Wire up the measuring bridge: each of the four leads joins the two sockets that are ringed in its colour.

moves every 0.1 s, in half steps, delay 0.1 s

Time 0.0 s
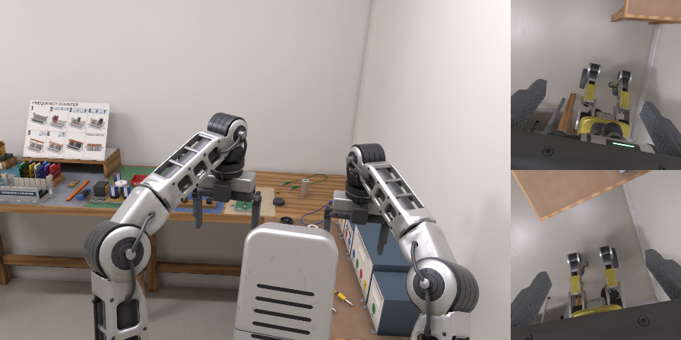C522 R559622436500600500598500480110e576597372 L489608427500600500598500480110e449587378

hold
R500496500 L500496500
R500486500e500486500 L500486500e500486500
R500474500e502472500 L500474500e498472500
R500462500e500462500 L500462500e500462500
R500454500e496460504 L500452500e504460502
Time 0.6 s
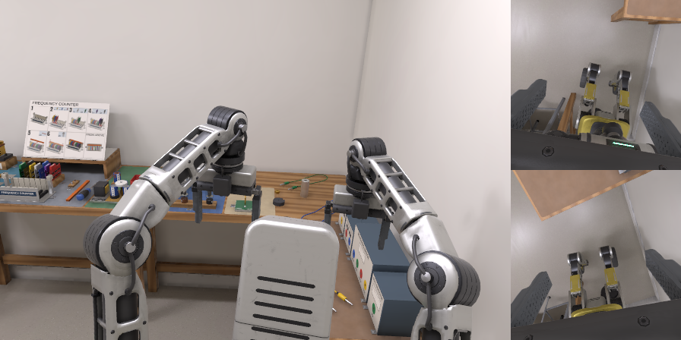C522 R559618436500600500598500480110e576594372 L488603427500600500598500480110e449585378

R500450500e494460504 L500450500e512456496
R500456500e498460502 L500456500e508456494
R500460500e500460500 L500460500e500458498
R500460500e500460500 L500460500e498460502
R500460500e500460500 L500460500e500460500
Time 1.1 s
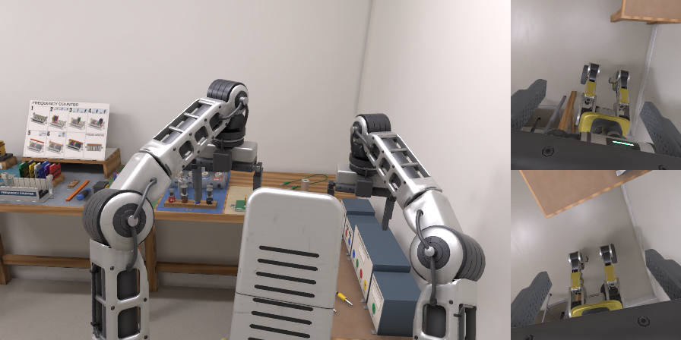C522 R559606436500600500598500480110e575583373 L488591427500600500598500480110e451573378

R500460500e500460500 L500460500e502460498
R500460500e500460500 L500460500e500460500
R500460500e500460500 L500460500e502458498
R500460500e500460500 L500460500e504458498
R500462500e500460500 L500460500e498460502
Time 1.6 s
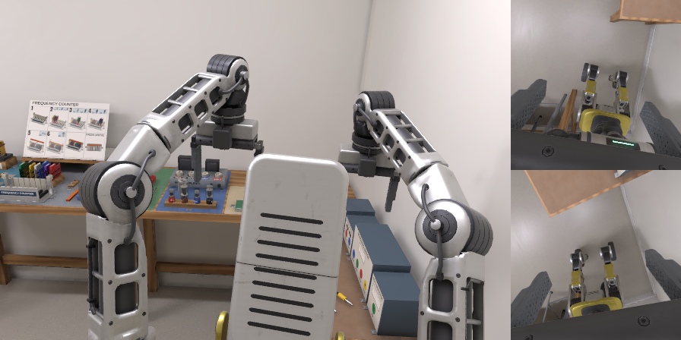C522 R559594436500600500598500480110e575572373 L488579427500600500598500480110e451562377

R500462500e500460500 L500462500e494462504
R500464500e502460498 L500466500e490464508
R500472500e508458496 L500472500e488462504
R500484500e506472496 L500484500e492474500
Le498490498
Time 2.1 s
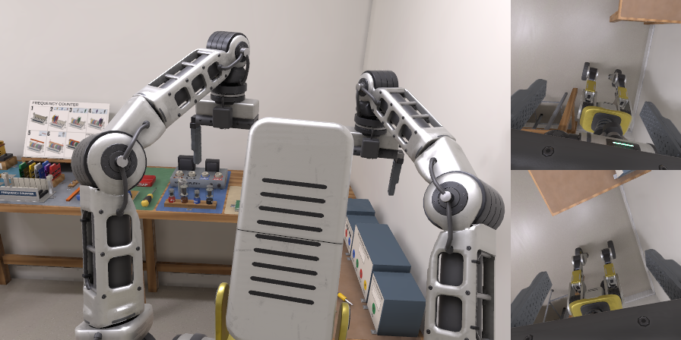C522 R559585436500600500598500480110e576561373 L488570427500600500598500480110e449551378

hold
hold
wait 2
L500502502
L502506504498496502500
L504512504498490502500
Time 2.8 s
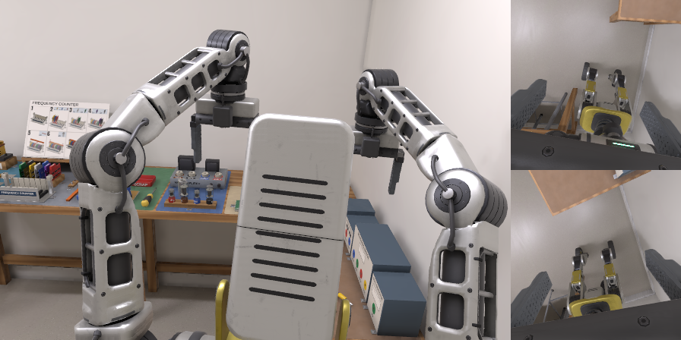C522 R559585436500600500598500480110e576560372 L489570427500600500598500480110e449550378

L506518506498486504500e500504512
L506526508496482506500e497508520
L508534512496478508500e501510522
L509540514496476508500e501510524
L512544512496472510500e501512526
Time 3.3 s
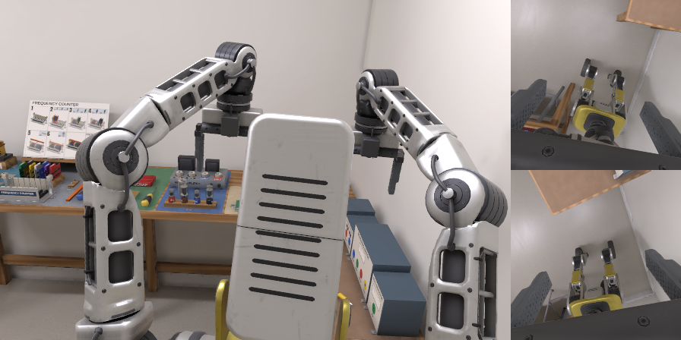C522 R559585436500600500598500480110e576560372 L490577429495600496600504494110e449551382

L512548512498468512500e503514530
L514554513498464512500e503518532
L514560511500462512500e503520534
L516564511501460514500e503522536
L516566509501460514500e502526540
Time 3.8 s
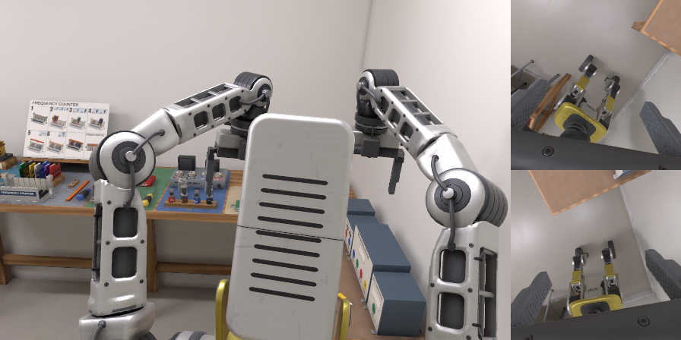C522 R559585436500600500598500480110e576560372 L493591433486599491596515525110e450556390

L516568505503458514500e502528540
L516570503507456514500e500530540
L518570501509456514500e500532540
L520570497510456512500e502534540
L520570495512456510500e500538540
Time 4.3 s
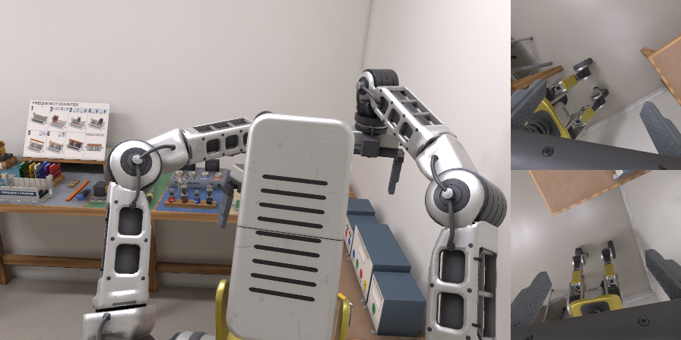C522 R559585436500600500598500480110e576560372 L498610434477597488575525561110e451564401

L520568493514454511500e501540538
L518564489514454509500e501540536
L521562487516456505500e499542534
L521560485516456503500e497542532
L523556483516456501500e499544530
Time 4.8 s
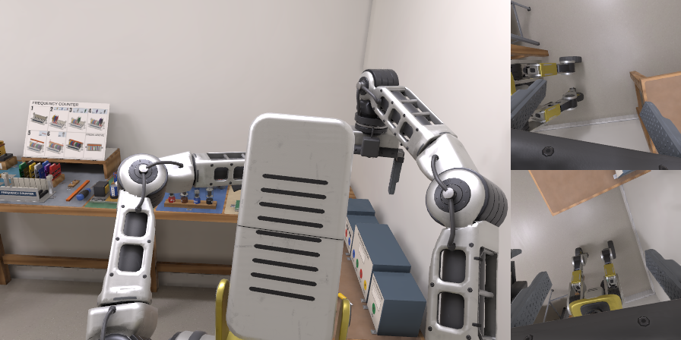C522 R559585436500600500598500480110e576560372 L504628431473596490541521589110e451575411

L523552481516458499500e499542526
L521548481514458497500e497542524
L521542481512460494500e497542522
L521538481510462494500e497540520
L519534479510462494500e497538518
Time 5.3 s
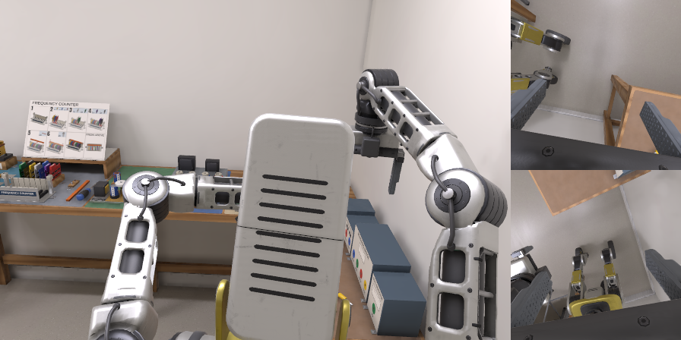C522 R559585436500600500598500480110e576560372 L509642426478597493503507600110e450586418

L519530481510464492500e495536516
L517526483508468492500e496532512
L515522485504470492500e498530510
L515518485504472492500e498526508
L513514486504476492500e498524508
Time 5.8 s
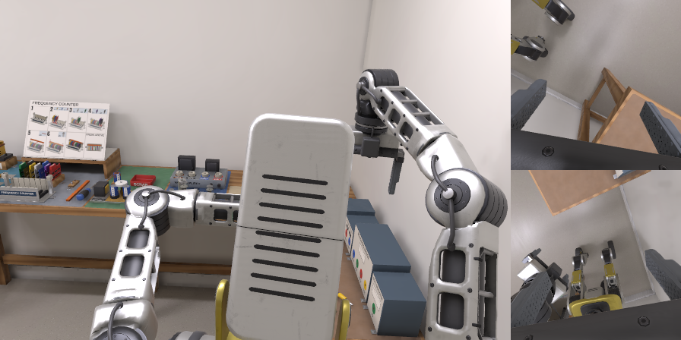C522 R559585436500600500598500480110e576560372 L514650421486599495471500596110e450596422

L510512488502482494500e498520506
L508508490502486496500e500516504
L506506494502490498500
L502504496500494498500
L500502498
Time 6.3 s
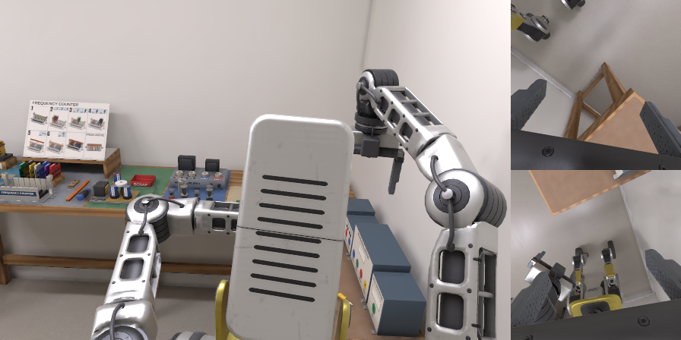C522 R559585436500600500598500480110e576560372 L517653418491600496455499589110e449600424

hold
hold
B500500501
B500500507
B500500518
L500500500500498500500 B501500530
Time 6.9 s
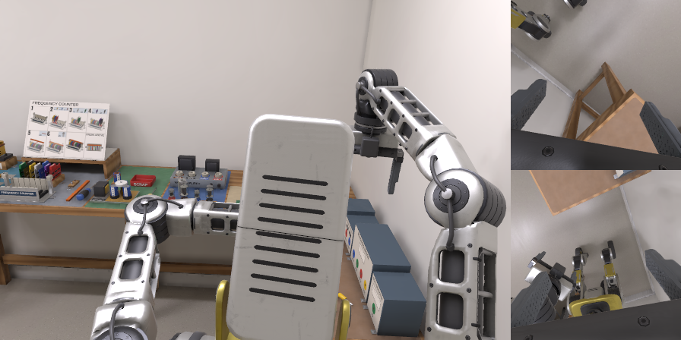C522 R559585436500600500598500481110e576560373 L516653418492600496454500589110e448601423

R498500502 L498500500 B501500541
R498500502 B502500550
B502500559
R498500500 B502500566
L498500500 B502500572
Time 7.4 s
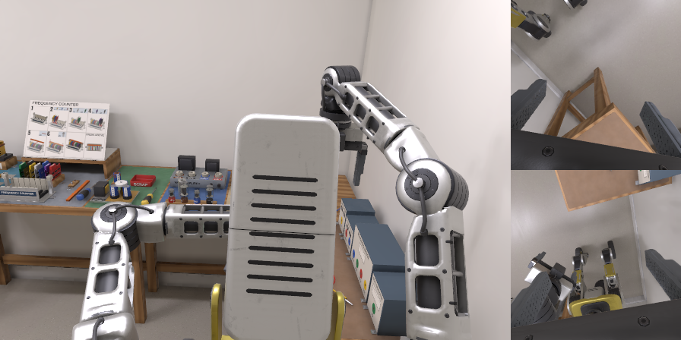C522 R540585444500600500600500497110e568560384 L502653419493600495439500579110e434601413

R498500500 B502500575
B502500577
B502500576
B502501574
B502501570
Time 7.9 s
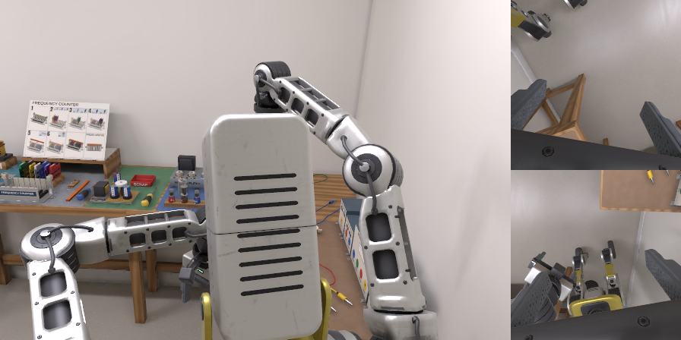C522 R506585450500600500597500526110e549560400 L476653415495600493419500559110e413601389

B502500564
B501500556
B501500547
B501500537
R502500500 B501500526
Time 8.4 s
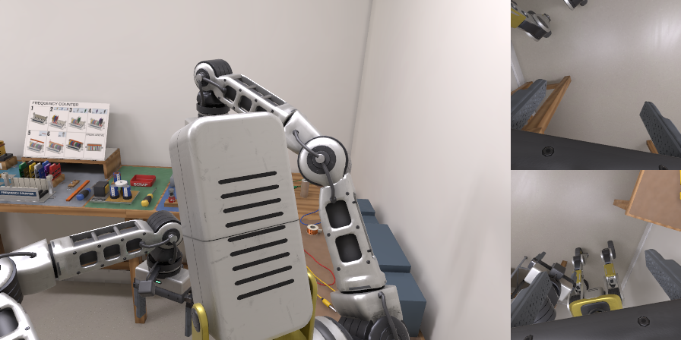C522 R478585447500600500588500547110e531560409 L457653406497600492408500538110e401601367

L502500502 B500500515
R504498502 B501500505
B505500500
B512500499
B520500499
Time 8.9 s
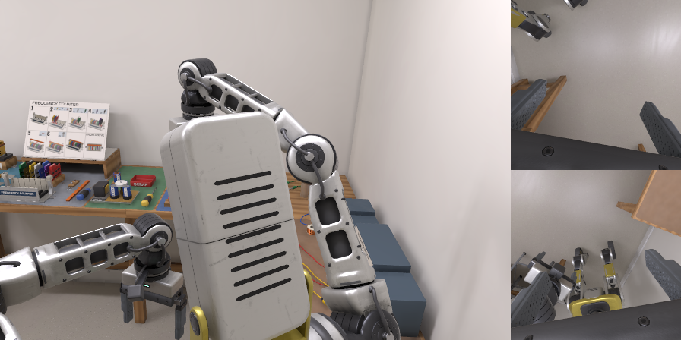C522 R472585446500600500586500552110e527560411 L453653404497600492406500534110e399601362

B526500500
B532500500
B538500500
L500500502 B544500500
R498502502 B549500500
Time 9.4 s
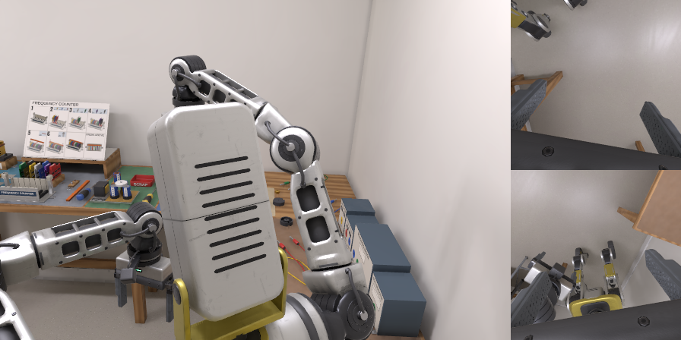C522 R464585459500600500586500552110e519560424 L445653417497600492406500534110e391601375

B553500500
B557500500
B561500500
B565500499
B568500499
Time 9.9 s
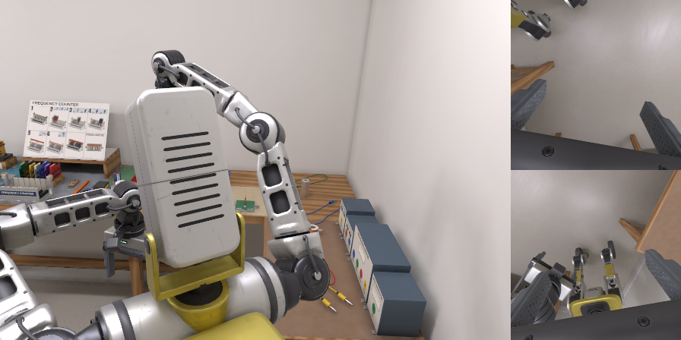C522 R449585485500600500586500552110e504560449 L430653443497600492406500534110e376600401

B570500500
B571500500
B571500500
B571500500
B571500500
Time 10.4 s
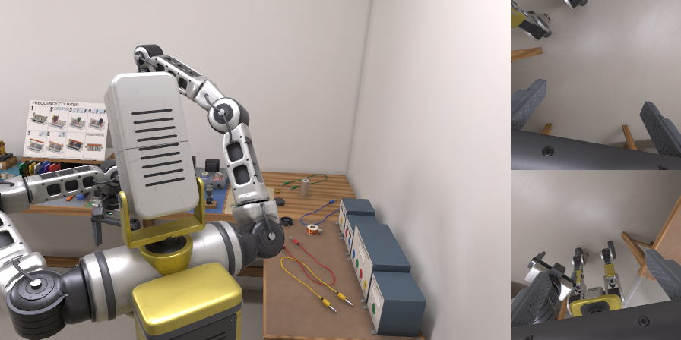C522 R429585518500600500586500551110e484560483 L410653476497600492406500534110e356600434

B570500499
B569500499
B566500500
B563500500
B559500500
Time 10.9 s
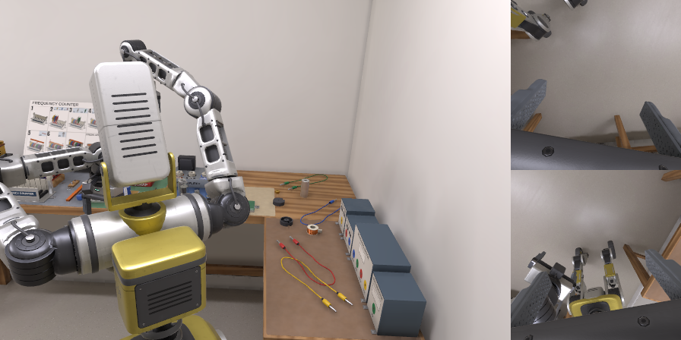C522 R409585551500600500586500551110e465560515 L390653509497600492406500534110e336600467

B555500500
B551500500
B546500499
B540500499
B534500500
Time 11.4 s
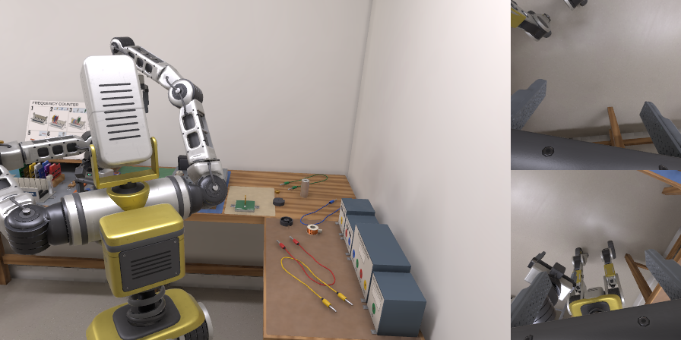C522 R394585577500600500586500551110e449560541 L375653535497600491406500534110e321601493

B528500500
B522500500
B516500500
B509500500
hold
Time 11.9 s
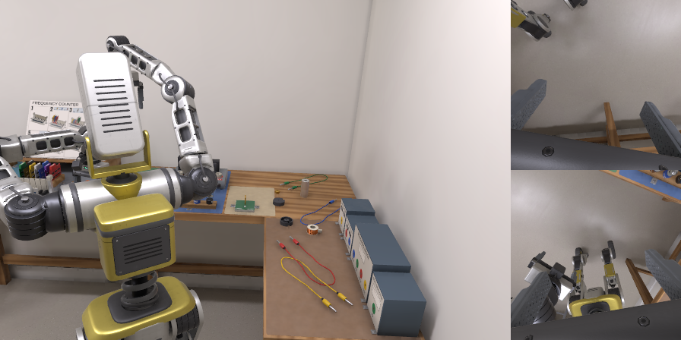C522 R387585589500600500586500551110e442560553 L368653547497600491406500534110e314601505

B501500497
B503500491
B506500486
B508499481
B509499476
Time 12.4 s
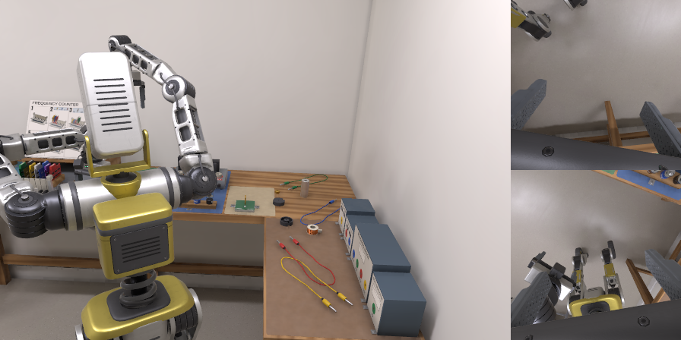C522 R389585591500600500587500549110e443560554 L368653550497600492407500536110e314600510

R502500500 L502500500 B511500471
B513500467
R500500502 B515500462
B517499458
B519499453
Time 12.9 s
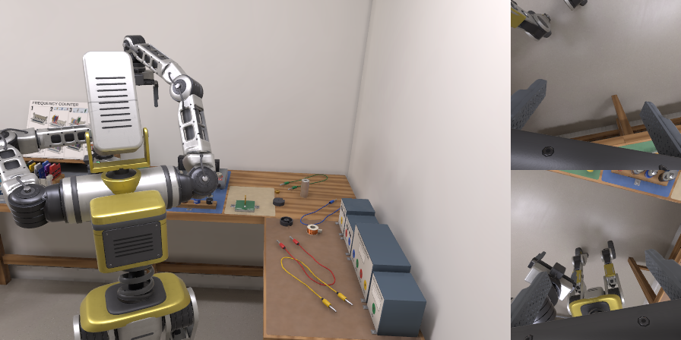C522 R399585600500600500592500539110e449560557 L375653561496600492412500547110e316600528

L502500500500502500500 B520499449
B521499445
B523499442
R502500500 B524499438
B526498434
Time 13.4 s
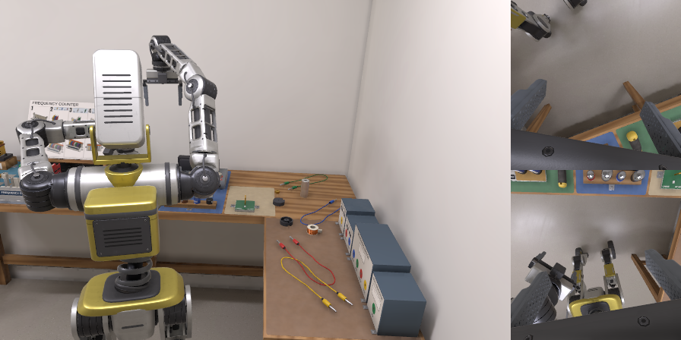C522 R420585612500600500598500520110e460560560 L388653579494600493423500564110e324601558

B527498431
B528498428
B529498426
B530498423
B530498421
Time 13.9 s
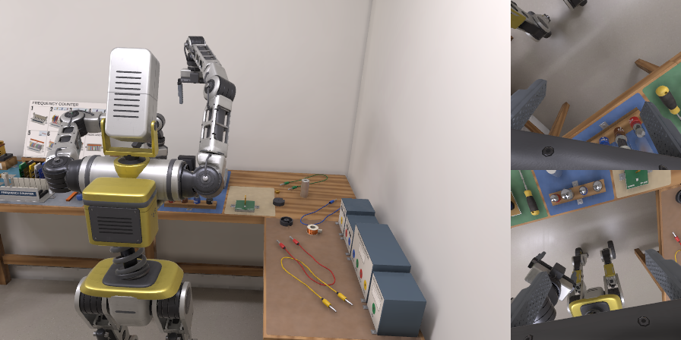C522 R451585621500600500600500493110e476560560 L411653598493600495443500582110e343601595

L502500500 B531498419
R502500498 B532497418
B533497417
B533498416
B533498415
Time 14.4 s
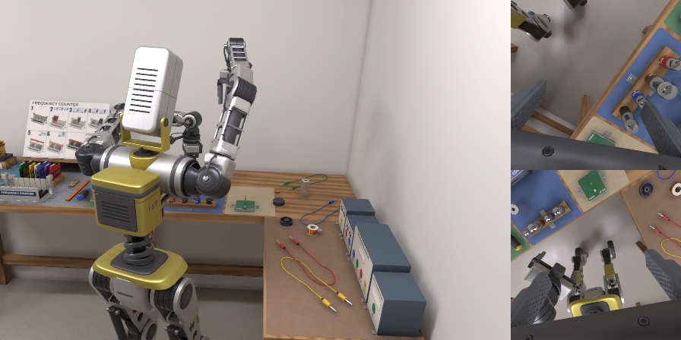C522 R488585621500600500593500463110e493560555 L443653611491600497471500596110e377600629

B533497414
B533497414
B533497415
L500500500 B533498416
B533498416
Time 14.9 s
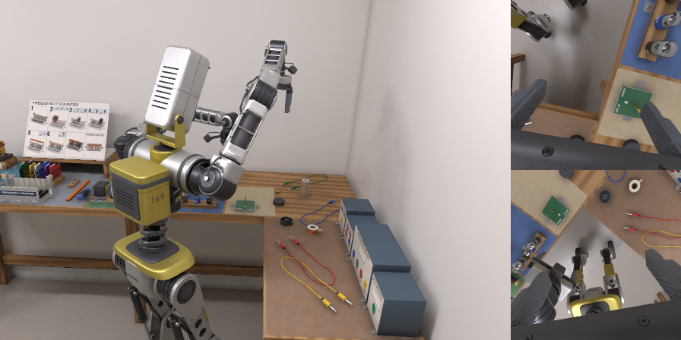C522 R525585608500600500576500435110e508560545 L479653614491600500504500600110e423601652

B532498417
B532497419
B531497421
B530498422
B529498424
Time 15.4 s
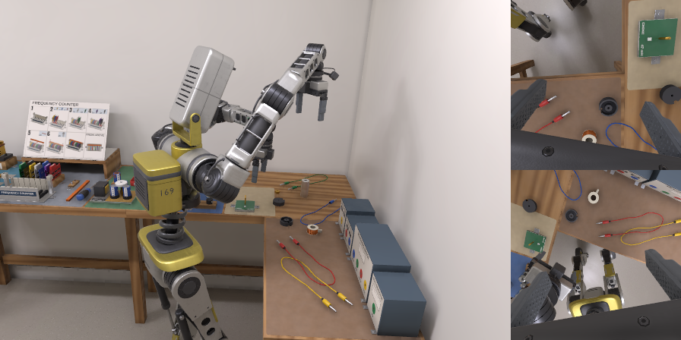C522 R555585586500600500552500414110e519560530 L513653605492600503535500594110e471601659

R498500500 B528498427
B527498430
B526499433
B525499437
B524499440
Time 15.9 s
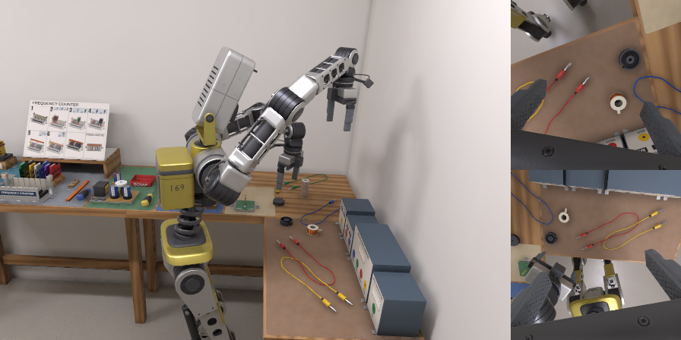C522 R574585559500600500526500403110e525560516 L539653589493600505559500581110e514601652

B522499444
R500500500 B520499448
B519499452
B517499456
L500500502 B515499460
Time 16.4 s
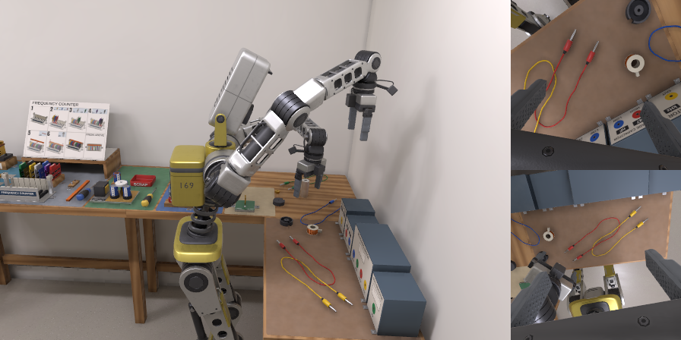C522 R583585536500600500505500400110e526560504 L556653573494600507575500567110e544601640

B514499465
B512500470
R500500502 B510500475
B508500479
B506500484
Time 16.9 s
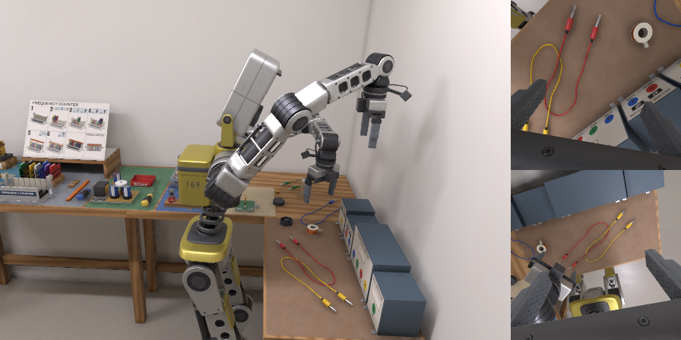C522 R587585521500600500492500400110e526560496 L564653561495600507583500556110e561601629

R500500502 B504500489
L500500502 B502500495
hold
hold
hold
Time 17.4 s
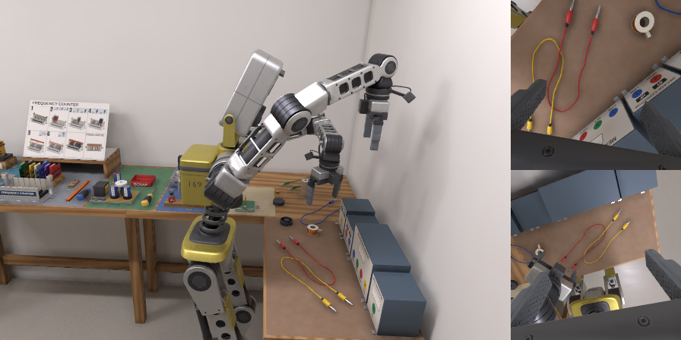C522 R587585517500600500489500401110e525560495 L566653558495600508584500553110e565601626

hold
L492524508506502504500
L481552515512504506484
L473576523514504509500
L469590527512504508466
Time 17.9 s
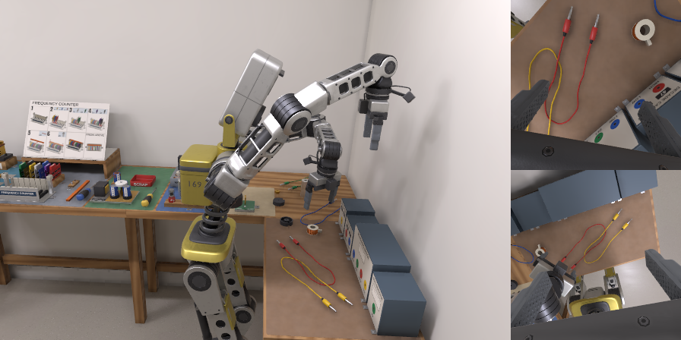C522 R587585517500600500489500401110e525560495 L563661560492599513586500552094e566603625

L467596529512504508500
L467596529514504507479
L467594527514504507500
L469588525514504509494
L475570521514504509500
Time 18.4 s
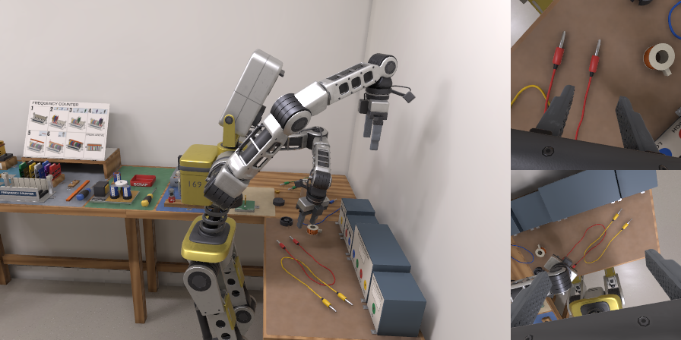C522 R587585517500600500489500401110e525560495 L554687568486595526587500549044e568616624

L481548515512504506500
L492524508
L498506502502500502500
hold
L500500500500500500500
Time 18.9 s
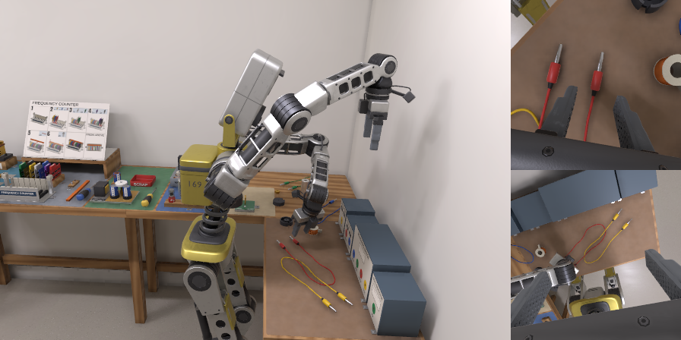C522 R587585517500600500489500401110e525560495 L551696571482593533588500547044e568623621

L500504502500500498493
L496520510
L489536518500500500495
L489546520
L491548518
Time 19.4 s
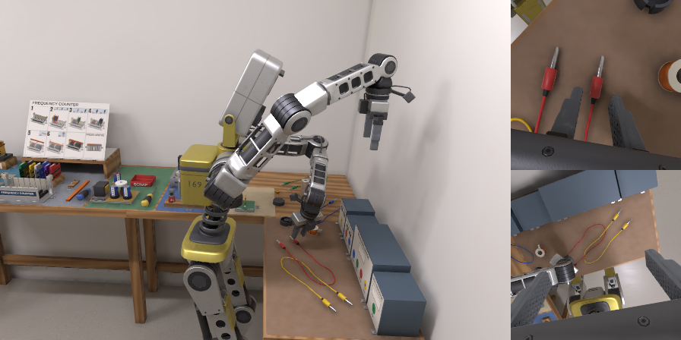C522 R587585517500600500489500401110e525560495 L549701573483593533588500547032e568625622

L496540512e498516502
L498530508e500506498
Le500502500
L500504500
hold
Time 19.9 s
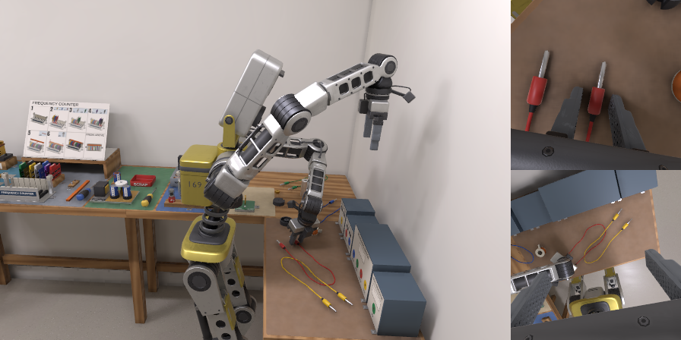C522 R587585517500600500489500401110e525560495 L548709576483593533588500547032e567629623

L500500500500500500468
hold
hold
hold
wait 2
L504482502500516500500
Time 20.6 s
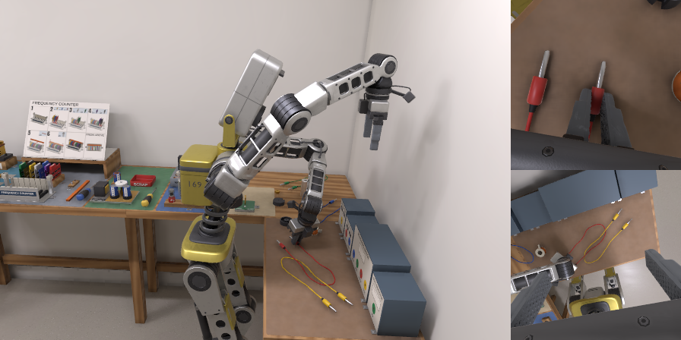C522 R587585517500600500489500401110e525560495 L548709576483593533588500547013e567629623

L508464502500532500500
L510456500500544500500
L510456502502550500500
L512458502500554500500
L514460503500554500500
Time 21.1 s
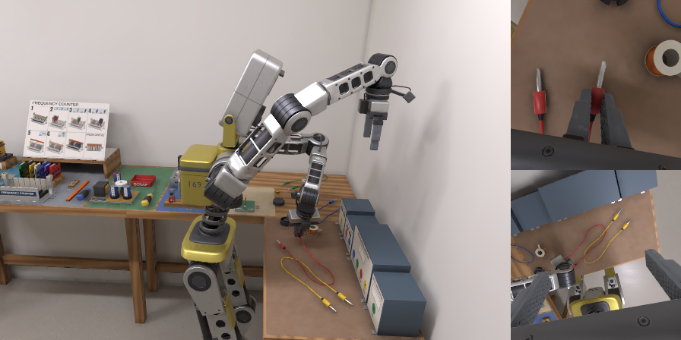C522 R587585517500600500489500401110e525560495 L551699576496593537599500513013e568623622

L516460505500552500500
L518460503502554500500
L522460503502554500500
L524464503500554500500
L528468505500552500500
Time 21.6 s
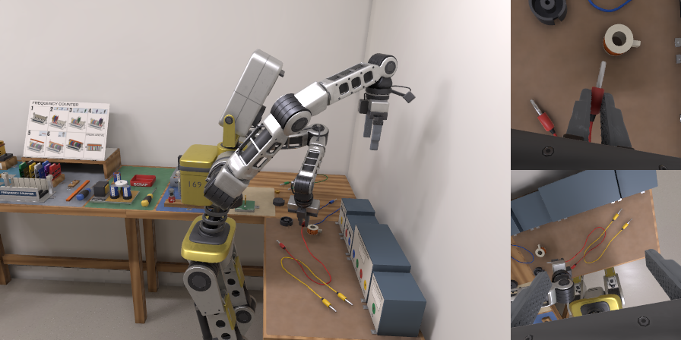C522 R587585517500600500489500401110e525560495 L556688577515593535592500462013e568613622

L534472507500552500500
L538482507500554500500
L542492508500554500500
L544498510502554500500
L544502508500554500500
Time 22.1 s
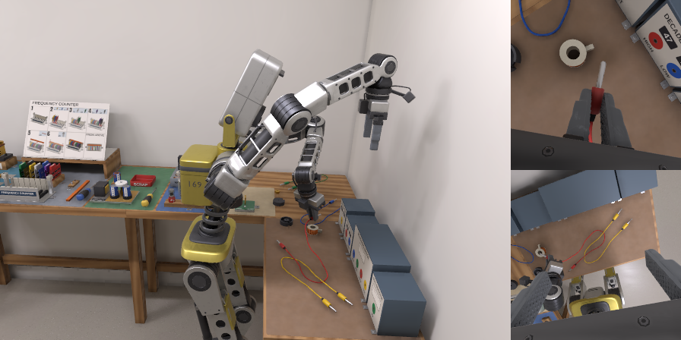C522 R587585517500600500489500401110e525560495 L566683579529593523562500422013e565607631

L542508506500554500500e485490537
L540512504500554500500
L540514504500554500500
L538518503500552500500
L536522501500542500500
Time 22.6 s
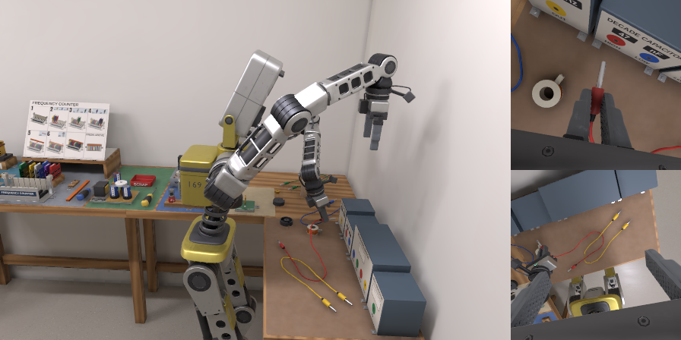C522 R587585517500600500489500401110e525560495 L577686580537593506516500401013e561606642

L530524501500530500500
L518514503500516500500
L506504502
hold
hold
L508524500
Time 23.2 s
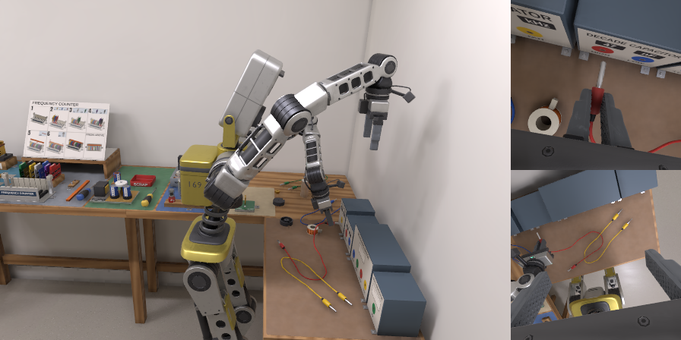C522 R587585517500600500489500401110e526560495 L582690581537593499497500400013e559608647

L514548501
L514550501
L510536500
L510520500
L514506499500502500500
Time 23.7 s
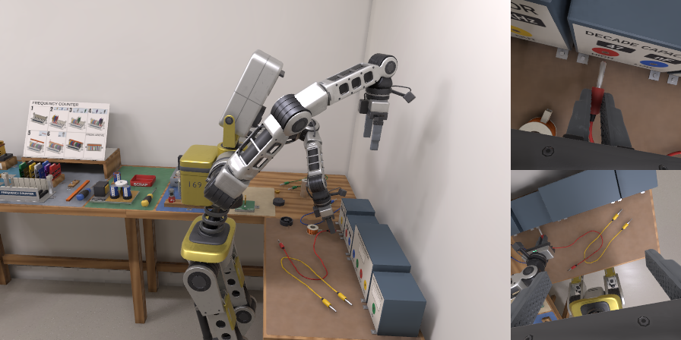C522 R587585517500600500489500401110e526560495 L585699581537593499497500400013e561614645

L518500499
L522498499
L526498499
L532498499500500498500
L534498499500500496500
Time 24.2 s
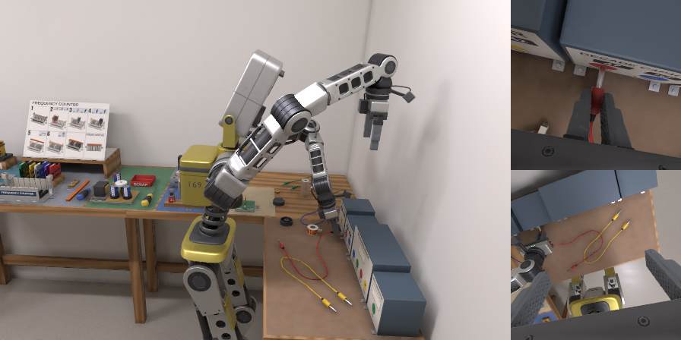C522 R587585517500600500489500401110e525560495 L590700581537593499496500400013e561614644

L534498499500500494500e504494488
L536496499500500492500e504492490
L534496499e502500496
L526496499e500502500
L524496499
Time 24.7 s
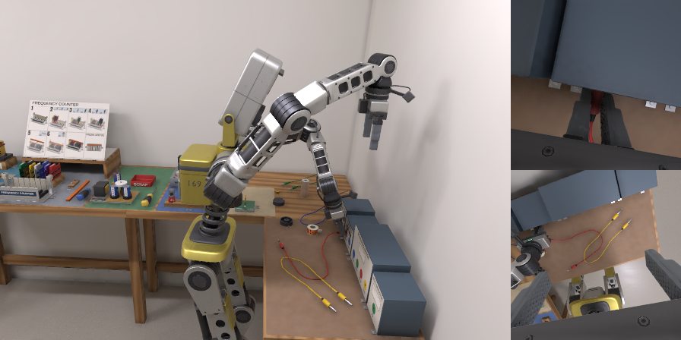C522 R587585517500600500489500401110e525559495 L596701580537593499496501400013e562613642

L512496498498500496500
L500496500498500498500
L494496500
L490496500500500500500
hold
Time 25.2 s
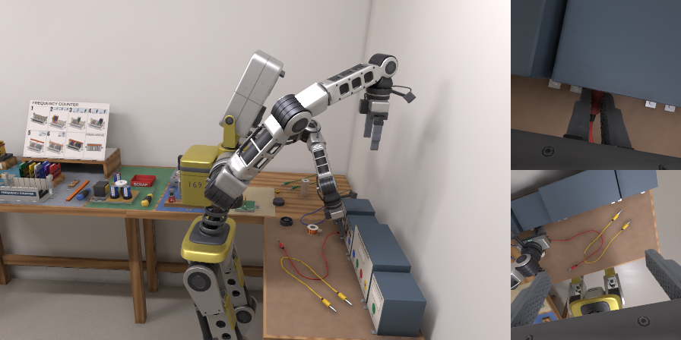C522 R588585517500600500489500401110e526560495 L596701580537593499496500400013e562614643

hold
L490496500500500500520
hold
hold
hold
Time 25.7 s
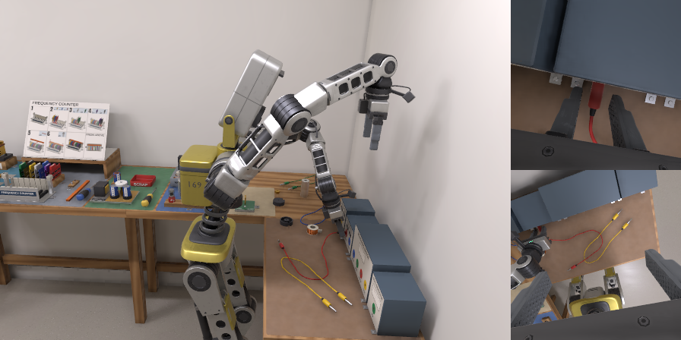C522 R587585517500600500489500401110e526560495 L594700580537593499496500400033e562613643

L498498500
L484480495500502500500
L469460483500506500500
L464458451500518500500
L465470417500530500503
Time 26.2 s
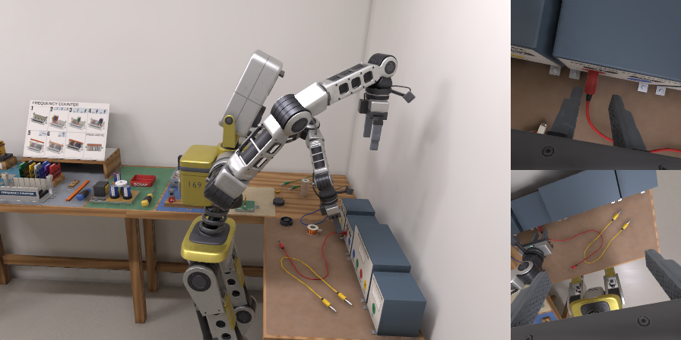C522 R587585518500600500489500401110e526560495 L590694578537593497493500400033e561611644

L474484397500534500500
L480494389500536500500e523494415
L484500387500536500500
L484500385500536500504
L484502387500536500500
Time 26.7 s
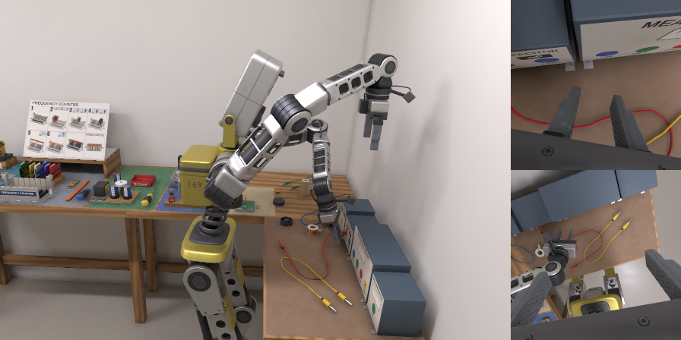C522 R587585517500600500489500401110e526560495 L584691549535593486461500408040e567609624

L484500387500536500500
L482502389500536500500
L480506389498536500504
L480512393498536500500
L480514399498536500500
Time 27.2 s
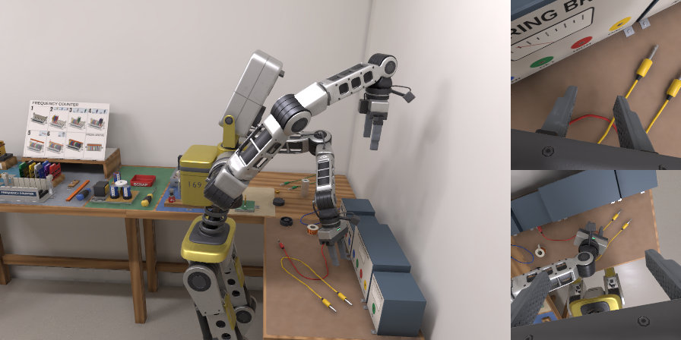C522 R587585517500600500489500401110e526560495 L578692518527593475432500427044e567613601

L483514419500536500500
L486512443500534500500
L493506472498520500500
hold
hold
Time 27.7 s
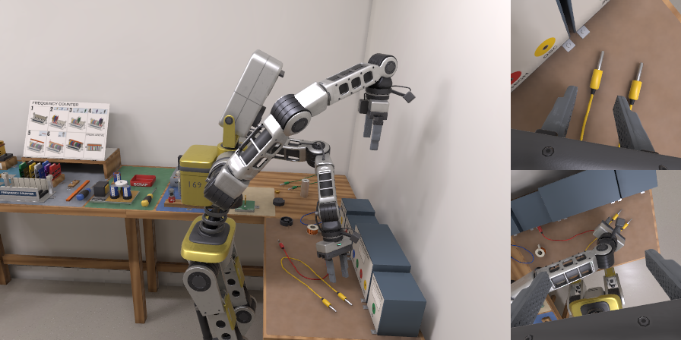C522 R587585517500600500489500401110e526560495 L575695502519593468415500447044e564620587

hold
L506520490500502500493
L511540480500502500489
L511550480500502500500
L511550484
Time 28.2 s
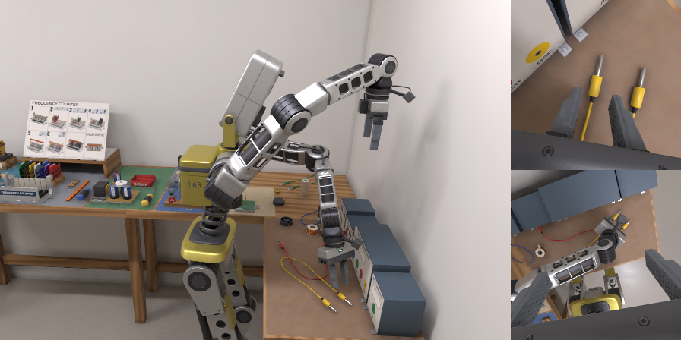C522 R587585517500600500489500401110e526560495 L576701499519593468415499448033e563623585

L506542488
L504530492
L502516498
hold
hold
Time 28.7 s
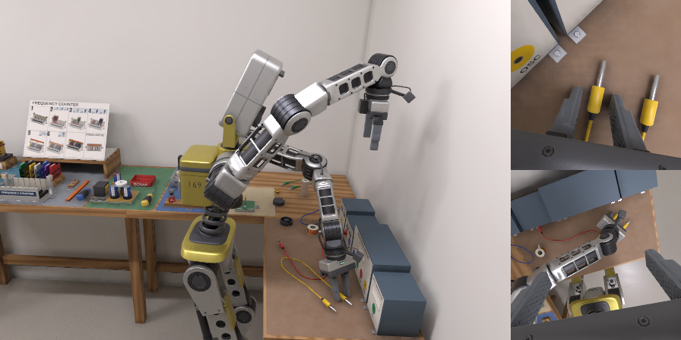C522 R587585517500600500489500401110e526560495 L578709497519593468414500448033e561630581

L500500500500500500468
hold
hold
hold
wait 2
L500476500500502500500
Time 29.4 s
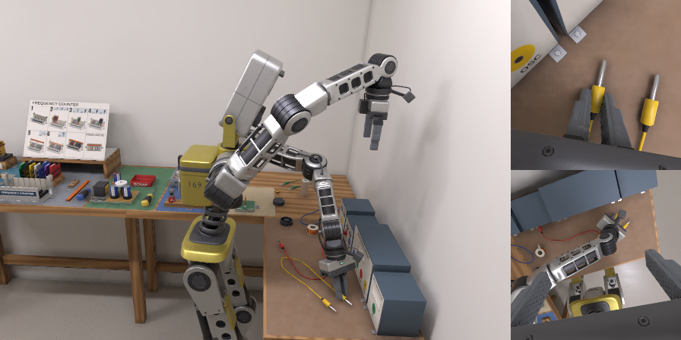C522 R587585517500600500489500401110e526560495 L578709497519593468414500448013e561630581

L502450504
L509426514496506498500
L513408521492510496500
L519398527490512494500
L519396531490512494500
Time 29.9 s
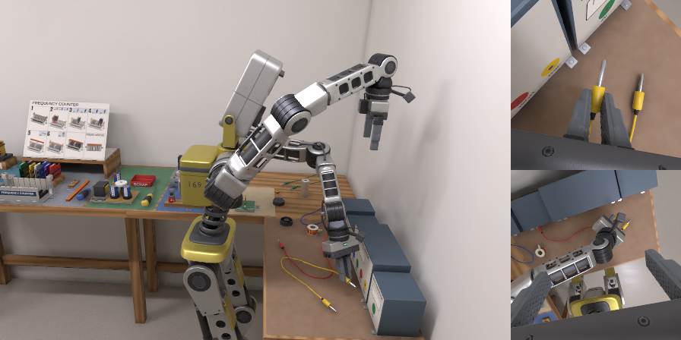C522 R587585517500600500489500401110e526560495 L580691500520591463412500453013e564621588

L517398535490512496500
L514402541490512498500
L508418560e503452576
L499438580500500500500
L488466596506492502500
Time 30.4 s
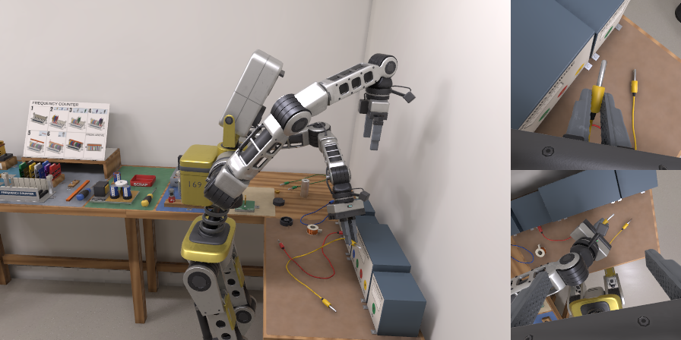C522 R587585517500600500489500401110e525560495 L583666514519587454408500461013e567607607

L482494607510486504500
L482512611512482506500
L484520611510478506500
L492528612508474504500
L498532610506470504500e473500581
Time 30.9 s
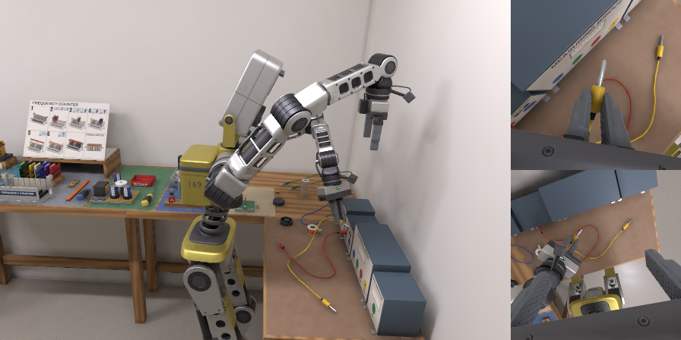C522 R587585517500600500489500401110e525560495 L579665543522591464415500447013e564601631

L506534608504468504500
L512534607502466502500
L514536607500464500500
L514538607500462500500
L514542605502458500500e458522562
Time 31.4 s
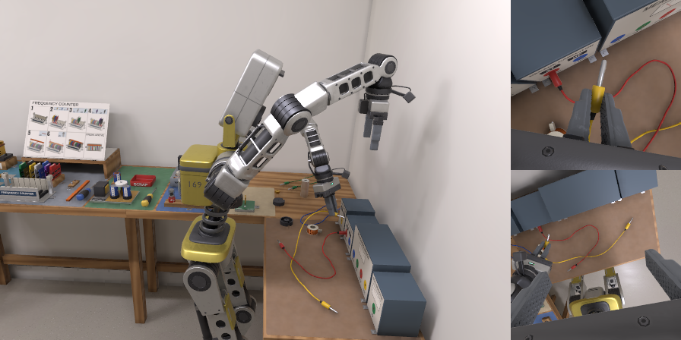C522 R587585517500600500489500401110e525560495 L582675572531591474436499423013e555605654

L512546601502456500500e458524554
L510552594502452502500e464528545
L507558586502448502500
L505562576502448502500
L504562564502452504500
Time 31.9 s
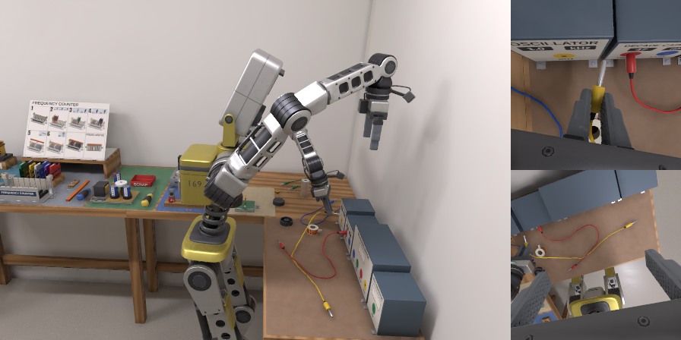C522 R587585517500600500489500401110e525559495 L584689598538592491476500403013e544612668

L504556540500468502500
L505548520500486500500
L502528506500496500500
hold
hold
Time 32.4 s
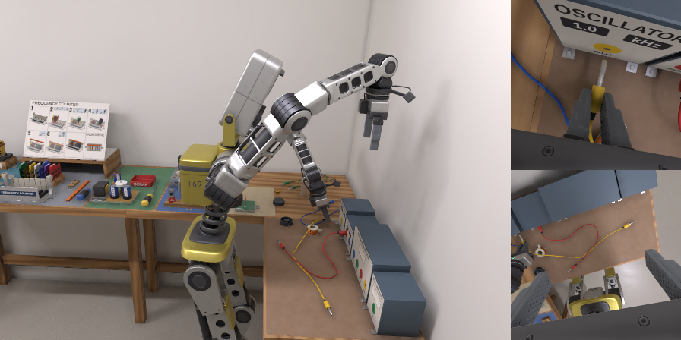C522 R587585517500600500489500401110e525560495 L585701606537593499496500400013e543619669

hold
hold
L510498498
L518498499
L522498499
L522500499
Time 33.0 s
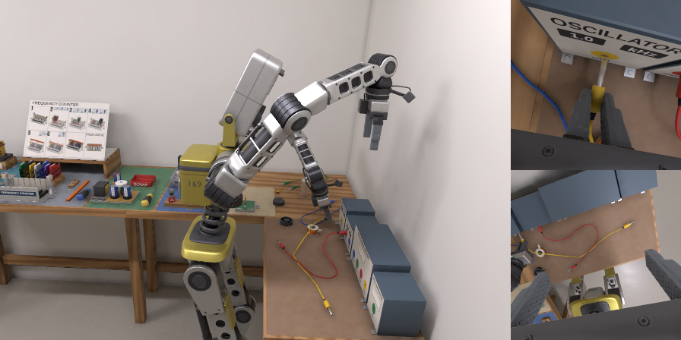C522 R587585517500600500489500401110e525560495 L588700606537593499496500400013e544619668

L526500501
L532498497
L534498497500500498500
L540498498500500494500e513496486
L540498498e510494490
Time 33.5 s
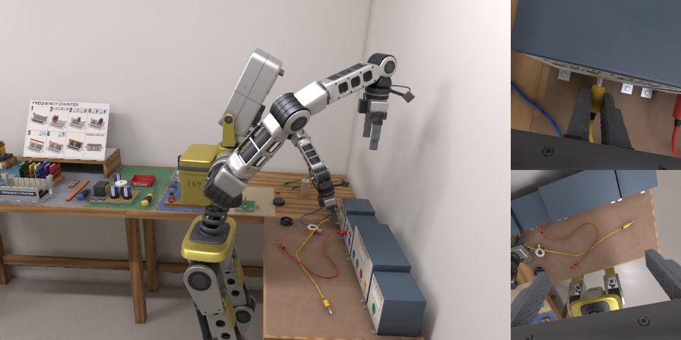C522 R587585518500600500489500401110e525560495 L593700606536593499497500400013e547618666

L544498498498502492500e506498494
Le504498496
hold
L514498499500500494500
L502498500500500498500
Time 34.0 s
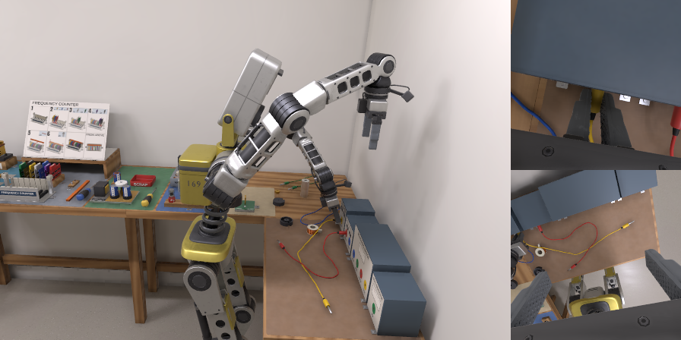C522 R586585518500600500489500401110e525560495 L596701606537593499497500400013e548617664

L496498500
L494498500
L492498500
hold
hold
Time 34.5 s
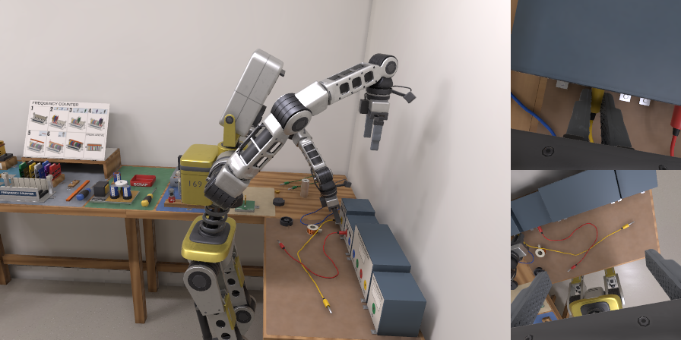C522 R588585517500600500489500401110e525560495 L596701606537593499497500400013e547618665

hold
L492498500500500500520
hold
hold
hold
L492490500500498500500
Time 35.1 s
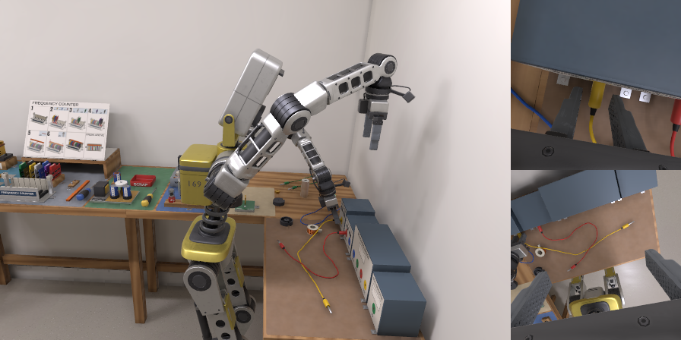C522 R587585517500600500489500401110e525560495 L595700606538593499497500400033e547618665

L476472497500494500500
L462462491500480500500
L451464482500460500500
L447472470500446500503
L445486462500442502500
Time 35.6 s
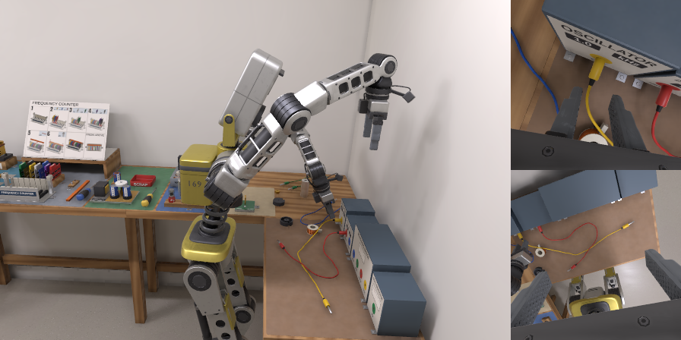C522 R587585517500600500489500401110e525560495 L586692603537593507518500402033e547616665

L446494458500440502500e553500432
L446498456500440500500
L446500454500440500500
L444502452500440500500
L444502452500440500504
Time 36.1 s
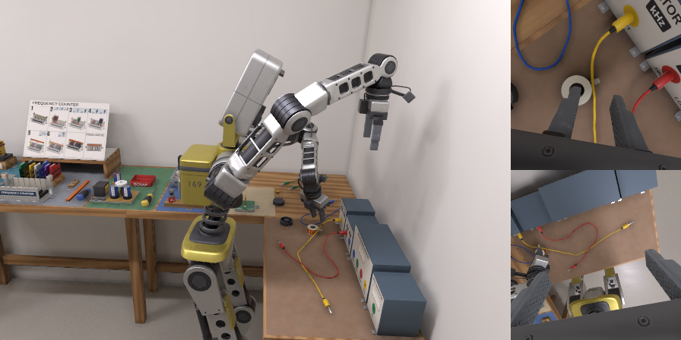C522 R587585517500600500489500401110e525560495 L571691591527593526568500426036e560617648

L444502452500442500500
L446502452498442500500
L444502450498440500500e517508429
L442504452500440500503e515496431
L444506452500440500500e508508438
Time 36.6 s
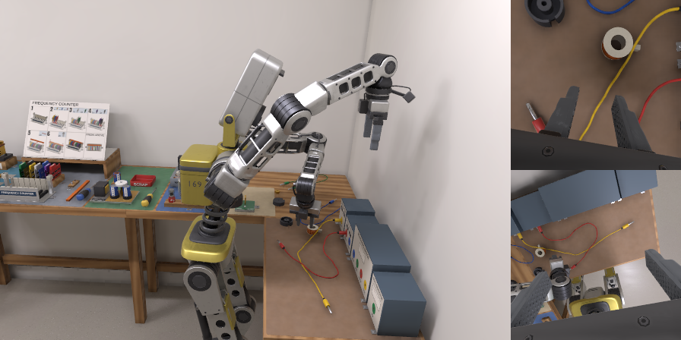C522 R587585518500600500489500401110e525560495 L555691577510593536596500474043e567623627

L442510452500440500500
L442512452498442500500
L446514456498442500500
L453512462500440500500
L469508475500454500500
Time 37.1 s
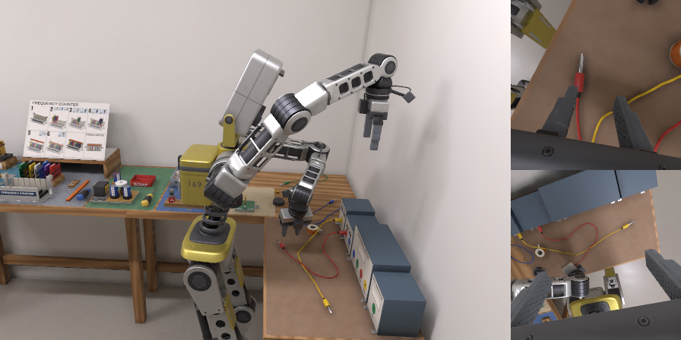C522 R587585517500600500489500401110e525560495 L540694565489593536596500529043e568629613

L486504489500478500500
hold
hold
L494520510498508500494
L489540520500512500490
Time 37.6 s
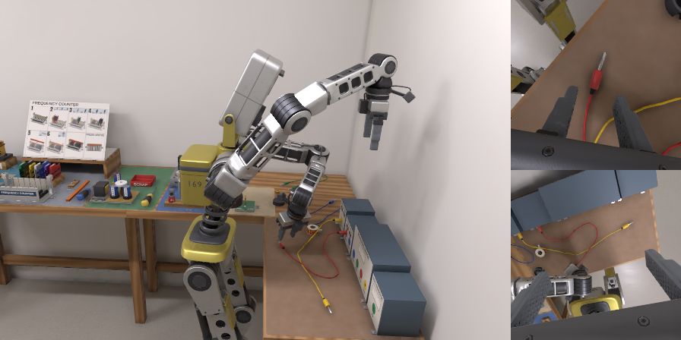C522 R587585517500600500489500401110e525560495 L537695563484593534590500543043e568631612

L489550524500512500500
L491550520500512500500
L493542514
L498530506
L500516502
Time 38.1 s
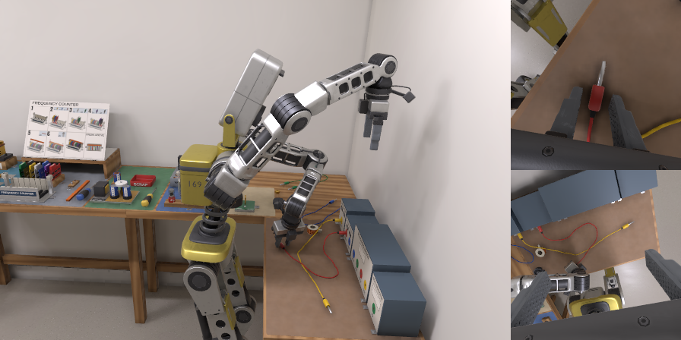C522 R587585517500600500489500401110e525560495 L534708567487593535594500534033e566637613

hold
hold
L500500500500500500468
hold
hold
hold
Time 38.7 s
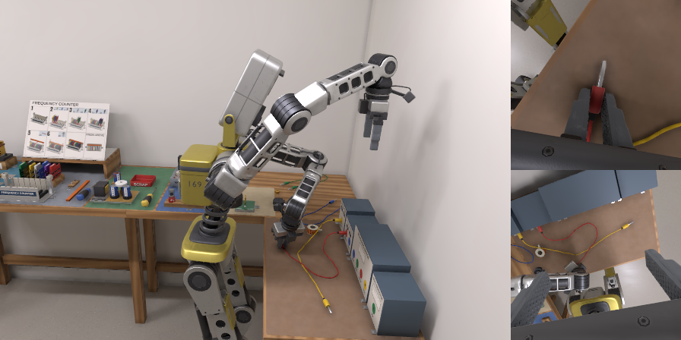C522 R587585517500600500489500401110e525560495 L534709568487593535594500534013e566638613

hold
hold
L504474498500512500500
L508444496500526500500
L512420490500538500500
L517406487500546500500
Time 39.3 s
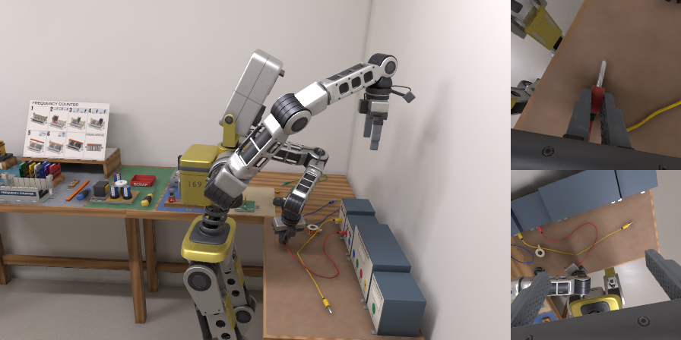C522 R587585517500600500489500401110e525560495 L535701567492593536598500522013e567635612

L521400481500550500500e507406468
L527402475500552500500e499386466
L533408465502552500500e491396468
L540416456502550500500e485412469
L550430444500550500500e481428469
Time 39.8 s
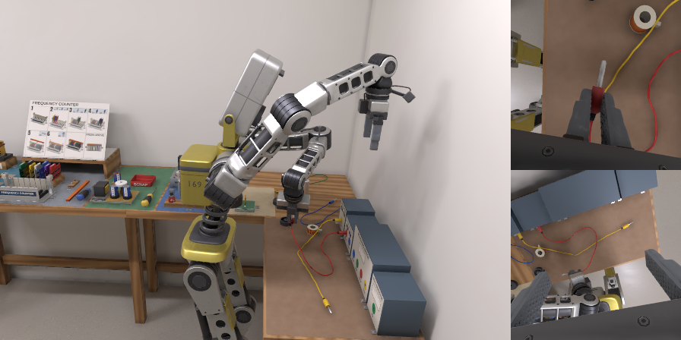C522 R587585517500600500489500401110e525560495 L543675560510593536597500474013e567610605

L559444432500552500500e483454465
L565468424500552500500e487482461
L569488421500552500500
L569512421500554500500
L569532423498554500500
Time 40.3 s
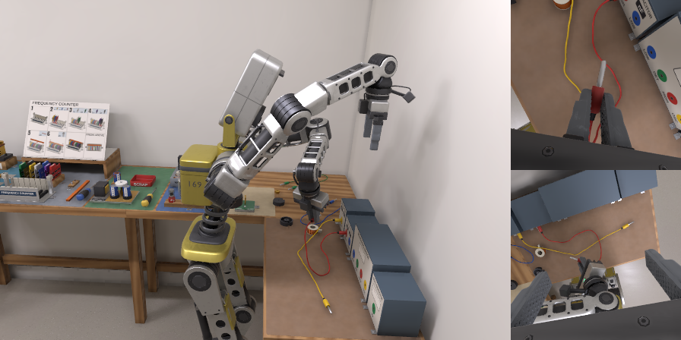C522 R587585517500600500489500401110e525560495 L559665540525593528573501432013e563600595

L565550428498552498500
L558566438498552498500e501552472
L552580448498552500500
L546588456498552500500
L537592463500554500500
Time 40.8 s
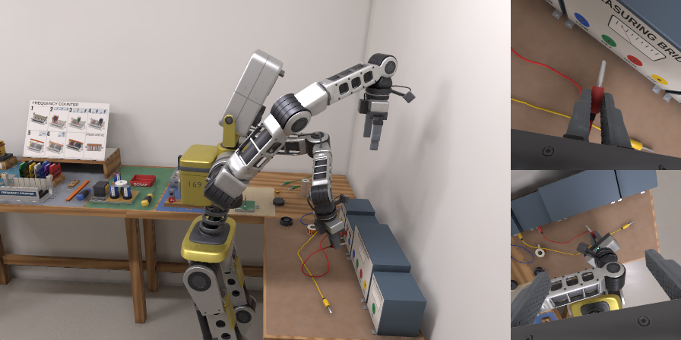C522 R587585517500600500489500401110e525560495 L575681523535593513533501406013e563611586

L531590471500552500500
L523574479498540500500
L515554487498526500500
L506530494498514500500
hold
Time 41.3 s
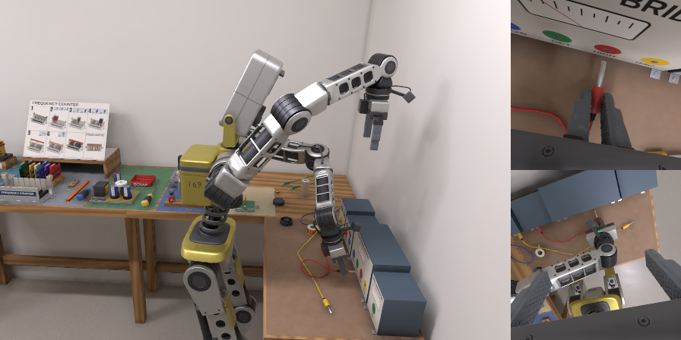C522 R587585517500600500489500401110e525560495 L582700516537593499497500400013e563622584

hold
hold
hold
hold
L502500500
L510500498
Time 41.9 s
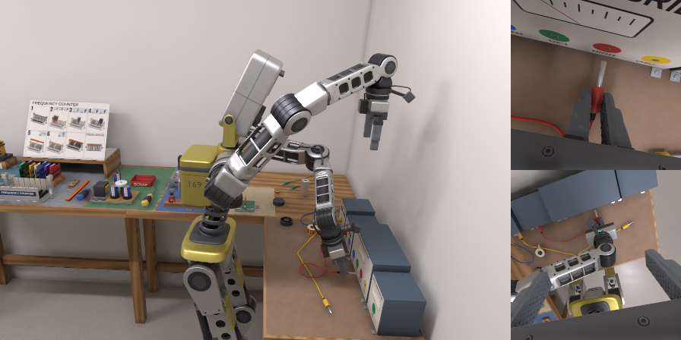C522 R587585517500600500489500401110e525560495 L582700516537593498496500400013e563623585

L518500499
L520500499
L522500499
L526500499
L532498499500500498500
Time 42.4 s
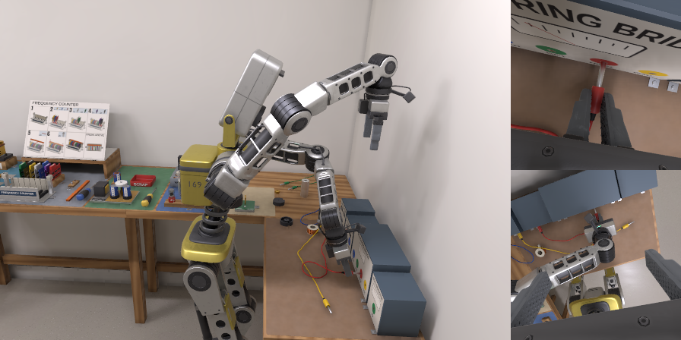C522 R587585517500600500489500401110e525560495 L586700516536593498496500400013e563623585

L532498499500500496500
L536498499500500494500
L538498499500500492500
L540498500
L530496499498500492500
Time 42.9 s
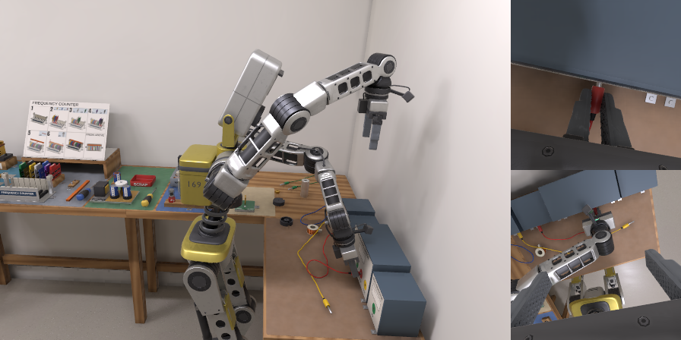C522 R587585518500600500489500401110e525560495 L593700516537593499496500400013e562625584

L524496499
L514496501498500496500
L502498500498500500500
L496498500
L492498500
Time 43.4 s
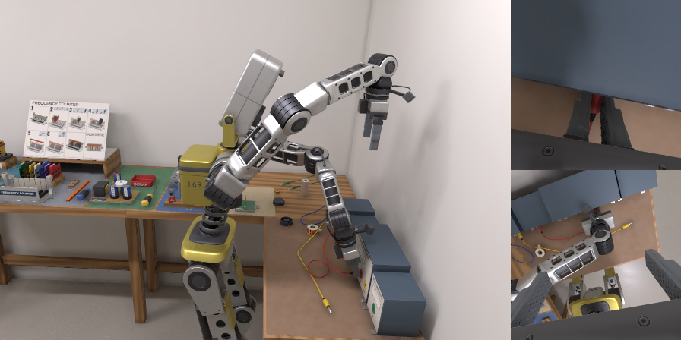C522 R587585517500600500489500401110e525560495 L593701516537593499496500400013e562625584

hold
hold
L492498500502500500520
hold
hold
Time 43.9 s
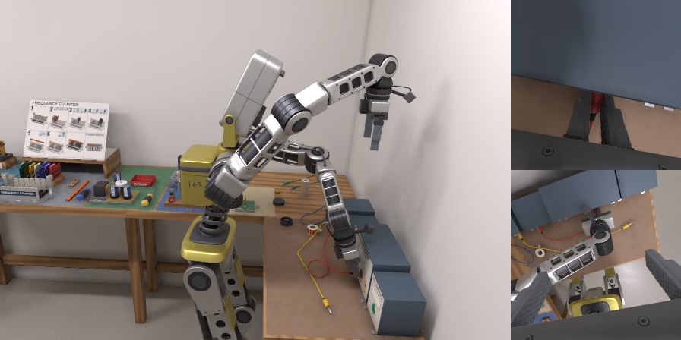C522 R587585517500600500489500401110e525560495 L593701516538593499496500400014e563624584

hold
L498496500
L486482499500502500500
L472468497498508500500
L464464491498528498500
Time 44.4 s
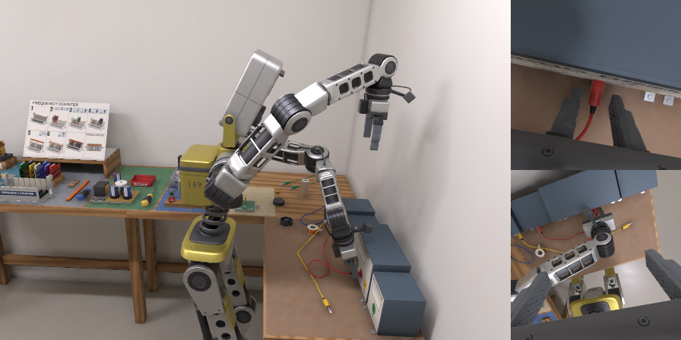C522 R587585517500600500489500401110e525560495 L591699516538593499496500400033e563623584

L465468483500546494503
L463478475498554492500
L461488470498558494500
L461494466496558494500
L459500464496556494505
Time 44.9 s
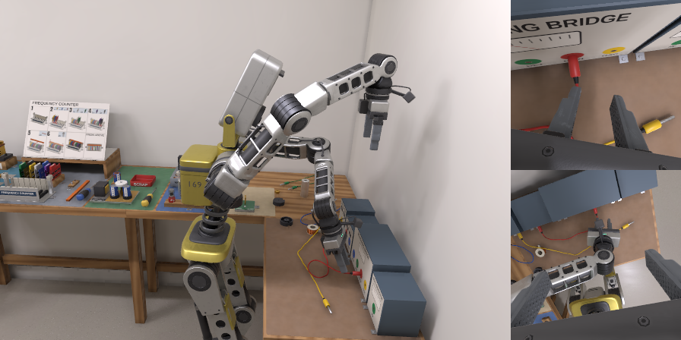C522 R587585517500600500489500401110e525560495 L581691511538591481456500410036e564617589

L457506464496556494500
L457510466494556496500
L457514470494556496500
L457516472494558496504
L459516474492558498500
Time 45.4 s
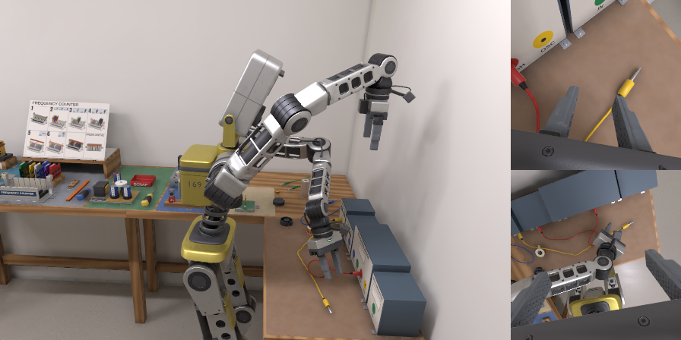C522 R587585517500600500489500401110e525560495 L569693501527587459416500446041e565618590

L463514479492552498500
L476510487496532498500
hold
hold
hold
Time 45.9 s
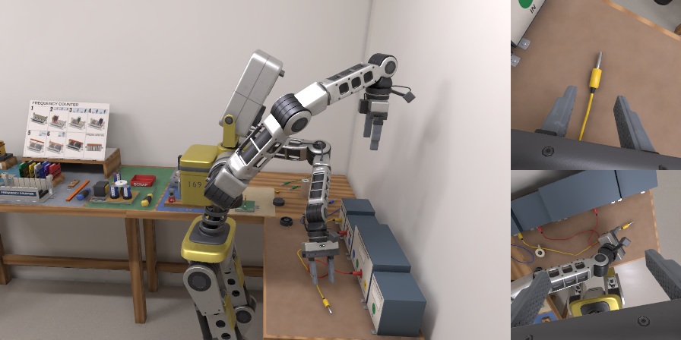C522 R587585517500600500489500401110e525560495 L561696497511585448402500479045e565620591

L505516482500502500492
L509532466500502500488
L507544464
L507544470500502500500
L505540480
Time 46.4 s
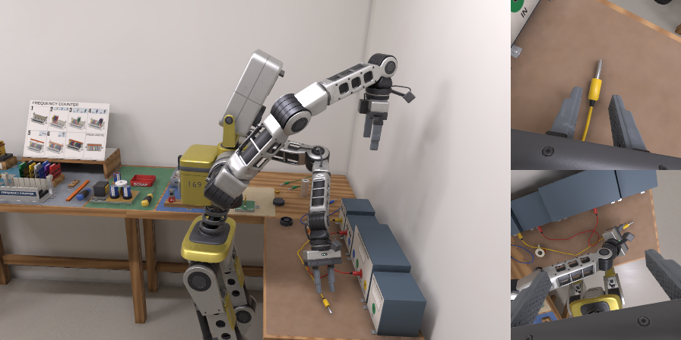C522 R587585517500600500489500401110e525560495 L563702491511585448402500480033e563625585

L502530490
L500516496
hold
hold
L500500500500500500468
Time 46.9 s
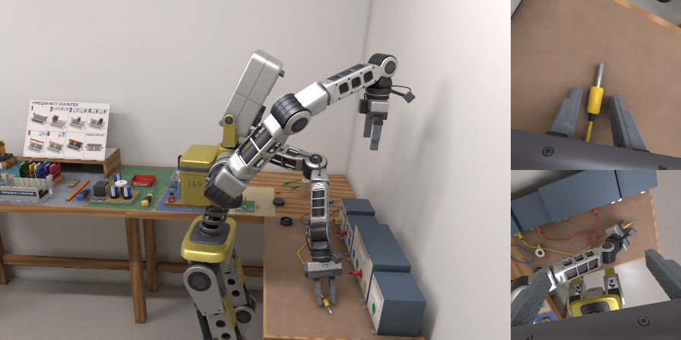C522 R587585517500600500489500401110e525560495 L563709488510585448402500481033e561631582

hold
hold
hold
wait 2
L502482502500488500500
L506464504500474500500
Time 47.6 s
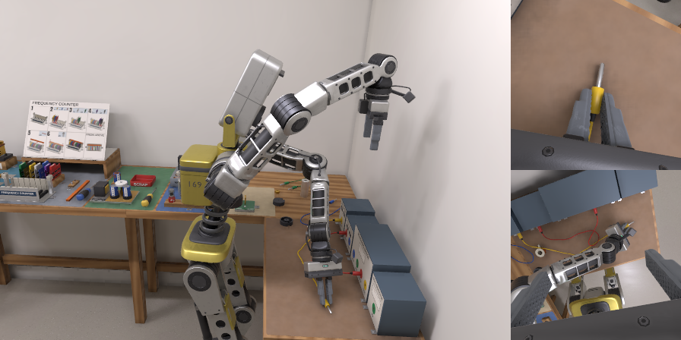C522 R587585517500600500489500401110e525560495 L563709488510585448402500481013e561631582

L510456504500460500500
L512458504500452500500
L514458507500450500500
L516458511500450500500
L517462515500450500500
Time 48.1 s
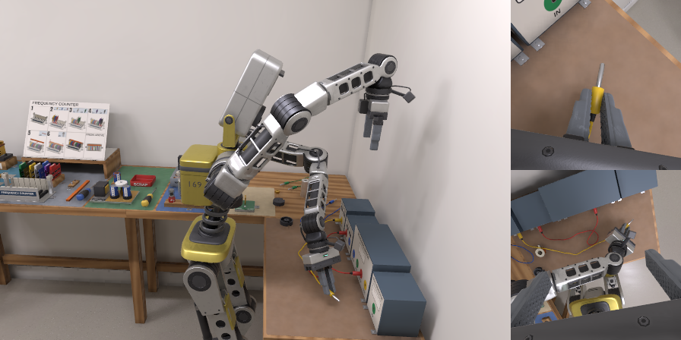C522 R587585517500600500489500401110e525560495 L566698490528585455415500447013e561624580

L519466519500450500500
L525478525500450500500
L531490529500450500500
L533506529500450500500
L533518525500450500500
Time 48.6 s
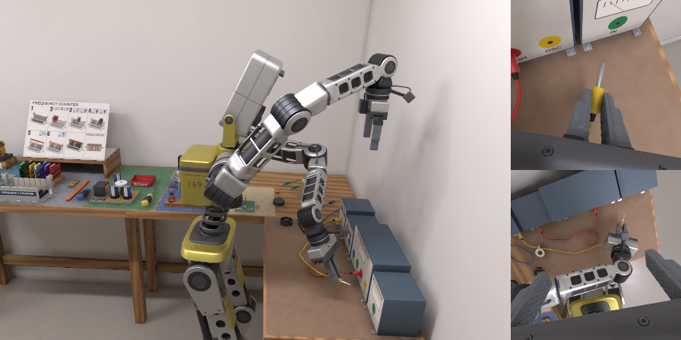C522 R587585517500600500489500401110e525560495 L572691496546585473449500414013e560620578

L531526521500450500500
L527530517500452500500e483540475
L524532513500462500500e485548483
L520530509500474500500e486550491
L514520505e494532502
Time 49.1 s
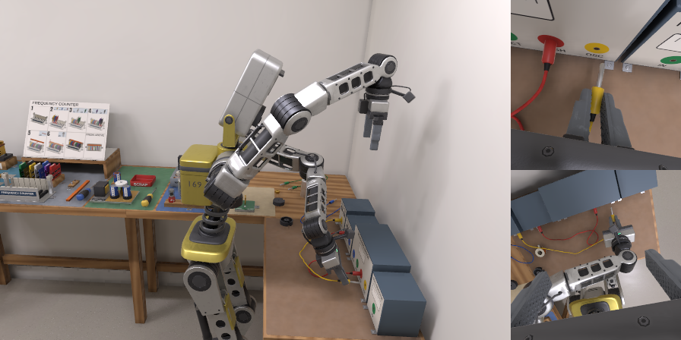C522 R587585517500600500489500401110e525560495 L580697501552585495491500400013e556628572

Le498512500
hold
hold
L508500500
L518498501
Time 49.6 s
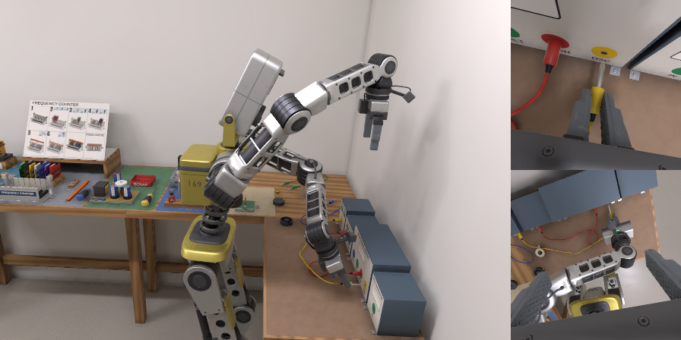C522 R587585517500600500489500401110e525560495 L582700502553585498496500400013e555632572

L522498501
L522500499
L526500497e498510500
L532498497498498498500e498514502
L534498497498500496500e496520502
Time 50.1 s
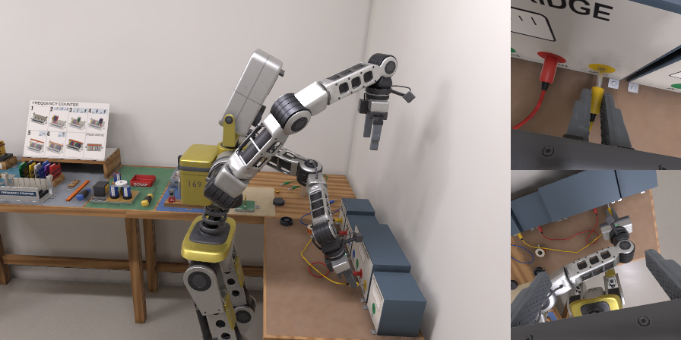C522 R587585517500600500489500401110e525560495 L588700502552585498496501400013e555633572

L536498497e494524502
L536498497498502494500e496522502
L534498499498500492500e496520502
L526498499e496516500
L524498499
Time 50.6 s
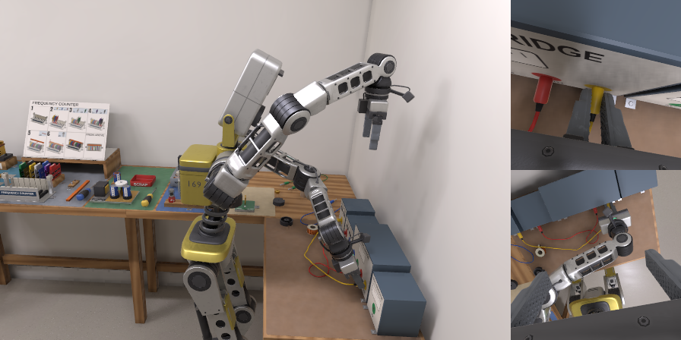C522 R587585518500600500489500401110e525560495 L593700501553585498497500400013e553639572

L512498498500500496500
L500498500500500498500
L496498500
L492498500498500500500
L492498500
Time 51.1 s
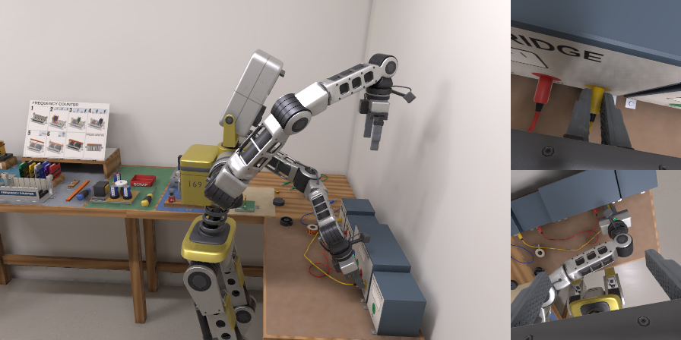C522 R587585517500600500489500401110e525560495 L593700501553585499497500400013e553640573

hold
hold
L492498500500500500520
hold
hold
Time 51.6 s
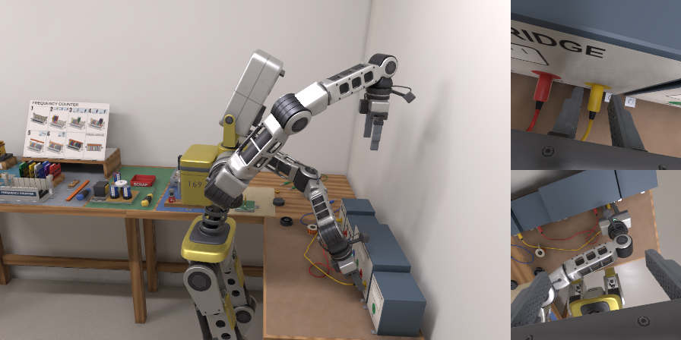C522 R587585517500600500489500401110e525560495 L592700501553585498496499400033e554640573

hold
L492490504
L478468509
L473456533500494502500
L477462567502488504500
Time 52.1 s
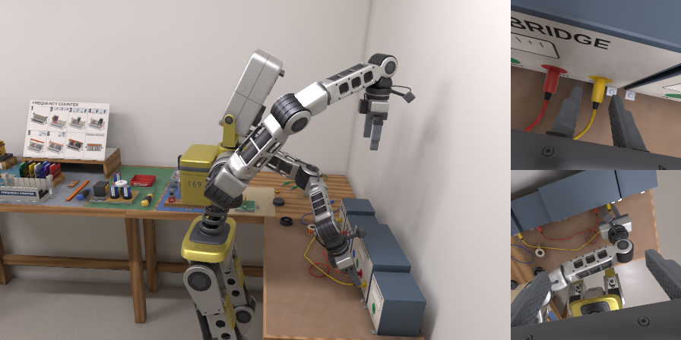C522 R587585517500600500489500401110e525560495 L589695503553585498497499400033e555639575

L490476596502486504500
L500490608500484504500e534506593
L502498612500484504503
L502502612500484504500
L502502612500484504500
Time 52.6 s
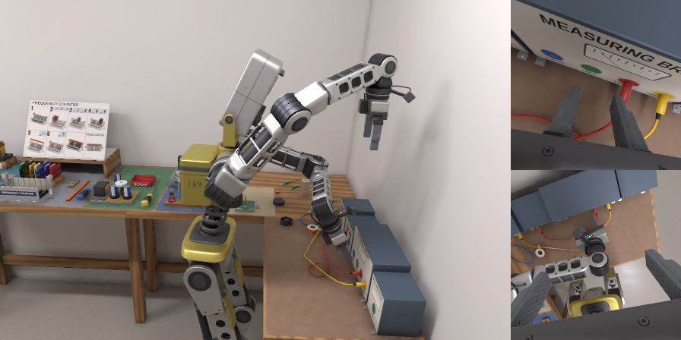C522 R587585517500600500489500401110e525560495 L587690530550586505510499401036e564637596

L500502612500484504500
L500502612502484504500
L500502612502484504500e492504596
L500502610500484504503
L500502610500484504500
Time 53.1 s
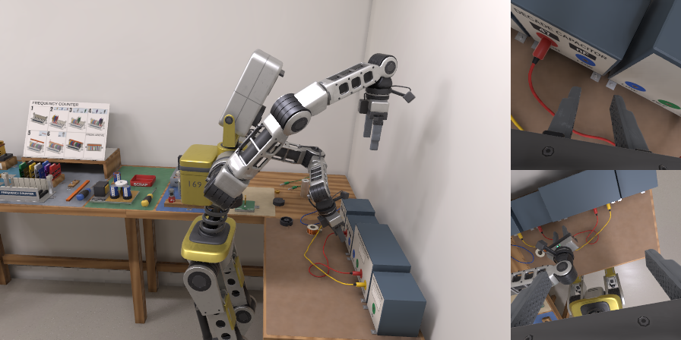C522 R587585517500600500489500401110e525560495 L587691560546588512525500403036e566637623

L500502610500484504500
L500502610500486504500
L498500610500486502500
L498498608500484502500
L498496608500484504500
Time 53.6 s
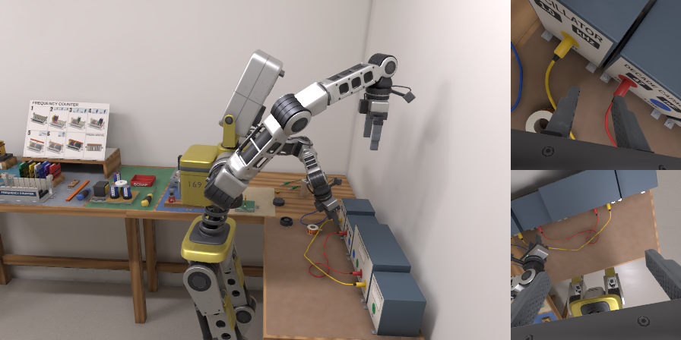C522 R587585517500600500489500401110e525560495 L587691591542589517538500408039e557635650

L500494608500484504500
L506492608500484502503
L510490608498486502500
L518486607498486504500
L528482603500484504500
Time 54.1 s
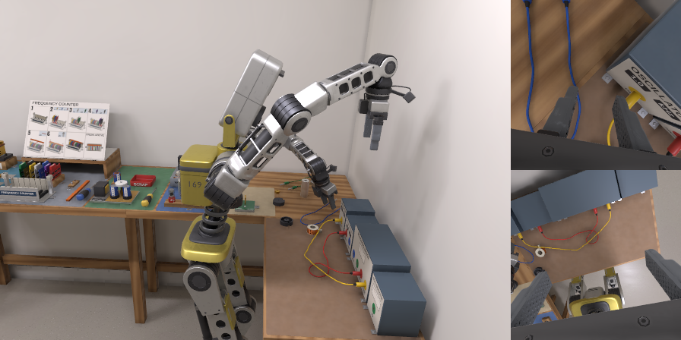C522 R587585517500600500489500401110e525560495 L588689621536591521551500414042e539630672

L540484598500484502500
L551490590498484502500
L561506576498486502500
L570530557498486502503
L560544540500484502500
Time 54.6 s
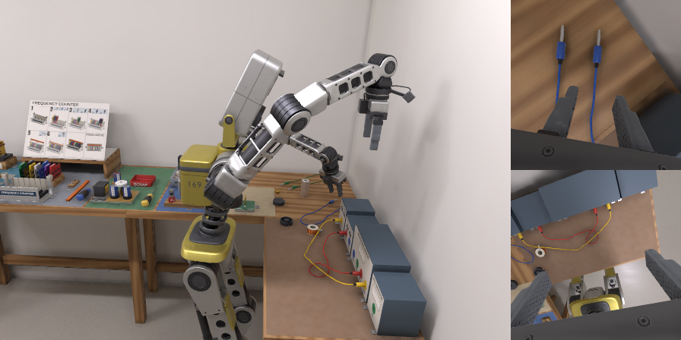C522 R587585517500600500489500401110e525560495 L602688645531592524563500422042e530626678

L539542530500484502500
L517530521498490502500
L506514508500496500500
hold
L500500498500500500500
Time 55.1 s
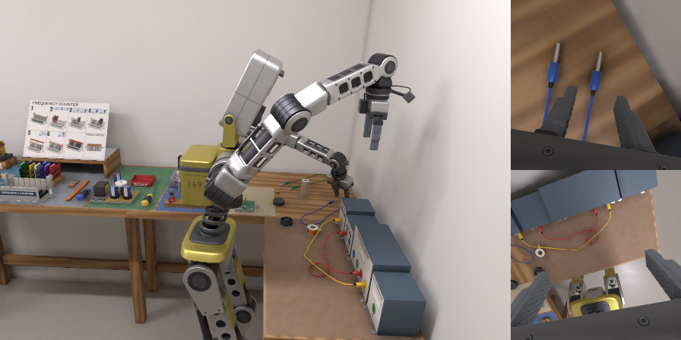C522 R587585517500600500489500401110e525560495 L609695651527593527570500429045e535629674

hold
hold
L508520508500498500492
L515540515500498500488
L515550517500498500500
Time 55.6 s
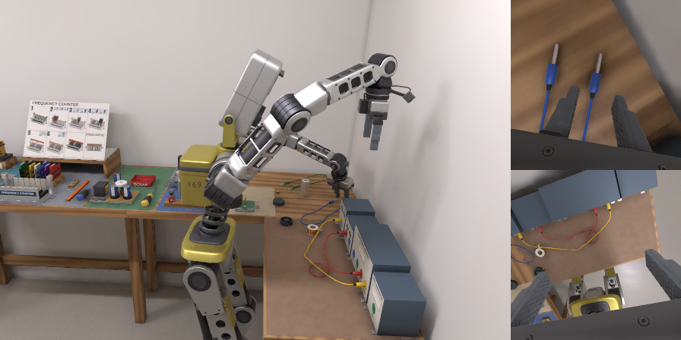C522 R587585517500600500489500401110e525560495 L610698652526593527571500429032e536630674

L513550515
L508542508
L504530504
L502514502
hold
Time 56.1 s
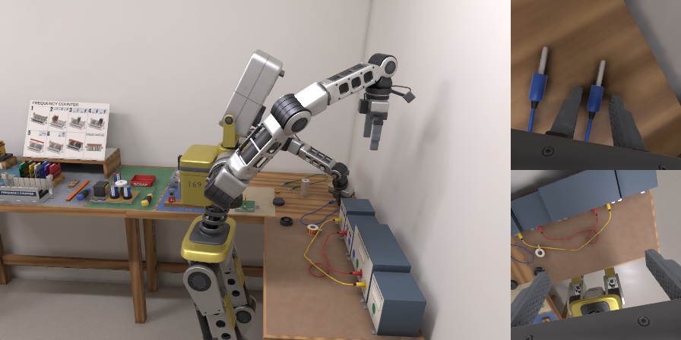C522 R587585517500600500489500401110e525560495 L613709654526593527571500430033e538634671

L500500500
L500500500500500500468
hold
hold
hold
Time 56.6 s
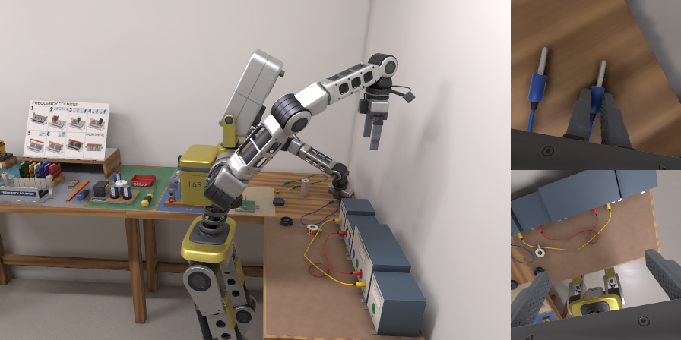C522 R587585517500600500489500401110e525560495 L613709654526593527571500430013e538634671

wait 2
L500474494500502500500
L498444488500508500500e494474510
L497418484500512500500e487464516
L495404482500512500500
L495398478500514500500
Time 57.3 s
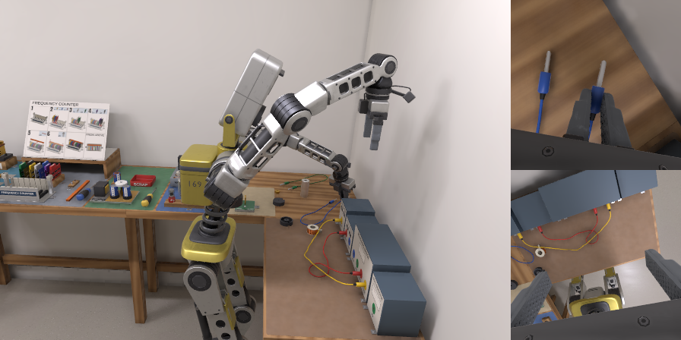C522 R587585517500600500489500401110e525560495 L612696651528593525567500425013e537630673

L495398476500514500500
L491402468500514502500
L488406457500514502500
L484412445500514500500
L481420433500514500500
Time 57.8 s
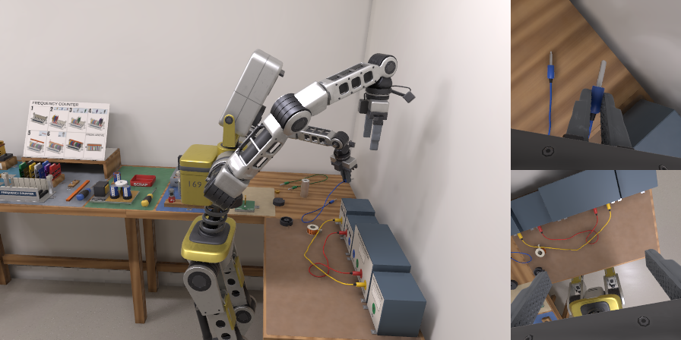C522 R587585517500600500489500401110e525560495 L610669642531593521556500417013e535622675

L477434423500514500500
L475446415500514500500
L472460407500514500500e535480471
L470474403500514502500e539482465
L468486401500514502500e544488458
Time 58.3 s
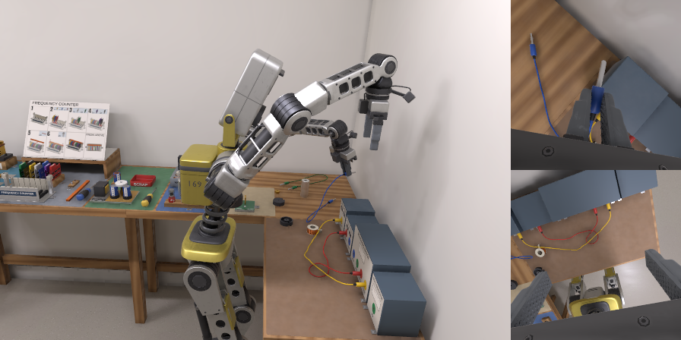C522 R587585517500600500489500401110e525560495 L603653619534593517544500410013e543617670

L468494399500514500500e546490450
L468498399500514500500
L468502399500514500500
L468508397498514500500
L468516399498514500500e539488435
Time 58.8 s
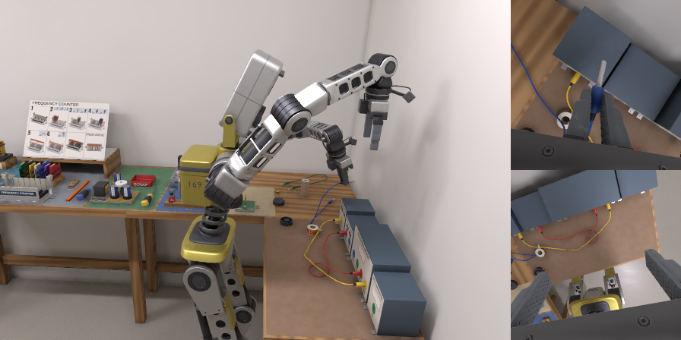C522 R587585517500600500489500401110e525560495 L594652592536593512532500405013e555614655

L470526403500516500500e535484431
L470536407500516500500e533498427
L471550411498514502500e529518429
L475562417498514502500e523524433
Re502504502 L479574427500514500500e518534441
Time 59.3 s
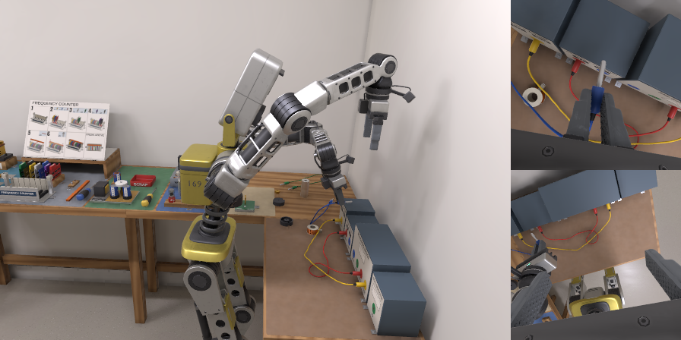C522 R587585517500600500489500401110e525559494 L585662566536593507518500402013e565614636

L484580437500514500500
L488588445498516500500
L494594454498516500500
L501594462498514500500
L507590468500514500500
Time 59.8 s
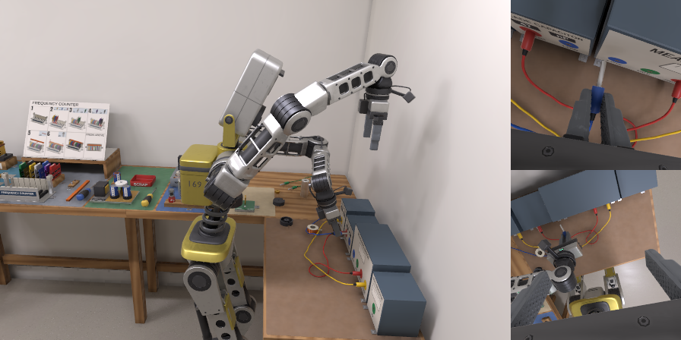C522 R587585517500600500489500401110e525560495 L582686550537593502505500400013e568625622

L507572476500512498500
L505550484500508498500
L502526492498504500500
hold
L500500500
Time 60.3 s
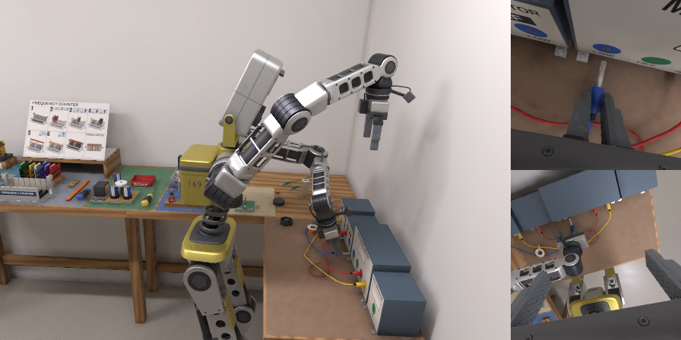C522 R587585517500600500489500401110e525560495 L583701545538593499497500400013e567634617

hold
L502500500
L508498500
L516498501
L522498499
L524498499
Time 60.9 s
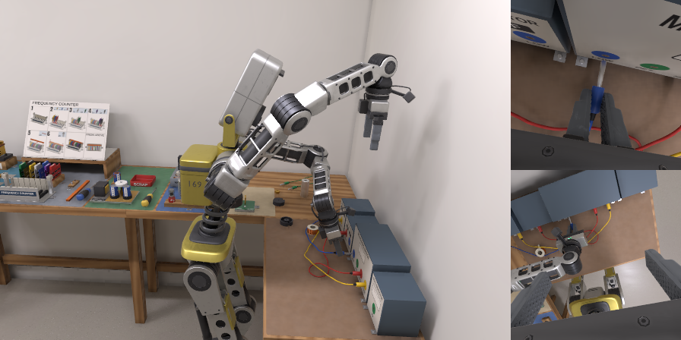C522 R587585517500600500489500401110e525560495 L586700545537593499497500400013e567634617

L526498499
L532500499
L534498499500500498500
L538498499500500494500
L540498500500500492500
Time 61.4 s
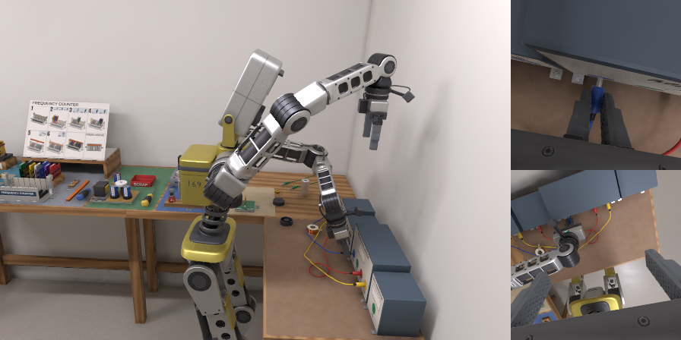C522 R587585518500600500489500401110e525560495 L592700545536593499496500400013e567633616

L542498500
L532498499498500492500
L526498499
L514498501498500496500
L502498500500500498500
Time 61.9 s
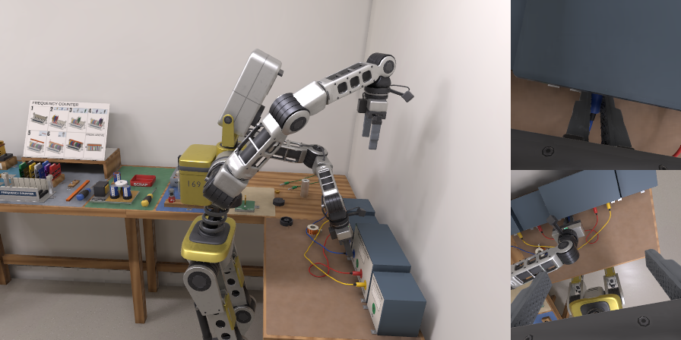C522 R586585518500600500489500401110e525560495 L594700545537593499496500400013e567633615

L496498500500500500500
L494498500
L492498500
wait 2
L492498500500500500520
hold
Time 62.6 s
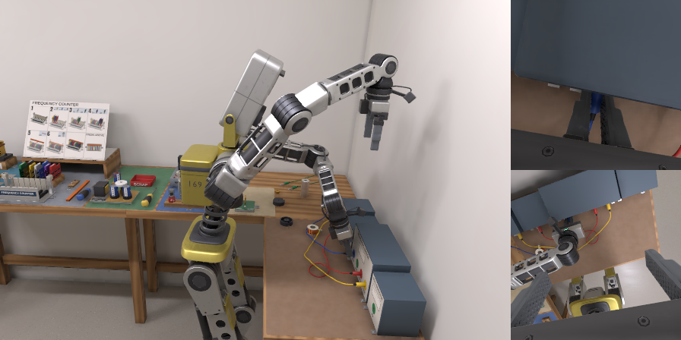C522 R587585517500600500489500401110e525560495 L594700545538593499496500400013e567633616

hold
hold
L494490504500498500500
L480470509500496500500
L473458531500490500500
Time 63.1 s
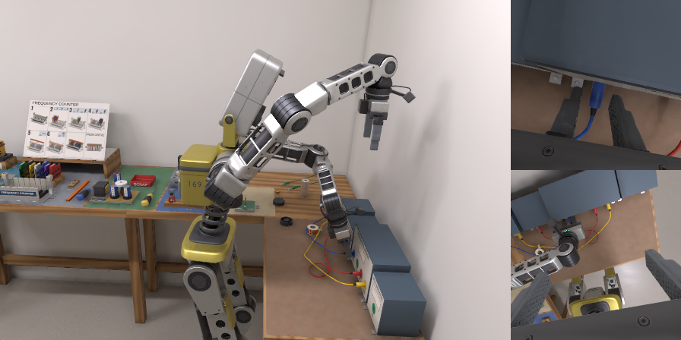C522 R587585517500600500489500401110e525560495 L592699545537593499497500400033e567632616

L477462567500478500500
L490474594500470500503
L500490604500468502500
L502498608500468502500
L500500610500470500500
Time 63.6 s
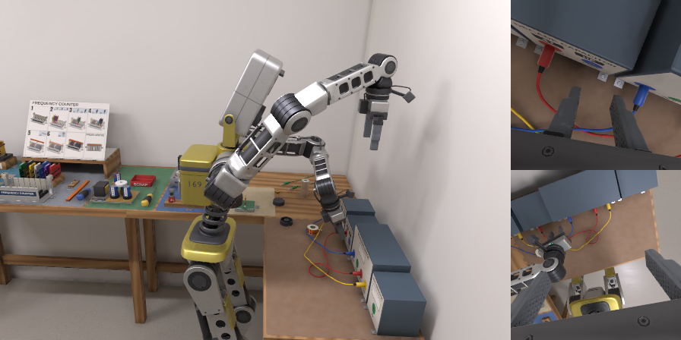C522 R587585517500600500489500401110e525560495 L588691564537593506517500402036e566628632

L498502610502470500500
L498502608502468500500
L498500608500468500503
L500500608500470500500
L500500608500470500503
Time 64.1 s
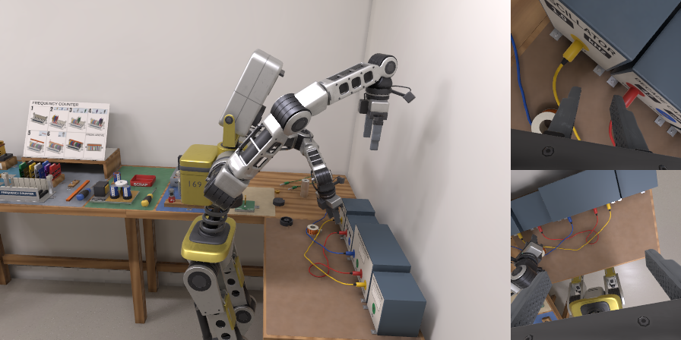C522 R587585517500600500489500401110e525560495 L588691594534593517545500411037e556627655

L500500608500468502500
L504498608502468502500
L510498606502470500500
L514500607500470500500
L516504607500468500500
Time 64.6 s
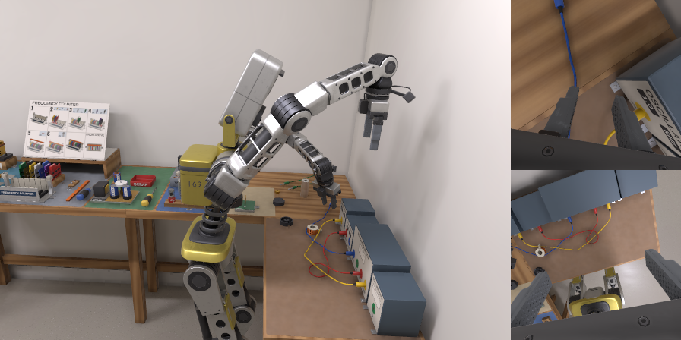C522 R587585517500600500489500401110e525560495 L589691624527593526569500428040e540625671

L522510601500468500504
L530514593502470500500
L531516579502470500500
L524516559500470500500
L513510535500476498500
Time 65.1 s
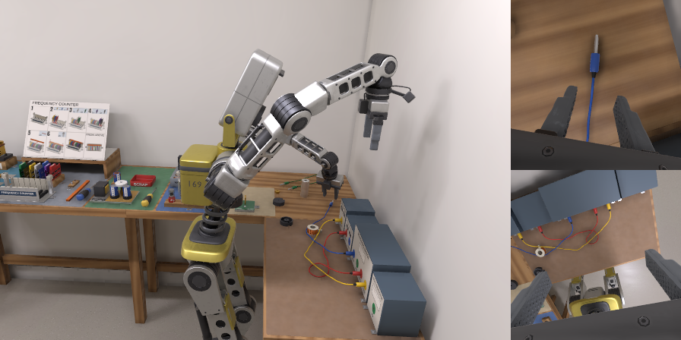C522 R587585517500600500489500401110e525560495 L596694650518593533587500451044e532625677

L505504514
hold
hold
L506520508500500500493
L509540518500500500488
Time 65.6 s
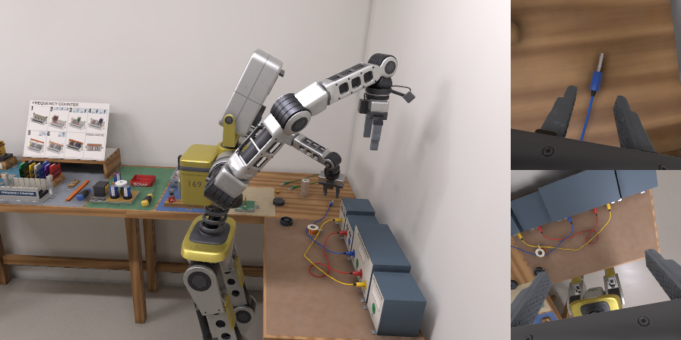C522 R587585517500600500489500401110e525560495 L598695655515593534592500461044e533625677

L509550520
L507550516
L504542510
L504528506e508502494
L502514502
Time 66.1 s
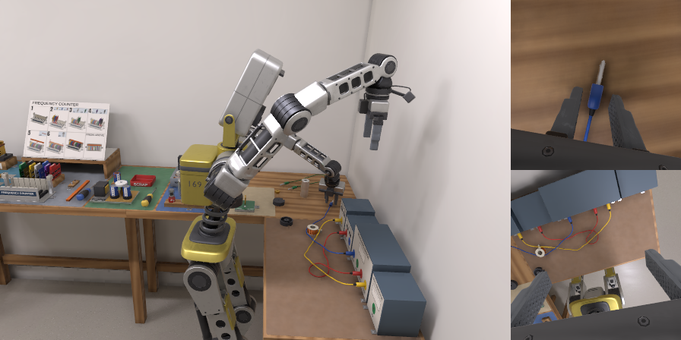C522 R587585517500600500489500401110e525560495 L600707659515593534592500461032e534629675

hold
hold
L500500500500500500468
hold
hold
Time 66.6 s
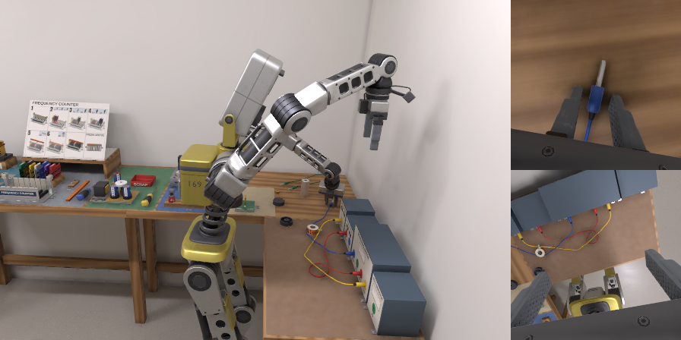C522 R587585517500600500489500401110e525560495 L600709659515593534592500461030e535629675

hold
hold
hold
L496476490500508500500
L493450476500518500500
L486430457500526500500
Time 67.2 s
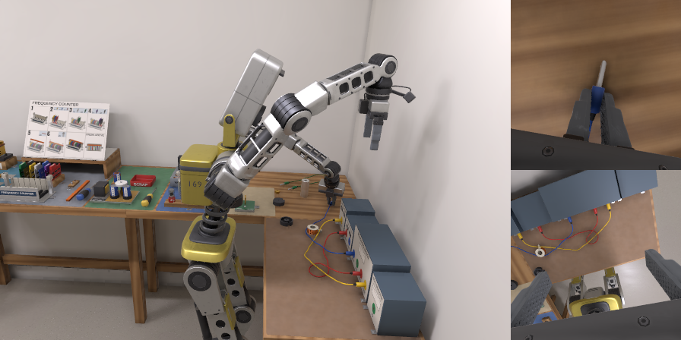C522 R587585517500600500489500401110e525560495 L599706658517593534590499457013e534628675

L476426439500532502500
L475436421500534502500
L474452409500534500500
L474466401500534500500
L472480399500534500500
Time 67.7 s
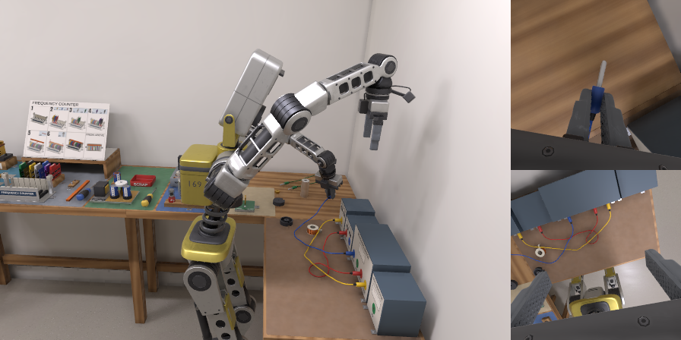C522 R587585517500600500489500401110e525560495 L593689638526593527573500432013e532624677

L472488395500536500500e541498472
L472494393500536502500e549496464
L476500393500534502500
L478504393500534500500
L484508391500534500500
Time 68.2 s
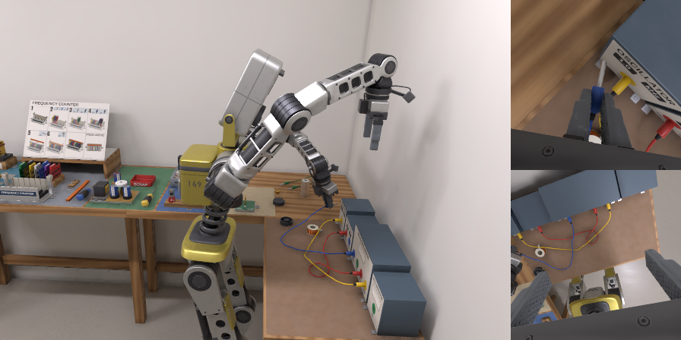C522 R587585517500600500489500401110e525560495 L586687609533593518547501411013e544624668

L488512389498534500500
L492518390498536500500
L496526394500536500500
L500536400500534500500
L503542410498534500500
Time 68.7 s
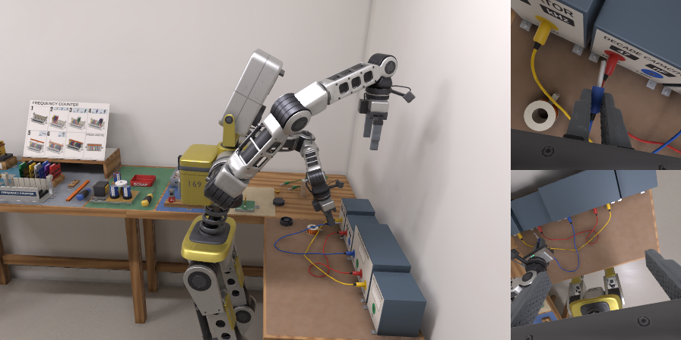C522 R587585517500600500489500401110e525560495 L583692579537593506515501401013e559628649

L507542432498528500500
L506534456500518500500
L503520478500510500500
hold
hold
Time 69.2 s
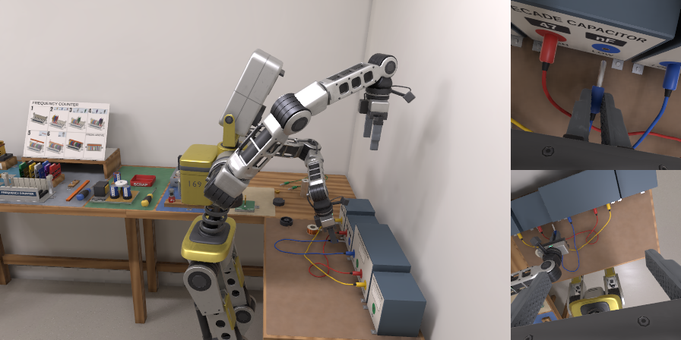C522 R587585517500600500489500401110e525560495 L584701565537593499496500400013e563634637

hold
hold
hold
L510498500
L518496501
L522498501
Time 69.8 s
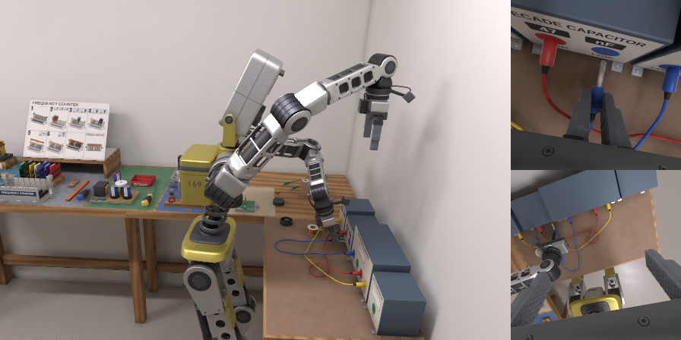C522 R587585517500600500489500401110e525560495 L586700566537593499496500400013e563633637

L522500501
L526500499
L532498497
L534498499500500496500
L536498499498500494500
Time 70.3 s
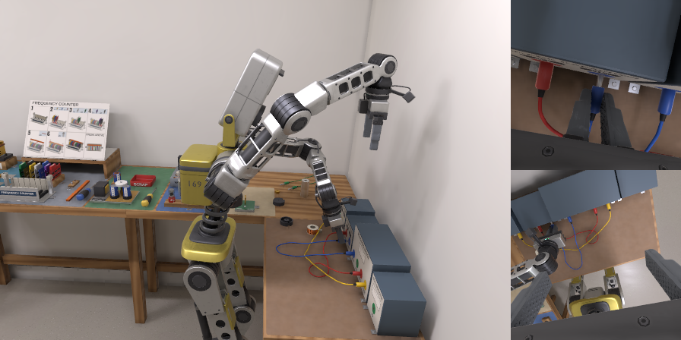C522 R587585517500600500489500401110e525560495 L592700566536593499496500400013e564633636

L538498499498500492500
L540496500
L530496499
L526496499
L514496499500500494500
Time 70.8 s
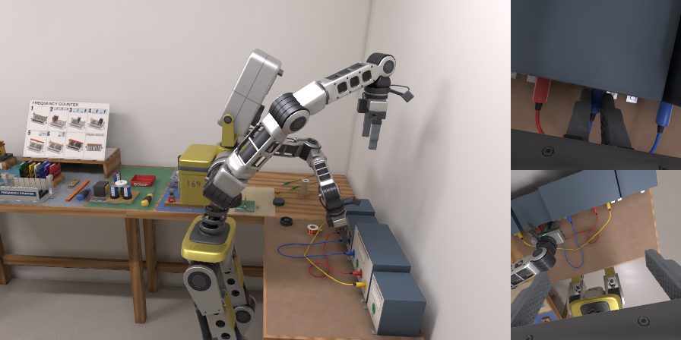C522 R586585518500600500489500401110e525560495 L595700565537593499496500400013e564633636

L504498500500500498500
L498498500
L494498500
hold
hold
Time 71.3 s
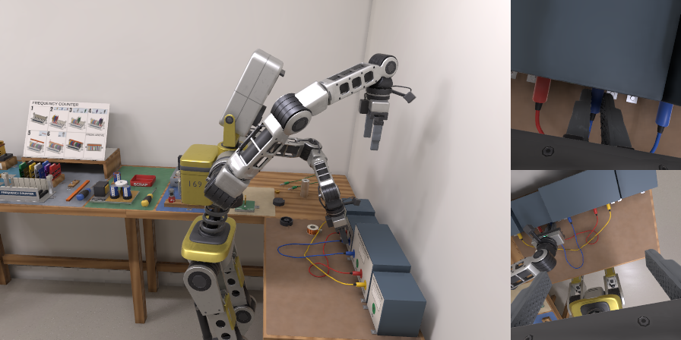C522 R587585517500600500489500401110e525560495 L595700565537593499496500400013e564633636

hold
L494496500500500500520
hold
L494498500
hold
L490490504500496500500
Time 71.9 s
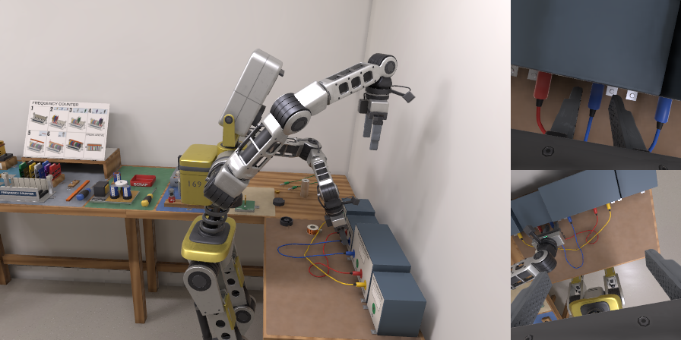C522 R587585517500600500489500401110e525560495 L594700565537593499496500400033e564632636

L476470509500492500500
L467460527500478500500
L466462553500456500500
L471476575500442500500
L481490585500438500500e482494543
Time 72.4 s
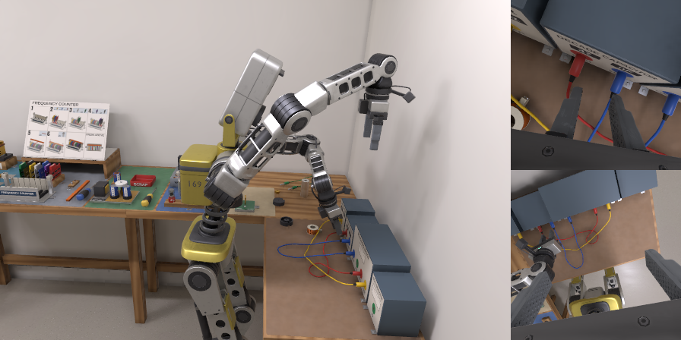C522 R587585517500600500489500401110e525560495 L587692574537593508520500402033e563630640

L485498589500438502500e478494549
L486500592500438502500
L487500590500438500503
L485500589502438500500
L483500587502440500500
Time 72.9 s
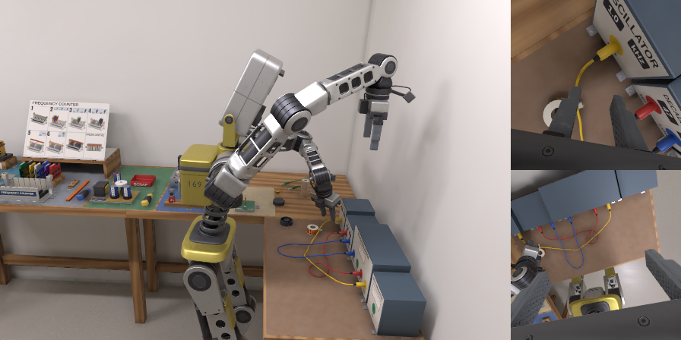C522 R587585517500600500489500401110e525560495 L583691598526593526572500430036e556629653

L483500587500440500500
L483500587500438500500
L483498585500438500500
L481496583500440500500
L479494585500440500500
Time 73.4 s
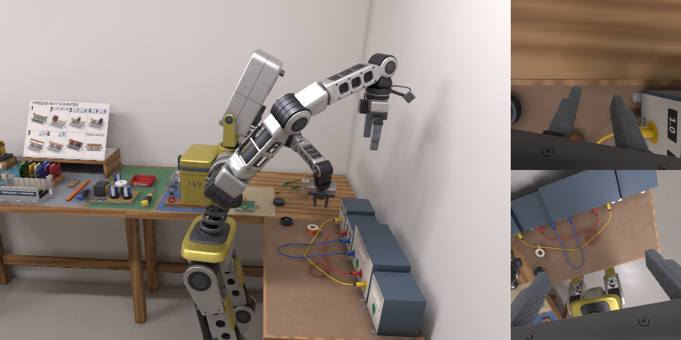C522 R587585517500600500489500401110e525560495 L578691622507593536598500481036e546629666

L479490585500438500503
L481488581500438502500
L483484579500440502500
L483480579502440500500
L485476579502440500500
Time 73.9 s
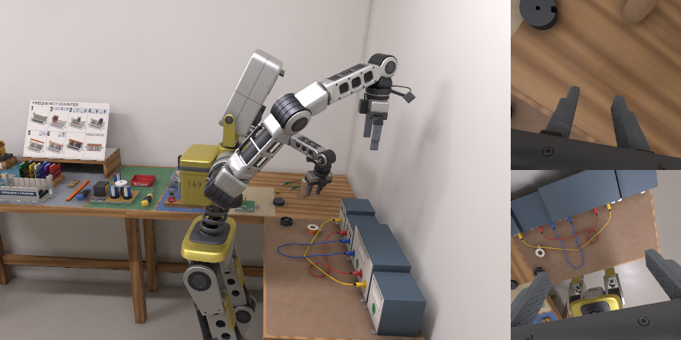C522 R587585517500600500489500401110e525560495 L573687645485593534592500539039e532626677

L487474578500438500500
L489476576500438500500
L489478578500440500500
L491482578500440500503
L491484578502440500500
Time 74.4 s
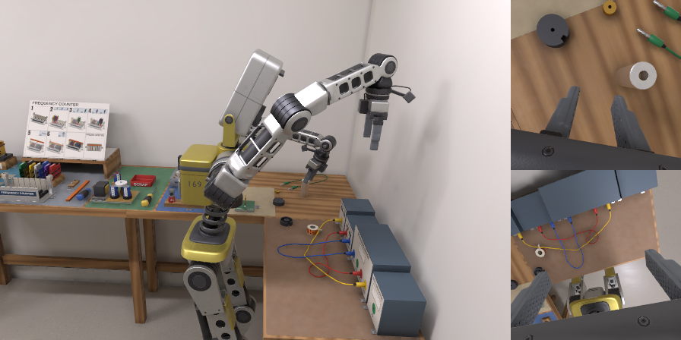C522 R587585517500600500489500401110e525560495 L569681667469593520555501584039e521623683

L489484578502440500500
L489484578500440500500
L489488578500440500500
L489494576500440500500
L489514570502438500500
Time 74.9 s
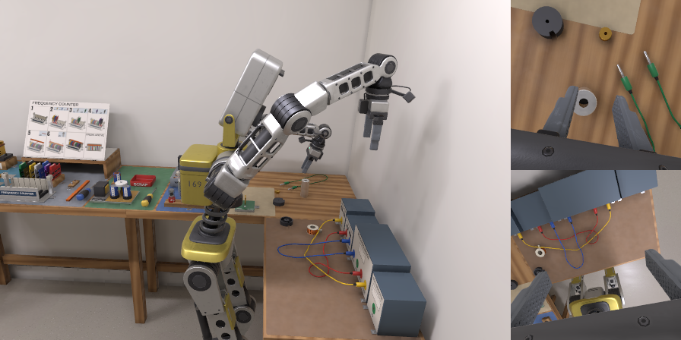C522 R587585517500600500489500401110e525560495 L566677688462593499500501600042e515622684

L492540562502438500500
L492558556500440500503
L494562552500440500500
L494558544502440500500
L497548536502440500500
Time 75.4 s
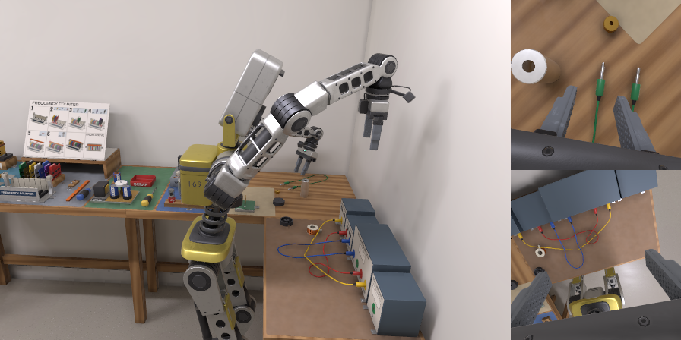C522 R587585517500600500489500401110e525560495 L564690704469592478444500583045e518624684

L499532526502454500500
L502514510500478498500
L500502502
hold
hold
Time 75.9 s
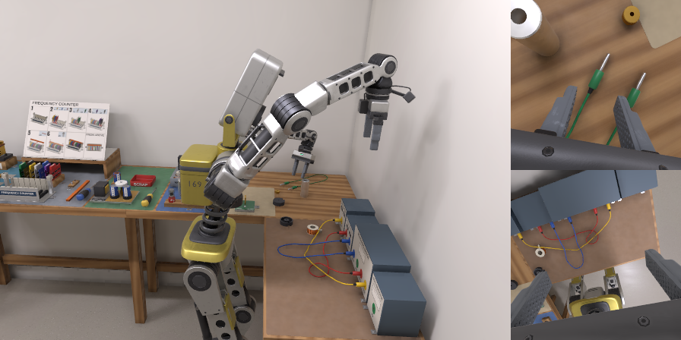C522 R587585517500600500489500401110e525560495 L564695708476593471423500564045e521627682

L494520490502500500496
L487540481502500500494
L483548479500498502500
L487548483
L492542490
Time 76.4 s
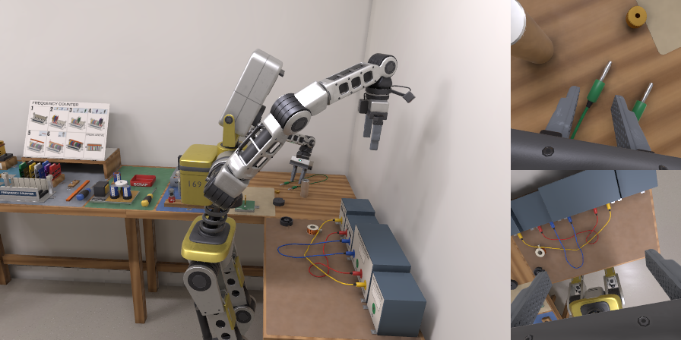C522 R587585517500600500489500401110e525560495 L561704704475593471423499564039e518628683

L496530494
L498516496
hold
hold
L500498500500500498462
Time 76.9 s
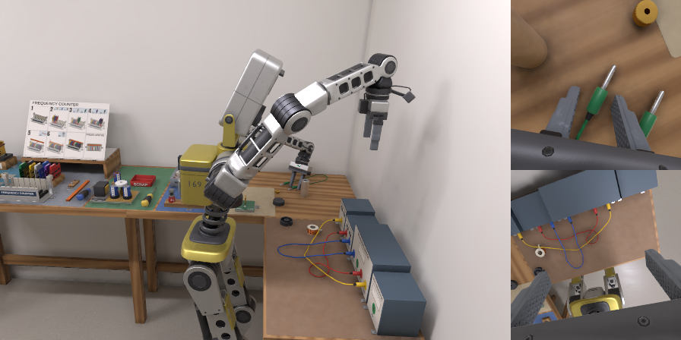C522 R587585517500600500489500401110e525560495 L560709703476593471423499564039e518630683

hold
L500500500500500500500
hold
hold
hold
L500478504500504500500
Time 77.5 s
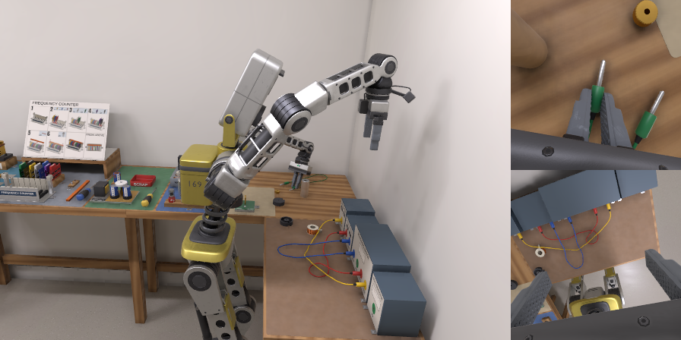C522 R587585517500600500489500401110e525560495 L560709703476593471423500564013e518629683

L500456510500512500500
L499442526500528500500
L498438540500544502500
L500440546498552502500
L500446548500554502500
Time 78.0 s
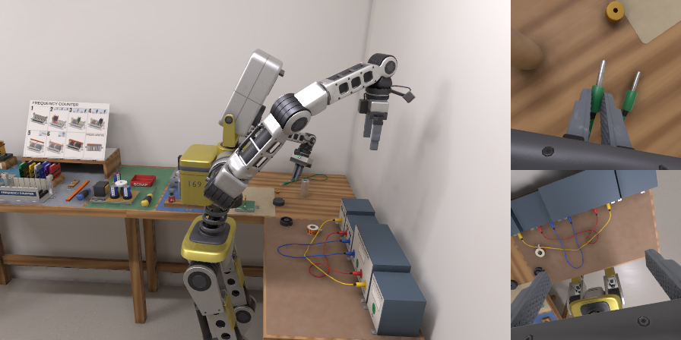C522 R587585517500600500489500401110e525560495 L560697708471593477438500578013e518627683

L500448548500556500500
L500446548500556500500
L500446548500554502500
L502448548500554502500
L502446548500556502500
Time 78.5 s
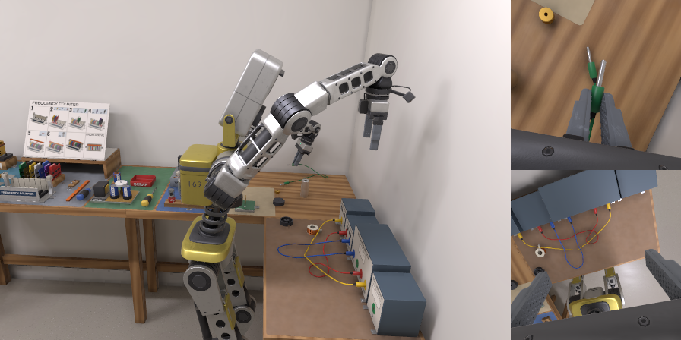C522 R587585517500600500489500401110e525560495 L560682722462592494484500599013e525624681

L502444546502556504500
L504440540502554506500
L505436536502554506500
L507430530504554508500
L507424526506554512500
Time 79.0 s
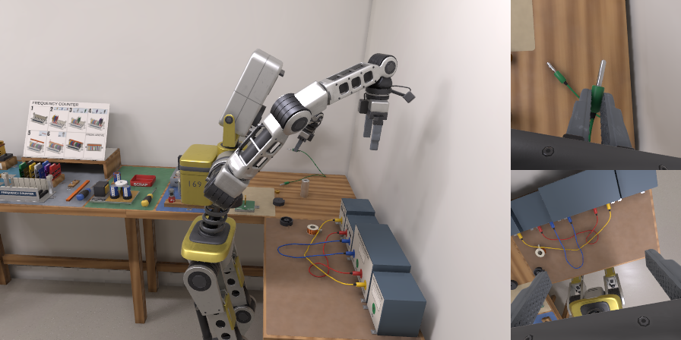C522 R587585517500600500489500401110e525560495 L562666733461591515536500593013e527619680

L507418520509552514500
L510414512511552514500
L510410508515550515500
L512408506517550515500
L514408505518550513500
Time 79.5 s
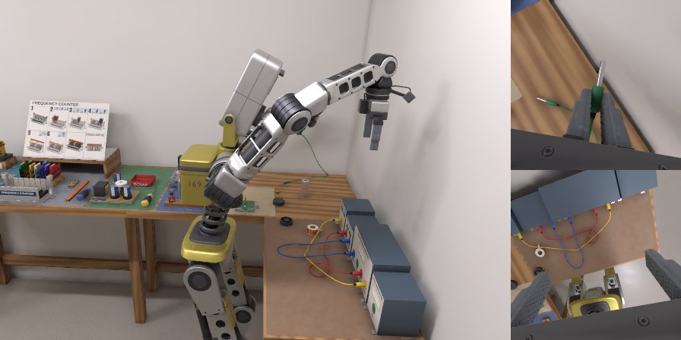C522 R587585517500600500489500401110e525560495 L564643738464583542576500565013e522614682

L514408503520548513500
L516406503522548509500
L518406503522550507500
L518406503522550505500
L518408499522550505500
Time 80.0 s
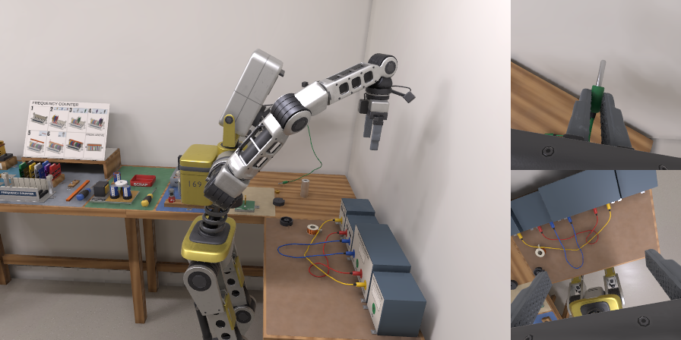C522 R587585517500600500489500401110e525560495 L568617739484570570597500523013e516613684

L516412493522550501500
L515416487520550499500
L513420480518550497500
L511426470518552497500
L506434460516552495500
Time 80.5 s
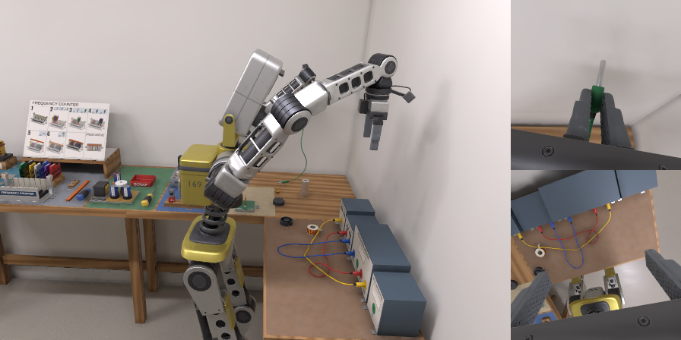C522 R587585517500600500489500401110e525560495 L572593736521555581597500475013e510613686

L502442450512552492500
L496450438510552492500
L493458428508554494500
L487468415506554494500
L482478403502554496500
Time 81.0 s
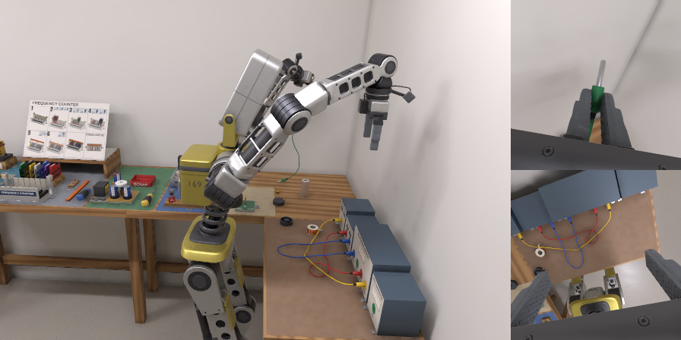C522 R587585517500600500489500401110e525560495 L572577721562543566573500432013e503617687

Re502500500 L474492395500552498500e488520502
L470500389500550500500
L469506383500550500500
L472508391498546502500
L483506433498528502500
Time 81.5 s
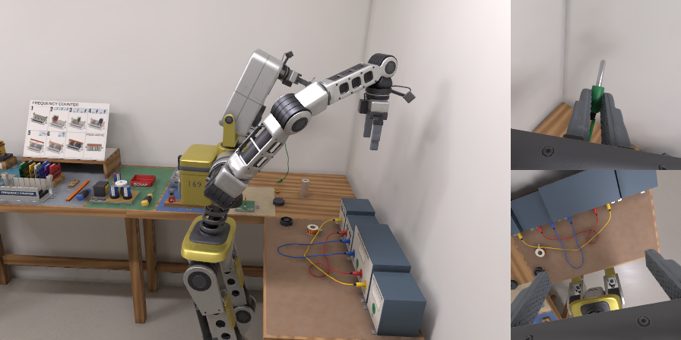C522 R587585517500600500489500401110e525560495 L565575692587539530533501405013e498622687

hold
L500502498
hold
hold
L500500492498504500500
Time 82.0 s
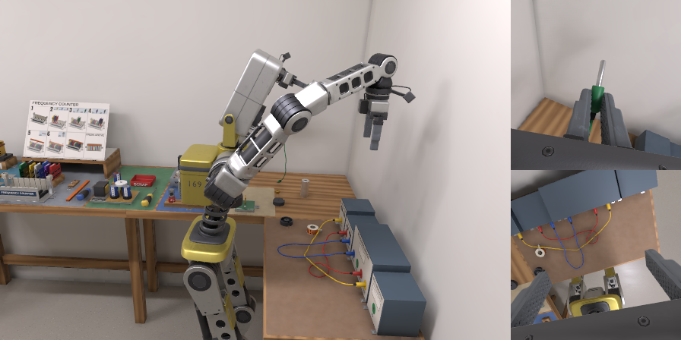C522 R587585517500600500489500401110e525560495 L562575684590540519521500402013e497623687

L494502450498520502500
L488504403500536502500
L493502382500540502500
L505500380500540504500
L521500383500538506500
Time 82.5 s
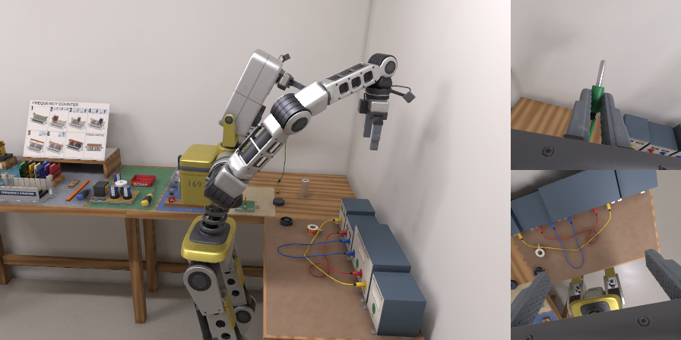C522 R587585517500600500489500401110e525560495 L561576666591541500499500400013e498621688

L536498389500534508500
L552494398502526508500
L564492406502520508500
L571494417502516508500e549444482
L575496421502512508500
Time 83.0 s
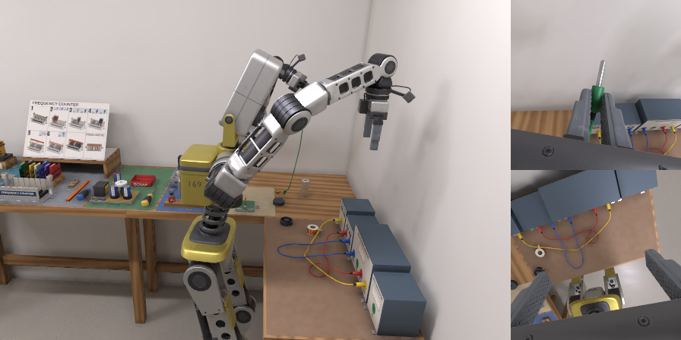C522 R587585517500600500489500401110e525560495 L572575637584548475472500404013e509610686

L571502419504508508500
L563516412504508508500
L552530410504508508500
L538542407504508510500
L524552407504506510500e539472469
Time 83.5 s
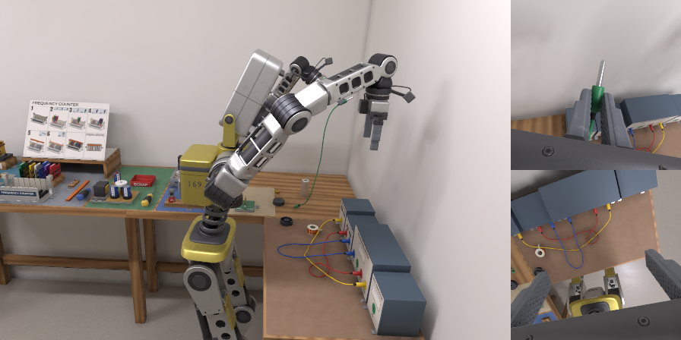C522 R587585517500600500489500401110e525560495 L590578614577556469463500407013e523597678

L514560408504504508500
L503566412504504508500
L495572416504504508500
L491574418504504508500
L487574419504502508500
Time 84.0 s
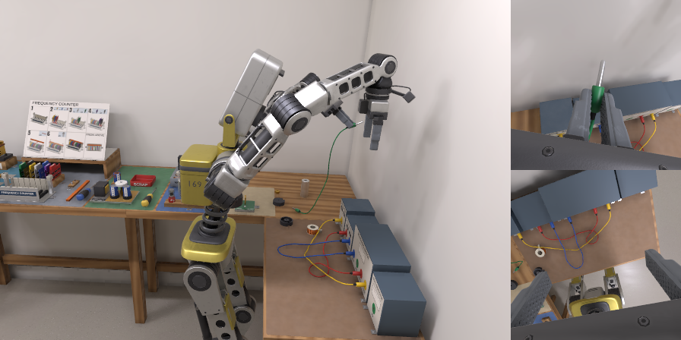C522 R587585517500600500489500401110e525560495 L593595589570564469459500409013e535591669

L485574419502502508500e540486456
L487576419502502508500
L487576421504502508500
L485576421504502508500
L485576419504502506500
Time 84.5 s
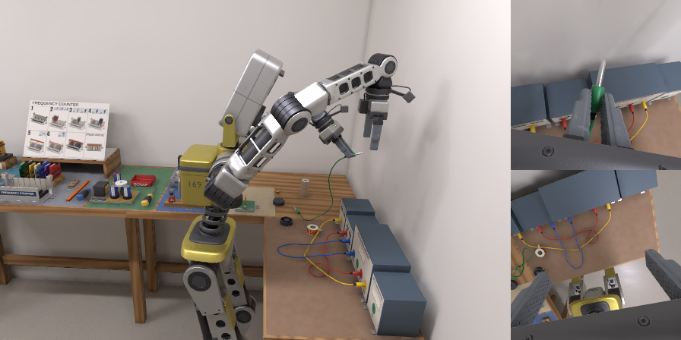C522 R587585517500600500489500401110e525560495 L589616567565570470458500409013e547588655

L485576419504502506500
L487574419504504508500
L487576421504504508500e537510415
L485576423504502508500
L485578425504498508500
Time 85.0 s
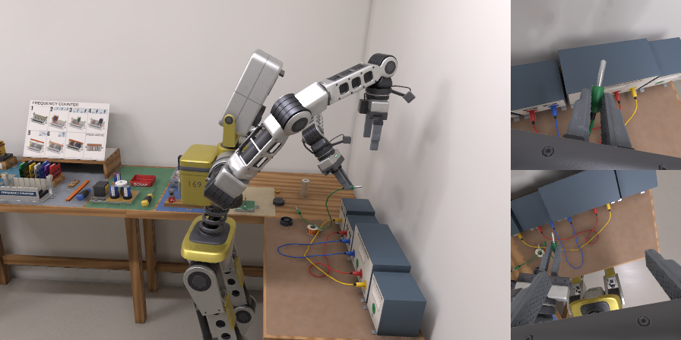C522 R587585517500600500489500401110e525560495 L585637544559575471456500410013e560590632

L488588436504494510500
L492596452506488512500
L495604470505480516500
L497608486505474518500
L498612500505470520500
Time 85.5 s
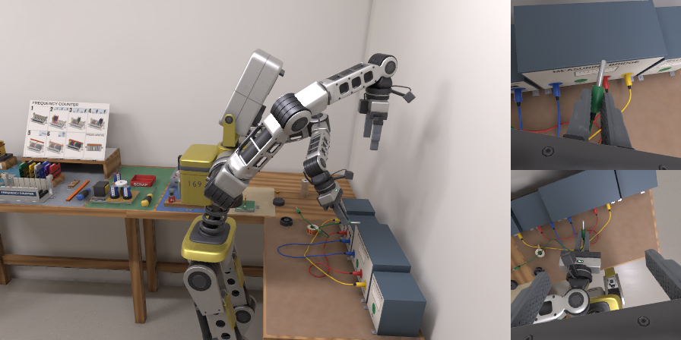C522 R587585517500600500489500401110e525560494 L582663529552583480464500407013e566600609

L500612508505466520500
L502608510503468520500
L502600510501472518500
L502580506500482512500
L502556502500492504500
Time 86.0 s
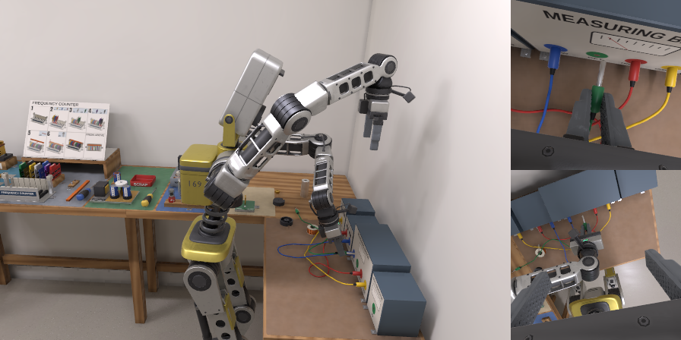C522 R587585517500600500489500401110e525560494 L582693530539592497493500400013e567618600

L502528502
hold
hold
hold
hold
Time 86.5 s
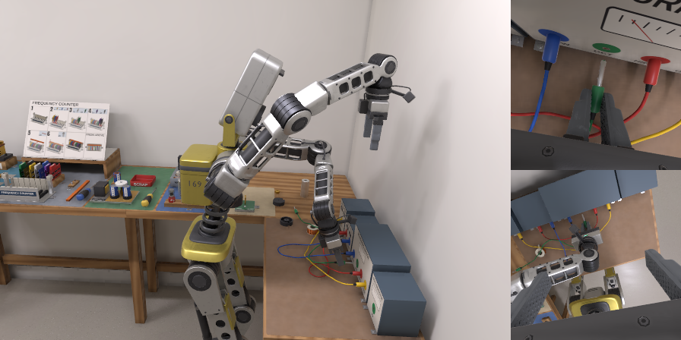C522 R587585517500600500489500401110e525560494 L583700531538593499497500400013e567623599

L502500500
L510498500
L516498499
L522498499
L522500499
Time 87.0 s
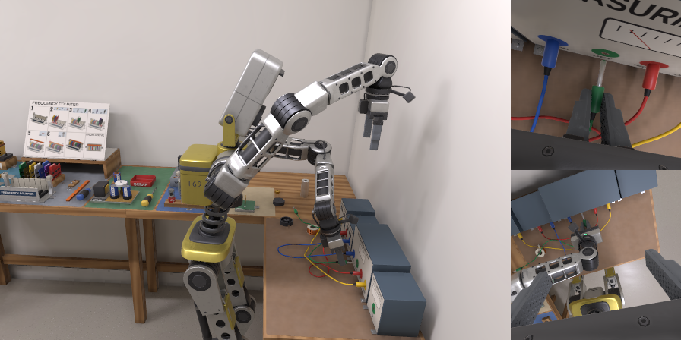C522 R587585517500600500489500401110e525560494 L585700531537593499497500400013e567623599

L526500499
L534498499
L534498499
L536498499500500494500
L536498497
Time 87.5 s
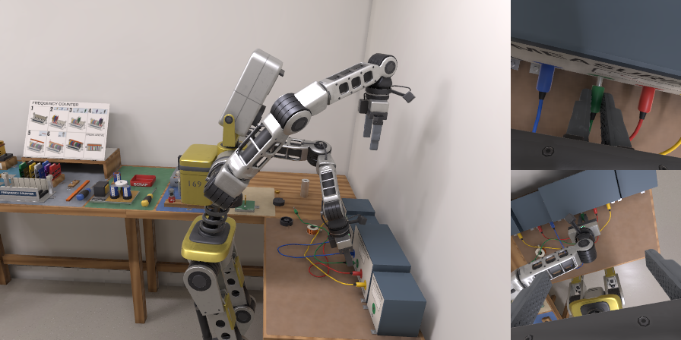C522 R587585517500600500489500401110e525560494 L591700530536593499497500400013e567623599

L538498497498500492500
L526496499
L524496499498500494500
L514496499498500496500
L502498500498500500500
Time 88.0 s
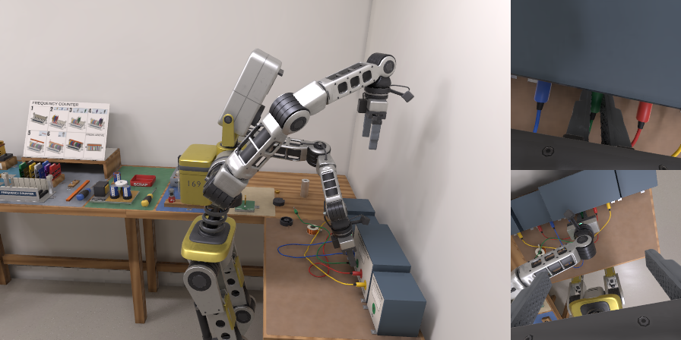C522 R586585518500600500489500401110e525560494 L593700530537593499496500400013e567624598

L496498500
L492498500
hold
hold
R500514506500526500500e502506490 L492498500502500500520
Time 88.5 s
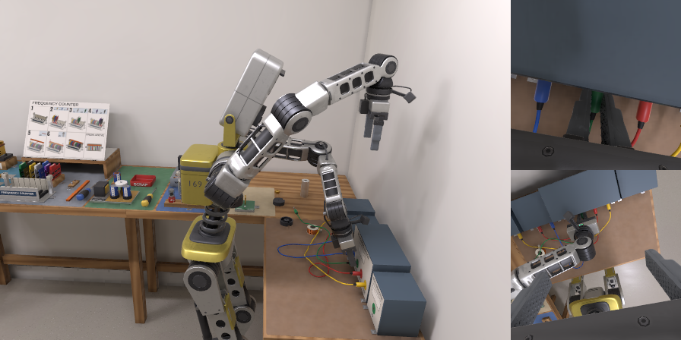C522 R587585517500600500489500401110e525560494 L593700530537593498496500400013e567624599

R504528510500552500500e507510480 L490494500
R506532510500562498500 L484472499500500502500
R506530510500562498500 L482448501500500502503
R506532510500562500500e502504492 L472428511500504504500
R506532510500562500496e504506494 L467416525500506508505
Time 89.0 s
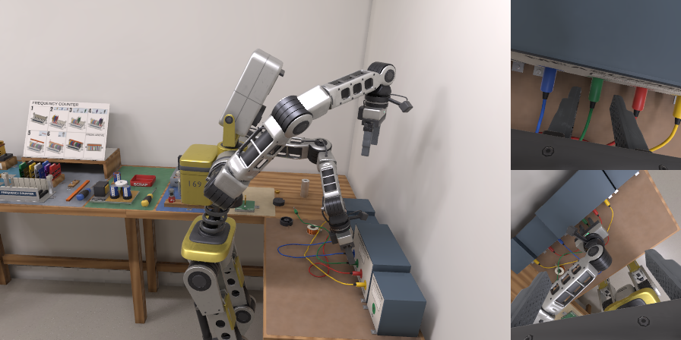C522 R588592520501600500449500414110e526560492 L590694530537593498496500400036e567620600

R506534510498564498500e504506494 L470424549502506510500
R504532512498564498500e504506494 L473438573502508510505
R506532512500562500500e506504498 L477452589502508510500
R506532510500562500495e508506498 L480462597502506510504
R506532510500562500500e508506500 L480466599502506510500
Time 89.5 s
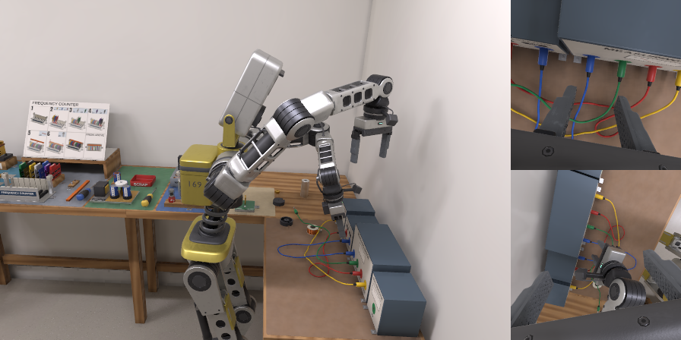C522 R590601523501600498409500458106e527562490 L583675546529595497490500401046e567608618

R506532510500562500500e508506500 L480466599502508510505
R506532510498562500500e512510498 L482466601502508510500
R506532510498562500495e512510498 L482466601504506510505
R506532510500562500500e512512498 L480466599504506510500
R504534510500562500497e512512498 L480464599502508510505
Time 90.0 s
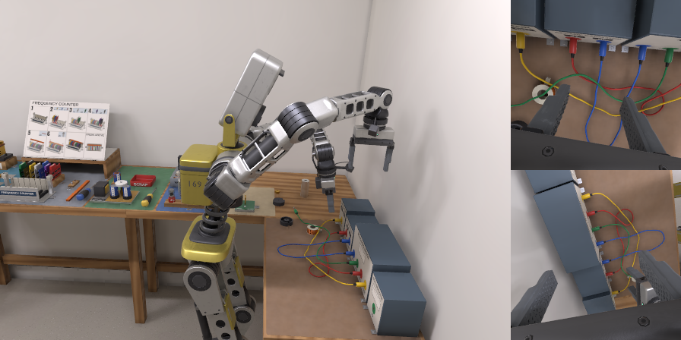C522 R591610525499600497401500516096e530564490 L578666573521598496483500401060e559604646

R504532510498562500500e510510502 L482464601502508510500
R506532512498562500500e514512503 L482466599504508510504
R506532512500562500500e514514501 L482468595504506508500
R506532510500562500495e514516499 L483468589504506508500
R504532510500562502500e514512503 L485474573504508510500
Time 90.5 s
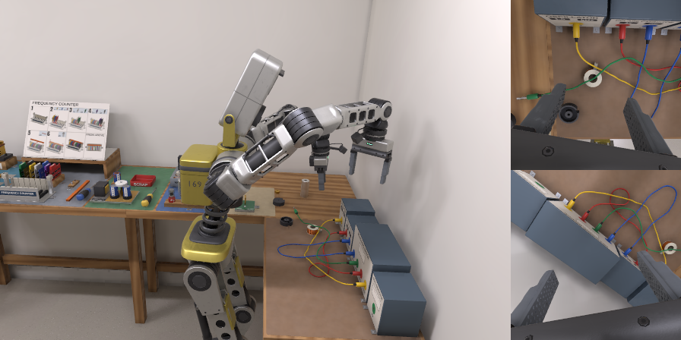C522 R593619529498600497427500568093e534568491 L573656600513599496476499403069e541605669

R506532512500562502497e512510504 L490482552504508510500
R506534510500562500500e514516499 L495492528
R506534510498562500497e514518497
R506532510500562500500
R506532512500562500500
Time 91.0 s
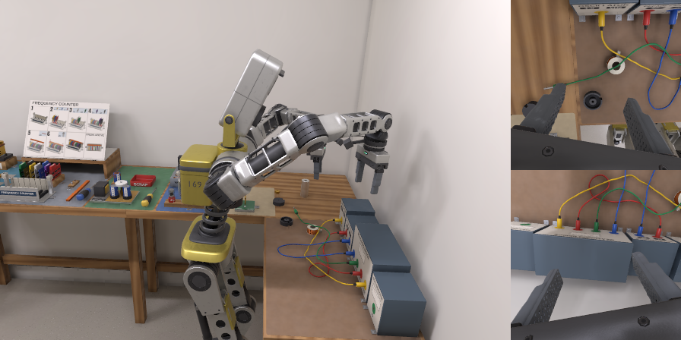C522 R594628531495600499477500597082e537572491 L570652611507600498471500404069e532607676

R504532512500564502500e512516500 L500500500
R506532512500562502495e516522495
R508532510500562500500e510514500
R506532512500562500497e508510504
R504532512502562502500e508510502
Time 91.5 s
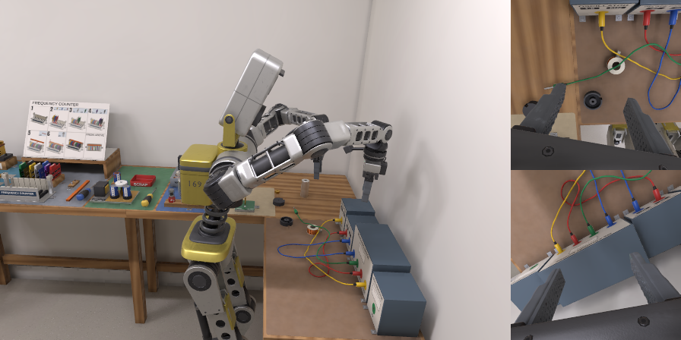C522 R596637535495600502535500594077e541575491 L570652611507600498472500404069e532606676

R506532512502562502500e510516496
R508534510500562500500e510514498
R508532510500562500495e506508502
R506532512502562500500e508512500
R506532512502562500497e508514500
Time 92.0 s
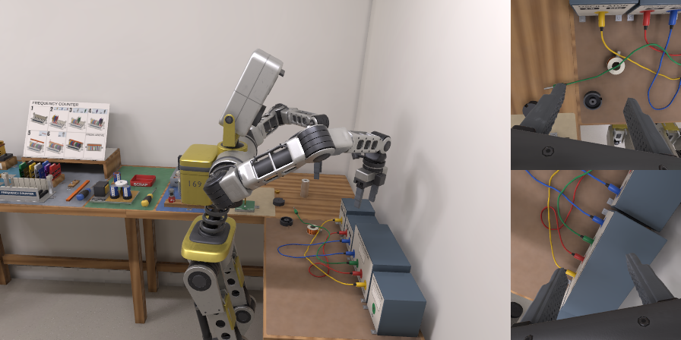C522 R597646538496600505581500558069e543579492 L570652611507600498472500404069e532606676

R506532510500562500500e508514500
R506532510500562500500e510514502
R508532512502562500500
R508532512502564500495
R506532512502564500500
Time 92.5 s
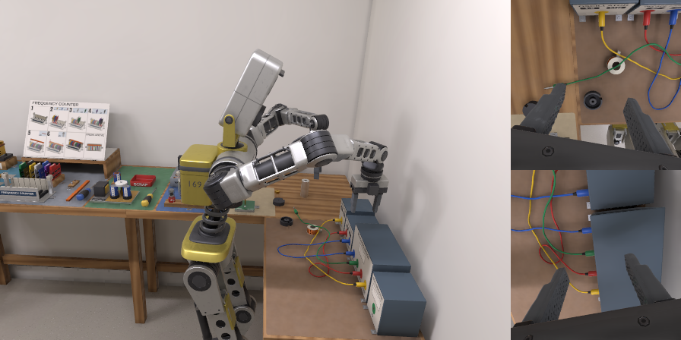C522 R599655541500600508600500503066e545582492 L570652611507600498472500404069e532607676

R506532510500562500500
R508532510500562500500
R508530510502558500500
R504518506502536498500
hold
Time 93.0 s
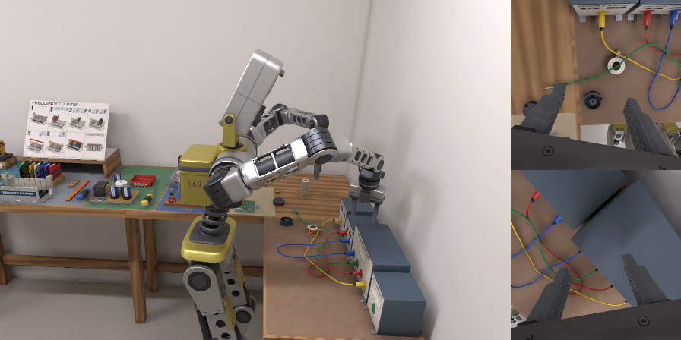C522 R601663544504600507585500447061e546582498 L570652611507600498472500404069e532607676

R500500500
hold
B500500501
B499500506
B496500516
B493500529
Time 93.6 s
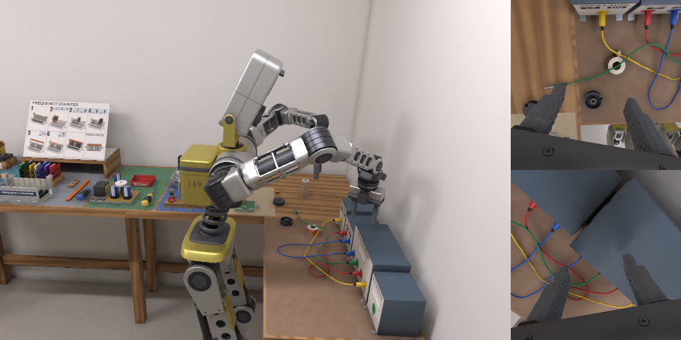C522 R601664545505600508582500443061e546582499 L570652612507600498472500404069e532607676

L498500502 B491500541
B489499551
R500500502 L498500502 B487499559
B486499566
B484499571
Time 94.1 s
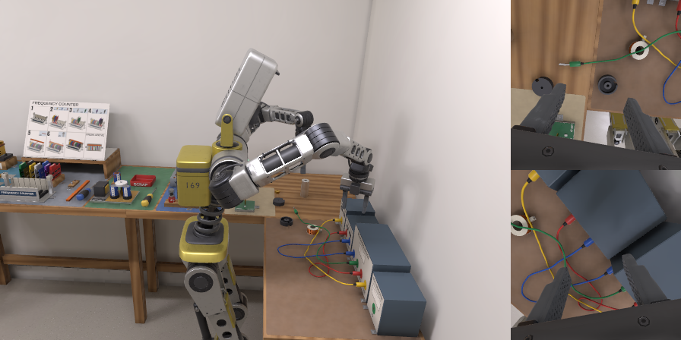C522 R596664566504600508591500458061e550582512 L555652627507600499488500401069e506607684

R500500502 B483499575
L500500500 B483499577
B484499576
B484499573
B485499569
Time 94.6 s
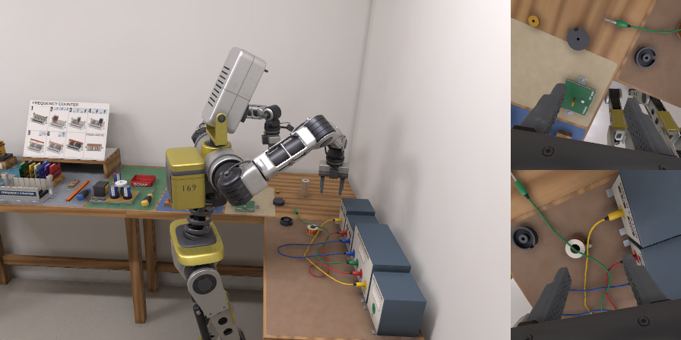C522 R580664600501600509599500485061e551582535 L523652647507600501517500401069e461607687

B486499563
B488499556
B490499546
R502500498 B493500535
B495500524
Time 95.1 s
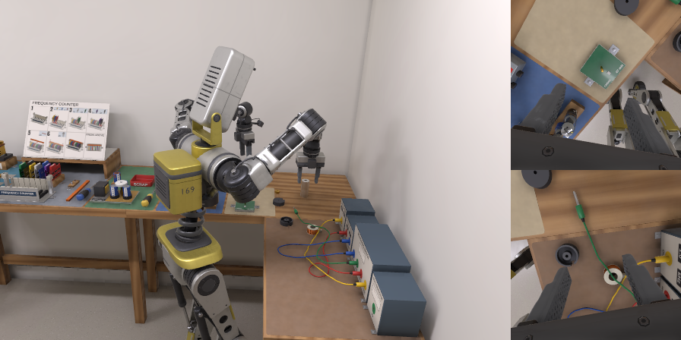C522 R561664623499600509600500508061e548582552 L495652655507600503539500408069e425607680

L502500500 B497500512
R502500498 L504500498
hold
hold
hold
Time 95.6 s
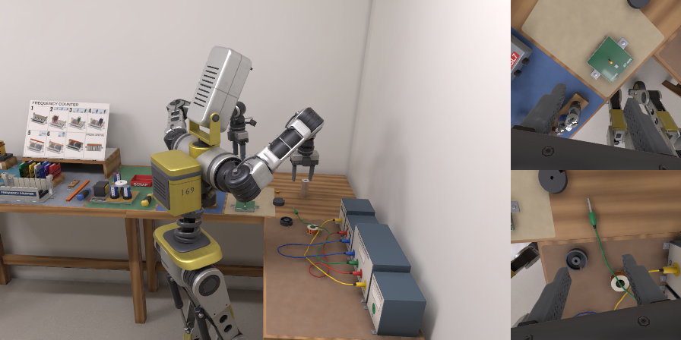C522 R557664626499600509599500512061e547582555 L489652656506600503543500410069e418607678

hold
hold
R500504500502498500500
R500524506508494500500
R502548510514488503493
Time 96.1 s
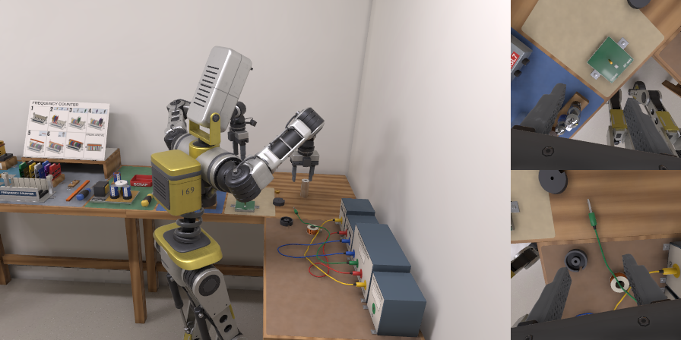C522 R557665627499599511599500514061e547582555 L489652656506600503543500410069e418607678

R503574514518484505500
R503588518520484505492
R503592518520484505500
R501586518518484505500
R501568516518484505500
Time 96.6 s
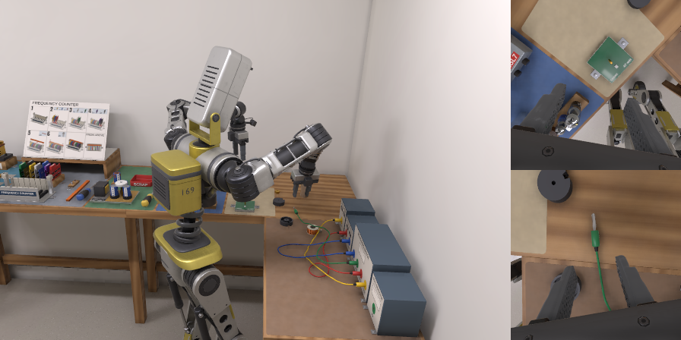C522 R558687631492596526596500528046e554595555 L489652656506600503543500410069e418607678

R500546510518486505500
R500524504512492502500
R500506502504496500497
R500498502500498500497
hold
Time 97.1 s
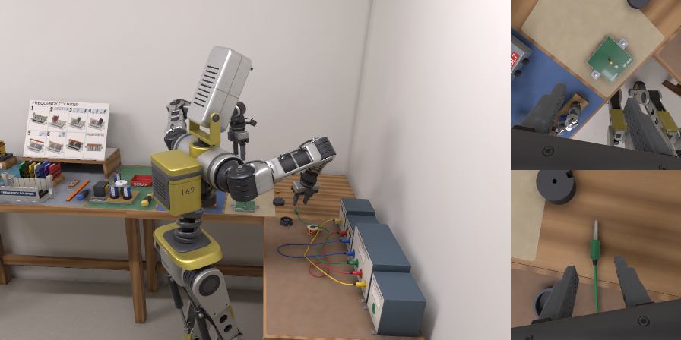C522 R558695633487593535593499536043e559605553 L489652656506600503543500410069e418607678

hold
hold
R494520510
R489542522500500500495
R489552524
R493548518500498500500
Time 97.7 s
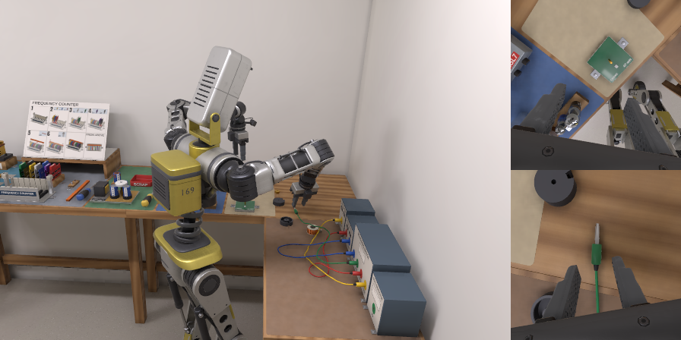C522 R556700635486593535593500536038e558609556 L489652656506600503543500410069e418607678

R496540512
R496530508
R500516504
hold
hold
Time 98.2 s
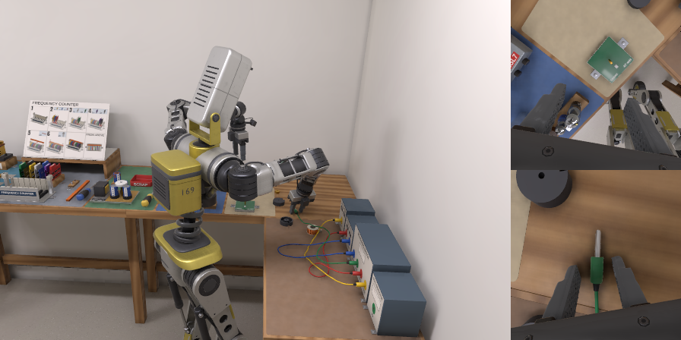C522 R555709638486593535593500537038e556618560 L489652656506600503543500410069e418607678

R500500500500500500462
hold
hold
hold
hold
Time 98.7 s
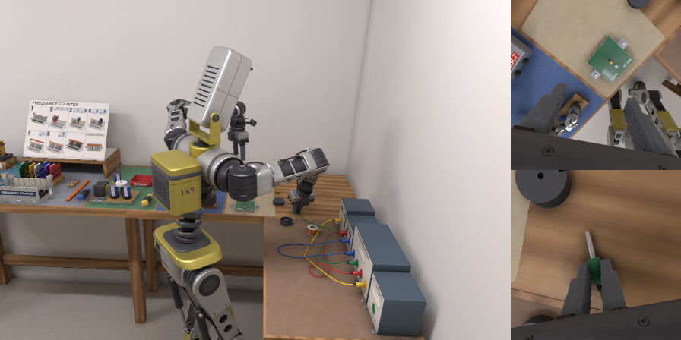C522 R555709638486593535593500537012e556618560 L489652656506600503543500410069e418607678

hold
R501480484500486500500
R501460466500470500500
R504450454500458500500
R502452448500450500500
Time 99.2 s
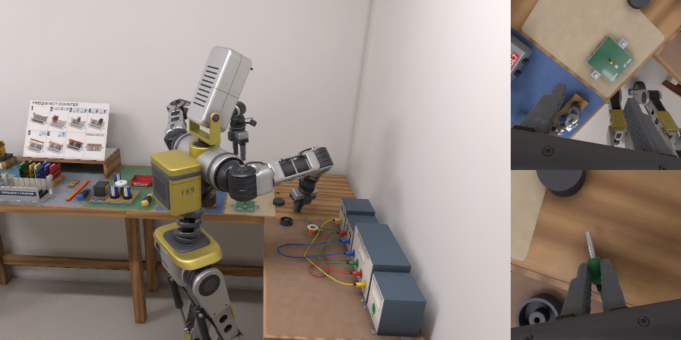C522 R555704633481593532586500551012e558615556 L489652656506600503543500410069e418607678

R502454444500448502500
R502460438498446502500
R503466434500446500500
R503472432500446500500
R505476430500448500500
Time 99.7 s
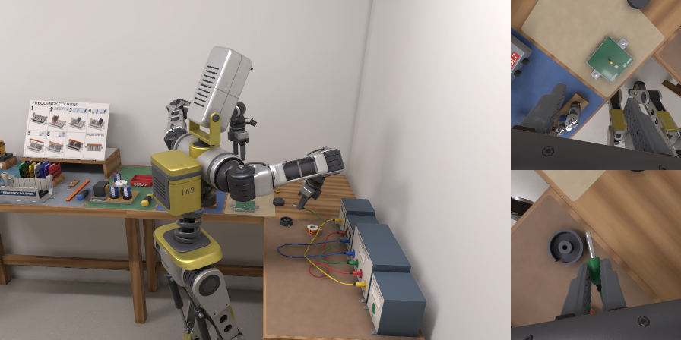C522 R556692617468593520551500586012e565611543 L489652656506600503543500410069e418607678

R505480428500448500500
R505484426498446500500
R507486426498446500500
R507490426500446500500
R507494424500446500500
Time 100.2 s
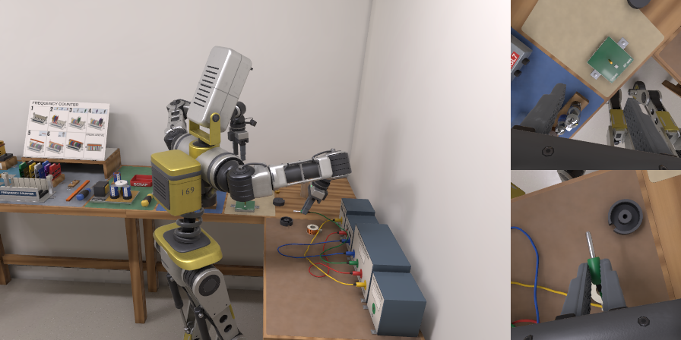C522 R558687597463593501503500600012e568609531 L489652656506600503543500410069e418607678

R507496424498448500500
R509498424498448500500
R509500424500446500500
R509500424500446502500
R509498424498448500500
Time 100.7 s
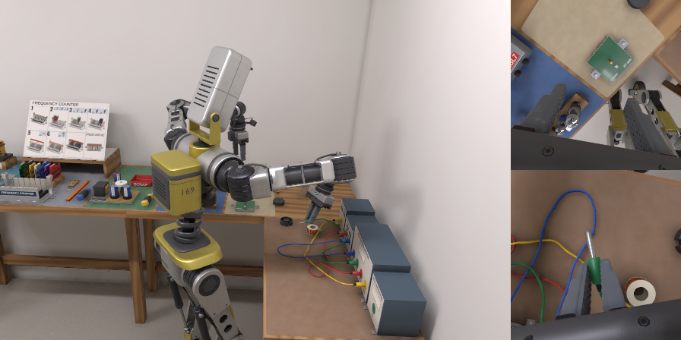C522 R560687576467593483454500589012e569607520 L489652656506600503543500410069e418607678

R511500426498448500500e497486462
R511500426500446500500
R511500426500446500500
R511500426500448500500e496510444
R511500426500448500500e494516442
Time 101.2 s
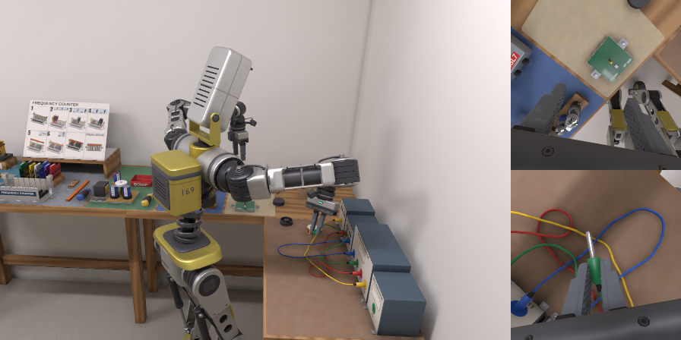C522 R563687555480593469417500555012e569605509 L489652656506600503543500410069e418607678

R511500426500448500500
R513500428498448500500e486512437
R515500431498448500500e483520433
R515500429500446500500
R515500429500446500500
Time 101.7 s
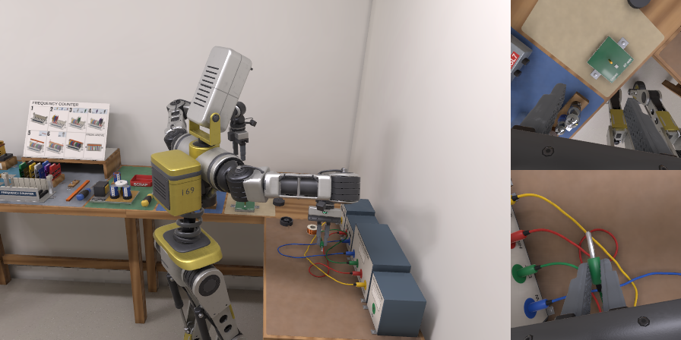C522 R566687535497593463400500508012e565609491 L489652656506600503543500410069e418607678

R515500431498448500500e463526421
R517500433498448500500
R519502433500446500500
R519502433500446500500
R517502433498448500500
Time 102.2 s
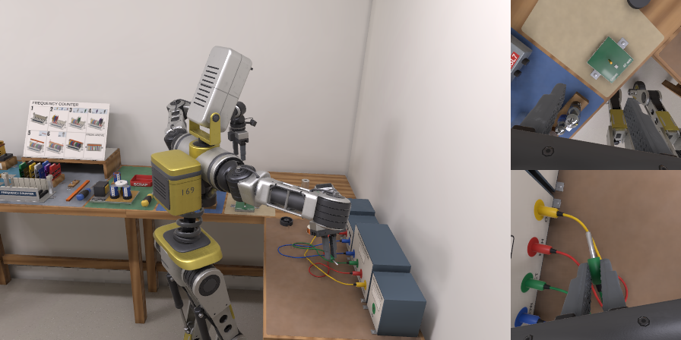C522 R571687516516593467409500458012e553616468 L489652656506600503543500410069e418607678

R517502433498448500500
R517502433500446500500
R517502435500446500500
R515504435500446502500
R513504434498446502500
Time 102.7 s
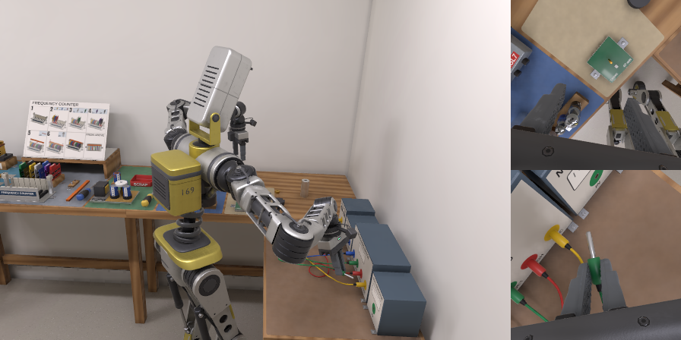C522 R575687498530593478440501420012e527627448 L489652656506600503543500410069e418607678

R513506434498446500500
R513506434500446500500
R510506436500448500500
R510508444500456498500
R510506454498466498500e462500499
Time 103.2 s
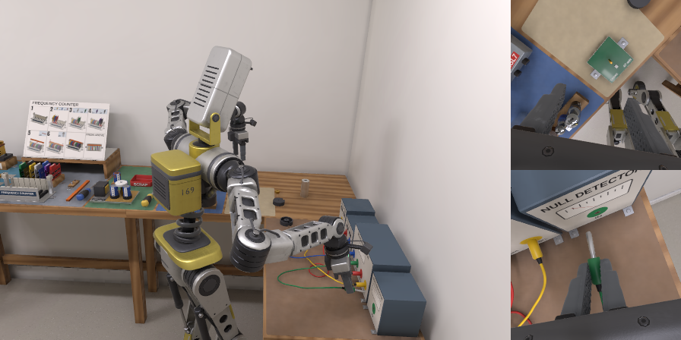C522 R579689480537593495485500401012e502629442 L489652656506600503543500410069e418607678

R507502472498480500500
hold
hold
hold
hold
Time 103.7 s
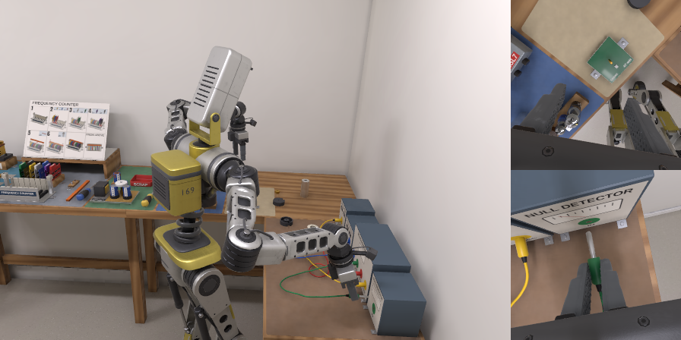C522 R580690475537593499497500400012e497629442 L489652656506600503543500410069e418607678

R508528500
R514552501
R516550501
R512536500e520508503
R512520500e514510503
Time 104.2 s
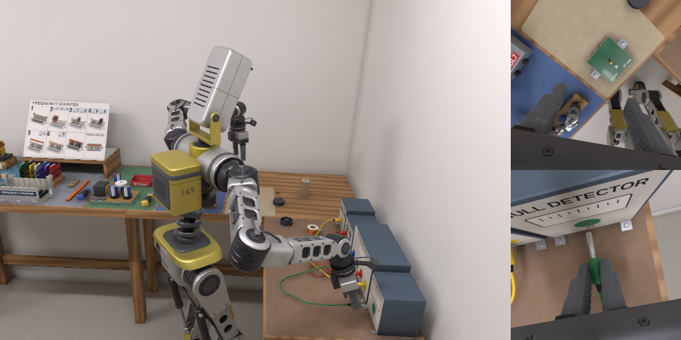C522 R583699476537593499497500400012e501628442 L489652656506600503543500410069e418607678

R514506499
R518500499
R522498501
R526498501
R538500499
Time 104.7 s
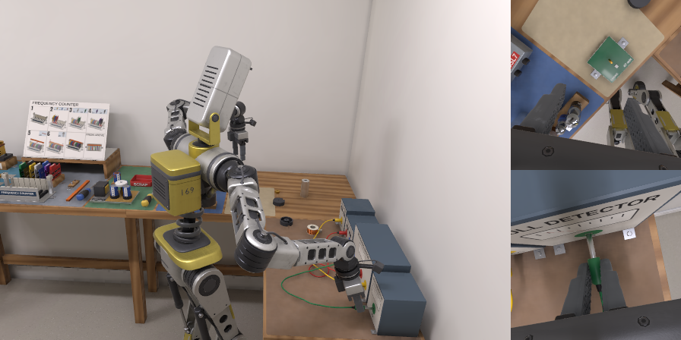C522 R587700475537593499497500400012e505629442 L489652656507600503543500410069e418607678

R536500499500498498500
R536500499500498494500
R540500500
R540498500500500492500
hold
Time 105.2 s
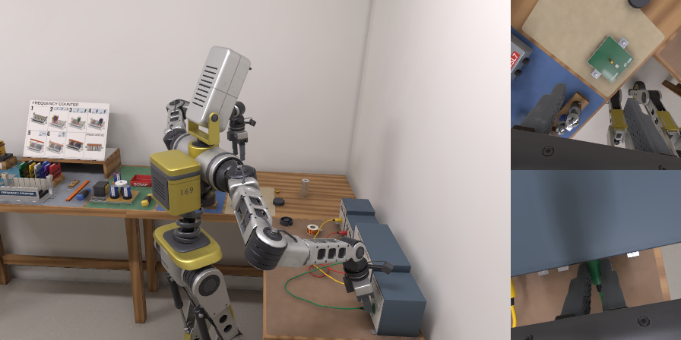C522 R592700475536593499497500400012e511628443 L489652656507600503543500410069e418607678

R530498501e504508502
R516498501500500492500e494508500
R506500502500500496500e490504498
R500500502
R496500502
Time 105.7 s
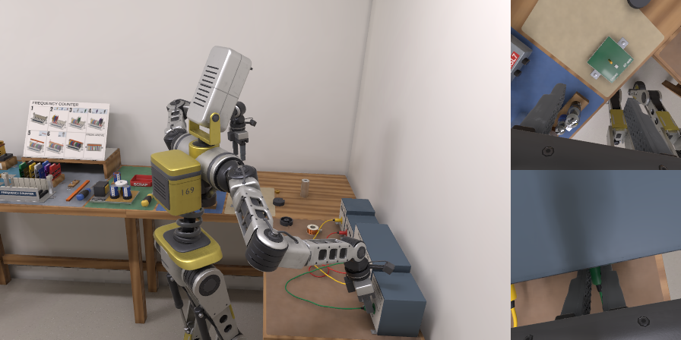C522 R592700475536593499497500400012e512629443 L489652656506600503543500410069e418607678

hold
hold
R496500504500498498520 L500496500500504498500
R494496502 L500492500502508498500
R488478502 L500486500502516496500
R484458499500500498507 L502482500502524492500
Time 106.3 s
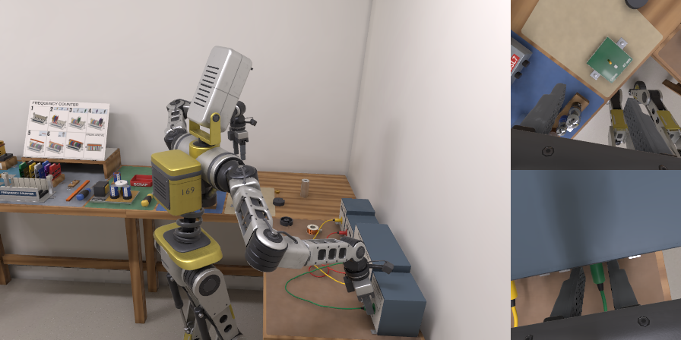C522 R592700475537593499498500400032e511629443 L489651656507600503540500409069e418606678

R476438501502500504500e470500495 L502476500502528490500
R468424501502500508515e472500497 L502472500502532490500
R460420502500500508500e470498497 L504472500502534488500
R454422502500500508513e470494497 L504472500502534488500
R450428500500500510500e472496497 L502476500502530490500
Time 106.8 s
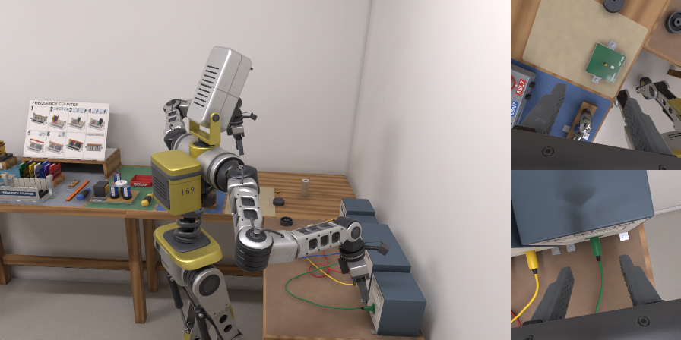C522 R584683475533594499498500400054e502629442 L490644656517598502514500401069e414607677

R450438500500500510500e478496499 L502478498500526492500
R458454500500500510500e484498499 L502484498500518494500
R470468501500500510500 L502490500500510496500
R484484501
R496496502502500502503
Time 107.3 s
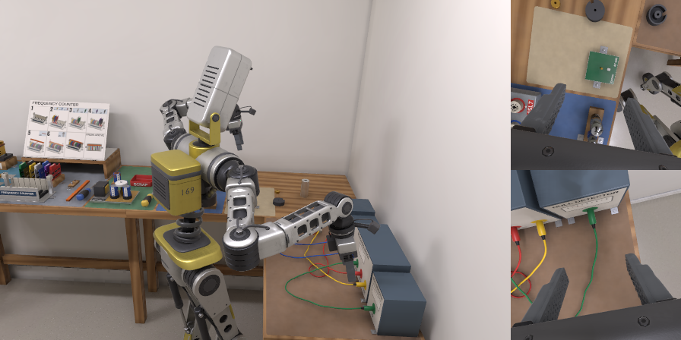C522 R573667476525597499498500400067e497628441 L491639655524597499493500400069e411607677

L500500500500500500500
hold
hold
hold
hold
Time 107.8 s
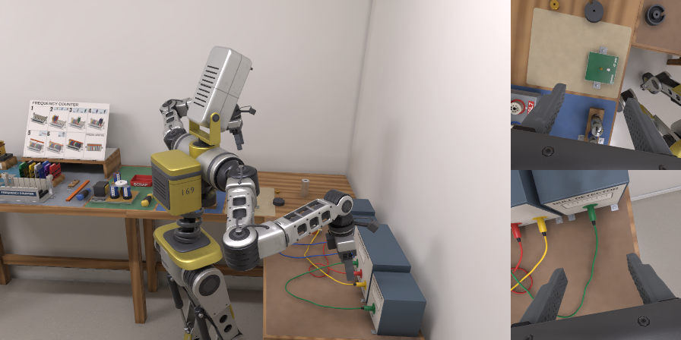C522 R572667476524597500498500400070e497628441 L491639655524597498492500400069e411607677

hold
hold
hold
hold
hold
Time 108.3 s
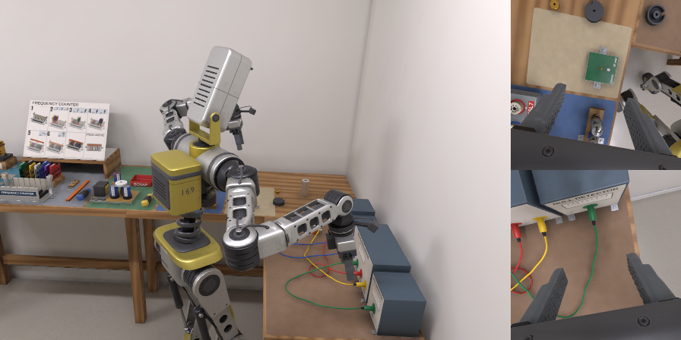C522 R572667476524597500498500400070e497628441 L491639655524597498492500400069e411607677

done
